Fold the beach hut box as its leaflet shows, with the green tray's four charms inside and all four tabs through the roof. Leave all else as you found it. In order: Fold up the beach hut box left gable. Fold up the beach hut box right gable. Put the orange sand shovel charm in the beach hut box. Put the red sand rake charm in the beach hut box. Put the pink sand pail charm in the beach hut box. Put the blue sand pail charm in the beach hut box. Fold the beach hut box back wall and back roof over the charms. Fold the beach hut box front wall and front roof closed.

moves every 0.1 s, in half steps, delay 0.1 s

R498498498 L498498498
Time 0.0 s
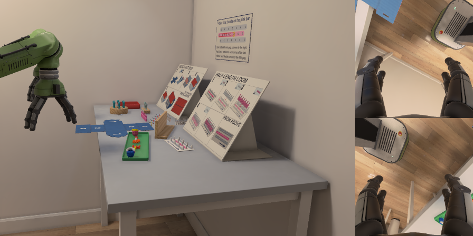C513 R395567499500600500564500577126t518426647i518574647m482574647r482426647e347521441 L354561589504600500431503428126t518574647i518426647m482426647r482574647e307522530

R498494498 L498492498
R498480498e500482500 L498480498e500482500
R498464498e500466500 L498464498e500466500
R498456498e500458500 L498454498e500458500
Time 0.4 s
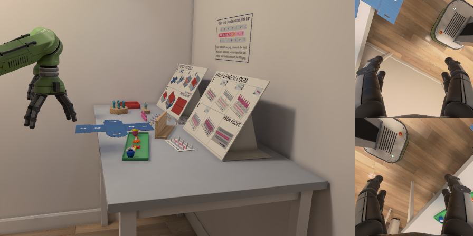C513 R395564499500600500564500577126t518426647i518574647m482574647r482426647e347519441 L354558589504600500431503428126t518574647i518426647m482426647r482574647e307521530

R498458498e500460500 L498458498e500460500
R500468498e500466500 L500468498e500466500
Re500480500
hold
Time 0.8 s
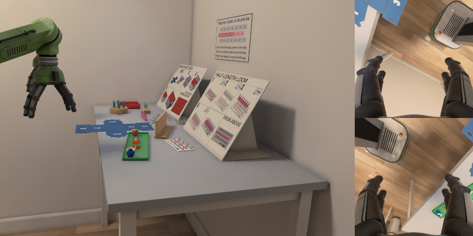C513 R395557499500600500564500577126t518426647i518574647m482574647r482426647e347511441 L354550589504600500431503428126t518574647i518426647m482426647r482574647e307512530

hold
hold
hold
L508498496500506498500
L520500496500512498500
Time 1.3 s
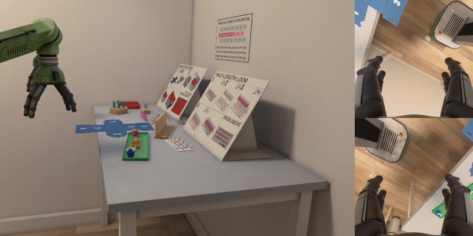C513 R395557499500600500564500577126t518426647i518574647m482574647r482426647e347510441 L354550589504600500431503428126t518574647i518426647m482426647r482574647e307512530

L538502494500522496500
L554504490500530496500
L564506488500534494500
L566506488500536494500
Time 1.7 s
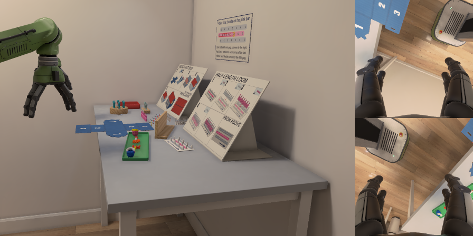C513 R395557499500600500564500577126t518426647i518574647m482574647r482426647e347510441 L362551588506600499421504439126t518574647i518426647m482426647r482574647e310512533

R498498498 L564504488502536492500
L560504486502536492500
L548504482502536492500
L534504476502536492500
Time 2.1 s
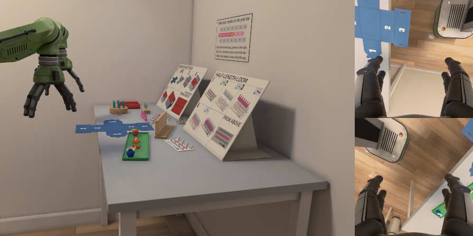C513 R395557499500600500564500577126t518426647i518574647m482574647r482426647e347510441 L376553586510599497407508463126t518574647i518426647m482426647r482574647e316514537

L518506468502536492500
L508506464502536492500
L504506464502536492500
L504506464502536492500
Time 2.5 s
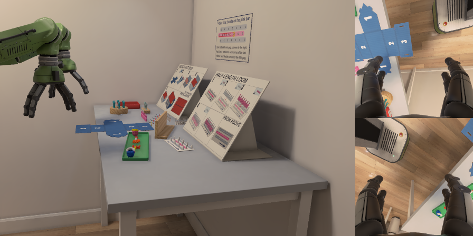C513 R395557499500600500564500577126t518426647i518574647m482574647r482426647e347510441 L382554579514599495401514490126t518574647i518426647m482426647r482574647e316516535

L504506464504536492500
L504506462504536492500
L504506464504536492500
L504506464504536492500
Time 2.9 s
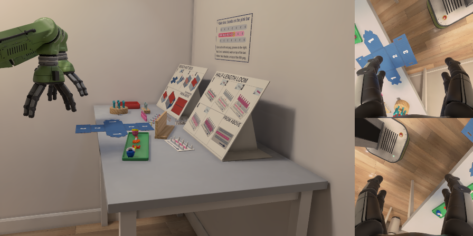C513 R395557499500600500564500577126t518426647i518574647m482574647r482426647e347510441 L383556572519598494403519517126t518574647i518426647m482426647r482574647e313520532

L504506462504536492500
L504506462504536492500
L504506464506536492500
L504506464506536492500
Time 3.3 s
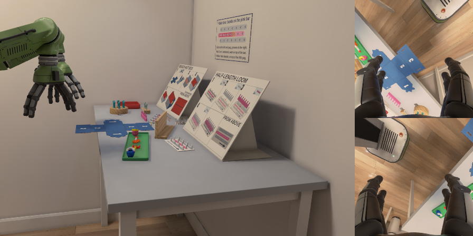C513 R395557499500600500564500577126t518426647i518574647m482574647r482426647e347510441 L384557564522597492413524543126t518574647i518426647m482426647r482574647e310522529

L504506464506536490500
L504506464506534490500
L504506464506534490500
L504506464506534490500
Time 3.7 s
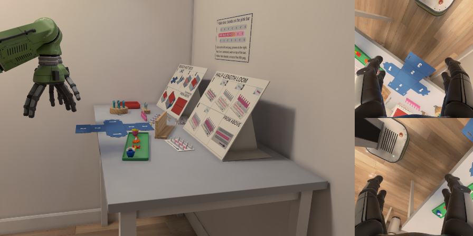C513 R395557499500600500564500577126t518426647i518574647m482574647r482426647e347510441 L386559556526596490430526566126t518574647i518426647m482426647r482574647e306525526

L504506462506536490500
L504508464508536492500
L504506464508534490500
L502506466508530490500
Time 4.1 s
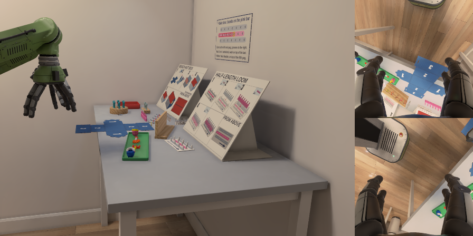C513 R395557499500600500564500577126t518426647i518574647m482574647r482426647e347510441 L387560549530595488451526583126t518574647i518426647m482426647r482574647e303527524

L502504474506522492500
L500502484504516496500
L500500492
hold
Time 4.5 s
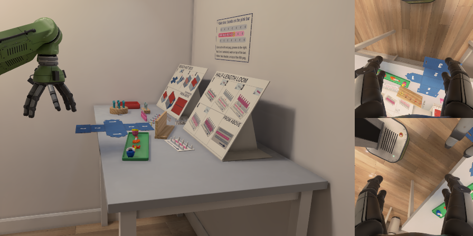C513 R395557499500600500564500577126t518426647i518574647m482574647r482426647e347510441 L388562543533594487469524592126t518574647i518426647m482426647r482574647e301529523

hold
Le502514500
Le502516500
hold
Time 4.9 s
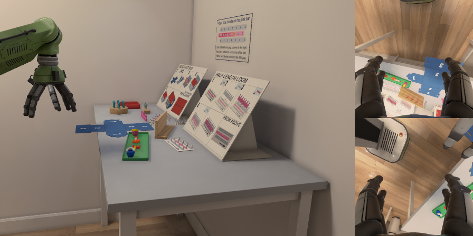C513 R395557499500600500564500577126t518426647i518574647m482574647r482426647e347510441 L388562543533594487469524592126t518574647i518426647m482426647r482574647e301529523

hold
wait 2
L496498498
hold
hold
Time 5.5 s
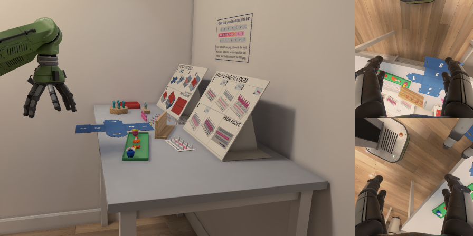C513 R395557499500600500564500577126t518426647i518574647m482574647r482426647e347510441 L388562543533594487469524592126t518574647i518426647m482426647r482574647e301530523

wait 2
R498500498500498498500
R500500496500494498500
R502502494498490496500 L498498498
R502504494496486496500
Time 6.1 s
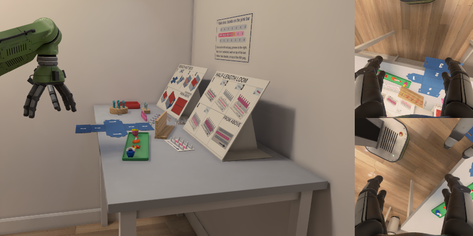C513 R396557498501600500563500578126t518426647i518574647m482574647r482426647e347510441 L388561543532594487469524592126t518574647i518426647m482426647r482574647e301530523

R502504492496482494500e498508498 Le500498500
R504504490496478492500e496510496
R506506488494474492500e494510494
R508508488492468490500e494508494 Le502500500
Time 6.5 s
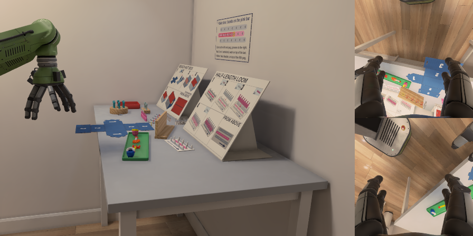C513 R397558497505600497552500586126t518426647i518574647m482574647r482426647e346511440 L388562543532594486469524592126t518574647i518426647m482426647r482574647e301530523

R508508486490464490500e492510492 Le500498500
R508506484490462488500e492510490 Le500496500
R510508480488458488500e490510488 Le500496500
R512506480484454488500
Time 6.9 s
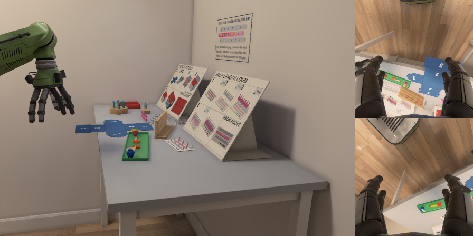C513 R399560494514599493528503596126t518426647i518574647m482574647r482426647e344513438 L388561543532594487469524592126t518574647i518426647m482426647r482574647e301530523

R512504480480450486500
R512504478478448486500
R514500476476444486500
R516498476474442488500
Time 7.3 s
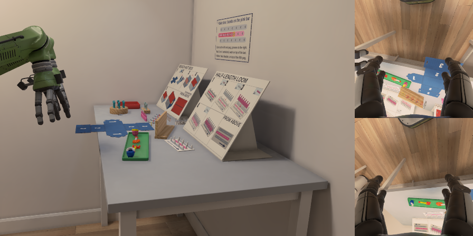C513 R403561489527596487492515598126t518426647i518574647m482574647r482426647e342514435 L388561543532594487469524592126t518574647i518426647m482426647r482574647e301529523

R516496476470440488500
R514494474464436486500
R514490474460434486500
R516486474456434486500
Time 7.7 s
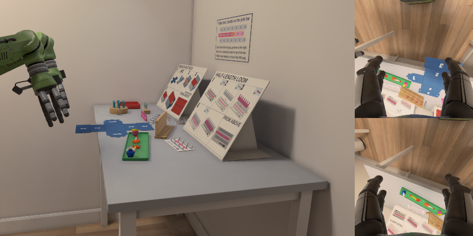C513 R407560484542589482452539579126t518426647i518574647m482574647r482426647e338513431 L388561543532594487469524592126t518574647i518426647m482426647r482574647e301529523

R516482474450432488500
R514478474446432488500
R514474474442434488500
R514470474436434486500
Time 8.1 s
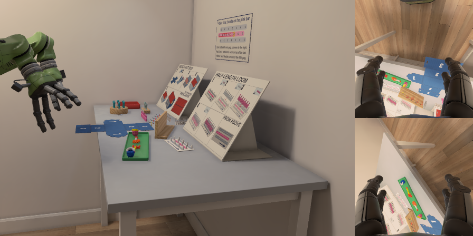C513 R411556478560577479428564528126t518426647i518574647m482574647r482426647e335510425 L388561543532594487469524592126t518574647i518426647m482426647r482574647e301529523

R512464476432434486500
R510458478426436488500e490496478 Le502510500
R508454478422440486500
R506450480416442484500
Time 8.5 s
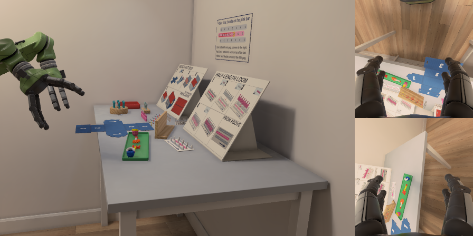C513 R414548473577559478438566458126t518426647i518574647m482574647r482426647e332508418 L388561542533594487469524592126t518574647i518426647m482426647r482574647e301530523

R504448480410444482500
R502442480402450480500
R500434482392454474500
R498422488376456461500
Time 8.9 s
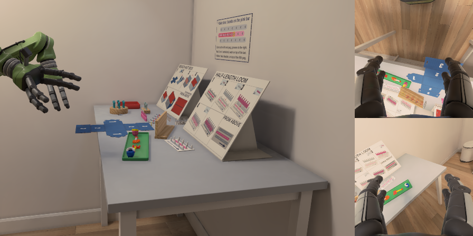C513 R416536469592535483473523406126t518426647i518574647m482574647r482426647e330512409 L388561543532594487469524592126t518574647i518426647m482426647r482574647e301531523

R492414508362458441500
R480426542370460429500
R468464576396458432500
R462508596420454448500
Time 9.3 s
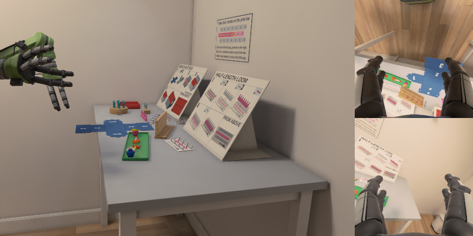C513 R414517472599487503494438422126t518426647i518574647m482574647r482426647e328514398 L388561542532594487469524592126t518574647i518426647m482426647r482574647e301531523

R462544602434452466500
R464570596444452482500
R470588584450454496500
R478600568454460508500
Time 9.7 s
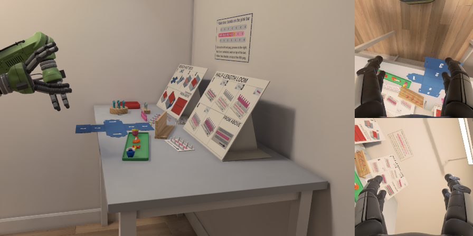C513 R406523494585473546492409460126t518426647i518574647m482574647r482426647e325516398 L388561542532594487469524592126t518574647i518426647m482426647r482574647e301531523

R486600552460466516500
R496590540468470524500
R504576530476474532500
R508558522484478536500
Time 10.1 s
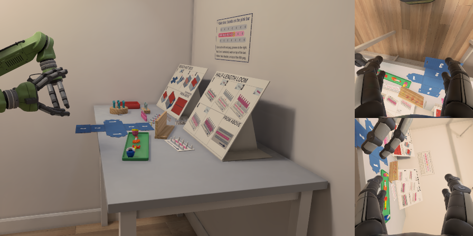C513 R403545507571497571507401489126t518426647i518574647m482574647r482426647e321518402 L388561542532594487469524592126t518574647i518426647m482426647r482574647e301531523

R508540516490480536500
R508520516496480532500e482534536 Le498500500
R502500518502476528500e492494544
R498490514502476522500e498488542
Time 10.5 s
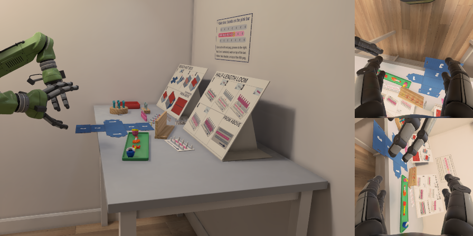C513 R404555512557519580532405499126t518426647i518574647m482574647r482426647e315529408 L387562542532594487469524592126t518574647i518426647m482426647r482574647e301532523

R494488510500474516500
R488480510496470508500
R482482508490468498500
R478486506484466492500
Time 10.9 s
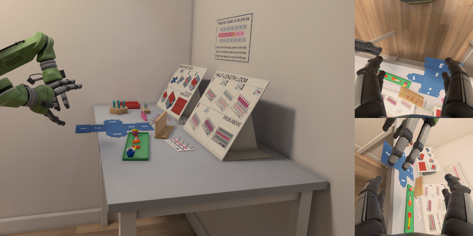C513 R403552515539525589542409507126t518426647i518574647m482574647r482426647e315528416 L388561543533594487469524592126t518574647i518426647m482426647r482574647e301530523

R474492502480466486500e514510522
R474502496474466480500e516516518 Le502502500
R476510492470464474500e518514516 Le500498500
R480516484464466472500
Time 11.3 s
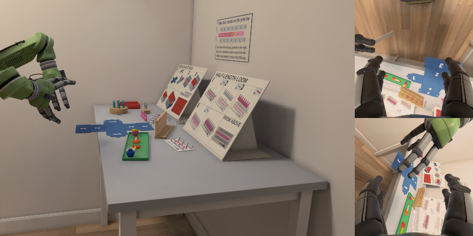C513 R397551515519535592528408529126t518426647i518574647m482574647r482426647e318530420 L388561543532594487469524592126t518574647i518426647m482426647r482574647e301531523

R484520478462468472500
R490522472462470470500
R496524468462472470500
R502522464462476472500
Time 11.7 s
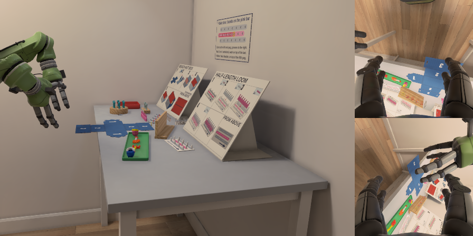C513 R393556510508556583498417556126t518426647i518574647m482574647r482426647e321531422 L388561543533594487469524592126t518574647i518426647m482426647r482574647e301531523

R508518460462480476500
R512514460464482478500
R512510460468484480500
R514506462470486480500
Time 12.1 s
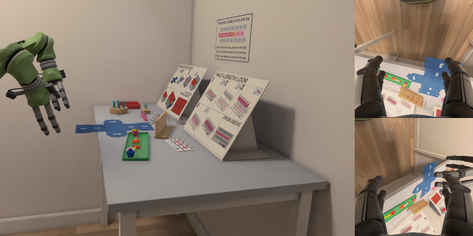C513 R395560502509575566473438574126t518426647i518574647m482574647r482426647e324530423 L388561543533594487469524592126t518574647i518426647m482426647r482574647e301531523

R514504464472490482500
R512502468476492486500
R510500472480494490500
R510500476484494490500
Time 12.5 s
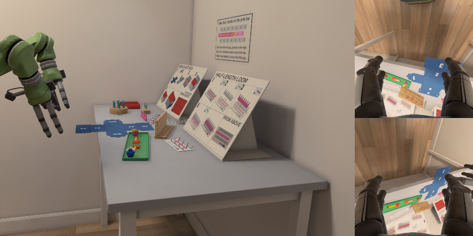C513 R398562494514585551460458581126t518426647i518574647m482574647r482426647e326530424 L388561543533594487469524592126t518574647i518426647m482426647r482574647e301531523

R508498480488496492500
R506498486492498496500
R502498490494498498500
hold
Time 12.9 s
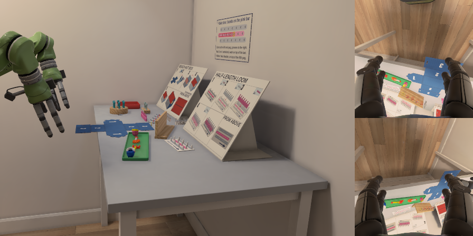C513 R400562489517589543455468583126t518426647i518574647m482574647r482426647e326529424 L388561543533594487469524592126t518574647i518426647m482426647r482574647e301531523

hold
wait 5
Lt500498501i500501501m500501501r500499501
Lt500476508i500512505m500512505r500488505
Lt500443510i500535510m500535510r500465510
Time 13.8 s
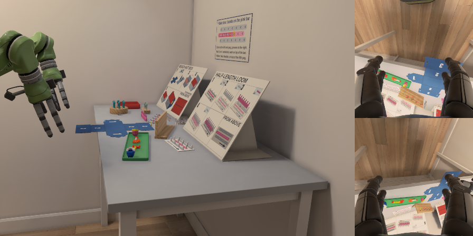C513 R400562489517589542454469583126t518426647i518574647m482574647r482426647e327529424 L388561543532594487469524592126t518574647i518426647m482426647r482574647e301531523

Lt500416498i500548509m500548509r500452509
Lt500411476i500547505m500547505r500453505
Lt500443476i500537500m500537500r500463500
Lt500474484
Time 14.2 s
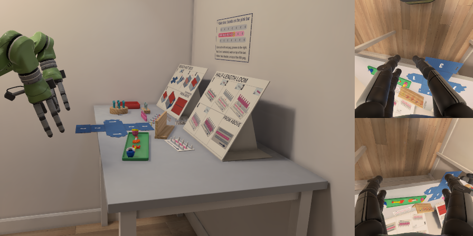C513 R400562489517589542454469583126t518426647i518574647m482574647r482426647e327529424 L388561543532594487469524592004t518488649i518469657m482469657r482531657e301531523

Li500513499m500507499r500493499
Lt498493494i500522494m500505495r500495495
Lt490504498i500525481m500505482r500495482
Lt486517502i500525462m500506464r500494464
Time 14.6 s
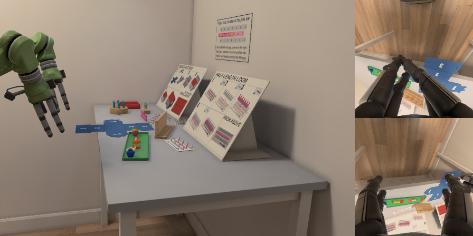C513 R400562489517589542454469583126t518426647i518574647m482574647r482426647e327529424 L388561543532594487469524592000t518478644i518469658m482490655r482510655e301531523

Lt486521502i500515458m500499458r500501458
Lt493515501i500509464m500495470r500505469
Lt495509500i500497486r500504484
Li500496497
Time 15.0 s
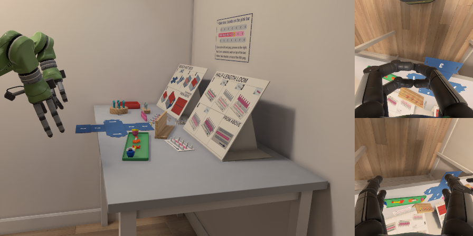C513 R400562489517589542454469583126t518426647i518574647m482574647r482426647e327529424 L388561543533594487469524592000t503498646i518490616m482492614r482508614e301531523

Lt498501500i500499497m500498498r500502498
Rt500502501i500499501m500499501r500501501 Lt500499500r500501499
Rt500524508i500488505m500488505r500512505
Rt500557510i500466510m500466510r500534510
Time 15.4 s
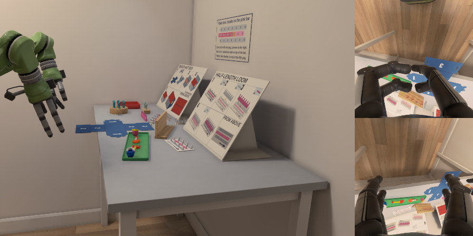C513 R400562489517589542454469583126t518426647i518574647m482574647r482426647e327529424 L388561543533594487469524592000t500501646i518488610m482489609r482511608e301531523

Rt500584498i500453509m500453509r500547509 Lt500499501i500501499
Rt500589476i500454505m500454505r500546505 Lt500500501
Rt500557476i500463500m500463500r500537500
Rt500526484
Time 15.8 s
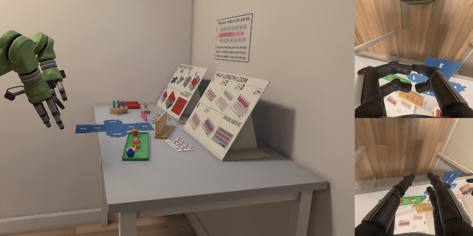C513 R400562489517589542454469583004t518512649i518532657m482532657r482468657e327529424 L388561543532594487469524592000t500500647i518489609m482489609r482511608e301531523

Rt500515490i500486499m500492499r500508499
Rt498507494i500478494m500495495r500505495
Rt490495499i500475481m500494483r500506483
Rt485482502i500478462m500496464r500504464
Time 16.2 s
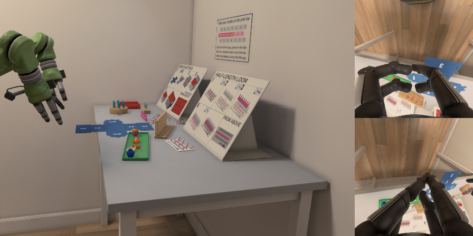C513 R400562489517589542454469583000t518523644i518531658m482510655r482490655e327529424 L388561543533594487469524592000t500500647i518489609m482489609r482511608e301531523

Rt485479501i500486455m500502461r500498461
Rt492482502i500492465m500505469r500495469
Rt496491500i500503488
Rt498497500i500502497m500504497r500496497
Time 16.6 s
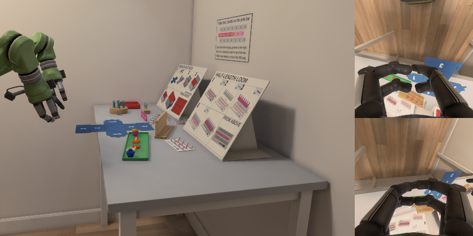C513 R400562489517589542454469583000t502501646i518511614m482508615r482492615e327529424 L388561543532594487469524592000t500500647i518489609m482489609r482511608e301531523

Rt499500500i500500497m500502498r500498498
B501501500
Rt500501500m500500498r500500498 B504506499
Rt500501500i500499499 B510514497
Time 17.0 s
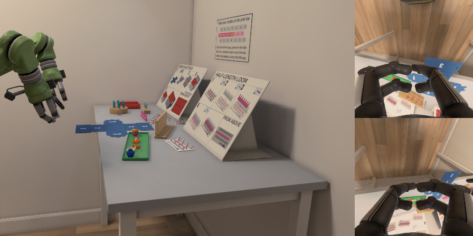C513 R400562489517589542454469583000t500499646i518512610m482511609r482489609e327529425 L388561543533594487469524592000t500500647i518489609m482489609r482511608e301531523

Rt500502500i500499499 B517523496
B524531494
Rt500500501 B529538493
B533544492
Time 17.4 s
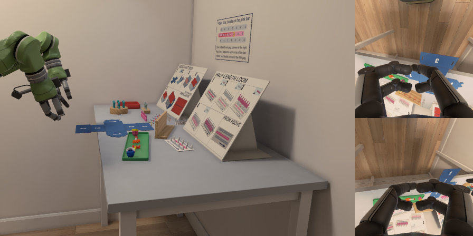C513 R403561497518589542455469584000t500501646i518511609m482511609r482489609e329529435 L391561552533594487470523593000t500500647i518489609m482489609r482511608e305531534

B537548491
B540551490
B541553490
B540553490
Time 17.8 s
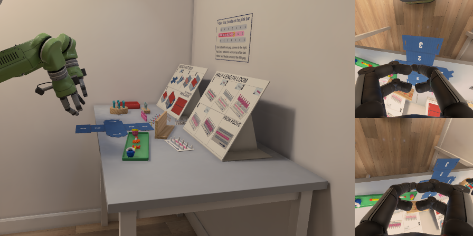C513 R411562520519589542458469585000t500500647i518511608m482511609r482489609e335529459 L400561575532594485473524593000t500500647i518489609m482489609r482511608e313531559

B539552490
B537549491
R496498498500500498500 B534544492
B530539492
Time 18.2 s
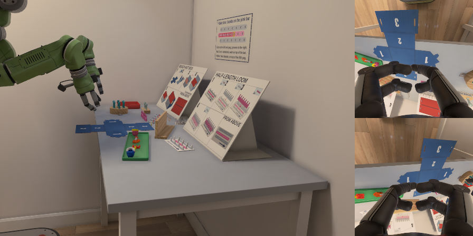C513 R420562545520589541460469586000t500500647i518511608m482511609r482489609e342529485 L411562599531594484476524594000t500500647i518489609m482489609r482511608e323531585

B525532493
B519525495
B512516497
R498498494 B505507499
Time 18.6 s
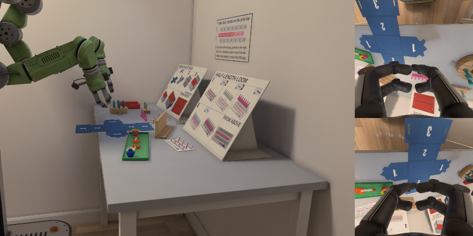C513 R427562560521589540462470587000t500500647i518511608m482511609r482489608e347529502 L419562615531594483477524594000t500500647i518489609m482489609r482511608e331531602

hold
hold
hold
hold
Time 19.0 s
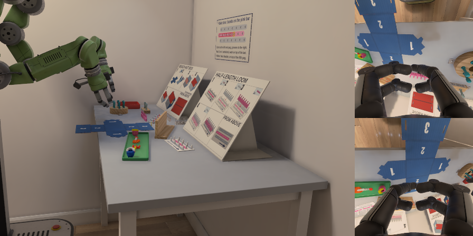C513 R427562561522589540462470587000t500500647i518511608m482511609r482489609e347529504 L419561616531594484478524595000t500500647i518489609m482489609r482511608e331531604

hold
hold
hold
hold
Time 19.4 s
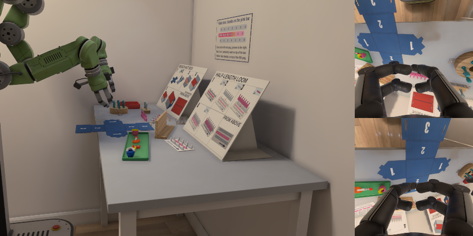C513 R427562561522589540462470587000t500500647i518511608m482511609r482489608e348529504 L420561616531594484478524594000t500500647i518489609m482489609r482511608e332531605

hold
R494510500 L496510500498496502500
R488526504 L492524504496490504500
R480546508 L488542508492482508500
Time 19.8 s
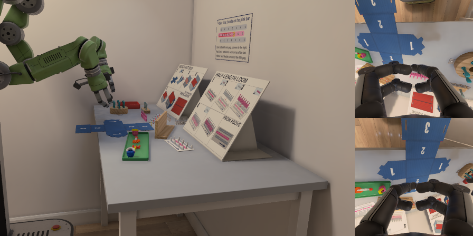C513 R427563561522589540462470587000t500500647i518511608m482511609r482489608e347530504 L419562616531594483476524594000t500500647i518489609m482489609r482511608e331531604

R474562510 L484556510490476512500
R472570510 L484564510490474512500
R474568508 L484562508492478510500
R482558504 L488556506494484508500
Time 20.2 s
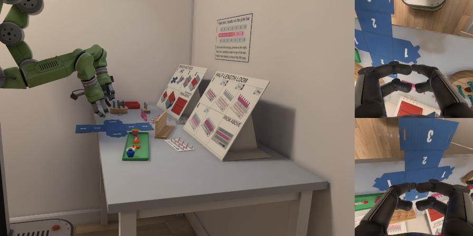C513 R422575563521589540462470587000t500500647i518511608m482511609r482489608e343531500 L416574618526595482460528587000t500500647i518489609m482489609r482511608e330532604

R490546502 L492548504496490504500
R496532500 L496534502
R498518500 L498520500
R498508500 L500508500502500500500
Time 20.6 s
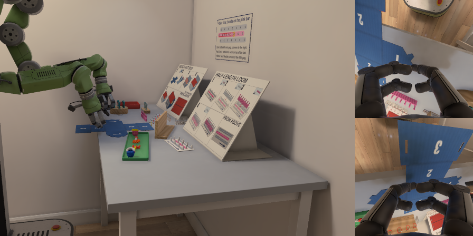C513 R420586564521589540462470587000t500500647i518511608m482511609r482489608e341532498 L415584619524595480452529583000t500500647i518489609m482489609r482511608e329534603

hold
hold
hold
R500502498
R500508500
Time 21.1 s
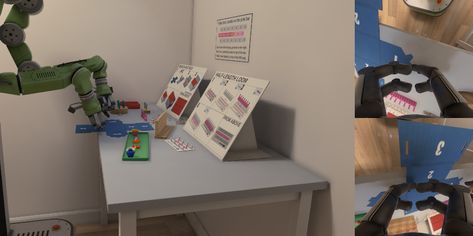C513 R420587564522589540462470587000t500500647i518511608m482511609r482489608e341532498 L415585619524595481452529583000t500500647i518489609m482489609r482511608e329534603

R500512500
R498512500
R498514498
R498516500t501497501
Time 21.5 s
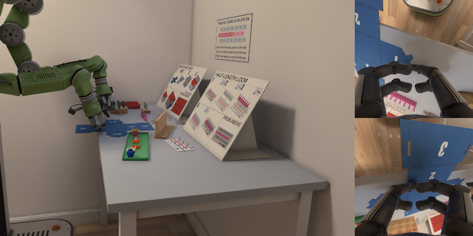C513 R420588564522589541462470587000t500502646i518511608m482511609r482489608e341532498 L415585619524595481452529583000t500500647i518489609m482489609r482511608e329534603

R496516500t501495502
R496516500
hold
R496516500t500492504
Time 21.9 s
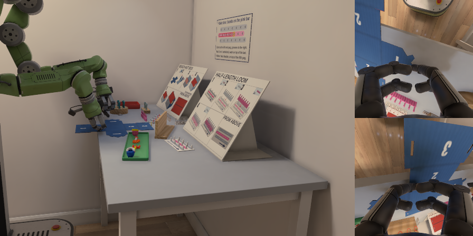C513 R420589564522588541462469587000t500506643i518511608m482511609r482489608e341532498 L415585619524595481452529583000t500500647i518489609m482489609r482511608e329534603

Rt500491505
Rt500490505
Rt500489506
Rt501487507
Rt501486507
R496518500t501485507 L500504502
Rt501484508 L502510502
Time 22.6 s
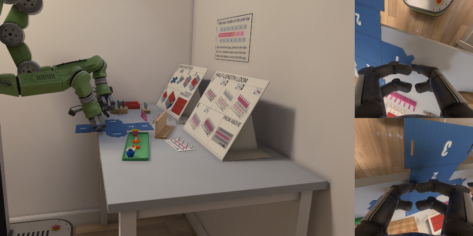C513 R420589564522588541462469587000t500506643i518511608m482511609r482489608e341532498 L415585619524595481452529583000t500500647i518489609m482489609r482511608e329534603

Rt501483508 L502514502
Rt501482508 L504516502498500500500
R496520500t501481509 L506514498
Rt501480509 L506506488
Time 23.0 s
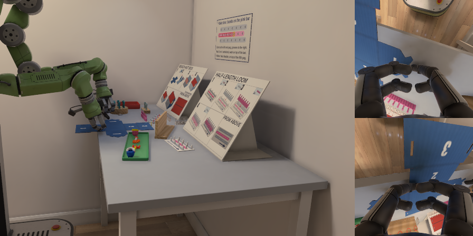C513 R420589564523588542462469587000t500505644i518511608m482511609r482489608e341532498 L415588619524595480452529583000t500499646i518489609m482489609r482511608e329534603

Rt501479509 L506504480500500502500
Rt501477509 L508504478
R498520498t501476509 L506504484
Rt501476509
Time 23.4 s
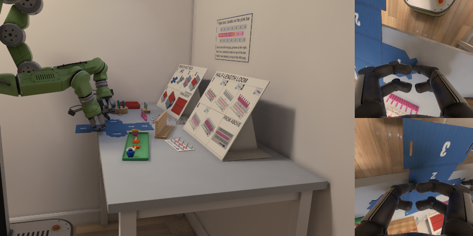C513 R420589564523588542461469587000t500504645i518511608m482511609r482489608e341532498 L416588616524595481452529583000t500502647i518489609m482489609r482511608e329534604

Rt502475509 L504506492t501498500
Rt502475509 L504502492
R500520498t502474509 L504492492t501497500
L504478492t502495499
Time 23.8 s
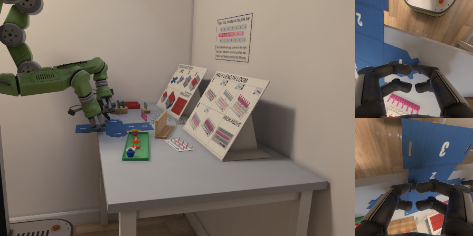C513 R420589565523588542461469587000t500503645i518511608m482511609r482489608e341532498 L416587615524595481451529583000t499504648i518489609m482489609r482511608e329534604

Rt502473510 L504464490
L506460484t502493498
R500518496t502472510 L508460478t502492497
Rt503473509 L510462474t502491497
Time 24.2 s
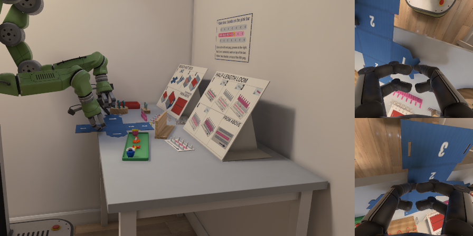C513 R420588565522588542461469587000t499503646i518511608m482511609r482489608e341532498 L417580614524595481451528583001t499506649i518489609m482489609r482511608e330533604

R502520496t503473508 L510468472t502490496
Rt503475507 L510476472t503489496
R502520496 L510488476t503489496
Rt503474508 Lt503490496
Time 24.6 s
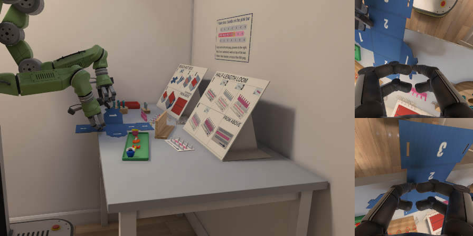C513 R420588565522588542461469587000t499501647i518511608m482511609r482489608e341532498 L418572610524595481452528583000t500500647i518489609m482489609r482511608e331531604

Rt503472508 L504502494t500499500
Rt503472508 Lt499505502
Lt498506502
hold
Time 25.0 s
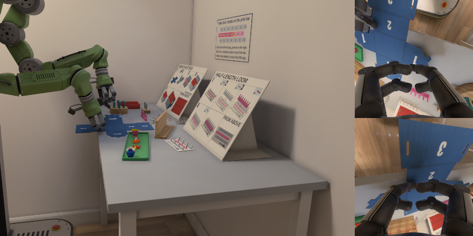C513 R420588565522588542461469587000t500500647i518511608m482511609r482489608e341532498 L418572608523595480452529583000t501497646i518489609m482489609r482511608e331531605

Rt503474508 L504502500t499502501
L506502500
L506502500
hold
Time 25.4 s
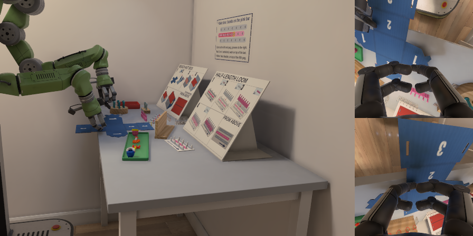C513 R420588565522588542461469587000t500500647i518511608m482511609r482489608e341532498 L419573608523595480452529583000t500500647i518489609m482489609r482511608e331531605

hold
Rt502475508 L496510520
L490520542
L488532550
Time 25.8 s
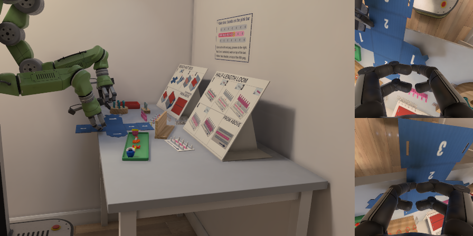C513 R420588565522588542461469587000t500500647i518511608m482511609r482489608e341532498 L418574611523595480452529583000t500500647i518489609m482489609r482511608e331531605

L488540544
Rt502475507 L494548528502500500500
L500552508
Rt502476507 L506540488
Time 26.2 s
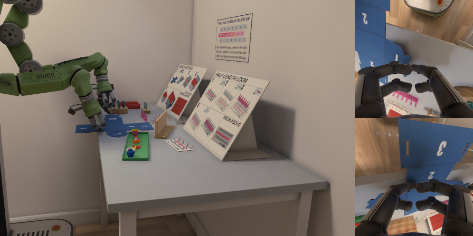C513 R420588565522588542462469587000t501500646i518511608m482511609r482489608e341532498 L416583619523595480452529583000t500500647i518489609m482489609r482511608e331533604

L510520476
Rt502477508 L512496474496500498500
R498518494 L512476478488500496500
Rt502477508 L512464484482502494500
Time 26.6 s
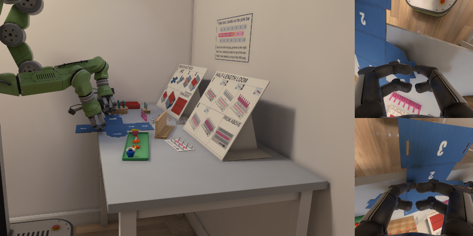C513 R420588565522588542462469587000t501500646i518511608m482511609r482489608e341532498 L418585615524595478452531582000t500500647i518489609m482489609r482511608e330534604

R498520494 L512458484478502494500
Rt502478508 L512456474482502496500
L514454462486500498500
L518460452
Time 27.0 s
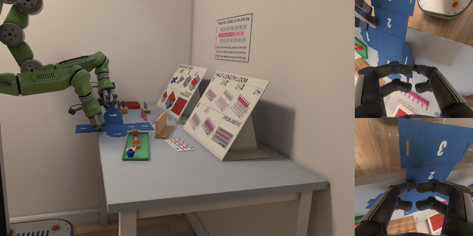C513 R420588565522588542462469587000t501500646i518511608m482511609r482489608e341532498 L420576610528590466454544578000t500500647i518489609m482489609r482511608e332532604

L520468446e508500502
Rt502478508 L520480442498502500500e508502502
L522490440e508502502
Re502500500 L522502438e508504500
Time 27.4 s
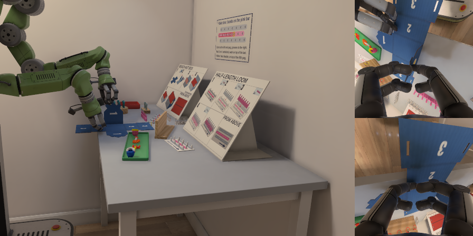C513 R420588565522588542462469587000t500501646i518511608m482511609r482489608e341533498 L424570598528589464455545577000t500500647i518489609m482489609r482511608e333532605

L520512440
L518526446
L514538454
L510550466
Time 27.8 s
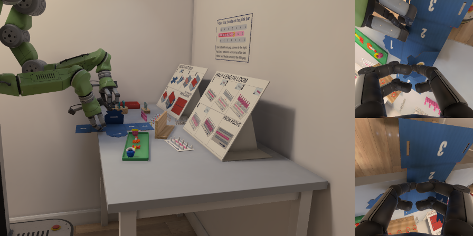C513 R420588565522588542462469587000t500501646i518511608m482511609r482489608e341532498 L427574585527589463455545577000t500500647i518489609m482489609r482511608e335532605

L508556478
L506552488
L504540494
L500524498
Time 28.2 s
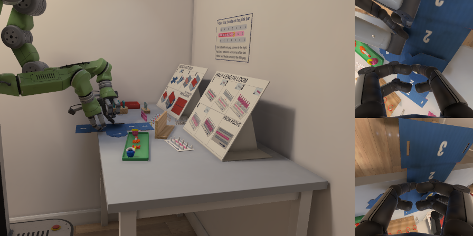C513 R420588565522588542462469587000t500501646i518511608m482511609r482489608e341532498 L429584581527589463455546576000t500500647i518489609m482489609r482511608e336534605

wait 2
L502504500t501502501
Rt502478508 Lt501503501
hold
Lt501504501
Lt500504502
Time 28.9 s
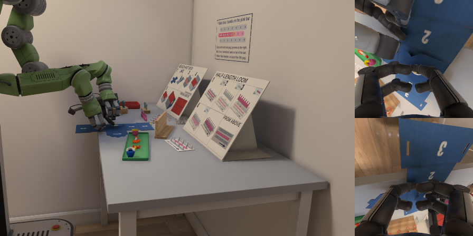C513 R420588565522588542461469587000t500501646i518511608m482511609r482489608e341532498 L429586581528589463455546576000t500499646i518489609m482489609r482511608e335535605

hold
Lt500504502
Lt500505502
hold
Rt502477508 Lt500505503
hold
Lt500505503
Rt502477507
Rt502476507 Lt501506503
hold
hold
Lt500507503
R500522494t503477508
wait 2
Lt500508502
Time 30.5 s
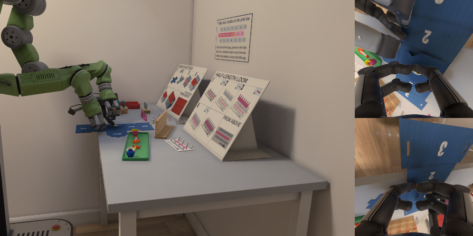C513 R420588565523588542461469587000t500501646i518511608m482511609r482489608e341532498 L429586581528589463455546576000t500499646i518489609m482489609r482511608e335535605

hold
L500504500
L498492504t500507503
L496478508
R498520496 L496460512t500502502
L494448518t500496499
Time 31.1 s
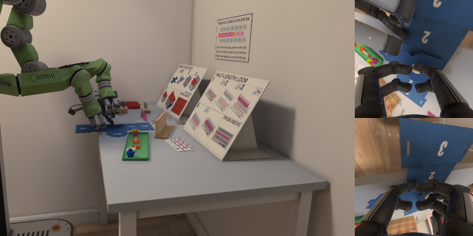C513 R420588565522588542461469587000t500501646i518511608m482511609r482489608e341532498 L428582582528589463455546576001t500506649i518489609m482489609r482511608e335534605

L494444524t500494498
L492448532
L490454542
L488464548
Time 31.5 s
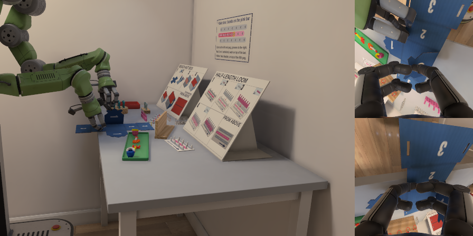C513 R420588565522588542461469587000t500501646i518511608m482511609r482489608e341532498 L426571588528589463455546576000t500501647i518489609m482489609r482511608e334532605

L490474542
L494484530
L498492516
hold
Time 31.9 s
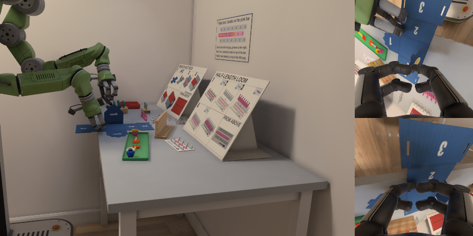C513 R420588565522588542461469587000t500501646i518511608m482511609r482489608e341532498 L424565596528589463455546576000t500501647i518489609m482489609r482511608e334530605

Rt503476508
hold
R498518496 L500500500
R498504496 L490498500
R498488494 L476496500
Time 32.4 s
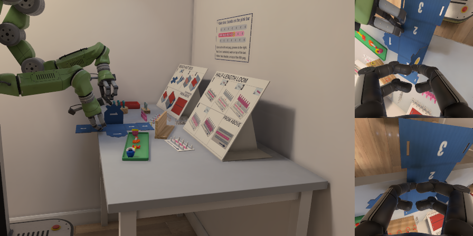C513 R420588565522588542462469587000t501500646i518511608m482511609r482489608e341532498 L423565596528589463455546576000t500501647i518489609m482489609r482511608e334530605

R498478494 L460494498502500496500
R500474496t501487504 L450498496506504494500
R508480490498500502500t501494502 L456508488512508488500
R518488478496500504500t498513497 L470518482516510480500
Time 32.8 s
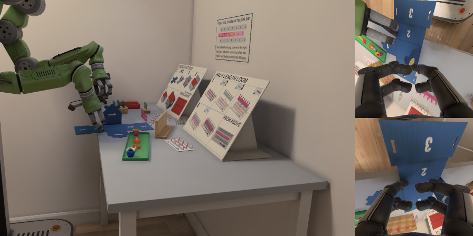C513 R420584564522589540462470587016t503479654i518511608m482511609r482489608e341532498 L416564596529589464457546578000t500500647i518489609m482489609r482511608e325530603

R532492460494500508500t497520494 L480524480520512476500
R548490444492502510500t497518493 L484528480522514476500
R558488434488502512500t499510495 L486530478522514476500
R558490430488502514500t500504498 L488530478522512476500
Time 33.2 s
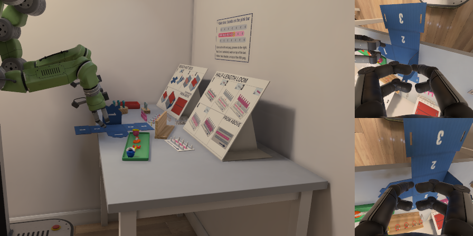C513 R426581556517591537464471588000t500496649i518511608m482511609r482489608e345532504 L411569592541588474471539587000t500500647i518489609m482489609r482511608e311531603

R554494436488500512500 L490532480522510478500
R544502446490500510500 L494532482520510482500
R528514464492502506500 L500536488514506488500
R514522480 L508540494506502494500
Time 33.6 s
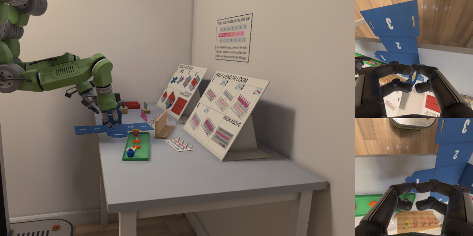C513 R437580542509595530466474591000t500500647i518511608m482511609r482489608e357532510 L410576588552584484484528595000t500500647i518489609m482489609r482511608e301530610

R504522492 L512542498
R500516498498500500500 L514538500500500498500
R500508500 L510530502
R500502500500500500500 L508518500
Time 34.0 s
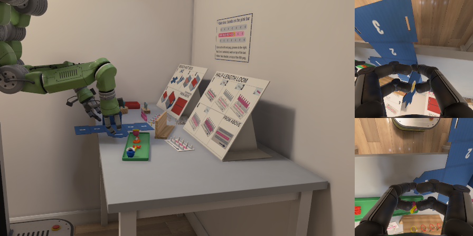C513 R439585539508596528467476591000t500500647i518511608m482511609r482489608e359533510 L412584587554583486486526596000t500500647i518489609m482489609r482511608e302532611

hold
L500502500
hold
hold
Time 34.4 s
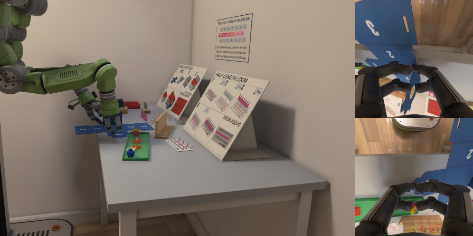C513 R439585539508596528467476591000t500500647i518511608m482511609r482489608e359533510 L413587588554583486486526596000t500500647i518489609m482489609r482511608e303532610

hold
hold
L498498500
L496498500
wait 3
R504492498500498500500e504488500 L498496494500498500500e502488506
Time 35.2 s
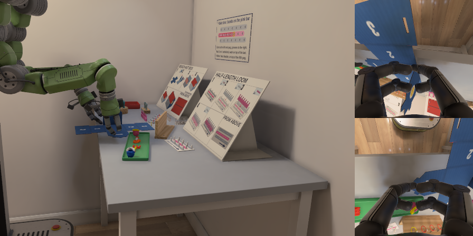C513 R439585539508596528467476591000t500500647i518511608m482511609r482489608e359533510 L413587588555583486486526596000t500500647i518489609m482489609r482511608e303532610

R510484494500494500500 L498494488500496500500
R514482492502494498500 L500496482500494500500
R512490492502494498500 L500500482500492500500
R510502494500494500500 L498500488
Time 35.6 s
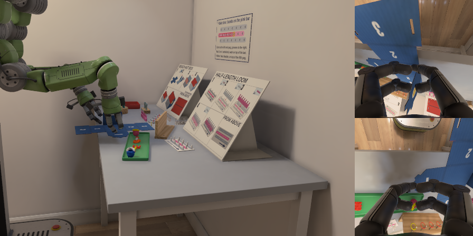C513 R441583538507595529464475590000t500500647i518511608m482511609r482489608e361531510 L413586585555583487483526595000t500500647i518489609m482489609r482511608e304531612

R504514496500496500500 L498504496
R500518498 L498504498
R500512500
R498506500
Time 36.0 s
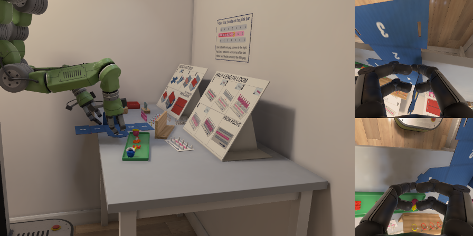C513 R443585538507595530462475589000t500500647i518511608m482511609r482489608e362532510 L413587584555583489481526595000t500500647i518489609m482489609r482511608e305531614

hold
hold
hold
L500502500
L500508500
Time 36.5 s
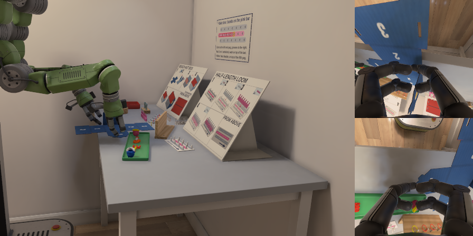C513 R443585538507595530462475589000t500500647i518511608m482511609r482489608e362532510 L413587584555583489481526595000t500500647i518489609m482489609r482511608e305531614

L498512500
L498514500
L498514500
L498516500
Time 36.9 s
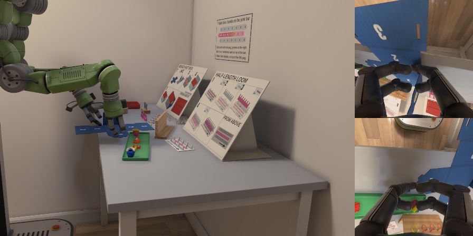C513 R443585538507595530462475589000t500500647i518511608m482511609r482489608e362532510 L413588584555582489481526595000t500499646i518489609m482489609r482511608e305531614

L498516498
L498516498t501504502
R502500498
L496518498t501506503
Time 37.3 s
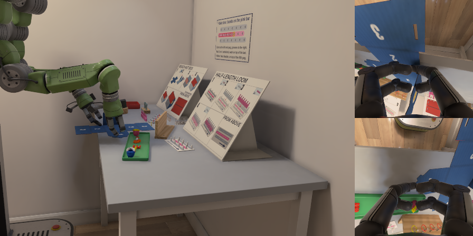C513 R442585538507595529462475589000t500500647i518511608m482511609r482489608e362532511 L413589584556582489481526595000t500496645i518489609m482489609r482511608e305531613

hold
Lt501507504
Lt501508504
Lt501509505
Lt501510505
R502504500
R502510500 L498520498t501511505
R500514502
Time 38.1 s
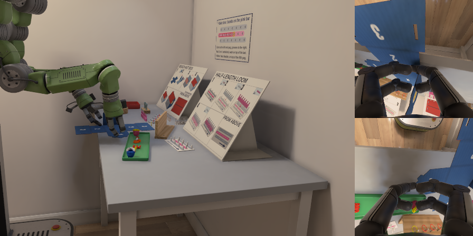C513 R443586538507595530462475589000t500500647i518511608m482511609r482489608e362532510 L413589584557582488481526595000t500497645i518489609m482489609r482511608e305531613

R500516502 Lt502512506
R500514504 Lt502513506
R498508510
R494504518 Lt502514506
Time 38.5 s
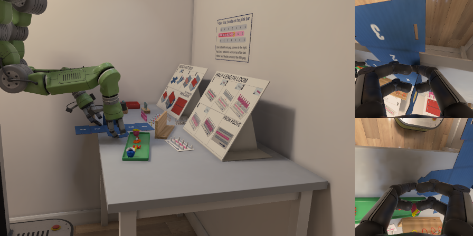C513 R442588539507595530462475589000t500501646i518511608m482511609r482489608e362532510 L413589584557582488481527595000t500497645i518489609m482489609r482511608e305531613

R492504522
R494504516t500498501 Lt502514507
L496520500t502514507
R500506506
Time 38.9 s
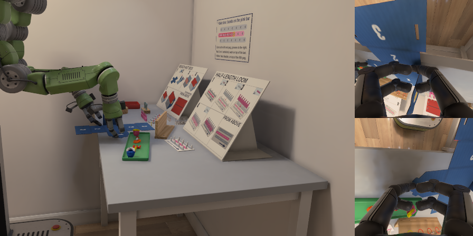C513 R441588541508595529462476589000t499498647i518511608m482511609r482489608e361532510 L413588584557581488481527595000t500499646i518489609m482489609r482511608e305531613

R500500506t501502500 Lt503514506
R500490508t501503500
R500476508t501504499 Lt503515506
R498464510t501506498
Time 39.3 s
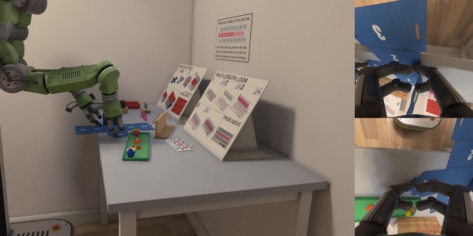C513 R441586542507595529462476589000t500495649i518511608m482511609r482489608e361532510 L413588584557582488481527595000t499498646i518489609m482489609r482511608e304531614

R496458514 Lt503516507
R494458520t501508497
R492460526 Lt504516507
R492468528t501509496 L498522502
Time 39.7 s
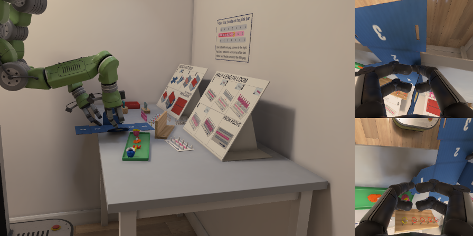C513 R440577544508595529462476589000t500495649i518511608m482511609r482489608e362530510 L413588583557582488481527595000t499499646i518489609m482489609r482511608e304531614

R492476526t501510496
R494486522t502511495
hold
hold
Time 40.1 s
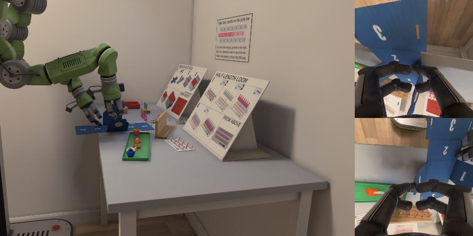C513 R439571548508595529462476589000t500502645i518511608m482511609r482489608e362529511 L413588583557581488482527595000t499499646i518489609m482489609r482511608e305531614

hold
Lt505516507
L498520502
R498506498t502501500
R502500488t502500501 Lt505516507
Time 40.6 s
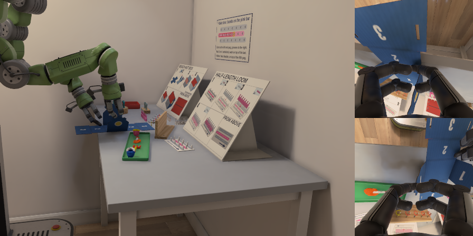C513 R439571548508595530462475589000t500505644i518511608m482511609r482489608e362528511 L413588583557582488481527595000t500500647i518489609m482489609r482511608e305531614

R510508474
R520528458t500497502
R520546456t498496502
R516554466t498496502 Lt505517507
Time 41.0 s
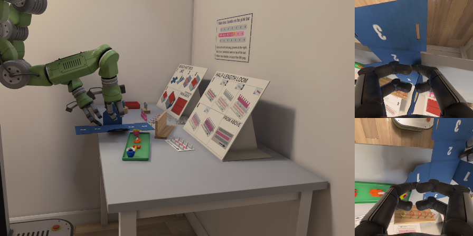C513 R441574543507595530462475589000t502504645i518511608m482511609r482489608e363529511 L413588583557581488482527595000t500500647i518489609m482489609r482511608e305531614

R508554482500500500500
R504550496
R498536510 L496522504
R492516524500500500500
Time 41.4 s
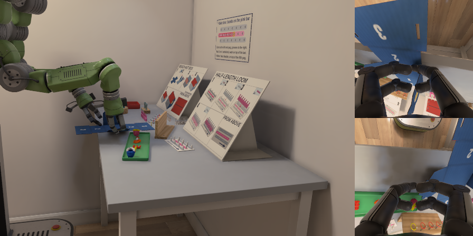C513 R443585538506595530461474589000t500500647i518511608m482511609r482489608e363531511 L413588583557582488481527595000t500500647i518489609m482489609r482511608e305531614

R492494528504500502500
R500474522510498504500
R502464518518496506500
R500458518520496508500
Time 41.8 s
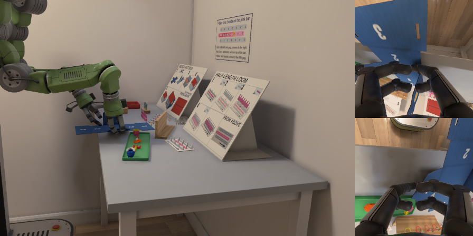C513 R441584543505594533461471588000t500500647i518511608m482511609r482489608e363531511 L413588583557581488482527595000t500500646i518489609m482489609r482511608e305531614

R496458526518498508500
R490458536512498506500
R484462544506498504500
R482468550
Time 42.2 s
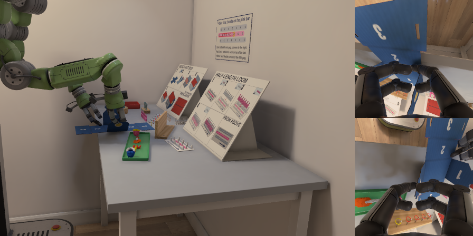C513 R440575549500589545461459582000t500500647i518511608m482511609r482489608e365529511 L413588583557582488482527595000t500500646i518489609m482489609r482511608e305531614

R482478556502500500500
R480488558
R480498558
R480508558
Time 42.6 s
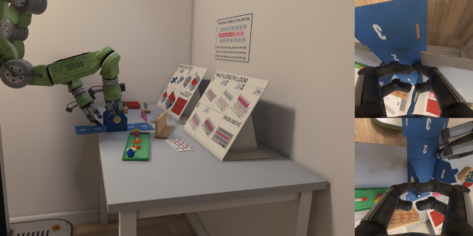C513 R436570561500589545461458582000t500500647i518511608m482511609r482489608e364528511 L413588583557581488482527595000t500500646i518489609m482489609r482511608e305531614

R482520554
R486532546
R488544536
R490554526 Lt505516507
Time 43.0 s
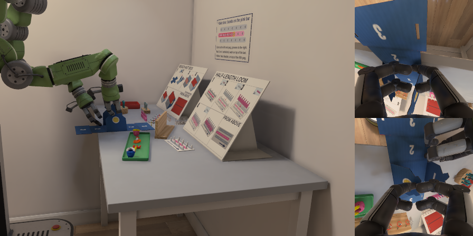C513 R431574572499589546461458582000t500500647i518511608m482511609r482489608e363529511 L413588583557581488482527595000t500500646i518489609m482489609r482511608e305531614

R496554516
R498546508
R498532504
Lt504516507
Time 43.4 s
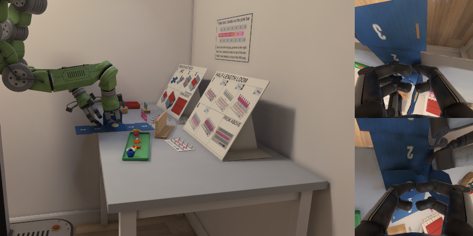C513 R430584576499589546461457582000t500500647i518511608m482511609r482489608e363531511 L413588584557581488482527595000t500499646i518489609m482489609r482511608e305531614

hold
Rt500498500
hold
Rt501497501
R502502500
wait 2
Rt500497502
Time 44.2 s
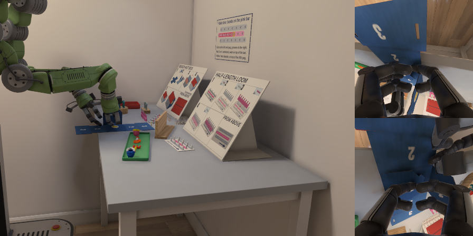C513 R430586577499589546461457582000t500501646i518511608m482511609r482489608e363532511 L413588584557581488482527595000t500499646i518489609m482489609r482511608e305531614

hold
Rt500496502
hold
hold
Rt500495502
hold
Rt501495503
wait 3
Rt500494502
hold
hold
Rt500494503
hold
hold
R502498498
R502486494
R504468490t500495502e500500500
R508450486t500501499e502496500
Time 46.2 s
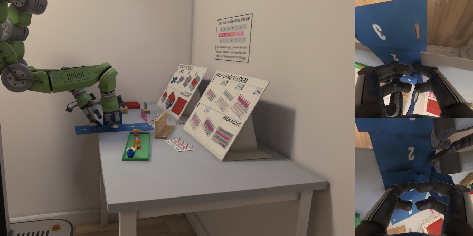C513 R429584576499589546461457582000t500496649i518511608m482511609r482489608e362531511 L413588584557581488482527595000t500499646i518489609m482489609r482511608e305531614

R508444478t500504498e504492502
R512444472
R516452464t500503499
R520460456
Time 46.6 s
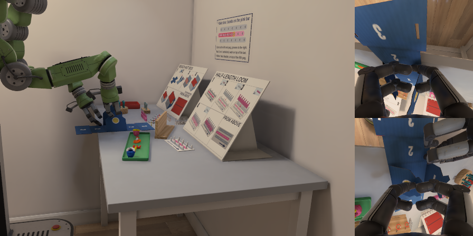C513 R431573571500589546461457582000t500499648i518511608m482511609r482489608e362530511 L413588584557581488482527595000t500499646i518489609m482489609r482511608e305531613

R520470456
R516478464
R510488478
R506496492
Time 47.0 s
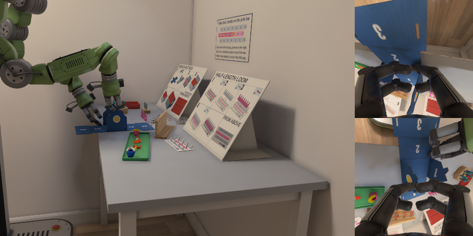C513 R434566562500589546461457582000t500500647i518511608m482511609r482489608e364528511 L413588584557581488482527595000t500499646i518489609m482489609r482511608e305531614

hold
hold
hold
hold
hold
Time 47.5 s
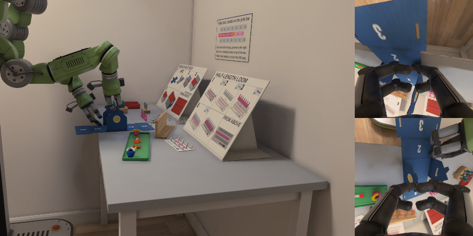C513 R435565561499589546461457582000t500500647i518511608m482511609r482489608e364528511 L413588584557581488482527595000t500499646i518489609m482489609r482511608e305531614

R504502502
hold
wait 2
R512492488 L496506502
R522484476 L496492502
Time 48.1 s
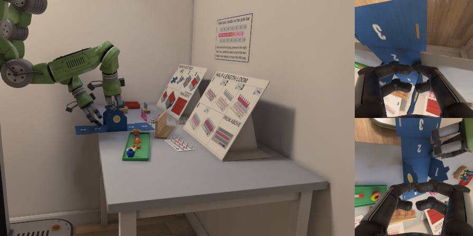C513 R435565562499589546461457582000t500500647i518511608m482511609r482489608e364528511 L413588584557581488482527595000t500499646i518489609m482489609r482511608e305531614

R532476466498504502500 L496480502
R536474460496512506500 L498474502t502510504
R530480466494520510500 L496478502500498506500t500502500
R520490476492528512500 L490482502500498510500t497489495
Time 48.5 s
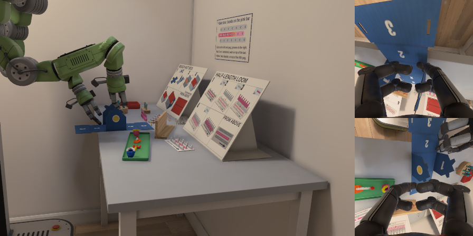C513 R442561555499589545465457584000t500500647i518511608m482511609r482489608e369525512 L413584584555583489481526595009t504514653i518489609m482489609r482511608e305530614

R516494482490532512500 L482480504500498518500t496487494
R514496482490534512500 L474474506500496526500t497489495
R514498484490534512500 L470470508500494532500
R514500484490534512500 L470466508502494534500
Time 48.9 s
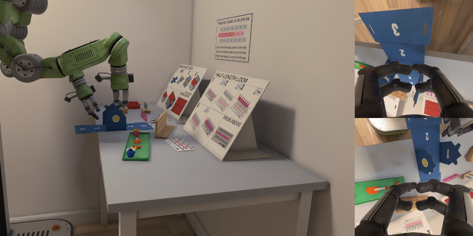C513 R446559550500592540489461591000t500500647i518511608m482511609r482489608e373523512 L409580585545589489476523594000t501502647i518489609m482489609r482511608e307530612

R514498484490534510500 L468466510502496534500
R514498484490536510500 L466466516502496532500
R512498486492536510500 L462462530502496524500
R512496484492536508500 L458460542502496516500
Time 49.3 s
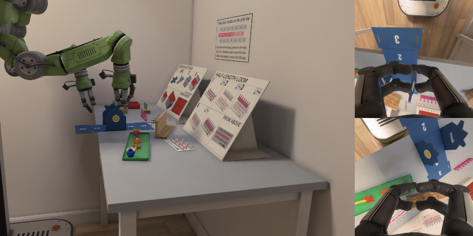C513 R449559546502595532517468593000t500500647i518511608m482511609r482489608e375520513 L402573587523597492468516593000t500500647i518489609m482489609r482511608e314528609

R512496484492536508500 L454460552500498508500
R514496484492536508500 L454464554
R514498484490536506500 L464472544
R514498484490536506500 L478482528
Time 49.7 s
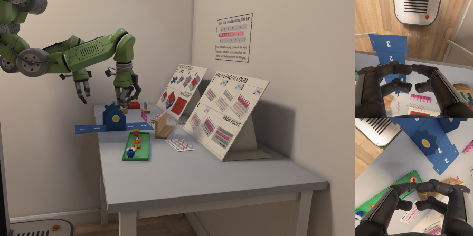C513 R453559543503596526544475586000t500500647i518511608m482511609r482489608e378518513 L392564598517598492466514593000t500500647i518489609m482489609r482511608e308524606

R514496486492536506500 L490492514
R514498484492536506500 L496498504
R514498484492534504500e512498502
R512498486492532502500e510500502
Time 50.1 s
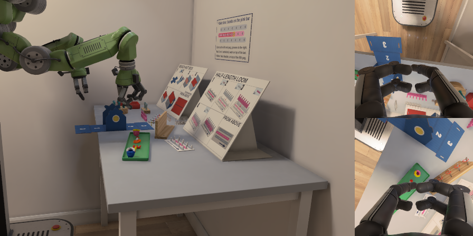C513 R456558539504598519567483573000t500500647i518511608m482511609r482489608e380516514 L390562602516598492465513593000t500500647i518489609m482489609r482511608e306523604

R508498490494526502500e508498502
R504498494496518502500
R502498496
R500498498
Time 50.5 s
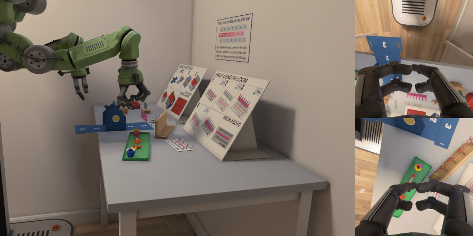C513 R458558537505599514580488559000t500500647i518511608m482511609r482489608e382516514 L390562602516598492465513593000t500500647i518489609m482489609r482511608e306523604

hold
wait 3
R496498498
R494498498
R496498500
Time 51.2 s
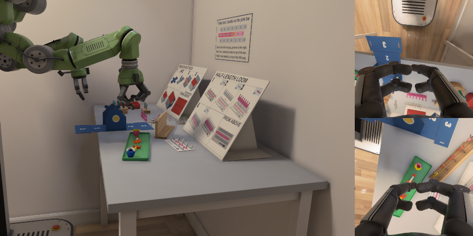C513 R459558537505599513580488558000t500500647i518511608m482511609r482489608e382515514 L390562602516598492465513593000t500500647i518489609m482489609r482511608e306523604

hold
hold
Rt500499500
Rt502489504i500503511m500503511r500497511
Rt506468507i500520531m500520531r500480531
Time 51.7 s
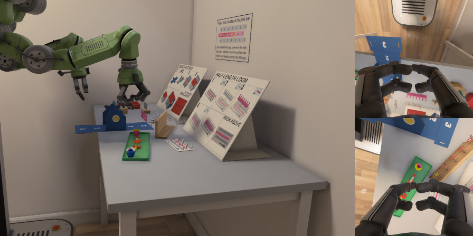C513 R458558537505599513580488558000t500499647i518511609m482511609r482489609e382515514 L390562602516598492465513593000t500500647i518489609m482489609r482511608e306523604

Rt511446504i500546537m500546537r500454537
Rt514446498i500555525m500555525r500445525
Rt510461494i500539509m500539509r500461509
Rt506477493i500521499m500521499r500479499
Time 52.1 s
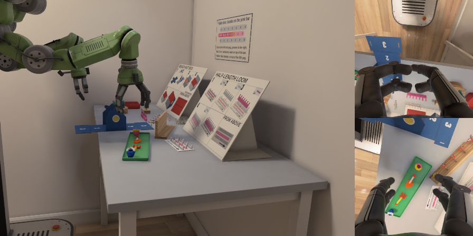C513 R458558537505599513580488558102t513442652i518560648m482561648r482439648e382515514 L390562602516598492465513593000t500500647i518489609m482489609r482511608e306523604

Rt504489496i500508498m500508498r500492498
Rm500504499r500496499
R498500498t501504500i500498500m500498500r500502500
R500506498500506500500t500511500i500491500m500492500r500509500
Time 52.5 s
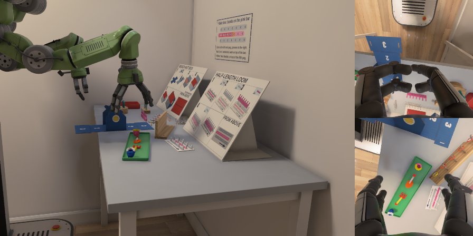C513 R458558537505599513580488558126t518426647i518573646m482573647r482427647e382515514 L390562602516598492465513593000t500500647i518489609m482489609r482511608e306523604

R502512496498510502500t500513500i500488500m500488500r500512500
R504522492494518504500t500510500i500489500m500489500r500511500
R506534488492526504500t500506500i500489500m500489500r500511500
R510538486492530504500t500504500i500488500m500489500r500511500
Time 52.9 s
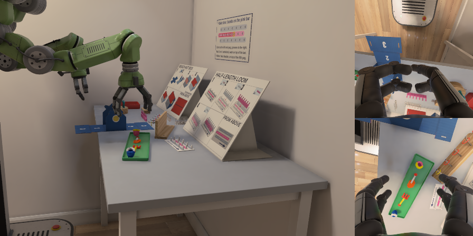C513 R459562535504599510586491550103t518441647i518560647m482560647r482440647e382516514 L390562602516598492465513593000t500500647i518489609m482489609r482511608e306523604

R510540486490532504500t500504500i500489500m500489500r500511500
R510540488490532502500t500506499i500489498m500489499r500511499
R506542488490532502500t500507499i500488493m500489495r500511494
R508540486490530502500t500508500i500488488m500488490r500512490
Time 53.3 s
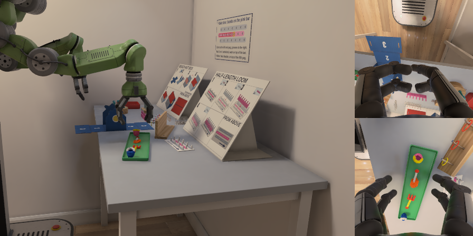C513 R462571532502600502596497528082t518447647i518545646m482546646r482454646e385517515 L390562602516598492465513593000t500500647i518489609m482489609r482511608e306523604

R508536486490528502500t500509498i500488486m500487485r500513485
R506526490492522500500t500509495i500489490m500489488r500511489
R502516494496514498500t500509491i500489495m500490493r500510493
R500506496498506498500t500509488i500490499m500490498r500510498
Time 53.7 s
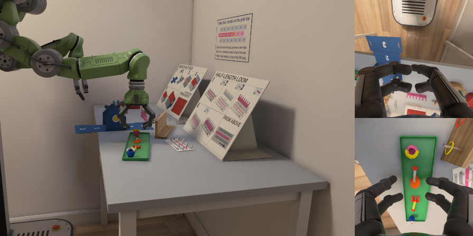C513 R463578530501600496599500510054t518459643i518529631m482530631r482470632e388518516 L390562602516598492465513593000t500500647i518489609m482489609r482511608e306523604

R498502498500502500500t500511489i500495500m500495500r500505500
Rt500510493i500496500m500495500r500505500
Rt500508497
R498498500t500508499
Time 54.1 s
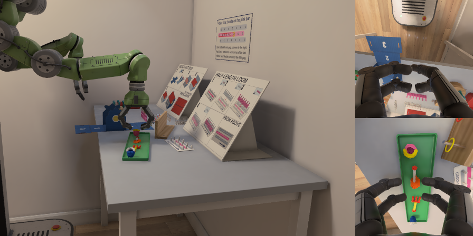C513 R463579529500600495600500508034t518472631i518522631m482523631r482478631e388519516 L390562602516598492465513593000t500500647i518489609m482489609r482511608e306523604

R498500500t500504499i500497499m500497499r500503499
R498508502500498500500t500501500i500499500m500499500r500501500
R500516502t500501500i500498499m500497499r500502499
R500528502500496500500t500505499i500492497m500492497r500508497
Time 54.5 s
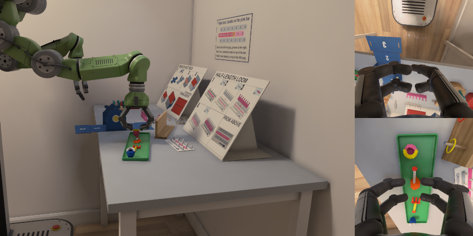C513 R463580530500600495600500509027t518477630i518520630m482520630r482480630e388519516 L390562602516598492465513593000t500500647i518489609m482489609r482511608e306523604

R500540502t500502500i500501500m500501500r500499500
R498540502498498498500i500503501m500503501r500497501
R500530500500498498500r500495502
R498520500
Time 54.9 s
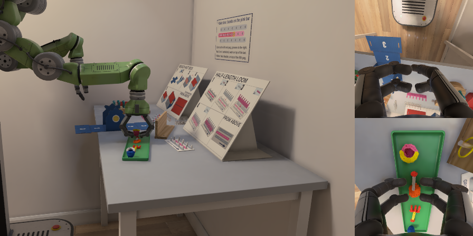C513 R464588530501600495599500511024t518479630i518519630m482520630r482480630e388521516 L390562602516598492465513593000t500500647i518489609m482489609r482511608e306523604

R498512500
R498506500
hold
hold
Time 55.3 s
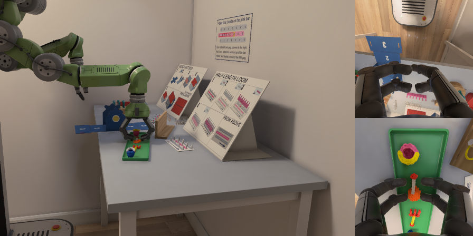C513 R464590530501600495599500511025t518479629i518521630m482521630r482479630e389522516 L390562602516598492465513593000t500500647i518489609m482489609r482511608e306523604

Rt500503501i500498500m500498500r500503500
Rt500505501i500495500m500495500r500505500
Rt500505501
Rt500503501i500495500m500499500r500505500
Rt500502500i500495500m500501500r500505500
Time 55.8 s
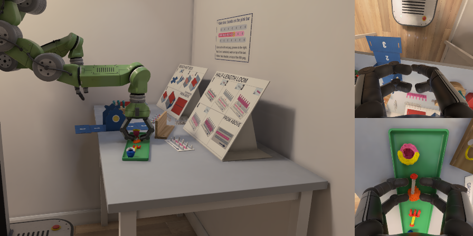C513 R464590530501600495599500511017t518484630i518517630m482518631r482482630e389522516 L390562602516598492465513593000t500500647i518489609m482489609r482511608e306523604

Rt500502500i500495500r500505500
Rt500503500i500495500r500505500
Ri500495500r500505500
Rt500503500i500501500
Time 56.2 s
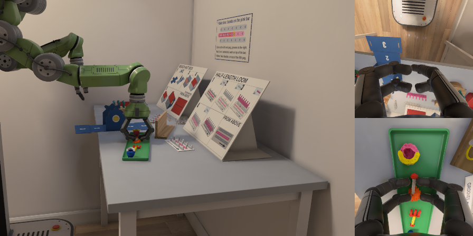C513 R464590530501600495599500511010t518486630i518512631m482519630r482487630e388522516 L390562602516598492465513593000t500500647i518489609m482489609r482511608e306523604

Rt500503500i500501499r500504500
Rt500504500i500501500r500504501
Rt500504500r500504501
Rt500504500r500504501
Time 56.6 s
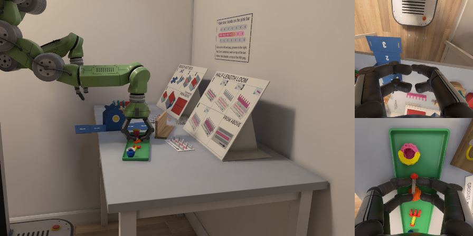C513 R464590530501600495599500511007t518490630i518512631m482520631r482491630e388522516 L390562602516598492465513593000t500500647i518489609m482489609r482511608e306523604

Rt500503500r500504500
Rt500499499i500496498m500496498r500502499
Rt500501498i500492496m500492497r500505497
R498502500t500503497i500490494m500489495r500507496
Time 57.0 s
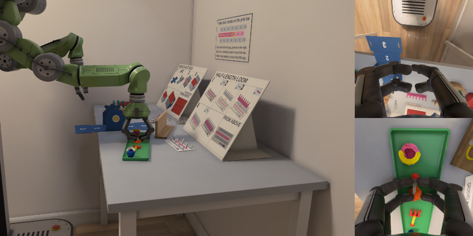C513 R464590530501600495599500511004t518493631i518513631m482521631r482493630e388522516 L390562602516598492465513593000t500500647i518489609m482489609r482511608e306523604

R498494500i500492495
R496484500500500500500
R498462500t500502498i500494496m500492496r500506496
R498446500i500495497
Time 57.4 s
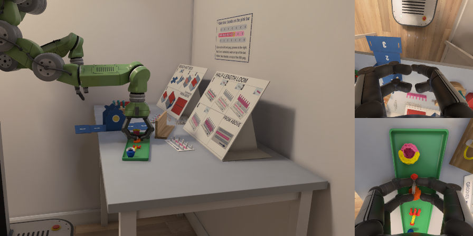C513 R464589530501600495599500511002t518492630i518510630m482519631r482492630e388522516 L390562602516598492465513593000t500500647i518489609m482489609r482511608e306523604

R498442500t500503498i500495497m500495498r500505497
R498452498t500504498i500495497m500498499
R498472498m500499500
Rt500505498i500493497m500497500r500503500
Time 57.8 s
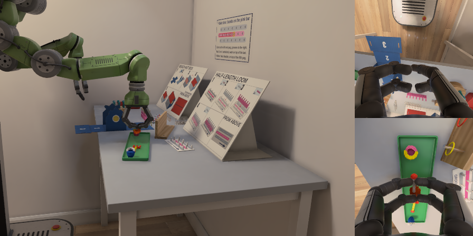C513 R464578530502600495599499511001t518492629i518510630m482513627r482498626e388518516 L390562602516598492465513593000t500500647i518489609m482489609r482511608e306523604

hold
Ri500492497
R498498502t500506497i500491496m500497499r500503499
R492490512
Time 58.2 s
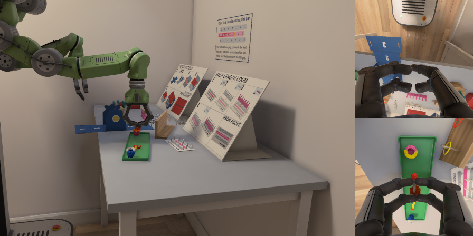C513 R464577530501600495599500511001t518493630i518510630m482512628r482499627e388518516 L390562602516598492465513593000t500500647i518489609m482489609r482511608e306523604

R482478524e492498506
R468462544e484496508
R460450560500498500500
R464452564504492502500
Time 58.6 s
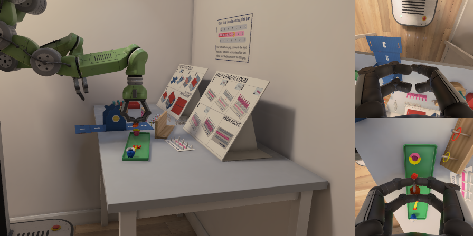C513 R460573535501600495599499511001t518493630i518510631m482512628r482499628e386517517 L390562602516598492465513593000t500500647i518489609m482489609r482511608e306523604

R472460560506486504500
R486472554510478504500
R496482548514472504500
R490488552514472504500
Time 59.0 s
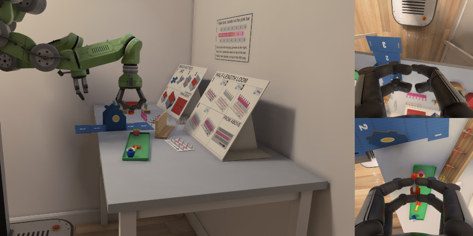C513 R454564549500600499598500521001t518493630i518510631m482512628r482499628e384514520 L389562602516598492465513593000t500500647i518489609m482489609r482511608e306523604

R476492562510480504500
R458494576506490502500
R446496584502496500500
R442500584
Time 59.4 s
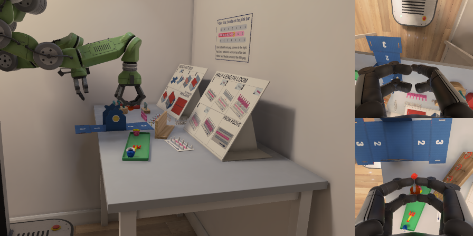C513 R450562562498600506593500536001t518493630i518510631m482512628r482499628e384512523 L390562602516598492465513593000t500500647i518489609m482489609r482511608e306523604

R446500580
R458498562e494502518
R474498540
R488500518
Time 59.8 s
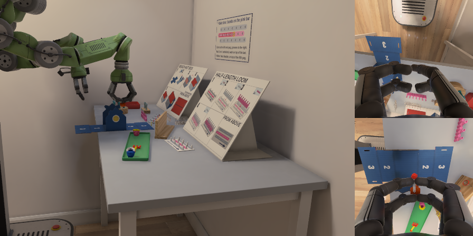C513 R439562579498600505593500536000t518493630i518510631m482512628r482499628e381512527 L390562602516598492465513593000t500500647i518489609m482489609r482511608e306523604

hold
hold
R498498498502500500500
hold
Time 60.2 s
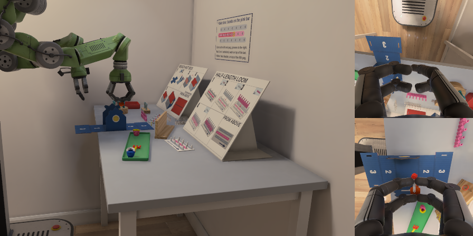C513 R437562582498600506593500536000t518493630i518510631m482512628r482499628e381512528 L390562602516598492465513593000t500500647i518489609m482489609r482511608e306523604

R498500500
R494506504
R492514508500502500500
R492532508
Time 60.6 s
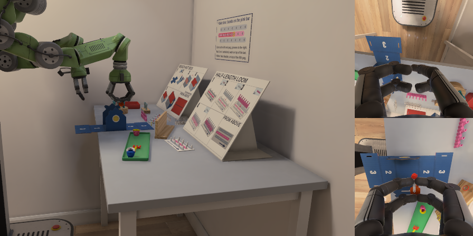C513 R437563582498600507593500536000t518493630i518510631m482512628r482499628e381512528 L390562602516598492465513593000t500500647i518489609m482489609r482511608e306523604

R492550506500502500500
R494560504
R496566500
R498568498
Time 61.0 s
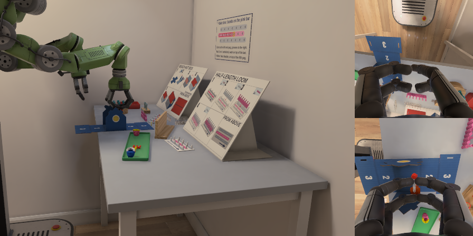C513 R436573584497600506594500535000t518493630i518510631m482512628r482499628e381516528 L390562602516598492465513593000t500500647i518489609m482489609r482511608e306523604

R498566498
R500556498
R500544498
R498528498
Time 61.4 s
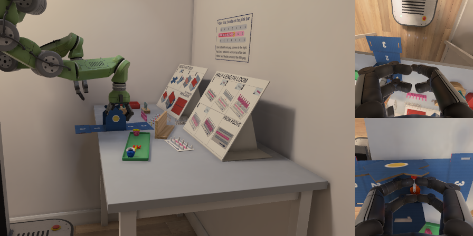C513 R436587584497600506594501535000t518493630i518510631m482512628r482499628e381520528 L390562602516598492465513593000t500500647i518489609m482489609r482511608e306523604

R498516498
hold
hold
R498504498
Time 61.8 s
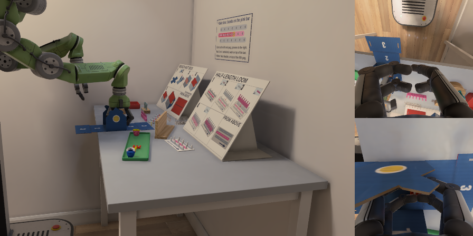C513 R436591584498600506594500535000t518494630i518510631m482512628r482500627e381522528 L390562602516598492465513593000t500500647i518489609m482489609r482511608e306523604

hold
Rt500504498i500493496
Rt500501499i500497499m500499500r500501500
R498504500t500499500i500501500m500501500r500499500
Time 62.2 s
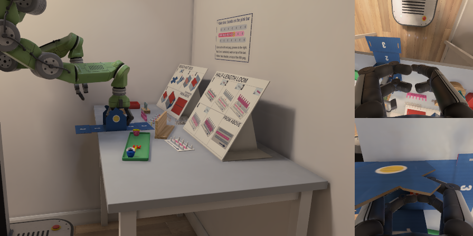C513 R436591584498600506594500535000t518494630i518510632m482512628r482500627e380522528 L390562602516598492465513593000t500500647i518489609m482489609r482511608e306523604

Rt500499500
R498502498t500498500i500503500m500502501r500498501
R498500496t500497500i500503500m500503501r500497501
R498498496t500493500i500506500m500507501r500491502
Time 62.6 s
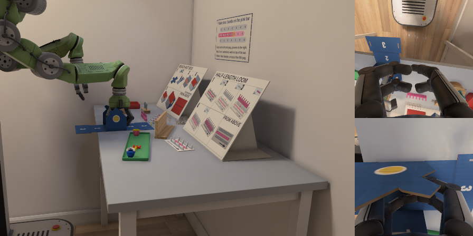C513 R436591584498600506594500535003t518492630i518511631m482513627r482499626e380522528 L390562602516598492465513593000t500500647i518489609m482489609r482511608e306523604

R498492498t500489501i500508499m500514502r500480503
R498484498m500516503r500477503
R500466500t500495500m500510502r500486502
R500446500m500501501r500496501
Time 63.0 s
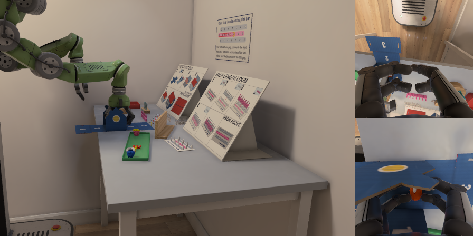C513 R436590584498600507594500535020t518482631i518518631m482525629r482483629e380521528 L390562602516598492465513593000t500500647i518489609m482489609r482511608e306523604

R498422500m500495500r500502501
R498410496m500494500
R502412486m500494500
R506426472e502478494
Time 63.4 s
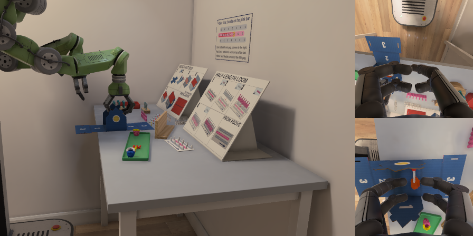C513 R436574584498600507594499535024t518480630i518520631m482524630r482479631e380516527 L390562602516598492465513593000t500500647i518489609m482489609r482511608e306523604

R514452446e498490482
R522478422e492498474
R526494408498502500500e490502470
R528498404498506500500e490504472
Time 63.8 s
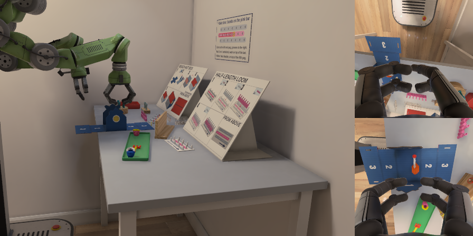C513 R439563573498600507594499535024t518480630i518520631m482521630r482480631e379514523 L390562602516598492465513593000t500500647i518489609m482489609r482511608e306523604

R528502402496512500500e494504474
R530506402496518500500e498502478
R532508402494522500500e502502482
R534508404494526500500e506504484
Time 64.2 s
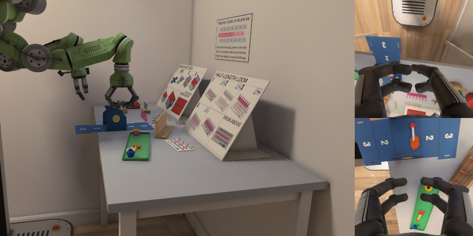C513 R445564552498600506596500527024t518480630i518520631m482520630r482480631e377515517 L390562602516598492465513593000t500500647i518489609m482489609r482511608e306523604

R534508404494526500500e508504486
R532508404494526498500e512504486
R532510404494526498500e514508486 Le500500500
R532512406494524498500
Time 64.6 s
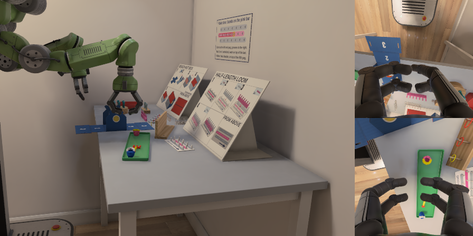C513 R453566531499600503600501508024t518480630i518520631m482520630r482480631e379515514 L390562602516598492465513593000t500500647i518489609m482489609r482511608e306523604

R534522408494520498500
R534532412496514498500
R532542420
R528546430
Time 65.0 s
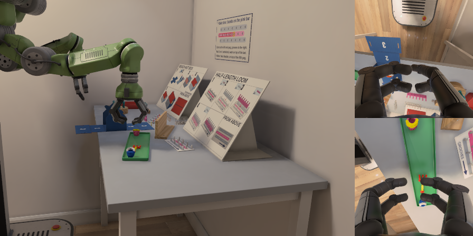C513 R460571511500600501600500493024t518480630i518520631m482520630r482480631e384517510 L390562602516598492465513593000t500500647i518489609m482489609r482511608e306523604

R522536448
R514524466
R506510484
R500502496
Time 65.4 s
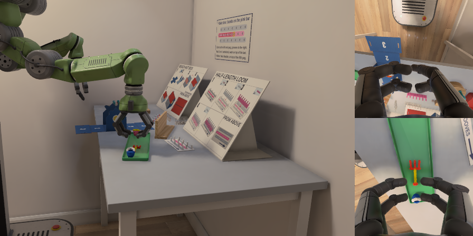C513 R465579499500600500600500493024t518480630i518520631m482520630r482480631e389519507 L390562601516598492465513593000t500500647i518489609m482489609r482511608e306523604

hold
hold
hold
hold
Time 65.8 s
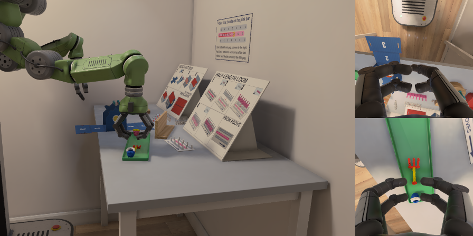C513 R465579498500600500600500493024t518480630i518520631m482520630r482480631e389520507 L390562602516598492465513593000t500500647i518489609m482489609r482511608e306523604

R498508502
R498518506
R500530506
R500538506
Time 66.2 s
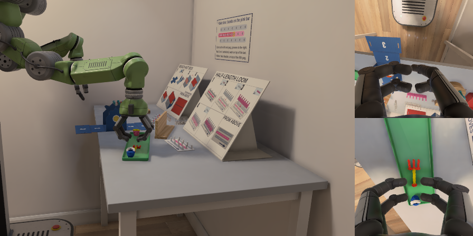C513 R466582499500600500600500493024t518480630i518520631m482520630r482480631e389520507 L390562601516598492465513593000t500500647i518489609m482489609r482511608e306523604

R498538504
R498532502
R498522500
R498514500
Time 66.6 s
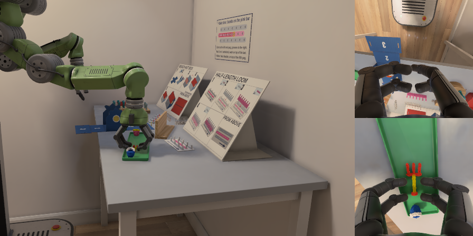C513 R466590500500600500600500493024t518480630i518520631m482520630r482480631e389522508 L390562601516598492465513593000t500500647i518489609m482489609r482511608e306523604

hold
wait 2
Rt500501500i500497500m500498500r500501501
Rt500503500i500495500m500495500r500504501
Ri500495500
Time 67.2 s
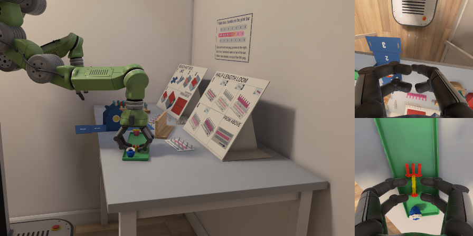C513 R466590500500600500600500493023t518481630i518520631m482520630r482481629e389523508 L390562602516598492465513593000t500500647i518489609m482489609r482511608e306523604

Rt500504500i500495500m500495500r500503501
Ri500495500m500495500r500503501
Rt500503500i500495500m500495500r500503501
Rt500503500i500495500m500495500r500503501
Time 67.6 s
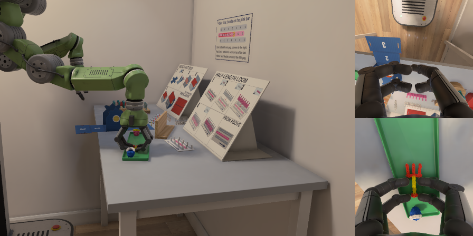C513 R466591500500600500600500493012t518485630i518514631m482514630r482486629e389523508 L390562602516598492465513593000t500500647i518489609m482489609r482511608e306523604

Rt500504500i500495500m500500501r500499501
Ri500495500m500501500
Rt500504501i500495500
Rt500501501i500499500
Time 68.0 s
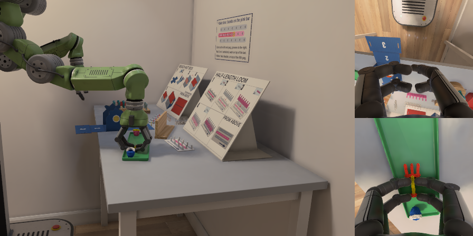C513 R466591500500600500600500493003t518489630i518508631m482513631r482487630e389523508 L390562602516598492465513593000t500500647i518489609m482489609r482511608e306523604

Rt500501499i500497498m500496498r500502500
Rt500502497i500494496m500493497r500505498
R498496500
R498486500t500503498
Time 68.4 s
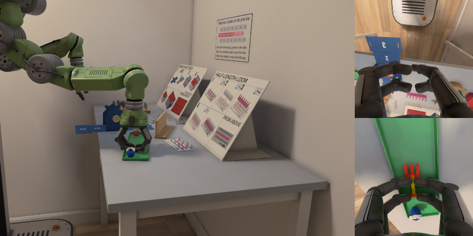C513 R466591500500600500600500493002t518489630i518507631m482512630r482487630e389523508 L390562602516598492465513593000t500500647i518489609m482489609r482511608e306523604

R498464500m500493497r500506498
R498444500t500504497i500494496m500493496r500507496
R498442498i500493496m500493496r500508496
R498452500
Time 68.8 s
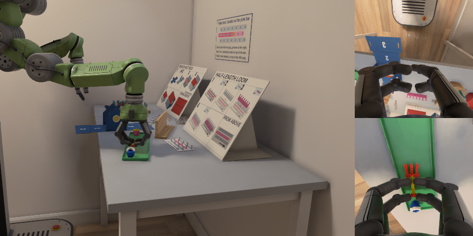C513 R466584500501600500600499493001t518489630i518507630m482511630r482487630e388521508 L390562601516598492465513593000t500500647i518489609m482489609r482511608e306523604

R498472500t500504498
hold
hold
hold
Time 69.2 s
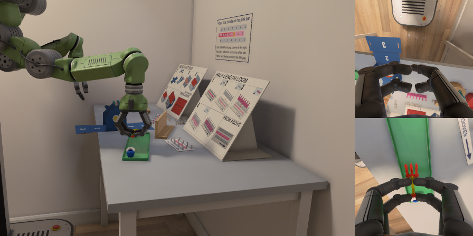C513 R466577500501600500600499493001t518489630i518506630m482511630r482488630e389519508 L390562602516598492465513593000t500500647i518489609m482489609r482511608e306523604

R494490512
R486480524
R478466544
R472456560
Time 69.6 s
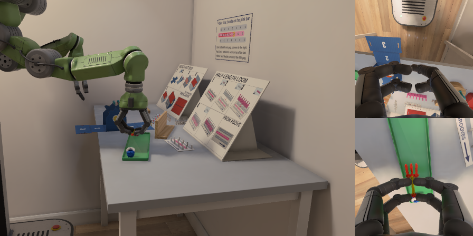C513 R465575502500600500600500493001t518490630i518506630m482511630r482488630e388518508 L390562601516598492465513593000t500500647i518489609m482489609r482511608e306523604

R470454574502496502500e478490516 Le500498500
R468460580502490502500
R470472586504480502500
R472482592506472502500
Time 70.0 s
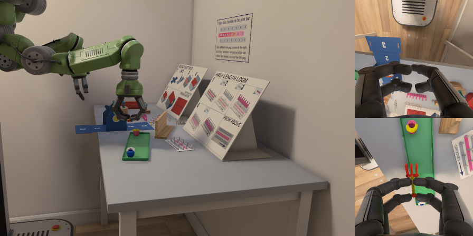C513 R459566517501600500600499496001t518490630i518506630m482511630r482488630e382516512 L390562602516598492465513593000t500500647i518489609m482489609r482511608e306523604

R474488594506468502500
R474492596506468502500
R472492596506470502500
R470492596506472502500
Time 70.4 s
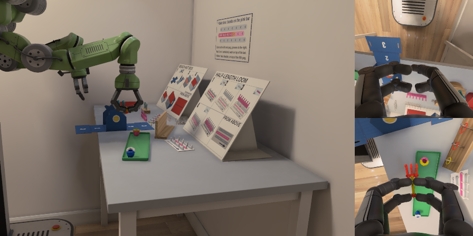C513 R453564537499600503598500518001t518490630i518506630m482511630r482488630e380514515 L390562602516598492465513593000t500500647i518489609m482489609r482511608e306523604

R468494594506478502500
R466496592504486500500
R462498590
R460498588
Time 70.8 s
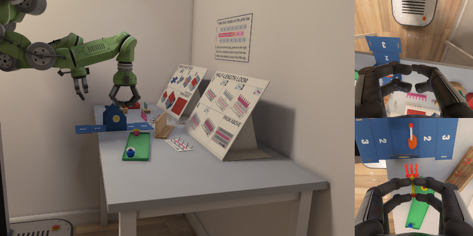C513 R446562558498600506594500534001t518490630i518506630m482511630r482488630e380513520 L390562602516598492465513593000t500500647i518489609m482489609r482511608e306523604

R462500584
R464500578
R472500558
R482498536
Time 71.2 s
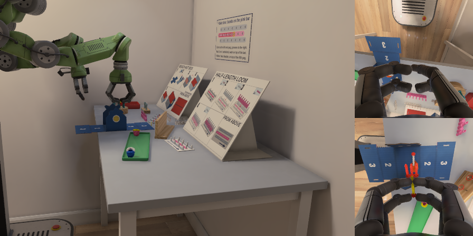C513 R438562576498600506594500534001t518490630i518506630m482511630r482488630e380511525 L390562602516598492465513593000t500500647i518489609m482489609r482511608e306523604

R492498516
hold
hold
Ri500494497r500507496
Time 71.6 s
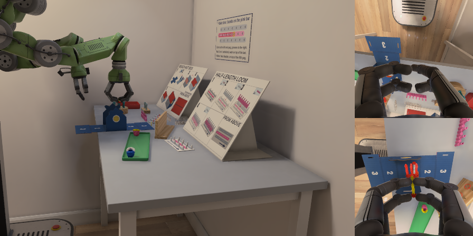C513 R436562581498600506594500534001t518490630i518506630m482511630r482488630e380511527 L390562602516598492465513593000t500500647i518489609m482489609r482511608e306523604

hold
hold
R500512498
R500528496
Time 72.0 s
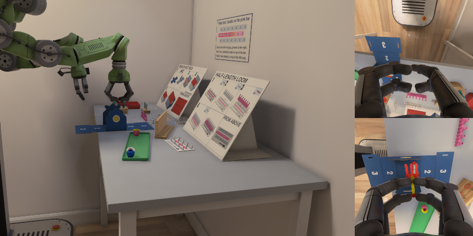C513 R436562581498600506594500534001t518490630i518506630m482511630r482488630e380511527 L390562602516598492465513593000t500500647i518489609m482489609r482511608e306523604

R500546498
R500564498
R498572498
R498572498
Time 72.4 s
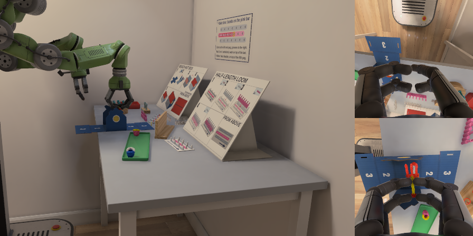C513 R437572581498600506594500534001t518490630i518506630m482511630r482488629e380515527 L390562602516598492465513593000t500500647i518489609m482489609r482511608e306523604

R500566498
R498556498
R498536500
R498520498
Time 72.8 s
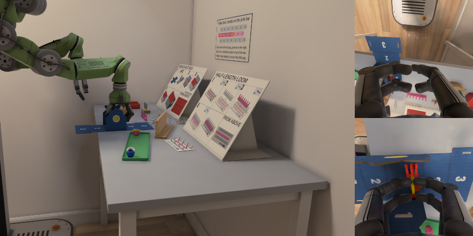C513 R437587581497600506594500534001t518490630i518506630m482511630r482488629e380519527 L390562602516598492465513593000t500500647i518489609m482489609r482511608e306523604

R498508498
hold
hold
R498500500t500502499i500497499m500496498r500504498
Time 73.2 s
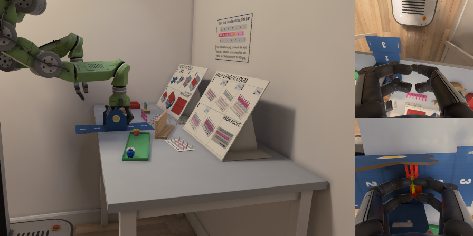C513 R437589581498600506594500534001t518490630i518506630m482511630r482488629e380520527 L390562602516598492465513593000t500500647i518489609m482489609r482511608e306523604

Rt500499500i500499500m500499500r500501500
Ri500501500m500501500r500499500
Rt500498500i500502500m500502500r500498500
R500498498t500498500i500503500m500503500r500497500
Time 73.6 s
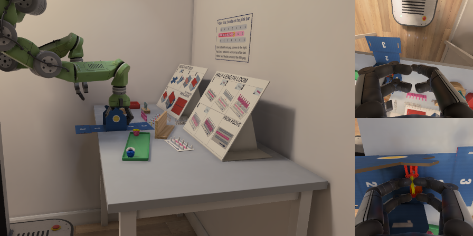C513 R436589581498600506594500534002t518489630i518507630m482511630r482488630e380520527 L390562602516598492465513593000t500500647i518489609m482489609r482511608e306523604

R500496498t500497500i500504500m500504500r500496500
R500492498t500492500i500512500m500509500r500491500
R498484500t500487500i500517500m500513500r500486501
R498464500t500486502i500517500m500513500r500486501
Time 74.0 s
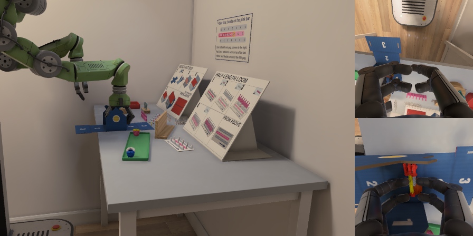C513 R437588581498600506594500534016t518482630i518515630m482518630r482481630e380520526 L390562602516598492465513593000t500500647i518489609m482489609r482511608e306523604

R498444500r500492501
R500424498r500497500
R500412496
R510418484t500500499
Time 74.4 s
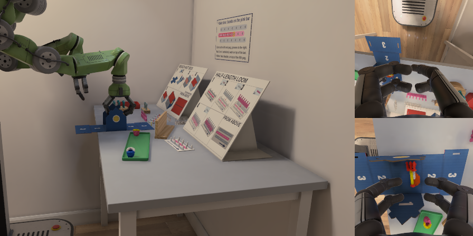C513 R437575581499600507594499534042t518471632i518528630m482528630r482471631e379516526 L390562602516598492465513593000t500500647i518489609m482489609r482511608e306523604

R520436468
R536460448
R548484432500498502500
R544496434500492500500
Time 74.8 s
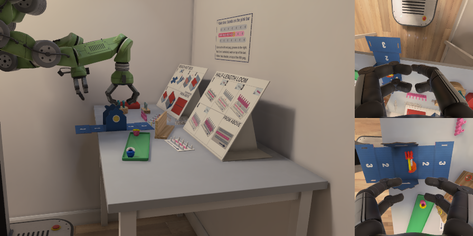C513 R442563573498600507594499534042t518471631i518529630m482528630r482471630e381511525 L390562602516598492465513593000t500500647i518489609m482489609r482511608e306523604

R532502446500486498500
R514506468500478496500
R498508488500470494500
R490508498500466494500
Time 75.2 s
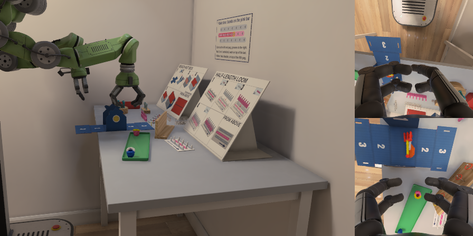C513 R448564563499600507589498547042t518471631i518529630m482528630r482471630e383512522 L390562602516598492465513593000t500500647i518489609m482489609r482511608e306523604

R488508500500466494500
R490508500502466494500
R492512496502466494500
R504520484500472494500
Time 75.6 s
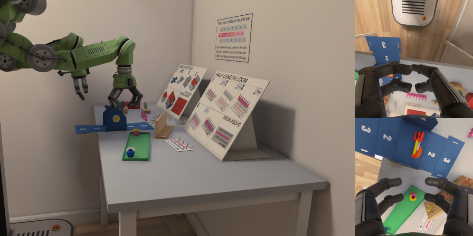C513 R446566563501600508573494568042t518471631i518529630m482528630r482471630e380515521 L390562602516598492465513593000t500500647i518489609m482489609r482511608e306523604

R520526470500480496500
R536534456500490498500
R544540446
R538534454
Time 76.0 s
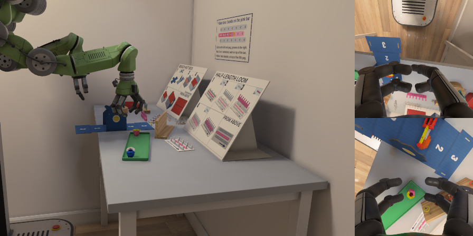C513 R452573556502600508564492576042t518471631i518529630m482528630r482471630e380518519 L390562602516598492465513593000t500500647i518489609m482489609r482511608e306523604

R526522470500500498500
R512510484
hold
hold
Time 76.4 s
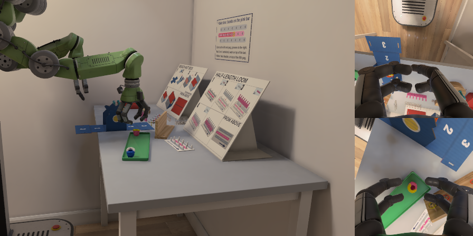C513 R457577550502600508564492576042t518471631i518529630m482528630r482471630e383520518 L390562602516598492465513593000t500500647i518489609m482489609r482511608e306523604

hold
R498508498500500500500
R498518496
R498530494
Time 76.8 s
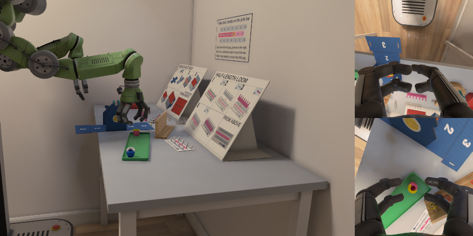C513 R457578550503600508564492576042t518471631i518529630m482528630r482471630e383520518 L390562602516598492465513593000t500500647i518489609m482489609r482511608e306523604

R500538494
R498538496
R498532498
R498524500
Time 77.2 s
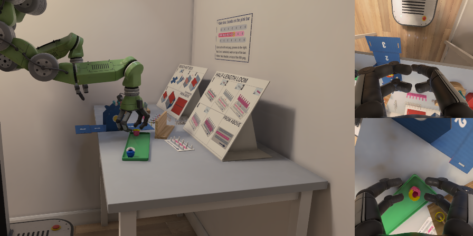C513 R457586549502600508564492576042t518471631i518529630m482528630r482471630e383522518 L390562602516598492465513593000t500500647i518489609m482489609r482511608e306523604

R498514500500500500500
hold
hold
Rt500504499i500497500m500498500r500502500
Rt500509499i500492500m500492500r500508500
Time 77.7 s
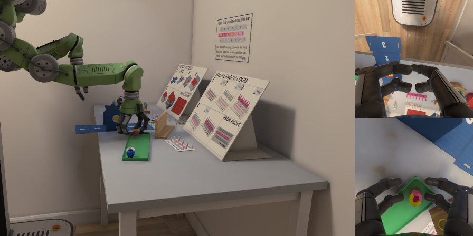C513 R457589549502600508564492576042t518471631i518529630m482528630r482471630e383523518 L390562602516598492465513593000t500500647i518489609m482489609r482511608e306523604

Rt500512500i500488500m500488500r500511501
Rt500509500i500488500m500488500r500511500
Rt500506500i500495500m500495500r500505500
Rt500504500i500496500m500496500r500505500
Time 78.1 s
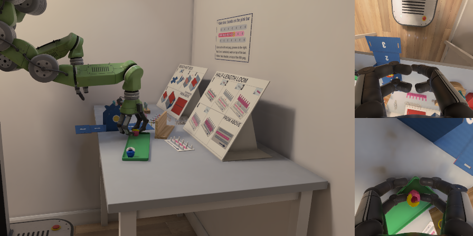C513 R457589549502600508564492576018t518483630i518517631m482517631r482482631e383523518 L390562602516598492465513593000t500500647i518489609m482489609r482511608e306523604

Rt500494500i500499499m500498499r500502499
Rt500495499i500495497m500495497r500505497
Rt500498498i500493496m500491495r500508495
Rt500502498i500493497r500509496
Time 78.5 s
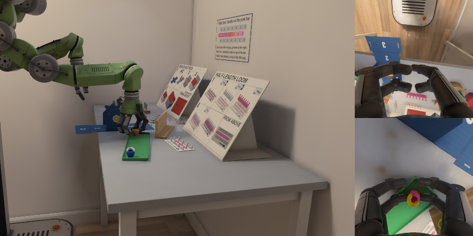C513 R457589549502600508564492576017t518480630i518513629m482516630r482483630e383523518 L390562602516598492465513593000t500500647i518489609m482489609r482511608e306523604

hold
Ri500498499
hold
hold
hold
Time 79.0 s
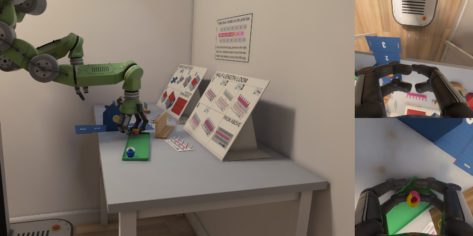C513 R457589549502600508564492576009t518482628i518508626m482515629r482484630e383523518 L390562602516598492465513593000t500500647i518489609m482489609r482511608e306523604

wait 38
R500492500
R500482500
R498462500
R496446500
R498444500
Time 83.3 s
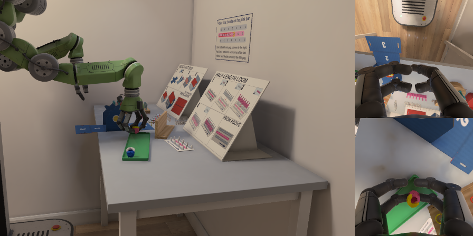C513 R457585549502600508564492576010t518482628i518508626m482515629r482484630e383522518 L390562602516598492465513593000t500500647i518489609m482489609r482511608e306523604

R500452498
R498472498
hold
hold
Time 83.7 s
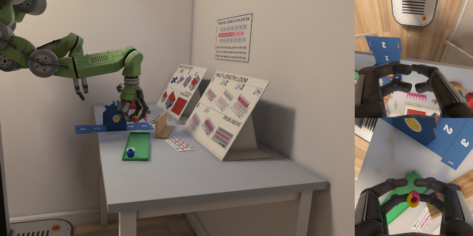C513 R457575549503600508564492576009t518482628i518508626m482515629r482484630e383519518 L390562602516598492465513593000t500500647i518489609m482489609r482511608e306523604

hold
R490492510
R476484524
R458472544
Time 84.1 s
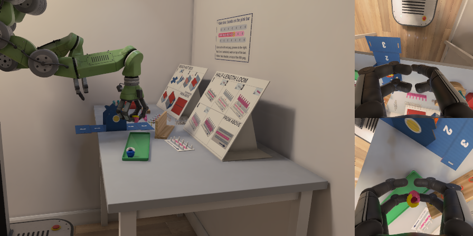C513 R456575550502600508564492576010t518482628i518508626m482515629r482484630e383519518 L390562602516598492465513593000t500500647i518489609m482489609r482511608e306523604

R446464558
R446460554500504500500
R456464540500510500500
R476476512502520500500
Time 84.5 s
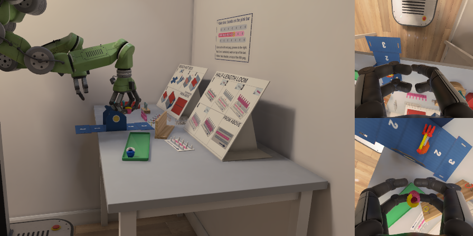C513 R447568561503600508565492576010t518482628i518508626m482515629r482484630e378516519 L390562602516598492465513593000t500500647i518489609m482489609r482511608e306523604

R494484484502530502500
R506490468502536502500
R510492462502536500500
R510492460502536498500
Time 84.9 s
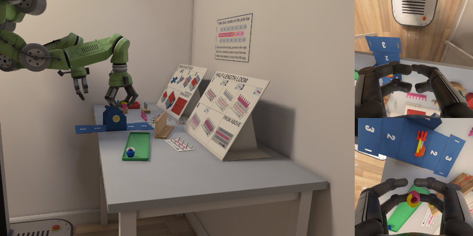C513 R444564559504600508579491561010t518482628i518508626m482515629r482484630e375514518 L390562602516598492465513593000t500500647i518489609m482489609r482511608e306523604

R508490466502536498500
R492492488502530500500
R474494514502522500500e484502496
R454498544
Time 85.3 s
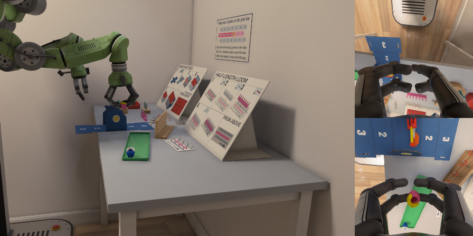C513 R445562553507599509592490539010t518482628i518508626m482515629r482484630e372513516 L390562602516598492465513593000t500500647i518489609m482489609r482511608e306523604

R440500568500504500500
R434500578
R436500574
R450500556
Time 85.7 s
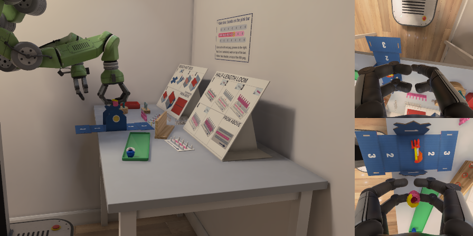C513 R434562566508599508594490534010t518482628i518508626m482515629r482484630e368513515 L390562602516598492465513593000t500500647i518489609m482489609r482511608e306523604

R468498536
R484500518
R494500504
hold
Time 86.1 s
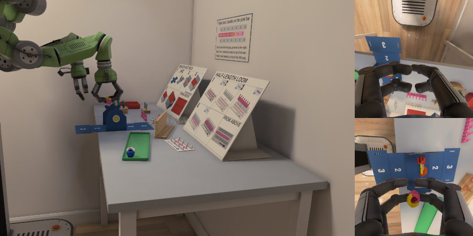C513 R426562575508599508594490534010t518482628i518508626m482515629r482484630e367512516 L390562602516598492465513593000t500500647i518489609m482489609r482511608e306523604

hold
hold
hold
R500508500
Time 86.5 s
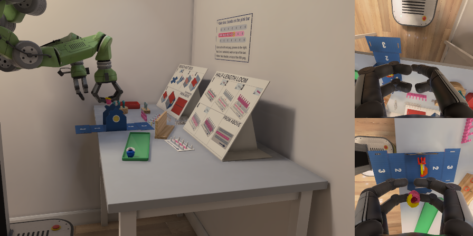C513 R426562575508599509594490534010t518482628i518508626m482515629r482484630e367512516 L390562602516598492465513593000t500500647i518489609m482489609r482511608e306523604

R500520500
R500538500
R500552500
R500560498
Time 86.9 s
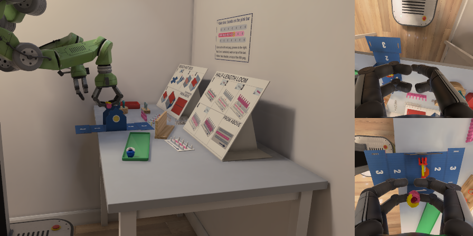C513 R426568575507599508594490534010t518482628i518508626m482515629r482484630e367514516 L390562602516598492465513593000t500500647i518489609m482489609r482511608e306523604

R500564498
R498564500
R498562500
R498552498
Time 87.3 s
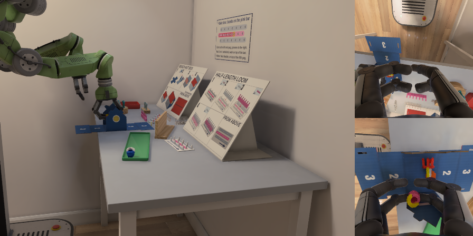C513 R426582575507599508594490534010t518482628i518508626m482515629r482484630e367518516 L390562602516598492465513593000t500500647i518489609m482489609r482511608e306523604

R498540498
R500526500
R500516498
R498506498
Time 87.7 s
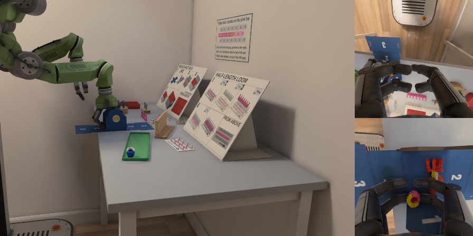C513 R426590575507599508594490534010t518482628i518508626m482515629r482484630e367521516 L390562602516598492465513593000t500500647i518489609m482489609r482511608e306523604

hold
hold
hold
hold
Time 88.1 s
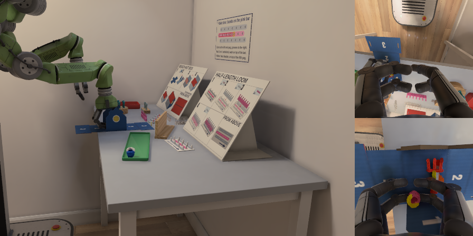C513 R426590575508599508594490534010t518482628i518508626m482515629r482484629e367521516 L390562602516598492465513593000t500500647i518489609m482489609r482511608e306523604

hold
hold
hold
hold
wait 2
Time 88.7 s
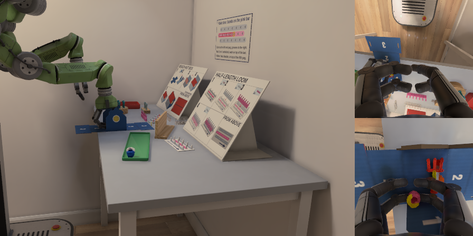C513 R426590575508599508594490534010t518482628i518508626m482515629r482484629e367521516 L390562602516598492465513593000t500500647i518489609m482489609r482511608e306523604

hold
Rt500499501i500502501m500494498r500506497
R498502500t500495502i500509503m500501500r500499499
Rt500490504i500517504m500510501r500491501
R500500500t500490501i500519503m500513501r500488501
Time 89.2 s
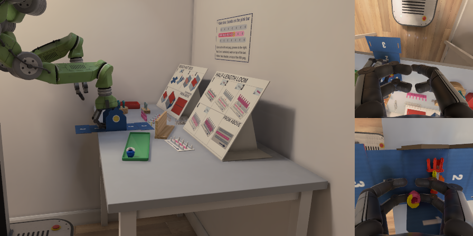C513 R426590575508599508594490534017t518479630i518513628m482517629r482483629e367521516 L390562602516598492465513593000t500500647i518489609m482489609r482511608e306523604

Rt500494500m500512501r500488502
R500496500m500506501r500494501
R498490498
R498482498
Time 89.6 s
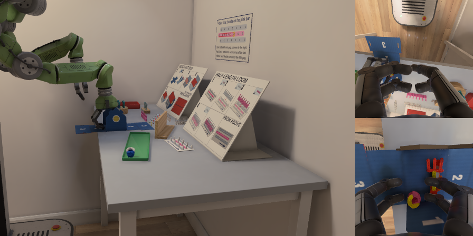C513 R426590575508599508594490534041t518471630i518529630m482529631r482471631e367521516 L390562602516598492465513593000t500500647i518489609m482489609r482511608e306523604

R500466500
R500448500
R500426500e500482500
R500414498e504480502
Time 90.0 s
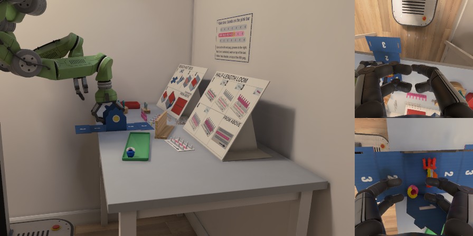C513 R426581575508599509594490534042t518471630i518529630m482529631r482471631e366519515 L390562602516598492465513593000t500500647i518489609m482489609r482511608e306523604

R510414492
R524430482
R546454466
R564476452
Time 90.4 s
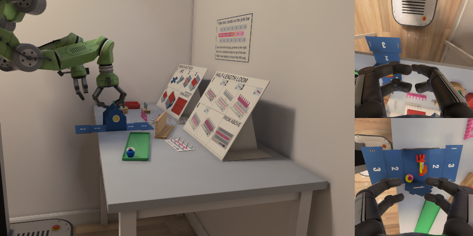C513 R430565572508599509593489534042t518471630i518529630m482529631r482471631e367515516 L389562602516598492465513593000t500500647i518489609m482489609r482511608e306523604

R574492442
R576498436
R568502428
R558504418498500500500
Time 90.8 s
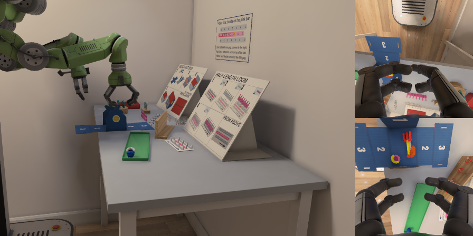C513 R446563560507599509594490534042t518471630i518529630m482529631r482471631e374513518 L390562602516598492465513593000t500500647i518489609m482489609r482511608e306523604

R548506410
R540506406498500502500
R538506404
R538506404500500502500
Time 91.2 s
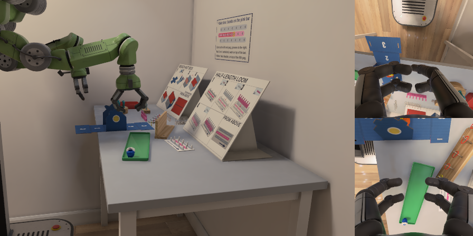C513 R456564540505599509594492534042t518471630i518529630m482529631r482471631e379514515 L390562602516598492465513593000t500500647i518489609m482489609r482511608e306523604

R538508404500500502500e532506484
R538508404498500502500e536506482
R534508406
R528510406498500502500
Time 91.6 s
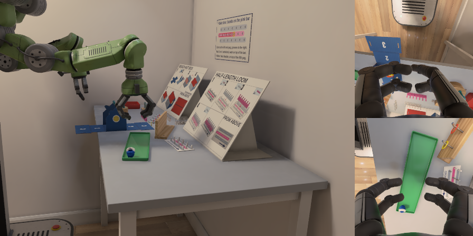C513 R465566519503600509594494534042t518471630i518529630m482529631r482471631e385514512 L390562602516598492465513593000t500500647i518489609m482489609r482511608e306523604

R512520406
R496528410
R482534416
R476534424
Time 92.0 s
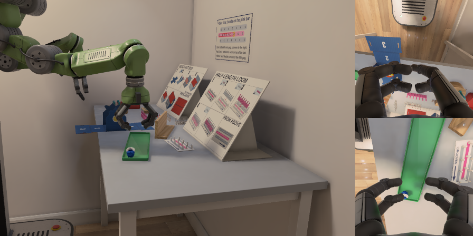C513 R467571499502600509594495534042t518471630i518529630m482529631r482471631e390515506 L390562601516598492465513593000t500500647i518489609m482489609r482511608e306523604

R480528442
R486518462
R492508484
R496502496
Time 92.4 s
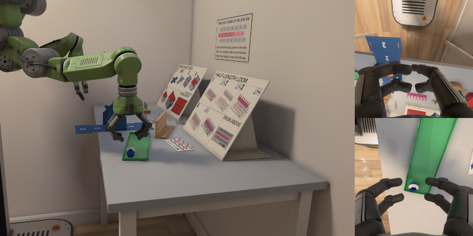C513 R463577488502600509594495534042t518471630i518529630m482529631r482471631e388518503 L390562601516598492465513593000t500500647i518489609m482489609r482511608e306523604

hold
hold
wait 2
R498506502e500492500 Le498488500
R498518502e500496500
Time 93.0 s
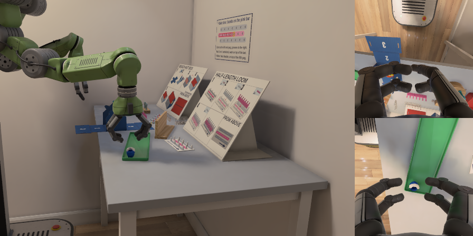C513 R463577488502600508594495534042t518471630i518529630m482529631r482471631e387518503 L390562601516598492465513593000t500500647i518489609m482489609r482511608e306523604

R500532502e500508500 Le498494500
R498542504
R498536502
R498530500
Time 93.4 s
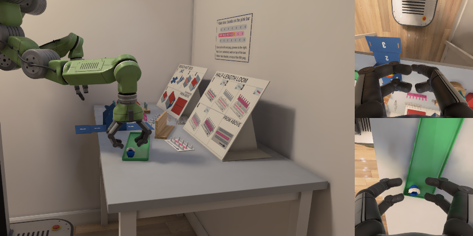C513 R463584488502600508594495534042t518471630i518529630m482529631r482471631e388519503 L390562601516598492465513593000t500500647i518489609m482489609r482511608e306522604

R498520500
R498512500
R498504500
hold
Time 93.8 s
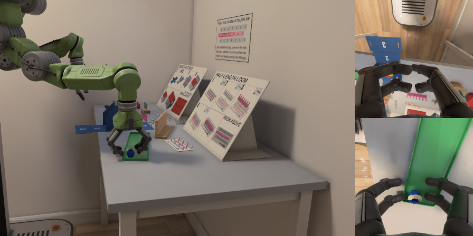C513 R463589488502600508594495534042t518471630i518529630m482529631r482471631e388521503 L390562601516598492465513593000t500500647i518489609m482489609r482511608e306522604

hold
Rt500504500i500498500m500497499r500502500
Rt500510500i500492500m500491499r500508500
Rt500512500i500488500m500488500r500512500
Rt500509500i500488500m500488500r500512500
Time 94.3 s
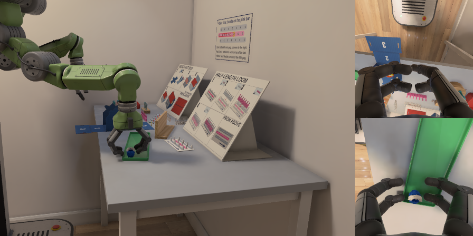C513 R463589488502600508594495534035t518475630i518527630m482526630r482474630e387521503 L390562601516598492465513593000t500500647i518489609m482489609r482511608e306522604

Rt500506500i500495500m500495500r500505500
Ri500495500m500496500r500504500
Rt500493499i500499499m500498498r500502498
Rt500494499i500496498m500494497r500506497
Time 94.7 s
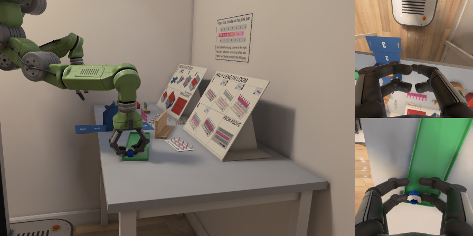C513 R463589488502600508594495534015t518486631i518517630m482517631r482483631e387521503 L390562601516598492465513593000t500500647i518489609m482489609r482511608e306522604

Rt500498498i500493496m500491495r500509495
hold
hold
hold
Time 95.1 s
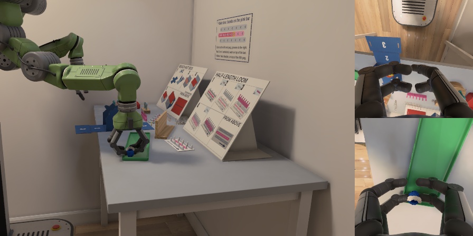C513 R463589488502600508594495534013t518481629i518510627m482516630r482484629e387521503 L390562601516598492465513593000t500500647i518489609m482489609r482511608e306522604

hold
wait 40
R498492500
R498482500
R500462502
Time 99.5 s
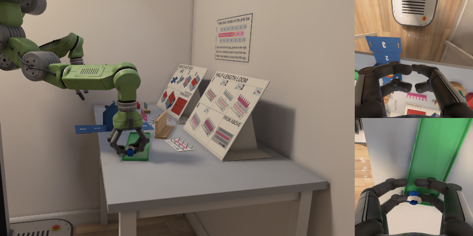C513 R463588488502600508594495534011t518482628i518509626m482516630r482484629e387521503 L390562601516598492465513593000t500500647i518489609m482489609r482511608e306522604

R498446502
R498442500
R498454500
R500472500
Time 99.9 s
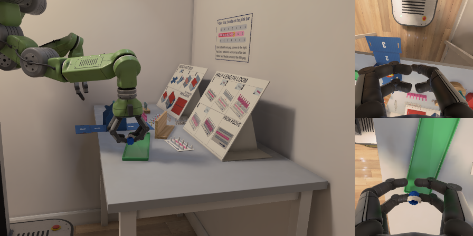C513 R463577488503600508594494534011t518482628i518509626m482516630r482484629e387517503 L390562601516598492465513593000t500500647i518489609m482489609r482511608e306522604

hold
hold
hold
hold
hold
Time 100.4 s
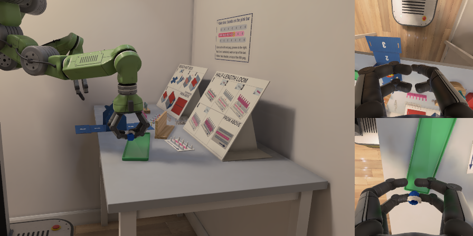C513 R463575488502600508594495534011t518482628i518509626m482516630r482484629e387516503 L390562601516598492465513593000t500500647i518489609m482489609r482511608e306522604

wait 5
R498498502
R500492514
R504484532
R508476558
R512468580
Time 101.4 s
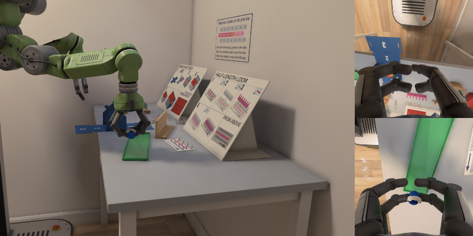C513 R464574492503600508594495534011t518482628i518509626m482516630r482484629e387515504 L390562601516598492465513593000t500500647i518489609m482489609r482511608e306522604

R512464590
R506464594
R488472594
R472480594502500498500
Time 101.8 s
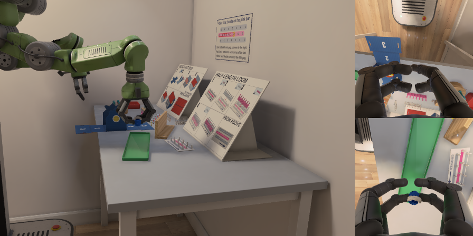C513 R466567510503600508594495534011t518482628i518509626m482516630r482484629e388512509 L390562602516598492465513593000t500500647i518489609m482489609r482511608e306522604

R460488594502500496500
R452490592502500496500
R450492592502498496500
R450494592
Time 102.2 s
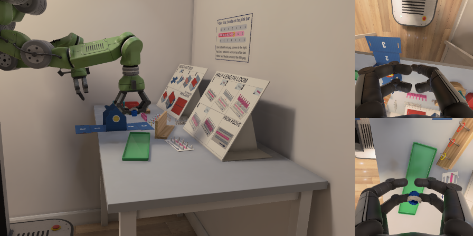C513 R459564531505600508594493534011t518482628i518509626m482516630r482484629e380511513 L390562602516598492465513593000t500500647i518489609m482489609r482511608e306522604

R450494592502500498500
R450494592
R444496588500500498500
R438498586
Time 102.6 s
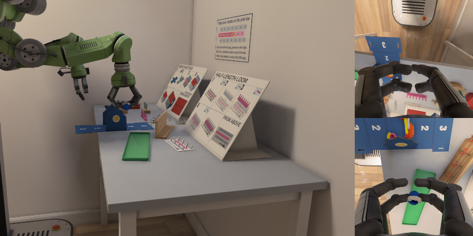C513 R448562551507599508593490534011t518482628i518509626m482516630r482484629e374510516 L390562602516598492465513593000t500500647i518489609m482489609r482511608e306522604

R434498582502500500500
R432500580
R434500576
R438500572
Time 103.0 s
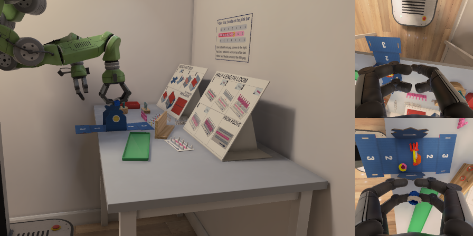C513 R435562569508599508593490534011t518482628i518509626m482516630r482484629e369509517 L390562602516598492465513593000t500500647i518489609m482489609r482511608e306522604

R452500554
R470498536
R486498516
hold
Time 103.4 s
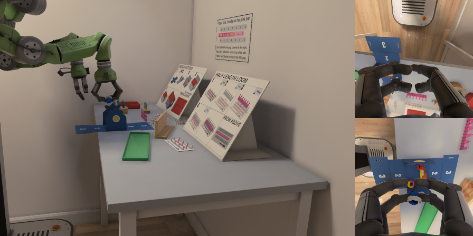C513 R424562581508599508593490534011t518482628i518509626m482516630r482484629e369508519 L390562602516598492465513593000t500500647i518489609m482489609r482511608e306522604

hold
hold
hold
hold
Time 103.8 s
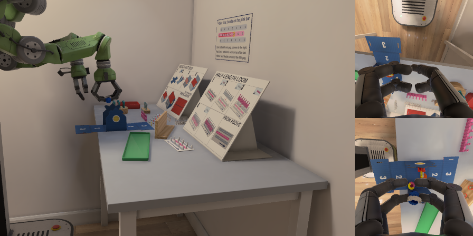C513 R424562582508599508593490534011t518482628i518509626m482516630r482484629e369508519 L390562602516598492465513593000t500500647i518489609m482489609r482511608e306522604

R500500500
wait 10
R500500498
R500508498
R498520500
R498538500
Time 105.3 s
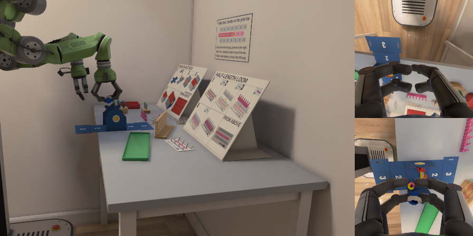C513 R424563582508599508593490534011t518482628i518509626m482516630r482484629e369509519 L390562602516598492465513593000t500500647i518489609m482489609r482511608e306522604

R498552500
R500560498
R500564498
R498566498
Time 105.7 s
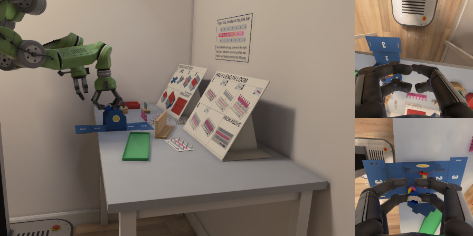C513 R424573582507599508593490534011t518482628i518509626m482516630r482484629e369512519 L390562602516598492465513593000t500500647i518489609m482489609r482511608e306522604

R498562500
R498552498
R500540498
R500526498
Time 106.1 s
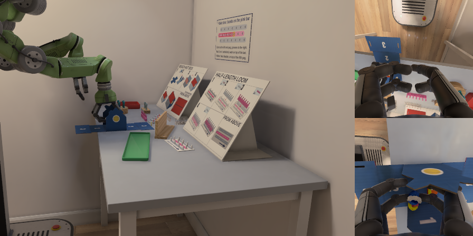C513 R424587582507599508593490535011t518482628i518509626m482516630r482484629e369517519 L390562602516598492465513593000t500500647i518489609m482489609r482511608e306522604

R498514500
R498506500
hold
hold
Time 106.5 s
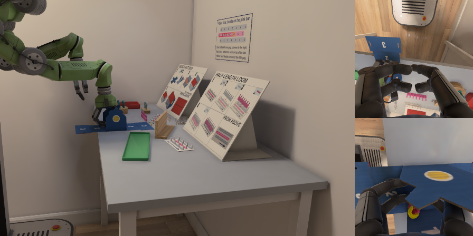C513 R424590582508599508593490534011t518482628i518509626m482516629r482485629e369518519 L390562602516598492465513593000t500500647i518489609m482489609r482511608e306522604

hold
hold
hold
hold
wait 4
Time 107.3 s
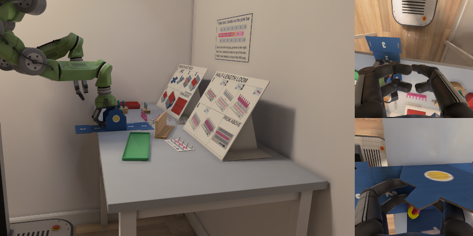C513 R424590582508599508593490535011t518482628i518509626m482516629r482485629e369518519 L390562602516598492465513593000t500500647i518489609m482489609r482511608e306522604

Rt500499500i500502501m500494497r500505498
R498502500t500496501i500509503m500501500r500498501
Rt500493502i500515504m500508501r500491502
R498502498t500493502i500515503m500509501r500490502
R498500498m500509501r500491501
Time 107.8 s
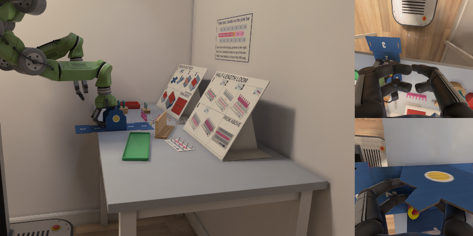C513 R424591582508599508593490534026t518477630i518519630m482520630r482480630e369518519 L390562602516598492465513593000t500500647i518489609m482489609r482511608e306522604

R498496498
R500490498m500502500r500498500
R500482498
R500464500
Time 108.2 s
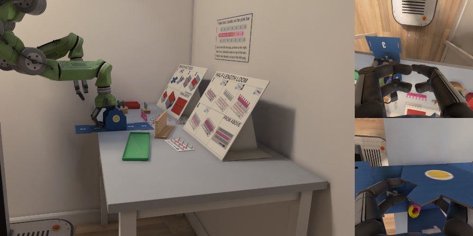C513 R424589582508599508593490534036t518474631i518526630m482526630r482474630e369518519 L390562602516598492465513593000t500500647i518489609m482489609r482511608e306522604

R500444500
R498422500
R500410498
R502414490500494500500
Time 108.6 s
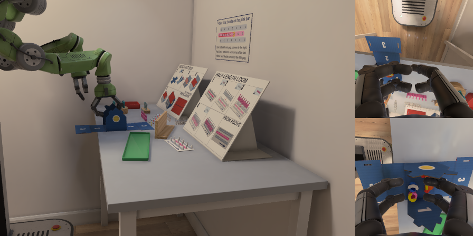C513 R424576582508599509593489534036t518474631i518526630m482526630r482474630e368514518 L390562602516598492465513593000t500500647i518489609m482489609r482511608e306522604

R506430480500488500500
R512456464500480500500
R518478450500470500500
R520490442502466498500
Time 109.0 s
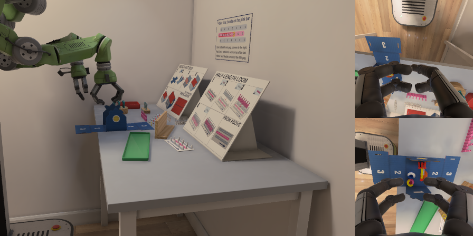C513 R426563576507599510589489545036t518474631i518526630m482526630r482474630e367509516 L390562602516598492465513593000t500500647i518489609m482489609r482511608e306522604

R522494440502464498500
R522498440500464498500
R520498442500464496500
R518498444502464496500
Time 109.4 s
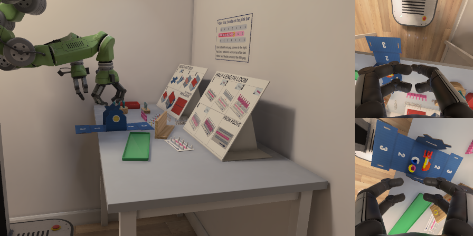C513 R431562564506599514573486567036t518474631i518526630m482526630r482474630e364510512 L390562602516598492465513593000t500500647i518489609m482489609r482511608e306522604

R514498446502464496500 L502498498
R504496456500464494500 L514496492500500498500
R492498466498464494500 L530494484500502494500
R484500474498466492500 L554490470498504488500
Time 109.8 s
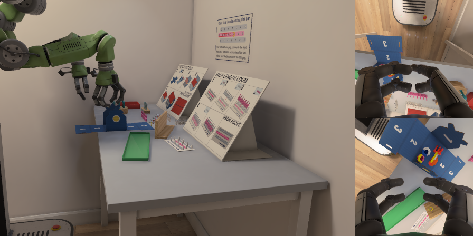C513 R432561553505598517552483584036t518474631i518526630m482526630r482474630e361511510 L392561600517598492466514593000t500500647i518489609m482489609r482511608e307522604

R480500480498466492500 L576486460496504484500
R478500480498464492500 L590488454496504484500
R476500480498464492500 L594492452496502486500
R476498482498466492500 L596500452494502488500
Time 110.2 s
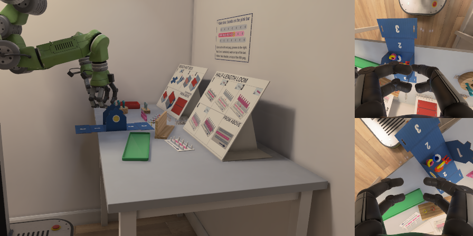C513 R428561549507598517526481595036t518474631i518526630m482526630r482474630e355512508 L409559592527596489470519594000t500500647i518489609m482489609r482511608e318525606

R476500482498466492500 L594508452494502490500
R478500480498464492500 L582516450
R476500480496464492500 L568524448498500496500
R476498482496466492500 L544522456
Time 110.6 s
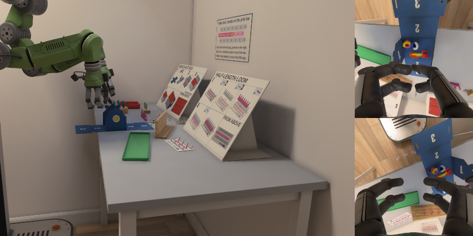C513 R424561544509598518499482598036t518474631i518526630m482526630r482474630e348513505 L428562581531594487472523593000t500500647i518489609m482489609r482511608e335528604

R476498482498466492500 L524518468
R476500482498466492500 L508510484498500498500
R478500484498468492500
R482498488498476494500
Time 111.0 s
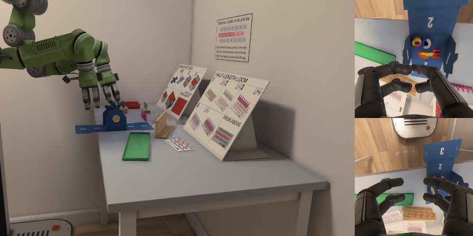C513 R419561540511598519473485595036t518474631i518526630m482526630r482474630e342514503 L433565575532594486472524593000t500500647i518489609m482489609r482511608e342528603

R488498492498484496500
hold
hold
R498500500
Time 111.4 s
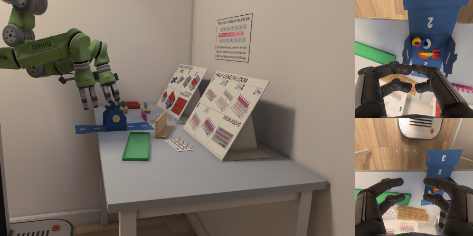C513 R417561539511598519463486592036t518474631i518526630m482526630r482474630e338514502 L433565575532594485472524593000t500500647i518489609m482489609r482511608e341528603

R498500500
hold
hold
L502502492500502500500
L506504482
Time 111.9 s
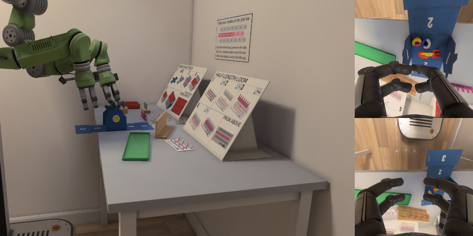C513 R417561539511598519463486592036t518474631i518526630m482526630r482474630e338514502 L433565575532594485472524593000t500500647i518489609m482489609r482511608e341528603

L508504480500502498500
L506502480
L504500484
L504498488
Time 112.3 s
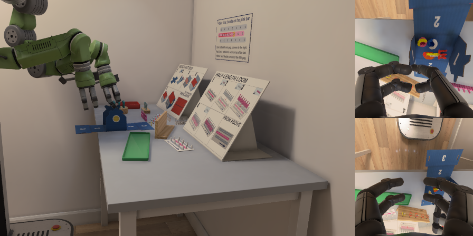C513 R417561539511598519463486592036t518474631i518526630m482526630r482474630e338514502 L435566571532593485473524593000t500500647i518489609m482489609r482511608e343528602

L502498490
L500498492
hold
hold
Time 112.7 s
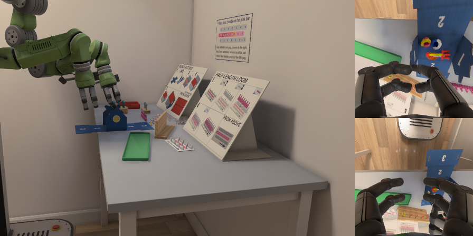C513 R417561539511598519463486592036t518474631i518526630m482526630r482474630e338514502 L435566569532593485473524593000t500500647i518489609m482489609r482511608e345528601

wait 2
Rt500501500m500500501
Rt500512504i500498505m500498505r500502505
Rt500529511i500492517m500492516r500508516
Rt500545508i500487522m500488522r500511522
Rt500552496i500489518m500484518r500516518
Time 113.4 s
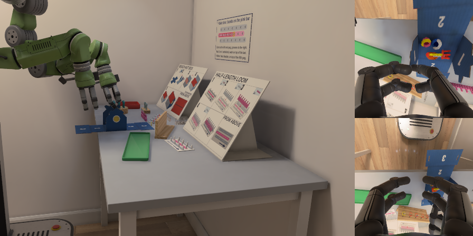C513 R417561539511598519463486592015t518493640i518524643m482524642r482476642e338514502 L435566569532593485473524593000t500500647i518489609m482489609r482511608e345528601

Rt500538490i500488508
Ri500488501
Rt500516489i500484500m500496500r500504500
Rt498508493i500483497m500496496r500504496
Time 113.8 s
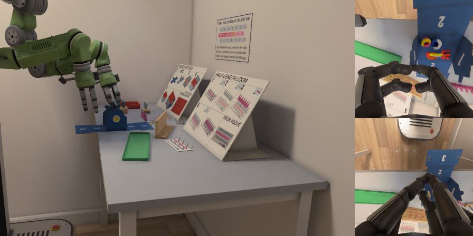C513 R417561539511598519463486592000t518524643i518532657m482511656r482489656e338514502 L435566569532593485473524593000t500500647i518489609m482489609r482511608e345528601

Rt494498498i500473484m500495485r500506485
Rt486484502i500476465m500498467r500503467
Rt485481501i500481456m500501459r500499459
Rt490482502i500489462m500503467r500496467
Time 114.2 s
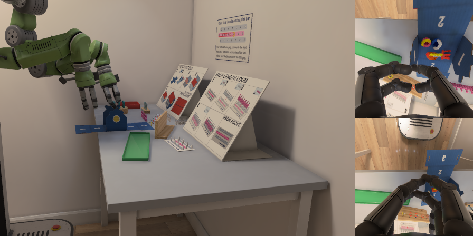C513 R417561539511598519463486592000t508514644i518518641m482506634r482494634e338514502 L435566569532593485473524593000t500500647i518489609m482489609r482511608e345528601

Rt495489501i500500479m500501483r500495483
Ri500504494m500502497
Ri500501497m500503498r500498498
hold
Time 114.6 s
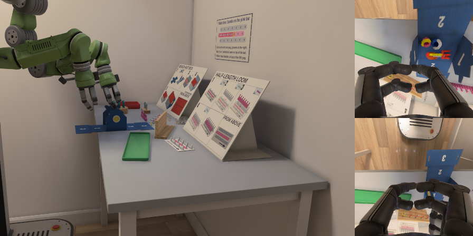C513 R417561539511598519463486592000t500499646i518512610m482509611r482490609e338514502 L435566569532593485473524593000t500500647i518489609m482489609r482511608e345528601

Rt500501500 L496498508
L494494518
L492488534
R498498502t500501501i500499500 L490484550
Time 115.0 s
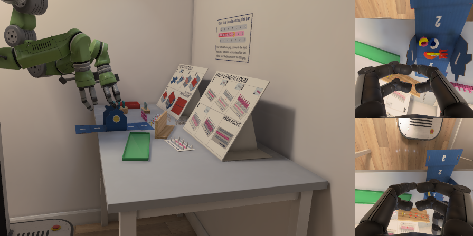C513 R417561539511598519463486592000t500500646i518512609m482511609r482489608e338514502 L435565571532593485473524593000t500500647i518489609m482489609r482511608e344528602

R502498514502500498500t500500501 L498478568
R508496532504500498500e518520498 L508472578e500494504
R516494556506498496500 L514474584502504502500e518492508
R524492578508498494500 L518480582504510504500
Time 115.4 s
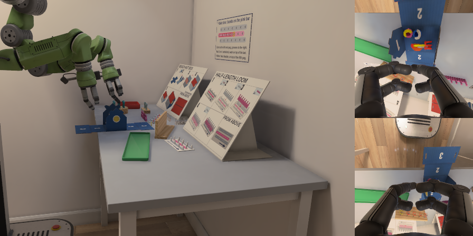C513 R418561544512597521463485592000t500500647i518511609m482511609r482489608e340516502 L435561586532593485474525593000t500500647i518489609m482489609r482511608e342527604

R530492592510500494500 L522486574506518506500
R534496596512500496500 L520496564508528506500
R534502596512498498500 L518500558508532506500
R534508596510498498500 L516502556508534508500
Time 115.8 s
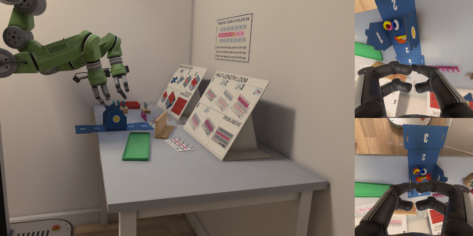C513 R425560564515595527462480590000t500500647i518511609m482511609r482489608e352519504 L440558602526595484489520597000t500500647i518489609m482489609r482511608e350525606

R524516590508498500500 L516500554508532508500
R512522582 L516500550508530506500
R502520560 L512500536506524504500
R496514538 L506500522504516504500
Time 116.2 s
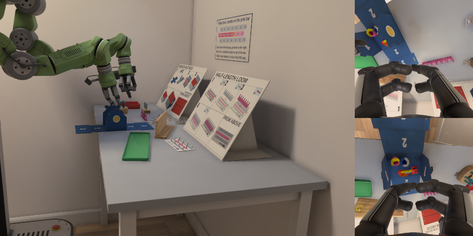C513 R430564583514594531461477589000t500500647i518511609m482511609r482489608e364521512 L443559613517597483511515598000t500500647i518489609m482489609r482511608e359522610

R494508516 L500498510502508502500
R496502502502500498500 L498496502
hold
hold
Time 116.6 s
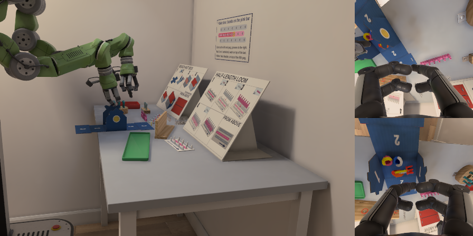C513 R429565586515594531461476589000t500500647i518511609m482511609r482489608e365522514 L444559615515597483516514598000t500500647i518489609m482489609r482511608e362521611

R496500508
R492502514502500500500
R488502518502498500500
R488500518
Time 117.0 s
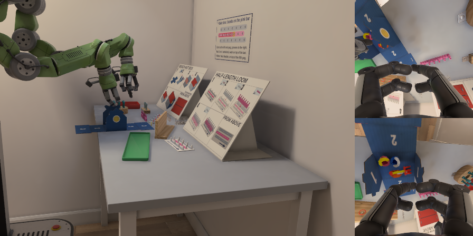C513 R428566588515593532461476589000t500500647i518511609m482511609r482489608e365522514 L444559615515597483516514598000t500500647i518489609m482489609r482511608e362521611

R490498516
R494498510
R496498506
R496498504
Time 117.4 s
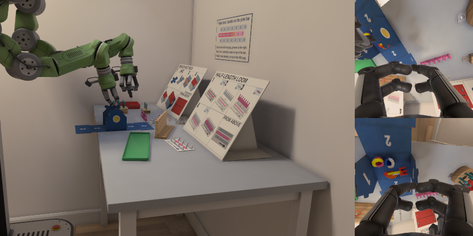C513 R427566591515593533460476588000t500500647i518511609m482511609r482489608e366522515 L444559615515597483516514598000t500500647i518489609m482489609r482511608e362521611

hold
R498500500
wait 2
R498498500
R498498502
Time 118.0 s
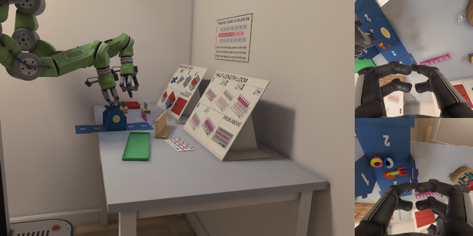C513 R427566592515593533460475588000t500500647i518511609m482511609r482489608e366522515 L444559615515597483516514598000t500500647i518489609m482489609r482511608e362521611

hold
hold
R498500500
hold
R498498500
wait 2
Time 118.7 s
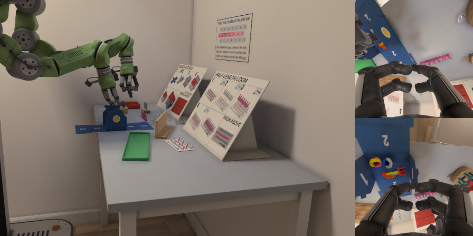C513 R427566592515593533460475588000t500500647i518511609m482511609r482489608e366522516 L444559615515597483516514598000t500500647i518489609m482489609r482511608e362521611

hold
R500496492 L512506494500504500500
R502492484500502500500 L528516486502508500500
R502492480502510500500 L550526478502514502500
R500492478502518502500 L568536470502520502500
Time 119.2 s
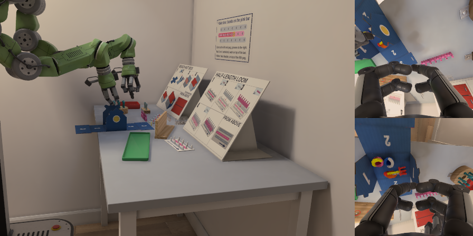C513 R427565591515593533461475589000t500500647i518511609m482511609r482489608e366522515 L447561614514598483519514597000t500500647i518489609m482489609r482511608e365521611

R494494482504528504500 L582542464504524502500
R488498488504534504500 L582544462504526502500
R484502492504536504500 L572548460502522500500
R482502492506536504500 L558552460502516500500
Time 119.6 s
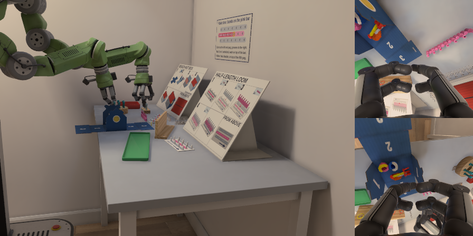C513 R426564587519593532479472594000t500500647i518511609m482511609r482489608e363521512 L463570607507598483535513593000t500500647i518489609m482489609r482511608e382517610

R484502492508536502500 L536554466502508498500
R484502492508536502500 L518552474502504496500
R484502492508536502500 L504540486
R484500492508536502500 L500522496
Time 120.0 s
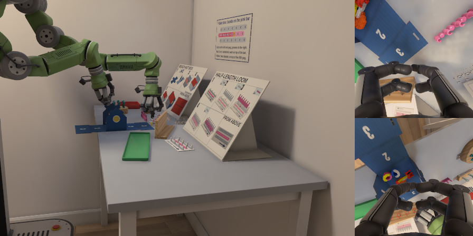C513 R423565585525592530506467594000t500500647i518511609m482511609r482489608e359521508 L472582600505599484542513590000t500500647i518489609m482489609r482511608e392513607

R484502492508536504500 L498510500
R484502494510536504500
R486502492510536502500
R484502492510536502500
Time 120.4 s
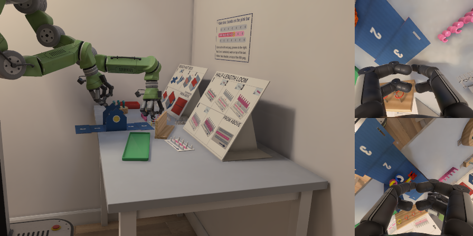C513 R420565584531591529532462587000t500500647i518511609m482511609r482489608e357520504 L472585599506598484542512590000t500500647i518489609m482489609r482511608e392514607

R484502492510536502500
R484502492512534502500
R484502492512534502500
R486500492512534500500e498508484 Le502496500
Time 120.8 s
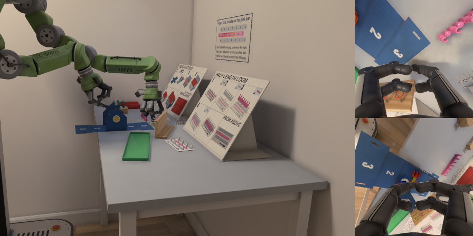C513 R418566582537589527554456572000t500500647i518511609m482511609r482489608e355520500 L472585599506598484542512590000t500500647i518489609m482489609r482511608e392514607

R486502492512536500500e498514486
R484502492514536502500e500508486
R484502492514534502500e500502484
R484502494514534500500e500508486 Le502496500
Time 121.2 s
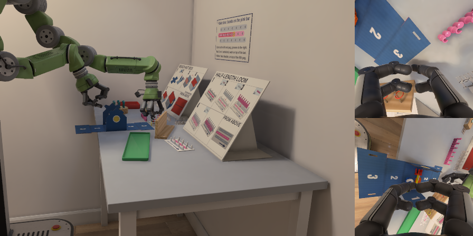C513 R415566580543587524571451551000t500500647i518511609m482511609r482489608e354521496 L472585599506598484542512590000t500500647i518489609m482489609r482511608e392514607

R484502494516534500500e502514486 Le502494500
R486502492516534500500
R486502492516534500500
R486504492516532500500
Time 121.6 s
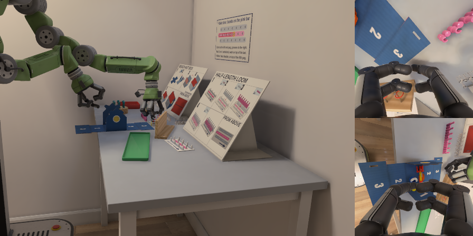C513 R412567578549584523581447525000t500500647i518511609m482511609r482489608e355523493 L473585599506598484542512590000t500500647i518489609m482489609r482511608e392514607

R490512498514528500500
R498522504512522500500
R512540512508514500500
R524554516504506500500
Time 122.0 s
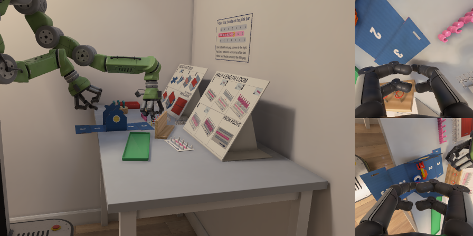C513 R411569578553582521584445502000t500500647i518511609m482511609r482489608e356523491 L472585599506598484542512590000t500500647i518489609m482489609r482511608e392514607

R528556518
R526552516
R522544512500500500500
R516534508
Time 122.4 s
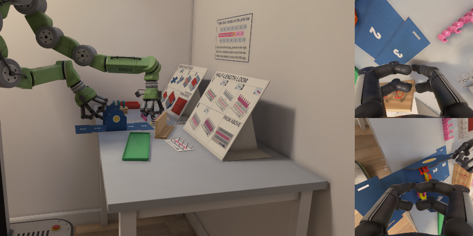C513 R417581581554582520584446498000t500500647i518511609m482511609r482489608e356527496 L473585599506598484542512590000t500500647i518489609m482489609r482511608e392514607

R510522506
R506514504
hold
R500500500
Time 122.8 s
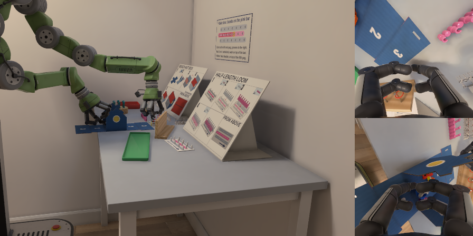C513 R420587583554582520584446498000t500500647i518511609m482511609r482489608e357529499 L472585599506598484542512590000t500500647i518489609m482489609r482511608e392514607

hold
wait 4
R498498502
hold
hold
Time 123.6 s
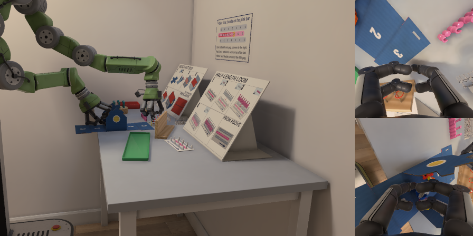C513 R420587583554582520584446498000t500500647i518511609m482511609r482489608e357529499 L472585599506598484542512590000t500500647i518489609m482489609r482511608e392514607

hold
R498502500
R498508500
R498510500
R498508498
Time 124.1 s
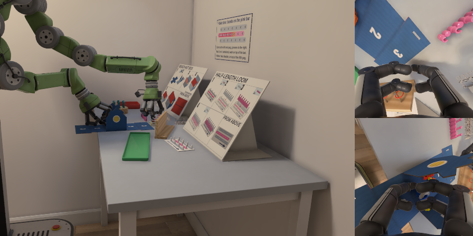C513 R420588583553582520584446498000t500500647i518511609m482511609r482489608e357529500 L472585599506598484542512590000t500500647i518489609m482489609r482511608e392514607

R498508498
R498510498
R498512498
R500512498t500495502
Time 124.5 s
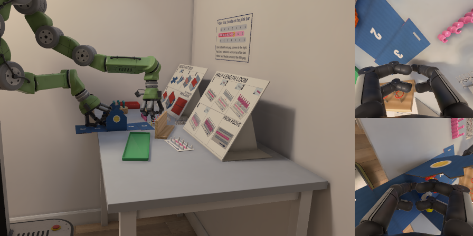C513 R420589583554582521584445498000t500503645i518511609m482511609r482489608e357529500 L472585599506598484542512590000t500500647i518489609m482489609r482511608e392514607

R500514498
Rt500492504
R500514496
Rt499490505r500498502
Rt499489505
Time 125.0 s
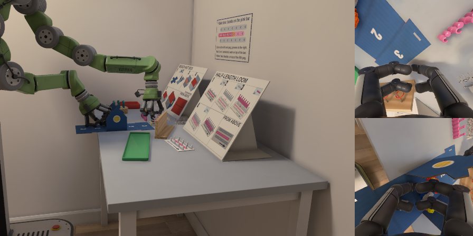C513 R420590583554582521584446498000t500506644i518511609m482511609r482490607e357529500 L472585599506598484542512590000t500500647i518489609m482489609r482511608e392514607

Rt499487506
Rr500498503
Rt500486506 L500502500
R500516496t500485506 L500510498
Rr500498502 L500514498
Rt500484506 L502514500
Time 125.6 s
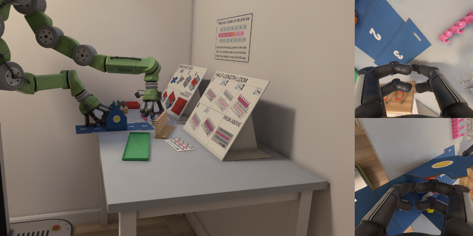C513 R420589583554582521584445498000t500505645i518511609m482511609r482490608e357529500 L472587599506599484542512590000t500500647i518489609m482489609r482511608e392513607

Rt500483507r500497502 L498512500
Rt500482507 L488506496
Rt500481507 L480504494500500502500
Rt500480507 L480504494t500501501
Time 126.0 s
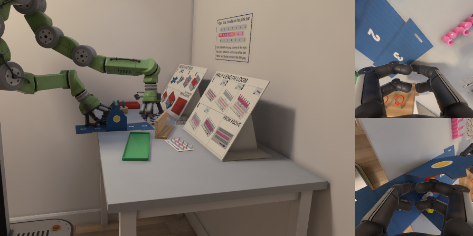C513 R420589583554582521584445498000t500505645i518511609m482511609r482489608e357529500 L471588598507598484542512590000t500499646i518489609m482489609r482511608e392514607

R500516496t500479507 L484504494
Rt500478507
R498516496t500478507 L492502500t501500501
Rt500478508r500499501 L494498500
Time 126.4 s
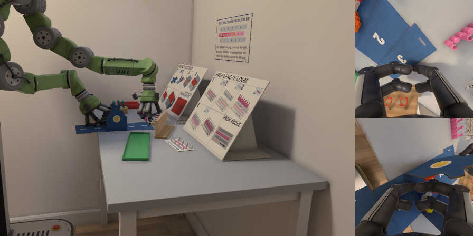C513 R420589583554581521584445498000t500503645i518511609m482511609r482488609e357529500 L470588597506599484542512590000t499501647i518489609m482489609r482511608e389516606

Rt500478508 L494492500500500498500
Rt500477508 L492482498502500494500
L486474498504498488500t502498499
R496516496t500476508r500501500 L482470496506498482500
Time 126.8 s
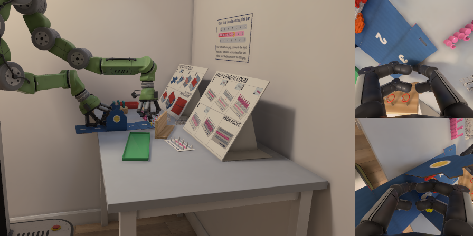C513 R420589583554581521583445498000t500502646i518511609m482511609r482488609e357529500 L469585597510598485542509590000t499503648i518489609m482489609r482511608e387517606

L476472494508496478500t502496499
Rt500476508r500501499 L474474492510496476500t502494498
Rt500475507 L472480492510496478500t502492497
Rt500475507 L476486492506496482500t503492497
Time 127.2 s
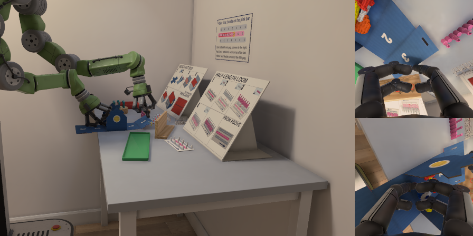C513 R420589583554581521583445498000t500502646i518511609m482511609r482488609e357529499 L465578596527596492541496591000t499504648i518489609m482489609r482511608e373524604

R498516496 L484492494504496488500t502493497
Lt502493498
L496502498t502493498
Rt500475507
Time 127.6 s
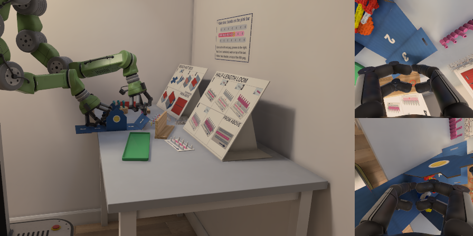C513 R420588583555581521583445498000t500501646i518511609m482511609r482489609e357529500 L463576595535594495538491592000t500501647i518489609m482489609r482511608e365528603

L496504498
hold
L500504500t501494497
L508500502
L518502506
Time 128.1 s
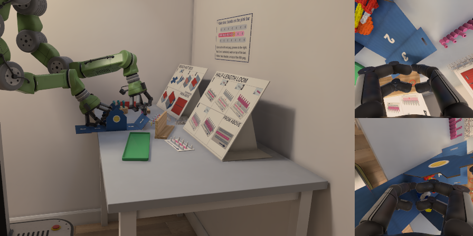C513 R420588583555581521583445497000t500500646i518511609m482511609r482489609e357529500 L464576596534594495538491592000t501499646i518489609m482489609r482511608e366528603

L530512510
L536524512
L538532512t499502501
L530532512496502506500t499504502
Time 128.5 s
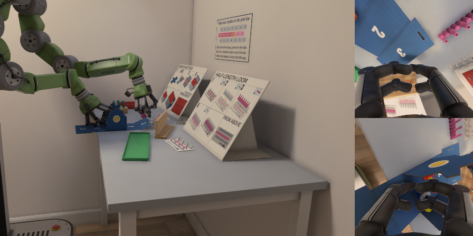C513 R420588583555581521583445497000t500500646i518511609m482511609r482489609e357529500 L470580597534594495538491592000t501495644i518489609m482489609r482511608e371526603

L518524508492504516500t499505502
Rt499476507 L508516504490504524500
L502512502488506528500
L498508502488506526500
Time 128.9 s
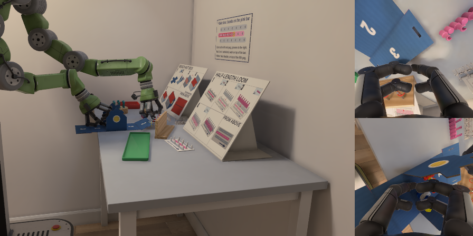C513 R420588583555581521583445497000t500500646i518511609m482511609r482489609e357529500 L473585598520597489541502591000t500500646i518489609m482489609r482511608e382521605

Rt500477507 L498504502490504522500
L492502498494502514500
L486500496
L482496496
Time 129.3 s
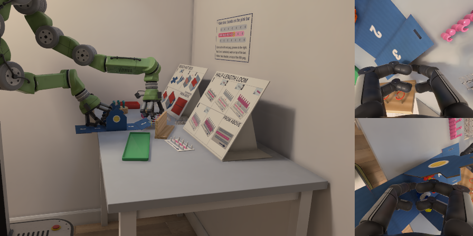C513 R420588583554581521583445497000t500500646i518511609m482511609r482489609e357529499 L472586598507598482542513590000t500500647i518489609m482489609r482511608e392513607

L486482496
L488474496
L486470496
L480464494
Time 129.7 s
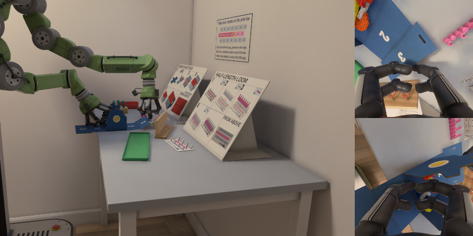C513 R420588583555581521583445497000t500500646i518511609m482511609r482489609e357529500 L469582597507598482542513590000t500500647i518489609m482489609r482511608e388515606

L474458490
Rt500478507 L470458490t500499500
L470462490
L472468490498500502500
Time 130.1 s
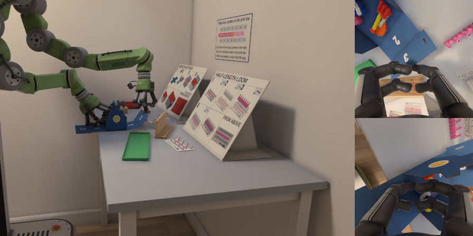C513 R420588583554581521583445497000t500500646i518511609m482511609r482489609e357529500 L464574595508598483542513590000t500501647i518489609m482489609r482511608e383516605

L476474492498496502500
L478476494498492502500
Rt499478507 L478478492498492502500
L478478492498490502500t500499500
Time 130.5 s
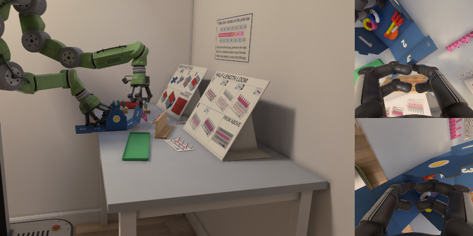C513 R420588583554581521583445497000t500501646i518511609m482511609r482489609e357529500 L458568593508598482539514591000t500500647i518489609m482489609r482511608e378517605

L474480490498488502500
L470482490498486502500
Rt500477507 L470484490496484502500
L468488490496484502500
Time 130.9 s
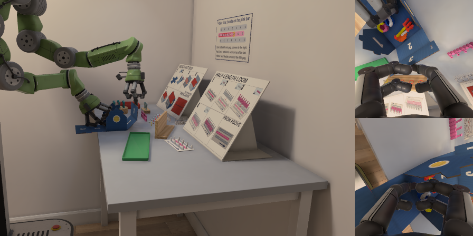C513 R420588584554581521583445498000t500501646i518511609m482511609r482489609e357529500 L453564591509598481530515594000t500500647i518489609m482489609r482511608e372517604

L468490490498484502500t500499499
L468492488498486502500
L468494488496486500500
L470496490496486498500
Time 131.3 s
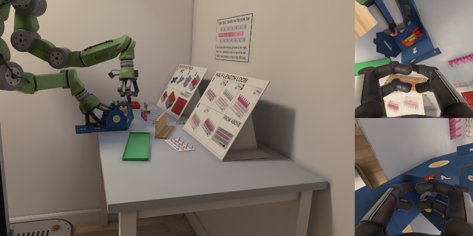C513 R420588583555581521583445498000t500501646i518511609m482511609r482489609e357529500 L446561588511597480518517597000t500500646i518489609m482489609r482511608e365518604

L472498492496488494500
L476500492496490492500
Rt500476507 L476502492494490492500
L476502494494490492500
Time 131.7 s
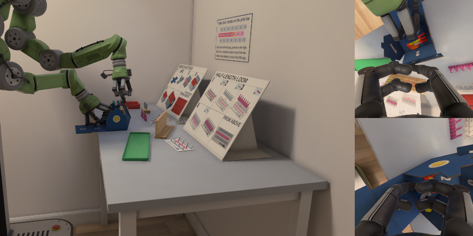C513 R420588583555581521583445498000t500501647i518511609m482511609r482489609e357529500 L440561586518596479510520598000t500499646i518489609m482489609r482511608e356520604

L476504494494490490500
L480504494494490490500t501500501
L484506496494490492500
L488508498496490492500
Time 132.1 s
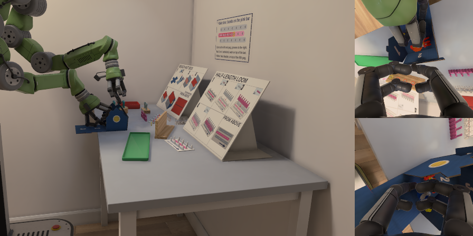C513 R420588583555581521583445498000t500501647i518511609m482511609r482489609e357529500 L436561585526594476504523597000t500500647i518489609m482489609r482511608e347523604

L490508498496492492500
L492506498496494492500
L494506498496496496500
L496506500498498498500t499501500
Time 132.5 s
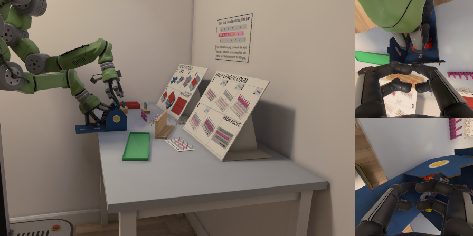C513 R420588583555581521583445498000t500501647i518511609m482511609r482489609e357529500 L434563584533591475500526597000t501499647i518489609m482489609r482511608e340525604

Rt499476507 L496506500
L496508500
L498508500t500501500
L500508500
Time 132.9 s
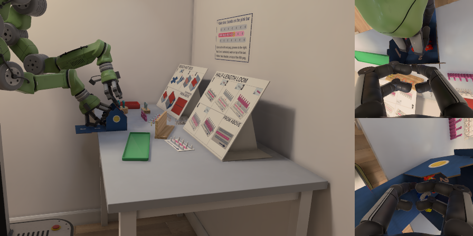C513 R420588584555581521583445497000t500501647i518511609m482511609r482489609e357529500 L433564584533591475500526596000t500500647i518489609m482489609r482511608e338526605

Rt500475506 L500508500
L500508500
hold
Rt499477507
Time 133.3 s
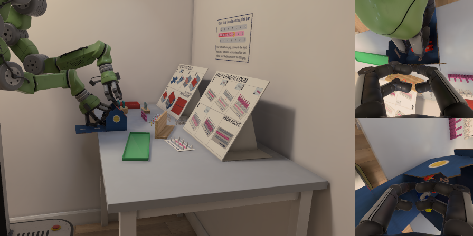C513 R420588583555581521583445498000t501500646i518511609m482511609r482489609e357529500 L433565584533591475500527596000t500499646i518489609m482489609r482511608e338526605

R496516496t499477507 L498504500t501502501
hold
L498506500
L498510500t501502501
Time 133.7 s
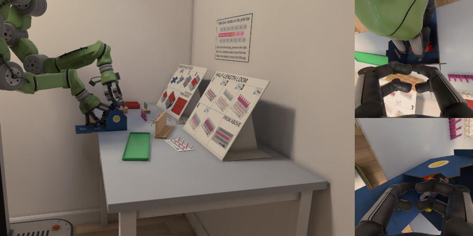C513 R420588584555581521583445497000t500500646i518511609m482511609r482489609e357529500 L433565584533591475500527596000t500499646i518489609m482489609r482511608e338526605

L498510500
Lt501503502
hold
Rt499478507 Lt501504502
hold
L500502500t501504503
L502490502t501505503
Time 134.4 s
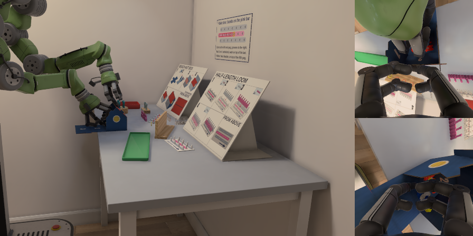C513 R420588584555581521583445498000t500500646i518511609m482511609r482489609e357529500 L433565584534591475500527596000t500499646i518489609m482489609r482511608e338526605

R498510496 L502484502
R498496496t500477507 L502490502t501502501
R492488494t500478506 Lt500498499
R484484492 Lt499497498
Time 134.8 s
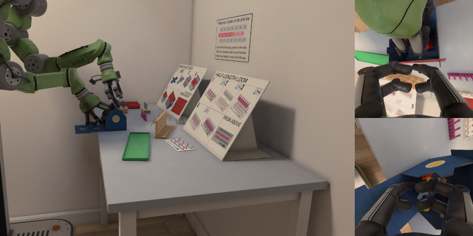C513 R420587583554581521583445498001t500494649i518511609m482511609r482489609e357529500 L434564584533591475500526596000t501503649i518489609m482489609r482511608e338526605

R480480492t499487503
R480476492t499490501
R478468492498496500500t499501500 Lt500499500
R474462486494490500500t500515496
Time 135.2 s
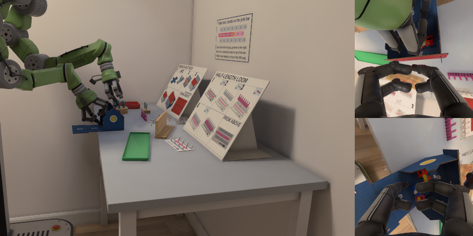C513 R416582582554582521584446499016t500478653i518511609m482511609r482489609e356527497 L434563584533591475500527596000t500501647i518489609m482489609r482511608e339526605

R474466484492482500500
R478476482490474502500t501515495
R482486482488468502500t501509497
R484488482488466500500e486500476 Le500498500
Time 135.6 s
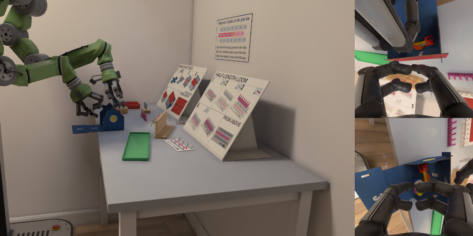C513 R411575578550584524583446515000t500496648i518511609m482511609r482489609e355525492 L434563584533591475500527596000t500500647i518489609m482489609r482511608e339526605

R484490482488466500500e486508478 Le500496500
R484490482488466500500
R484492484488466500500
R486494486488466500500
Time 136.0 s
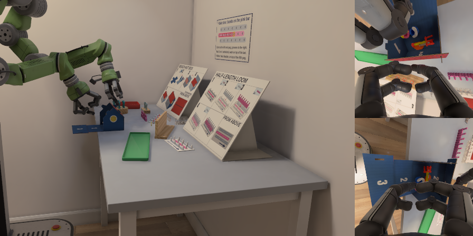C513 R408573575543586528576449541000t501500647i518511609m482511609r482489609e352525487 L434563584533591475500527596000t500500647i518489609m482489609r482511608e339525605

R488494488486466500500
R492496492484466500500
R494498496484466500500
R494498496484468500500
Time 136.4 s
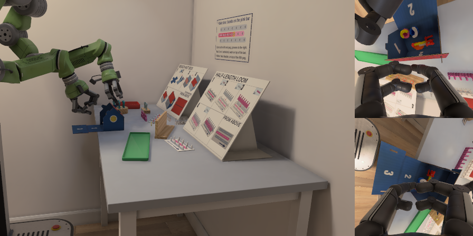C513 R405572572536589529562454564000t501500647i518511609m482511609r482489609e349523485 L434563584533591475500527596000t500500647i518489609m482489609r482511608e339525605

R494498496484468500500
R494498496484466500500
R494498496484466502500
R494498494484466502500
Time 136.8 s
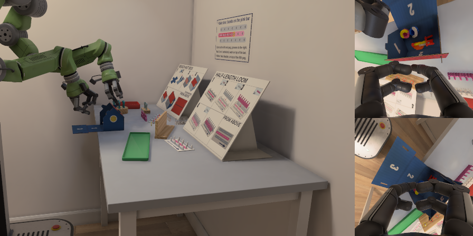C513 R404572571529592526543463582000t501500647i518511609m482511609r482489609e349523487 L434563584533591475500527596000t500500647i518489609m482489609r482511608e339525605

R494498494486466502500
R494498496488466502500
R494498496488466502500
R494498496488466502500
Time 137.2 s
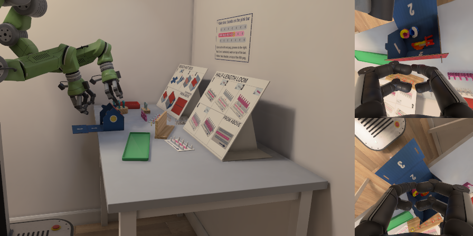C513 R403572570521595524521472594000t501500647i518511609m482511609r482489609e349523490 L434563584533591475500527596000t500500647i518489609m482489609r482511608e339525605

R494498496488466502500
R494498496488466502500
R494498496490466502500 L498502500
R494498496492464502500 L498506500
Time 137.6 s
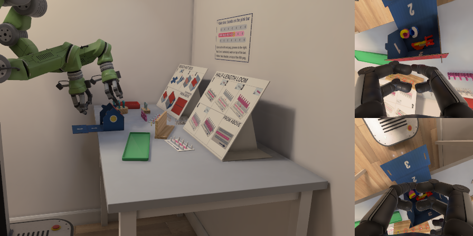C513 R402572569514597520496481598000t501500647i518511609m482511609r482489609e350523493 L434563584533591475500527596000t500500647i518489609m482489609r482511608e338525605

R494498496492464504500 L500510500
R494498496492466504500 L500512500
R496498496494472504500 L500512502
R496498498496480502500 L500510502
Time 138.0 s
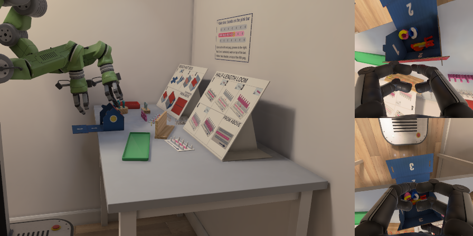C513 R400571568507598517471486595000t501500647i518511609m482511609r482489609e351523496 L434566584533591475500527596000t500500647i518489609m482489609r482511608e338526605

R498500498496488502500 L500506500
R498500498498496500500
hold
hold
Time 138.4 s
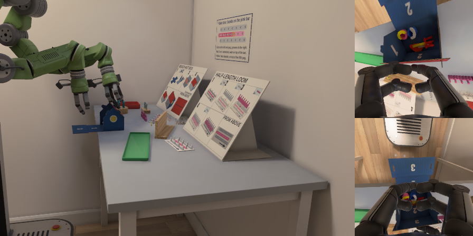C513 R400571568505599516464487592000t501500647i518511609m482511609r482489609e352523497 L434567584533591475500527596000t500500647i518489609m482489609r482511608e338526605

R498500500
Re500488500 L498496500e498486500
L498490500e498484500
L490486502500498500500e490492500
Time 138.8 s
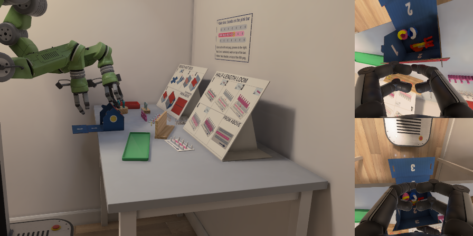C513 R400571568505599516464487593000t501500647i518511609m482511609r482489609e351522497 L434566584533591475500527596000t500500647i518489609m482489609r482511608e338525605

L474482504500496500500
L472484502
L484498502
L494508500
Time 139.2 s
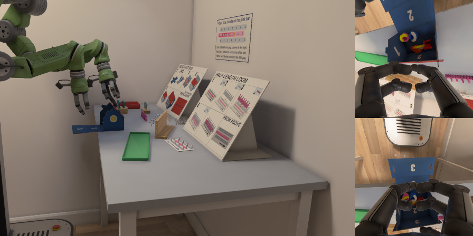C513 R400571568505599516464487592000t501500647i518511609m482511609r482489609e351521497 L430563585534591476498527596000t500500647i518489609m482489609r482511608e334524605

L500510500
L502508500
L500508500
L498506500
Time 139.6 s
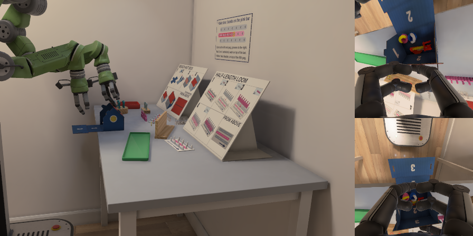C513 R400571568505599516464487592000t501500647i518511609m482511609r482489609e351521497 L430565585534591475498527596000t500499647i518489609m482489609r482511608e334524605

L498504500
hold
Lt500502501
hold
R488506494 Lt501502501
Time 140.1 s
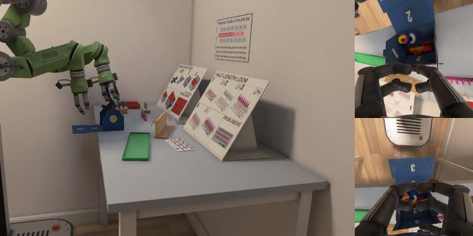C513 R400571568505599516464487592000t501500647i518511609m482511609r482489609e351521497 L430566585534591475498527596000t500499646i518489609m482489609r482511608e334524605

R468514486e486512474 Lt501502501e500498500
R448528474500498500500
R432540466 Lt501503501
R438556470502498502500
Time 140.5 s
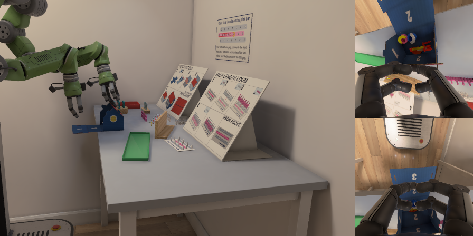C513 R392576564505599516464487592000t501500647i518511609m482511609r482489609e349523491 L430566585534591475498527596000t500499646i518489609m482489609r482511608e334524605

R464572482
R488568494
R500548502
R508524506
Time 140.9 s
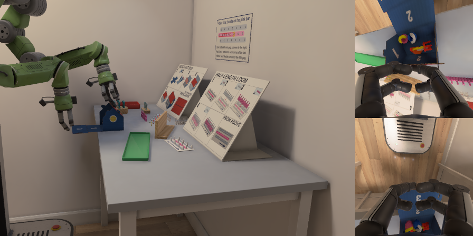C513 R385590561504599517463486592000t501500647i518511609m482511609r482489609e347523483 L430566585534591476498527596000t500500646i518489609m482489609r482511608e334524605

R516508506 Lt500502502
R516492506
R508476504
R504464502
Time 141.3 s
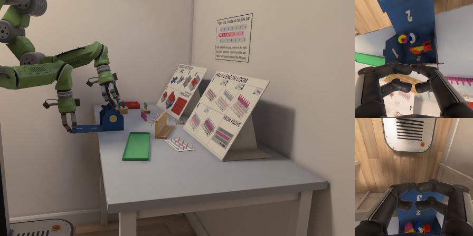C513 R388590562504598517463486592000t501500647i518511609m482511609r482489609e347525485 L430566585534591475498527596000t500500647i518489609m482489609r482511608e334524605

R508456502t499500500 Lt501502501
R514452506
R520450510
R524452510t499500499
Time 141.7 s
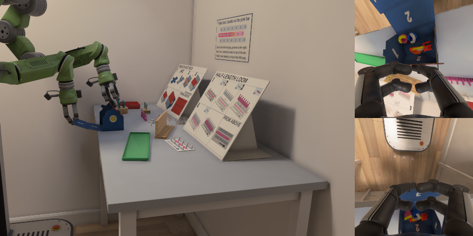C513 R391581563505598517463486592000t500500647i518511609m482511609r482489609e347523487 L430566585534591475498527596000t500500647i518489609m482489609r482511608e334524605

R526456510
R526462510500500498500
R526468512502500496500
R526472510506500492500 L500500500498500504500
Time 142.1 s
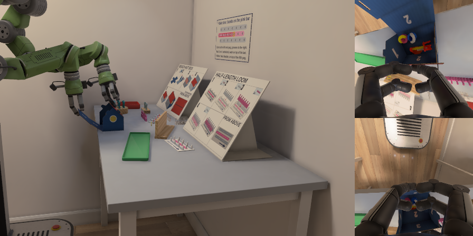C513 R396572565505598517463486592000t500500646i518511609m482511609r482489609e348522492 L430566585534591475498527596000t500500647i518489609m482489609r482511608e334524605

R526474510510498486500 L502498502494500516500
R524478508512498482500 L504498502492500524500t501501500
R522482508514498482500t501500500 L504498502492502526500
R520484508512498484500 L504496502490502526500
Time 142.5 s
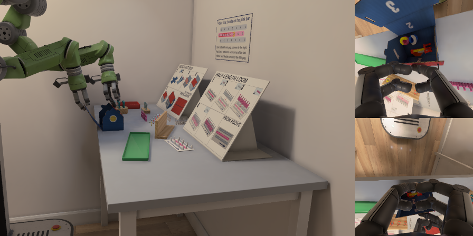C513 R402567567515596525460483590000t500500646i518511609m482511609r482489609e348522492 L430566585522593471495530595000t501501647i518489609m482489609r482511608e340522605

R522484508512498484500t501499500 L504494502490500526500
R522488508512498484500 L502494502492500526500
R522490508510496488500 L502496502492502526500t500499500
R524490508510494492500 L502496500492502520500t499499500
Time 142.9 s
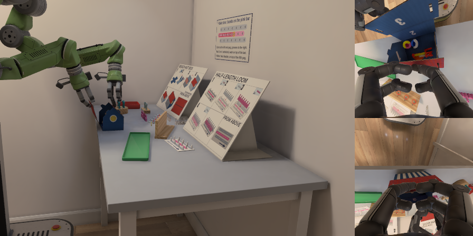C513 R407564569525591533457480588000t501499646i518511609m482511609r482489609e345523490 L431565585504594465489535593000t501501647i518489609m482489609r482511608e351517605

R526492508510492494500
R524494508508492494500t499501500 L498498502500500502500
R520496508506492494500
R520498508506494494500t499501501
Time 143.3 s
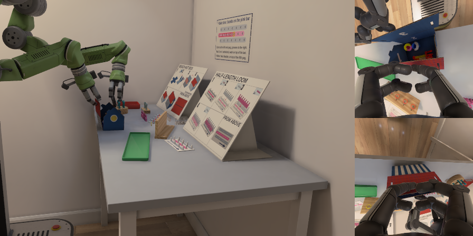C513 R413562571527587541451476584000t500500646i518511609m482511609r482489609e344525492 L431565585497593463487537592000t500500647i518489609m482489609r482511608e356515606

R520498508508494494500 L498500498
R520500508508494494500
R522500506506496494500
R520502508504498496500
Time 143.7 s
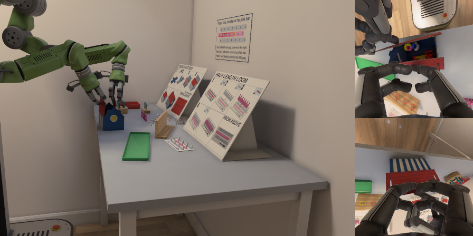C513 R418562573528584546446474580000t500500647i518511609m482511609r482489609e344526495 L431565585497593463487537592000t500500647i518489609m482489609r482511608e356515606

R518504508
R514506506 Lt501499500
R512504504t500499499
R508506504
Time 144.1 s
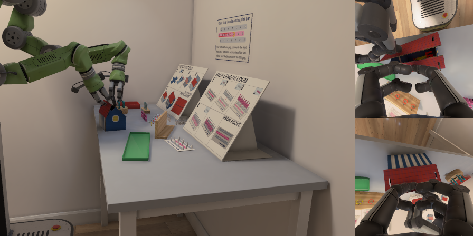C513 R422563575529583547445474579000t500501647i518511609m482511609r482489609e345528497 L431565585497593463487537592000t500500647i518489609m482489609r482511608e356515606

R506504502
R504504502
R504504502t500499501
R502506502
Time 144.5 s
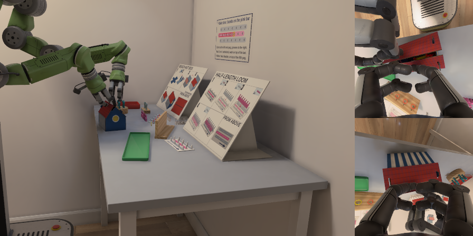C513 R424564575529583547445474579000t500501646i518511609m482511609r482489609e347528499 L431565585497593463487537592000t500500647i518489609m482489609r482511608e356515606

R502506502 Lt501500500
R504504502t500498501 L496500500
R504504502 L496502500
R502504502 L496504498t501501500
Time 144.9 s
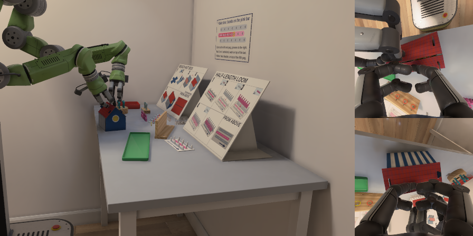C513 R425565576529583547445474579000t500501646i518511609m482511609r482489609e347529499 L431565585497593463487537592000t500499646i518489609m482489609r482511608e356515606

R502506502 L494504498
hold
Lt501501501
hold
Rt499496502
hold
R500502502 L498502498t501501502
R498498500t500495502 L500500500
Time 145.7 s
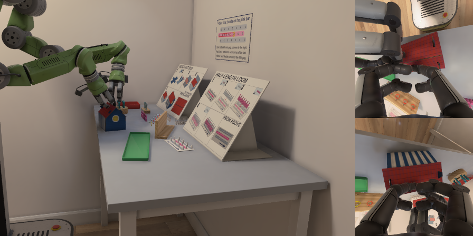C513 R425566576529583547445474579000t500502646i518511609m482511608r482489609e347529499 L431565585498593463487537592000t500500646i518489608m482489609r482511608e356515606

R492494498 L504496502
R488488496t500496502 L510490504t501502501
R488484490498500500500t500500501 L508484508502498498500
R492482478496502502500t500502499 L498484514504496496500t499500499
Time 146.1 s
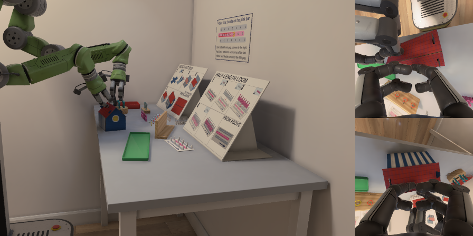C513 R424564575529583547445474580000t500497648i518511609m482511608r482489609e347528499 L432564586497593463487537592000t501501648i518489608m482489609r482511608e357514606

R496476458494504508500t500503499 L488482524506492492500
R500464436490508512500t500502499 L480474538510486488500
R500458422488510514500 L474468550514482484500
R500454418486512516500e498484524 L472464554516480482500
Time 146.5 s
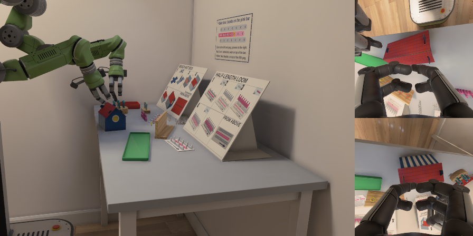C513 R423558564525587541450475583000t500500647i518511609m482511608r482489609e344526499 L430559593507595468482532593000t500500647i518489608m482489609r482511608e352514606

R500462428488510514500e508490524 L474466554516480482500
R502474448490506510500 L476468554516480484500
R502484470492504506500 L480474544512484486500
L486482530508490490500
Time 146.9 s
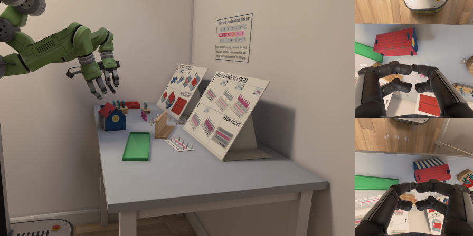C513 R423551551520592534457477588000t500500647i518511609m482511608r482489609e344523504 L425552605523595481472525593000t500500647i518489608m482489609r482511608e339515606

R500498496 L492490516506494494500
L496496506
hold
L500498500
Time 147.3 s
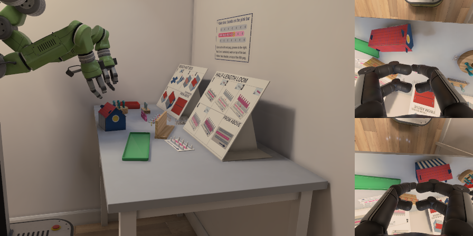C513 R423551550520593532458478588000t500500647i518511609m482511608r482489609e345522504 L424550608528595485469523592000t500500647i518489608m482489609r482511608e335516605

hold
hold
R498500500
hold
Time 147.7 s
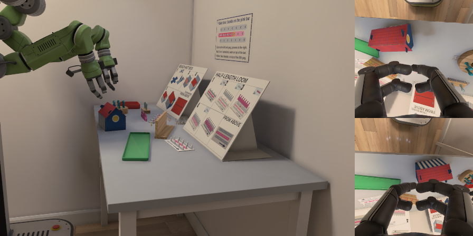C513 R423551550519593532458478588000t500500647i518511609m482511608r482489609e345522504 L424550608528595485469523592000t500500647i518489608m482489609r482511608e335516605

hold
hold
L498500500
hold
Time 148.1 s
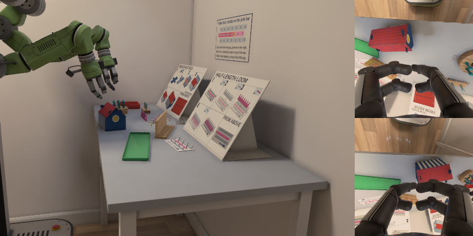C513 R423551550520593532458478588000t500500647i518511609m482511608r482489609e345522504 L424550608528595485470523592000t500500647i518489608m482489609r482511608e335516605

hold
hold
hold
hold
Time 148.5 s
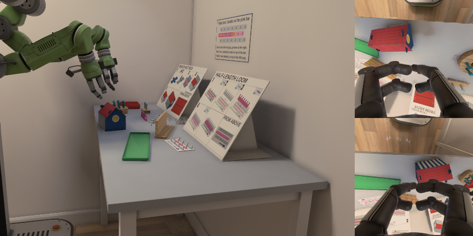C513 R423551550519593532458478588000t500500647i518511609m482511608r482489609e345522504 L424550608528595485470523592000t500500647i518489608m482489609r482511608e335516605

done
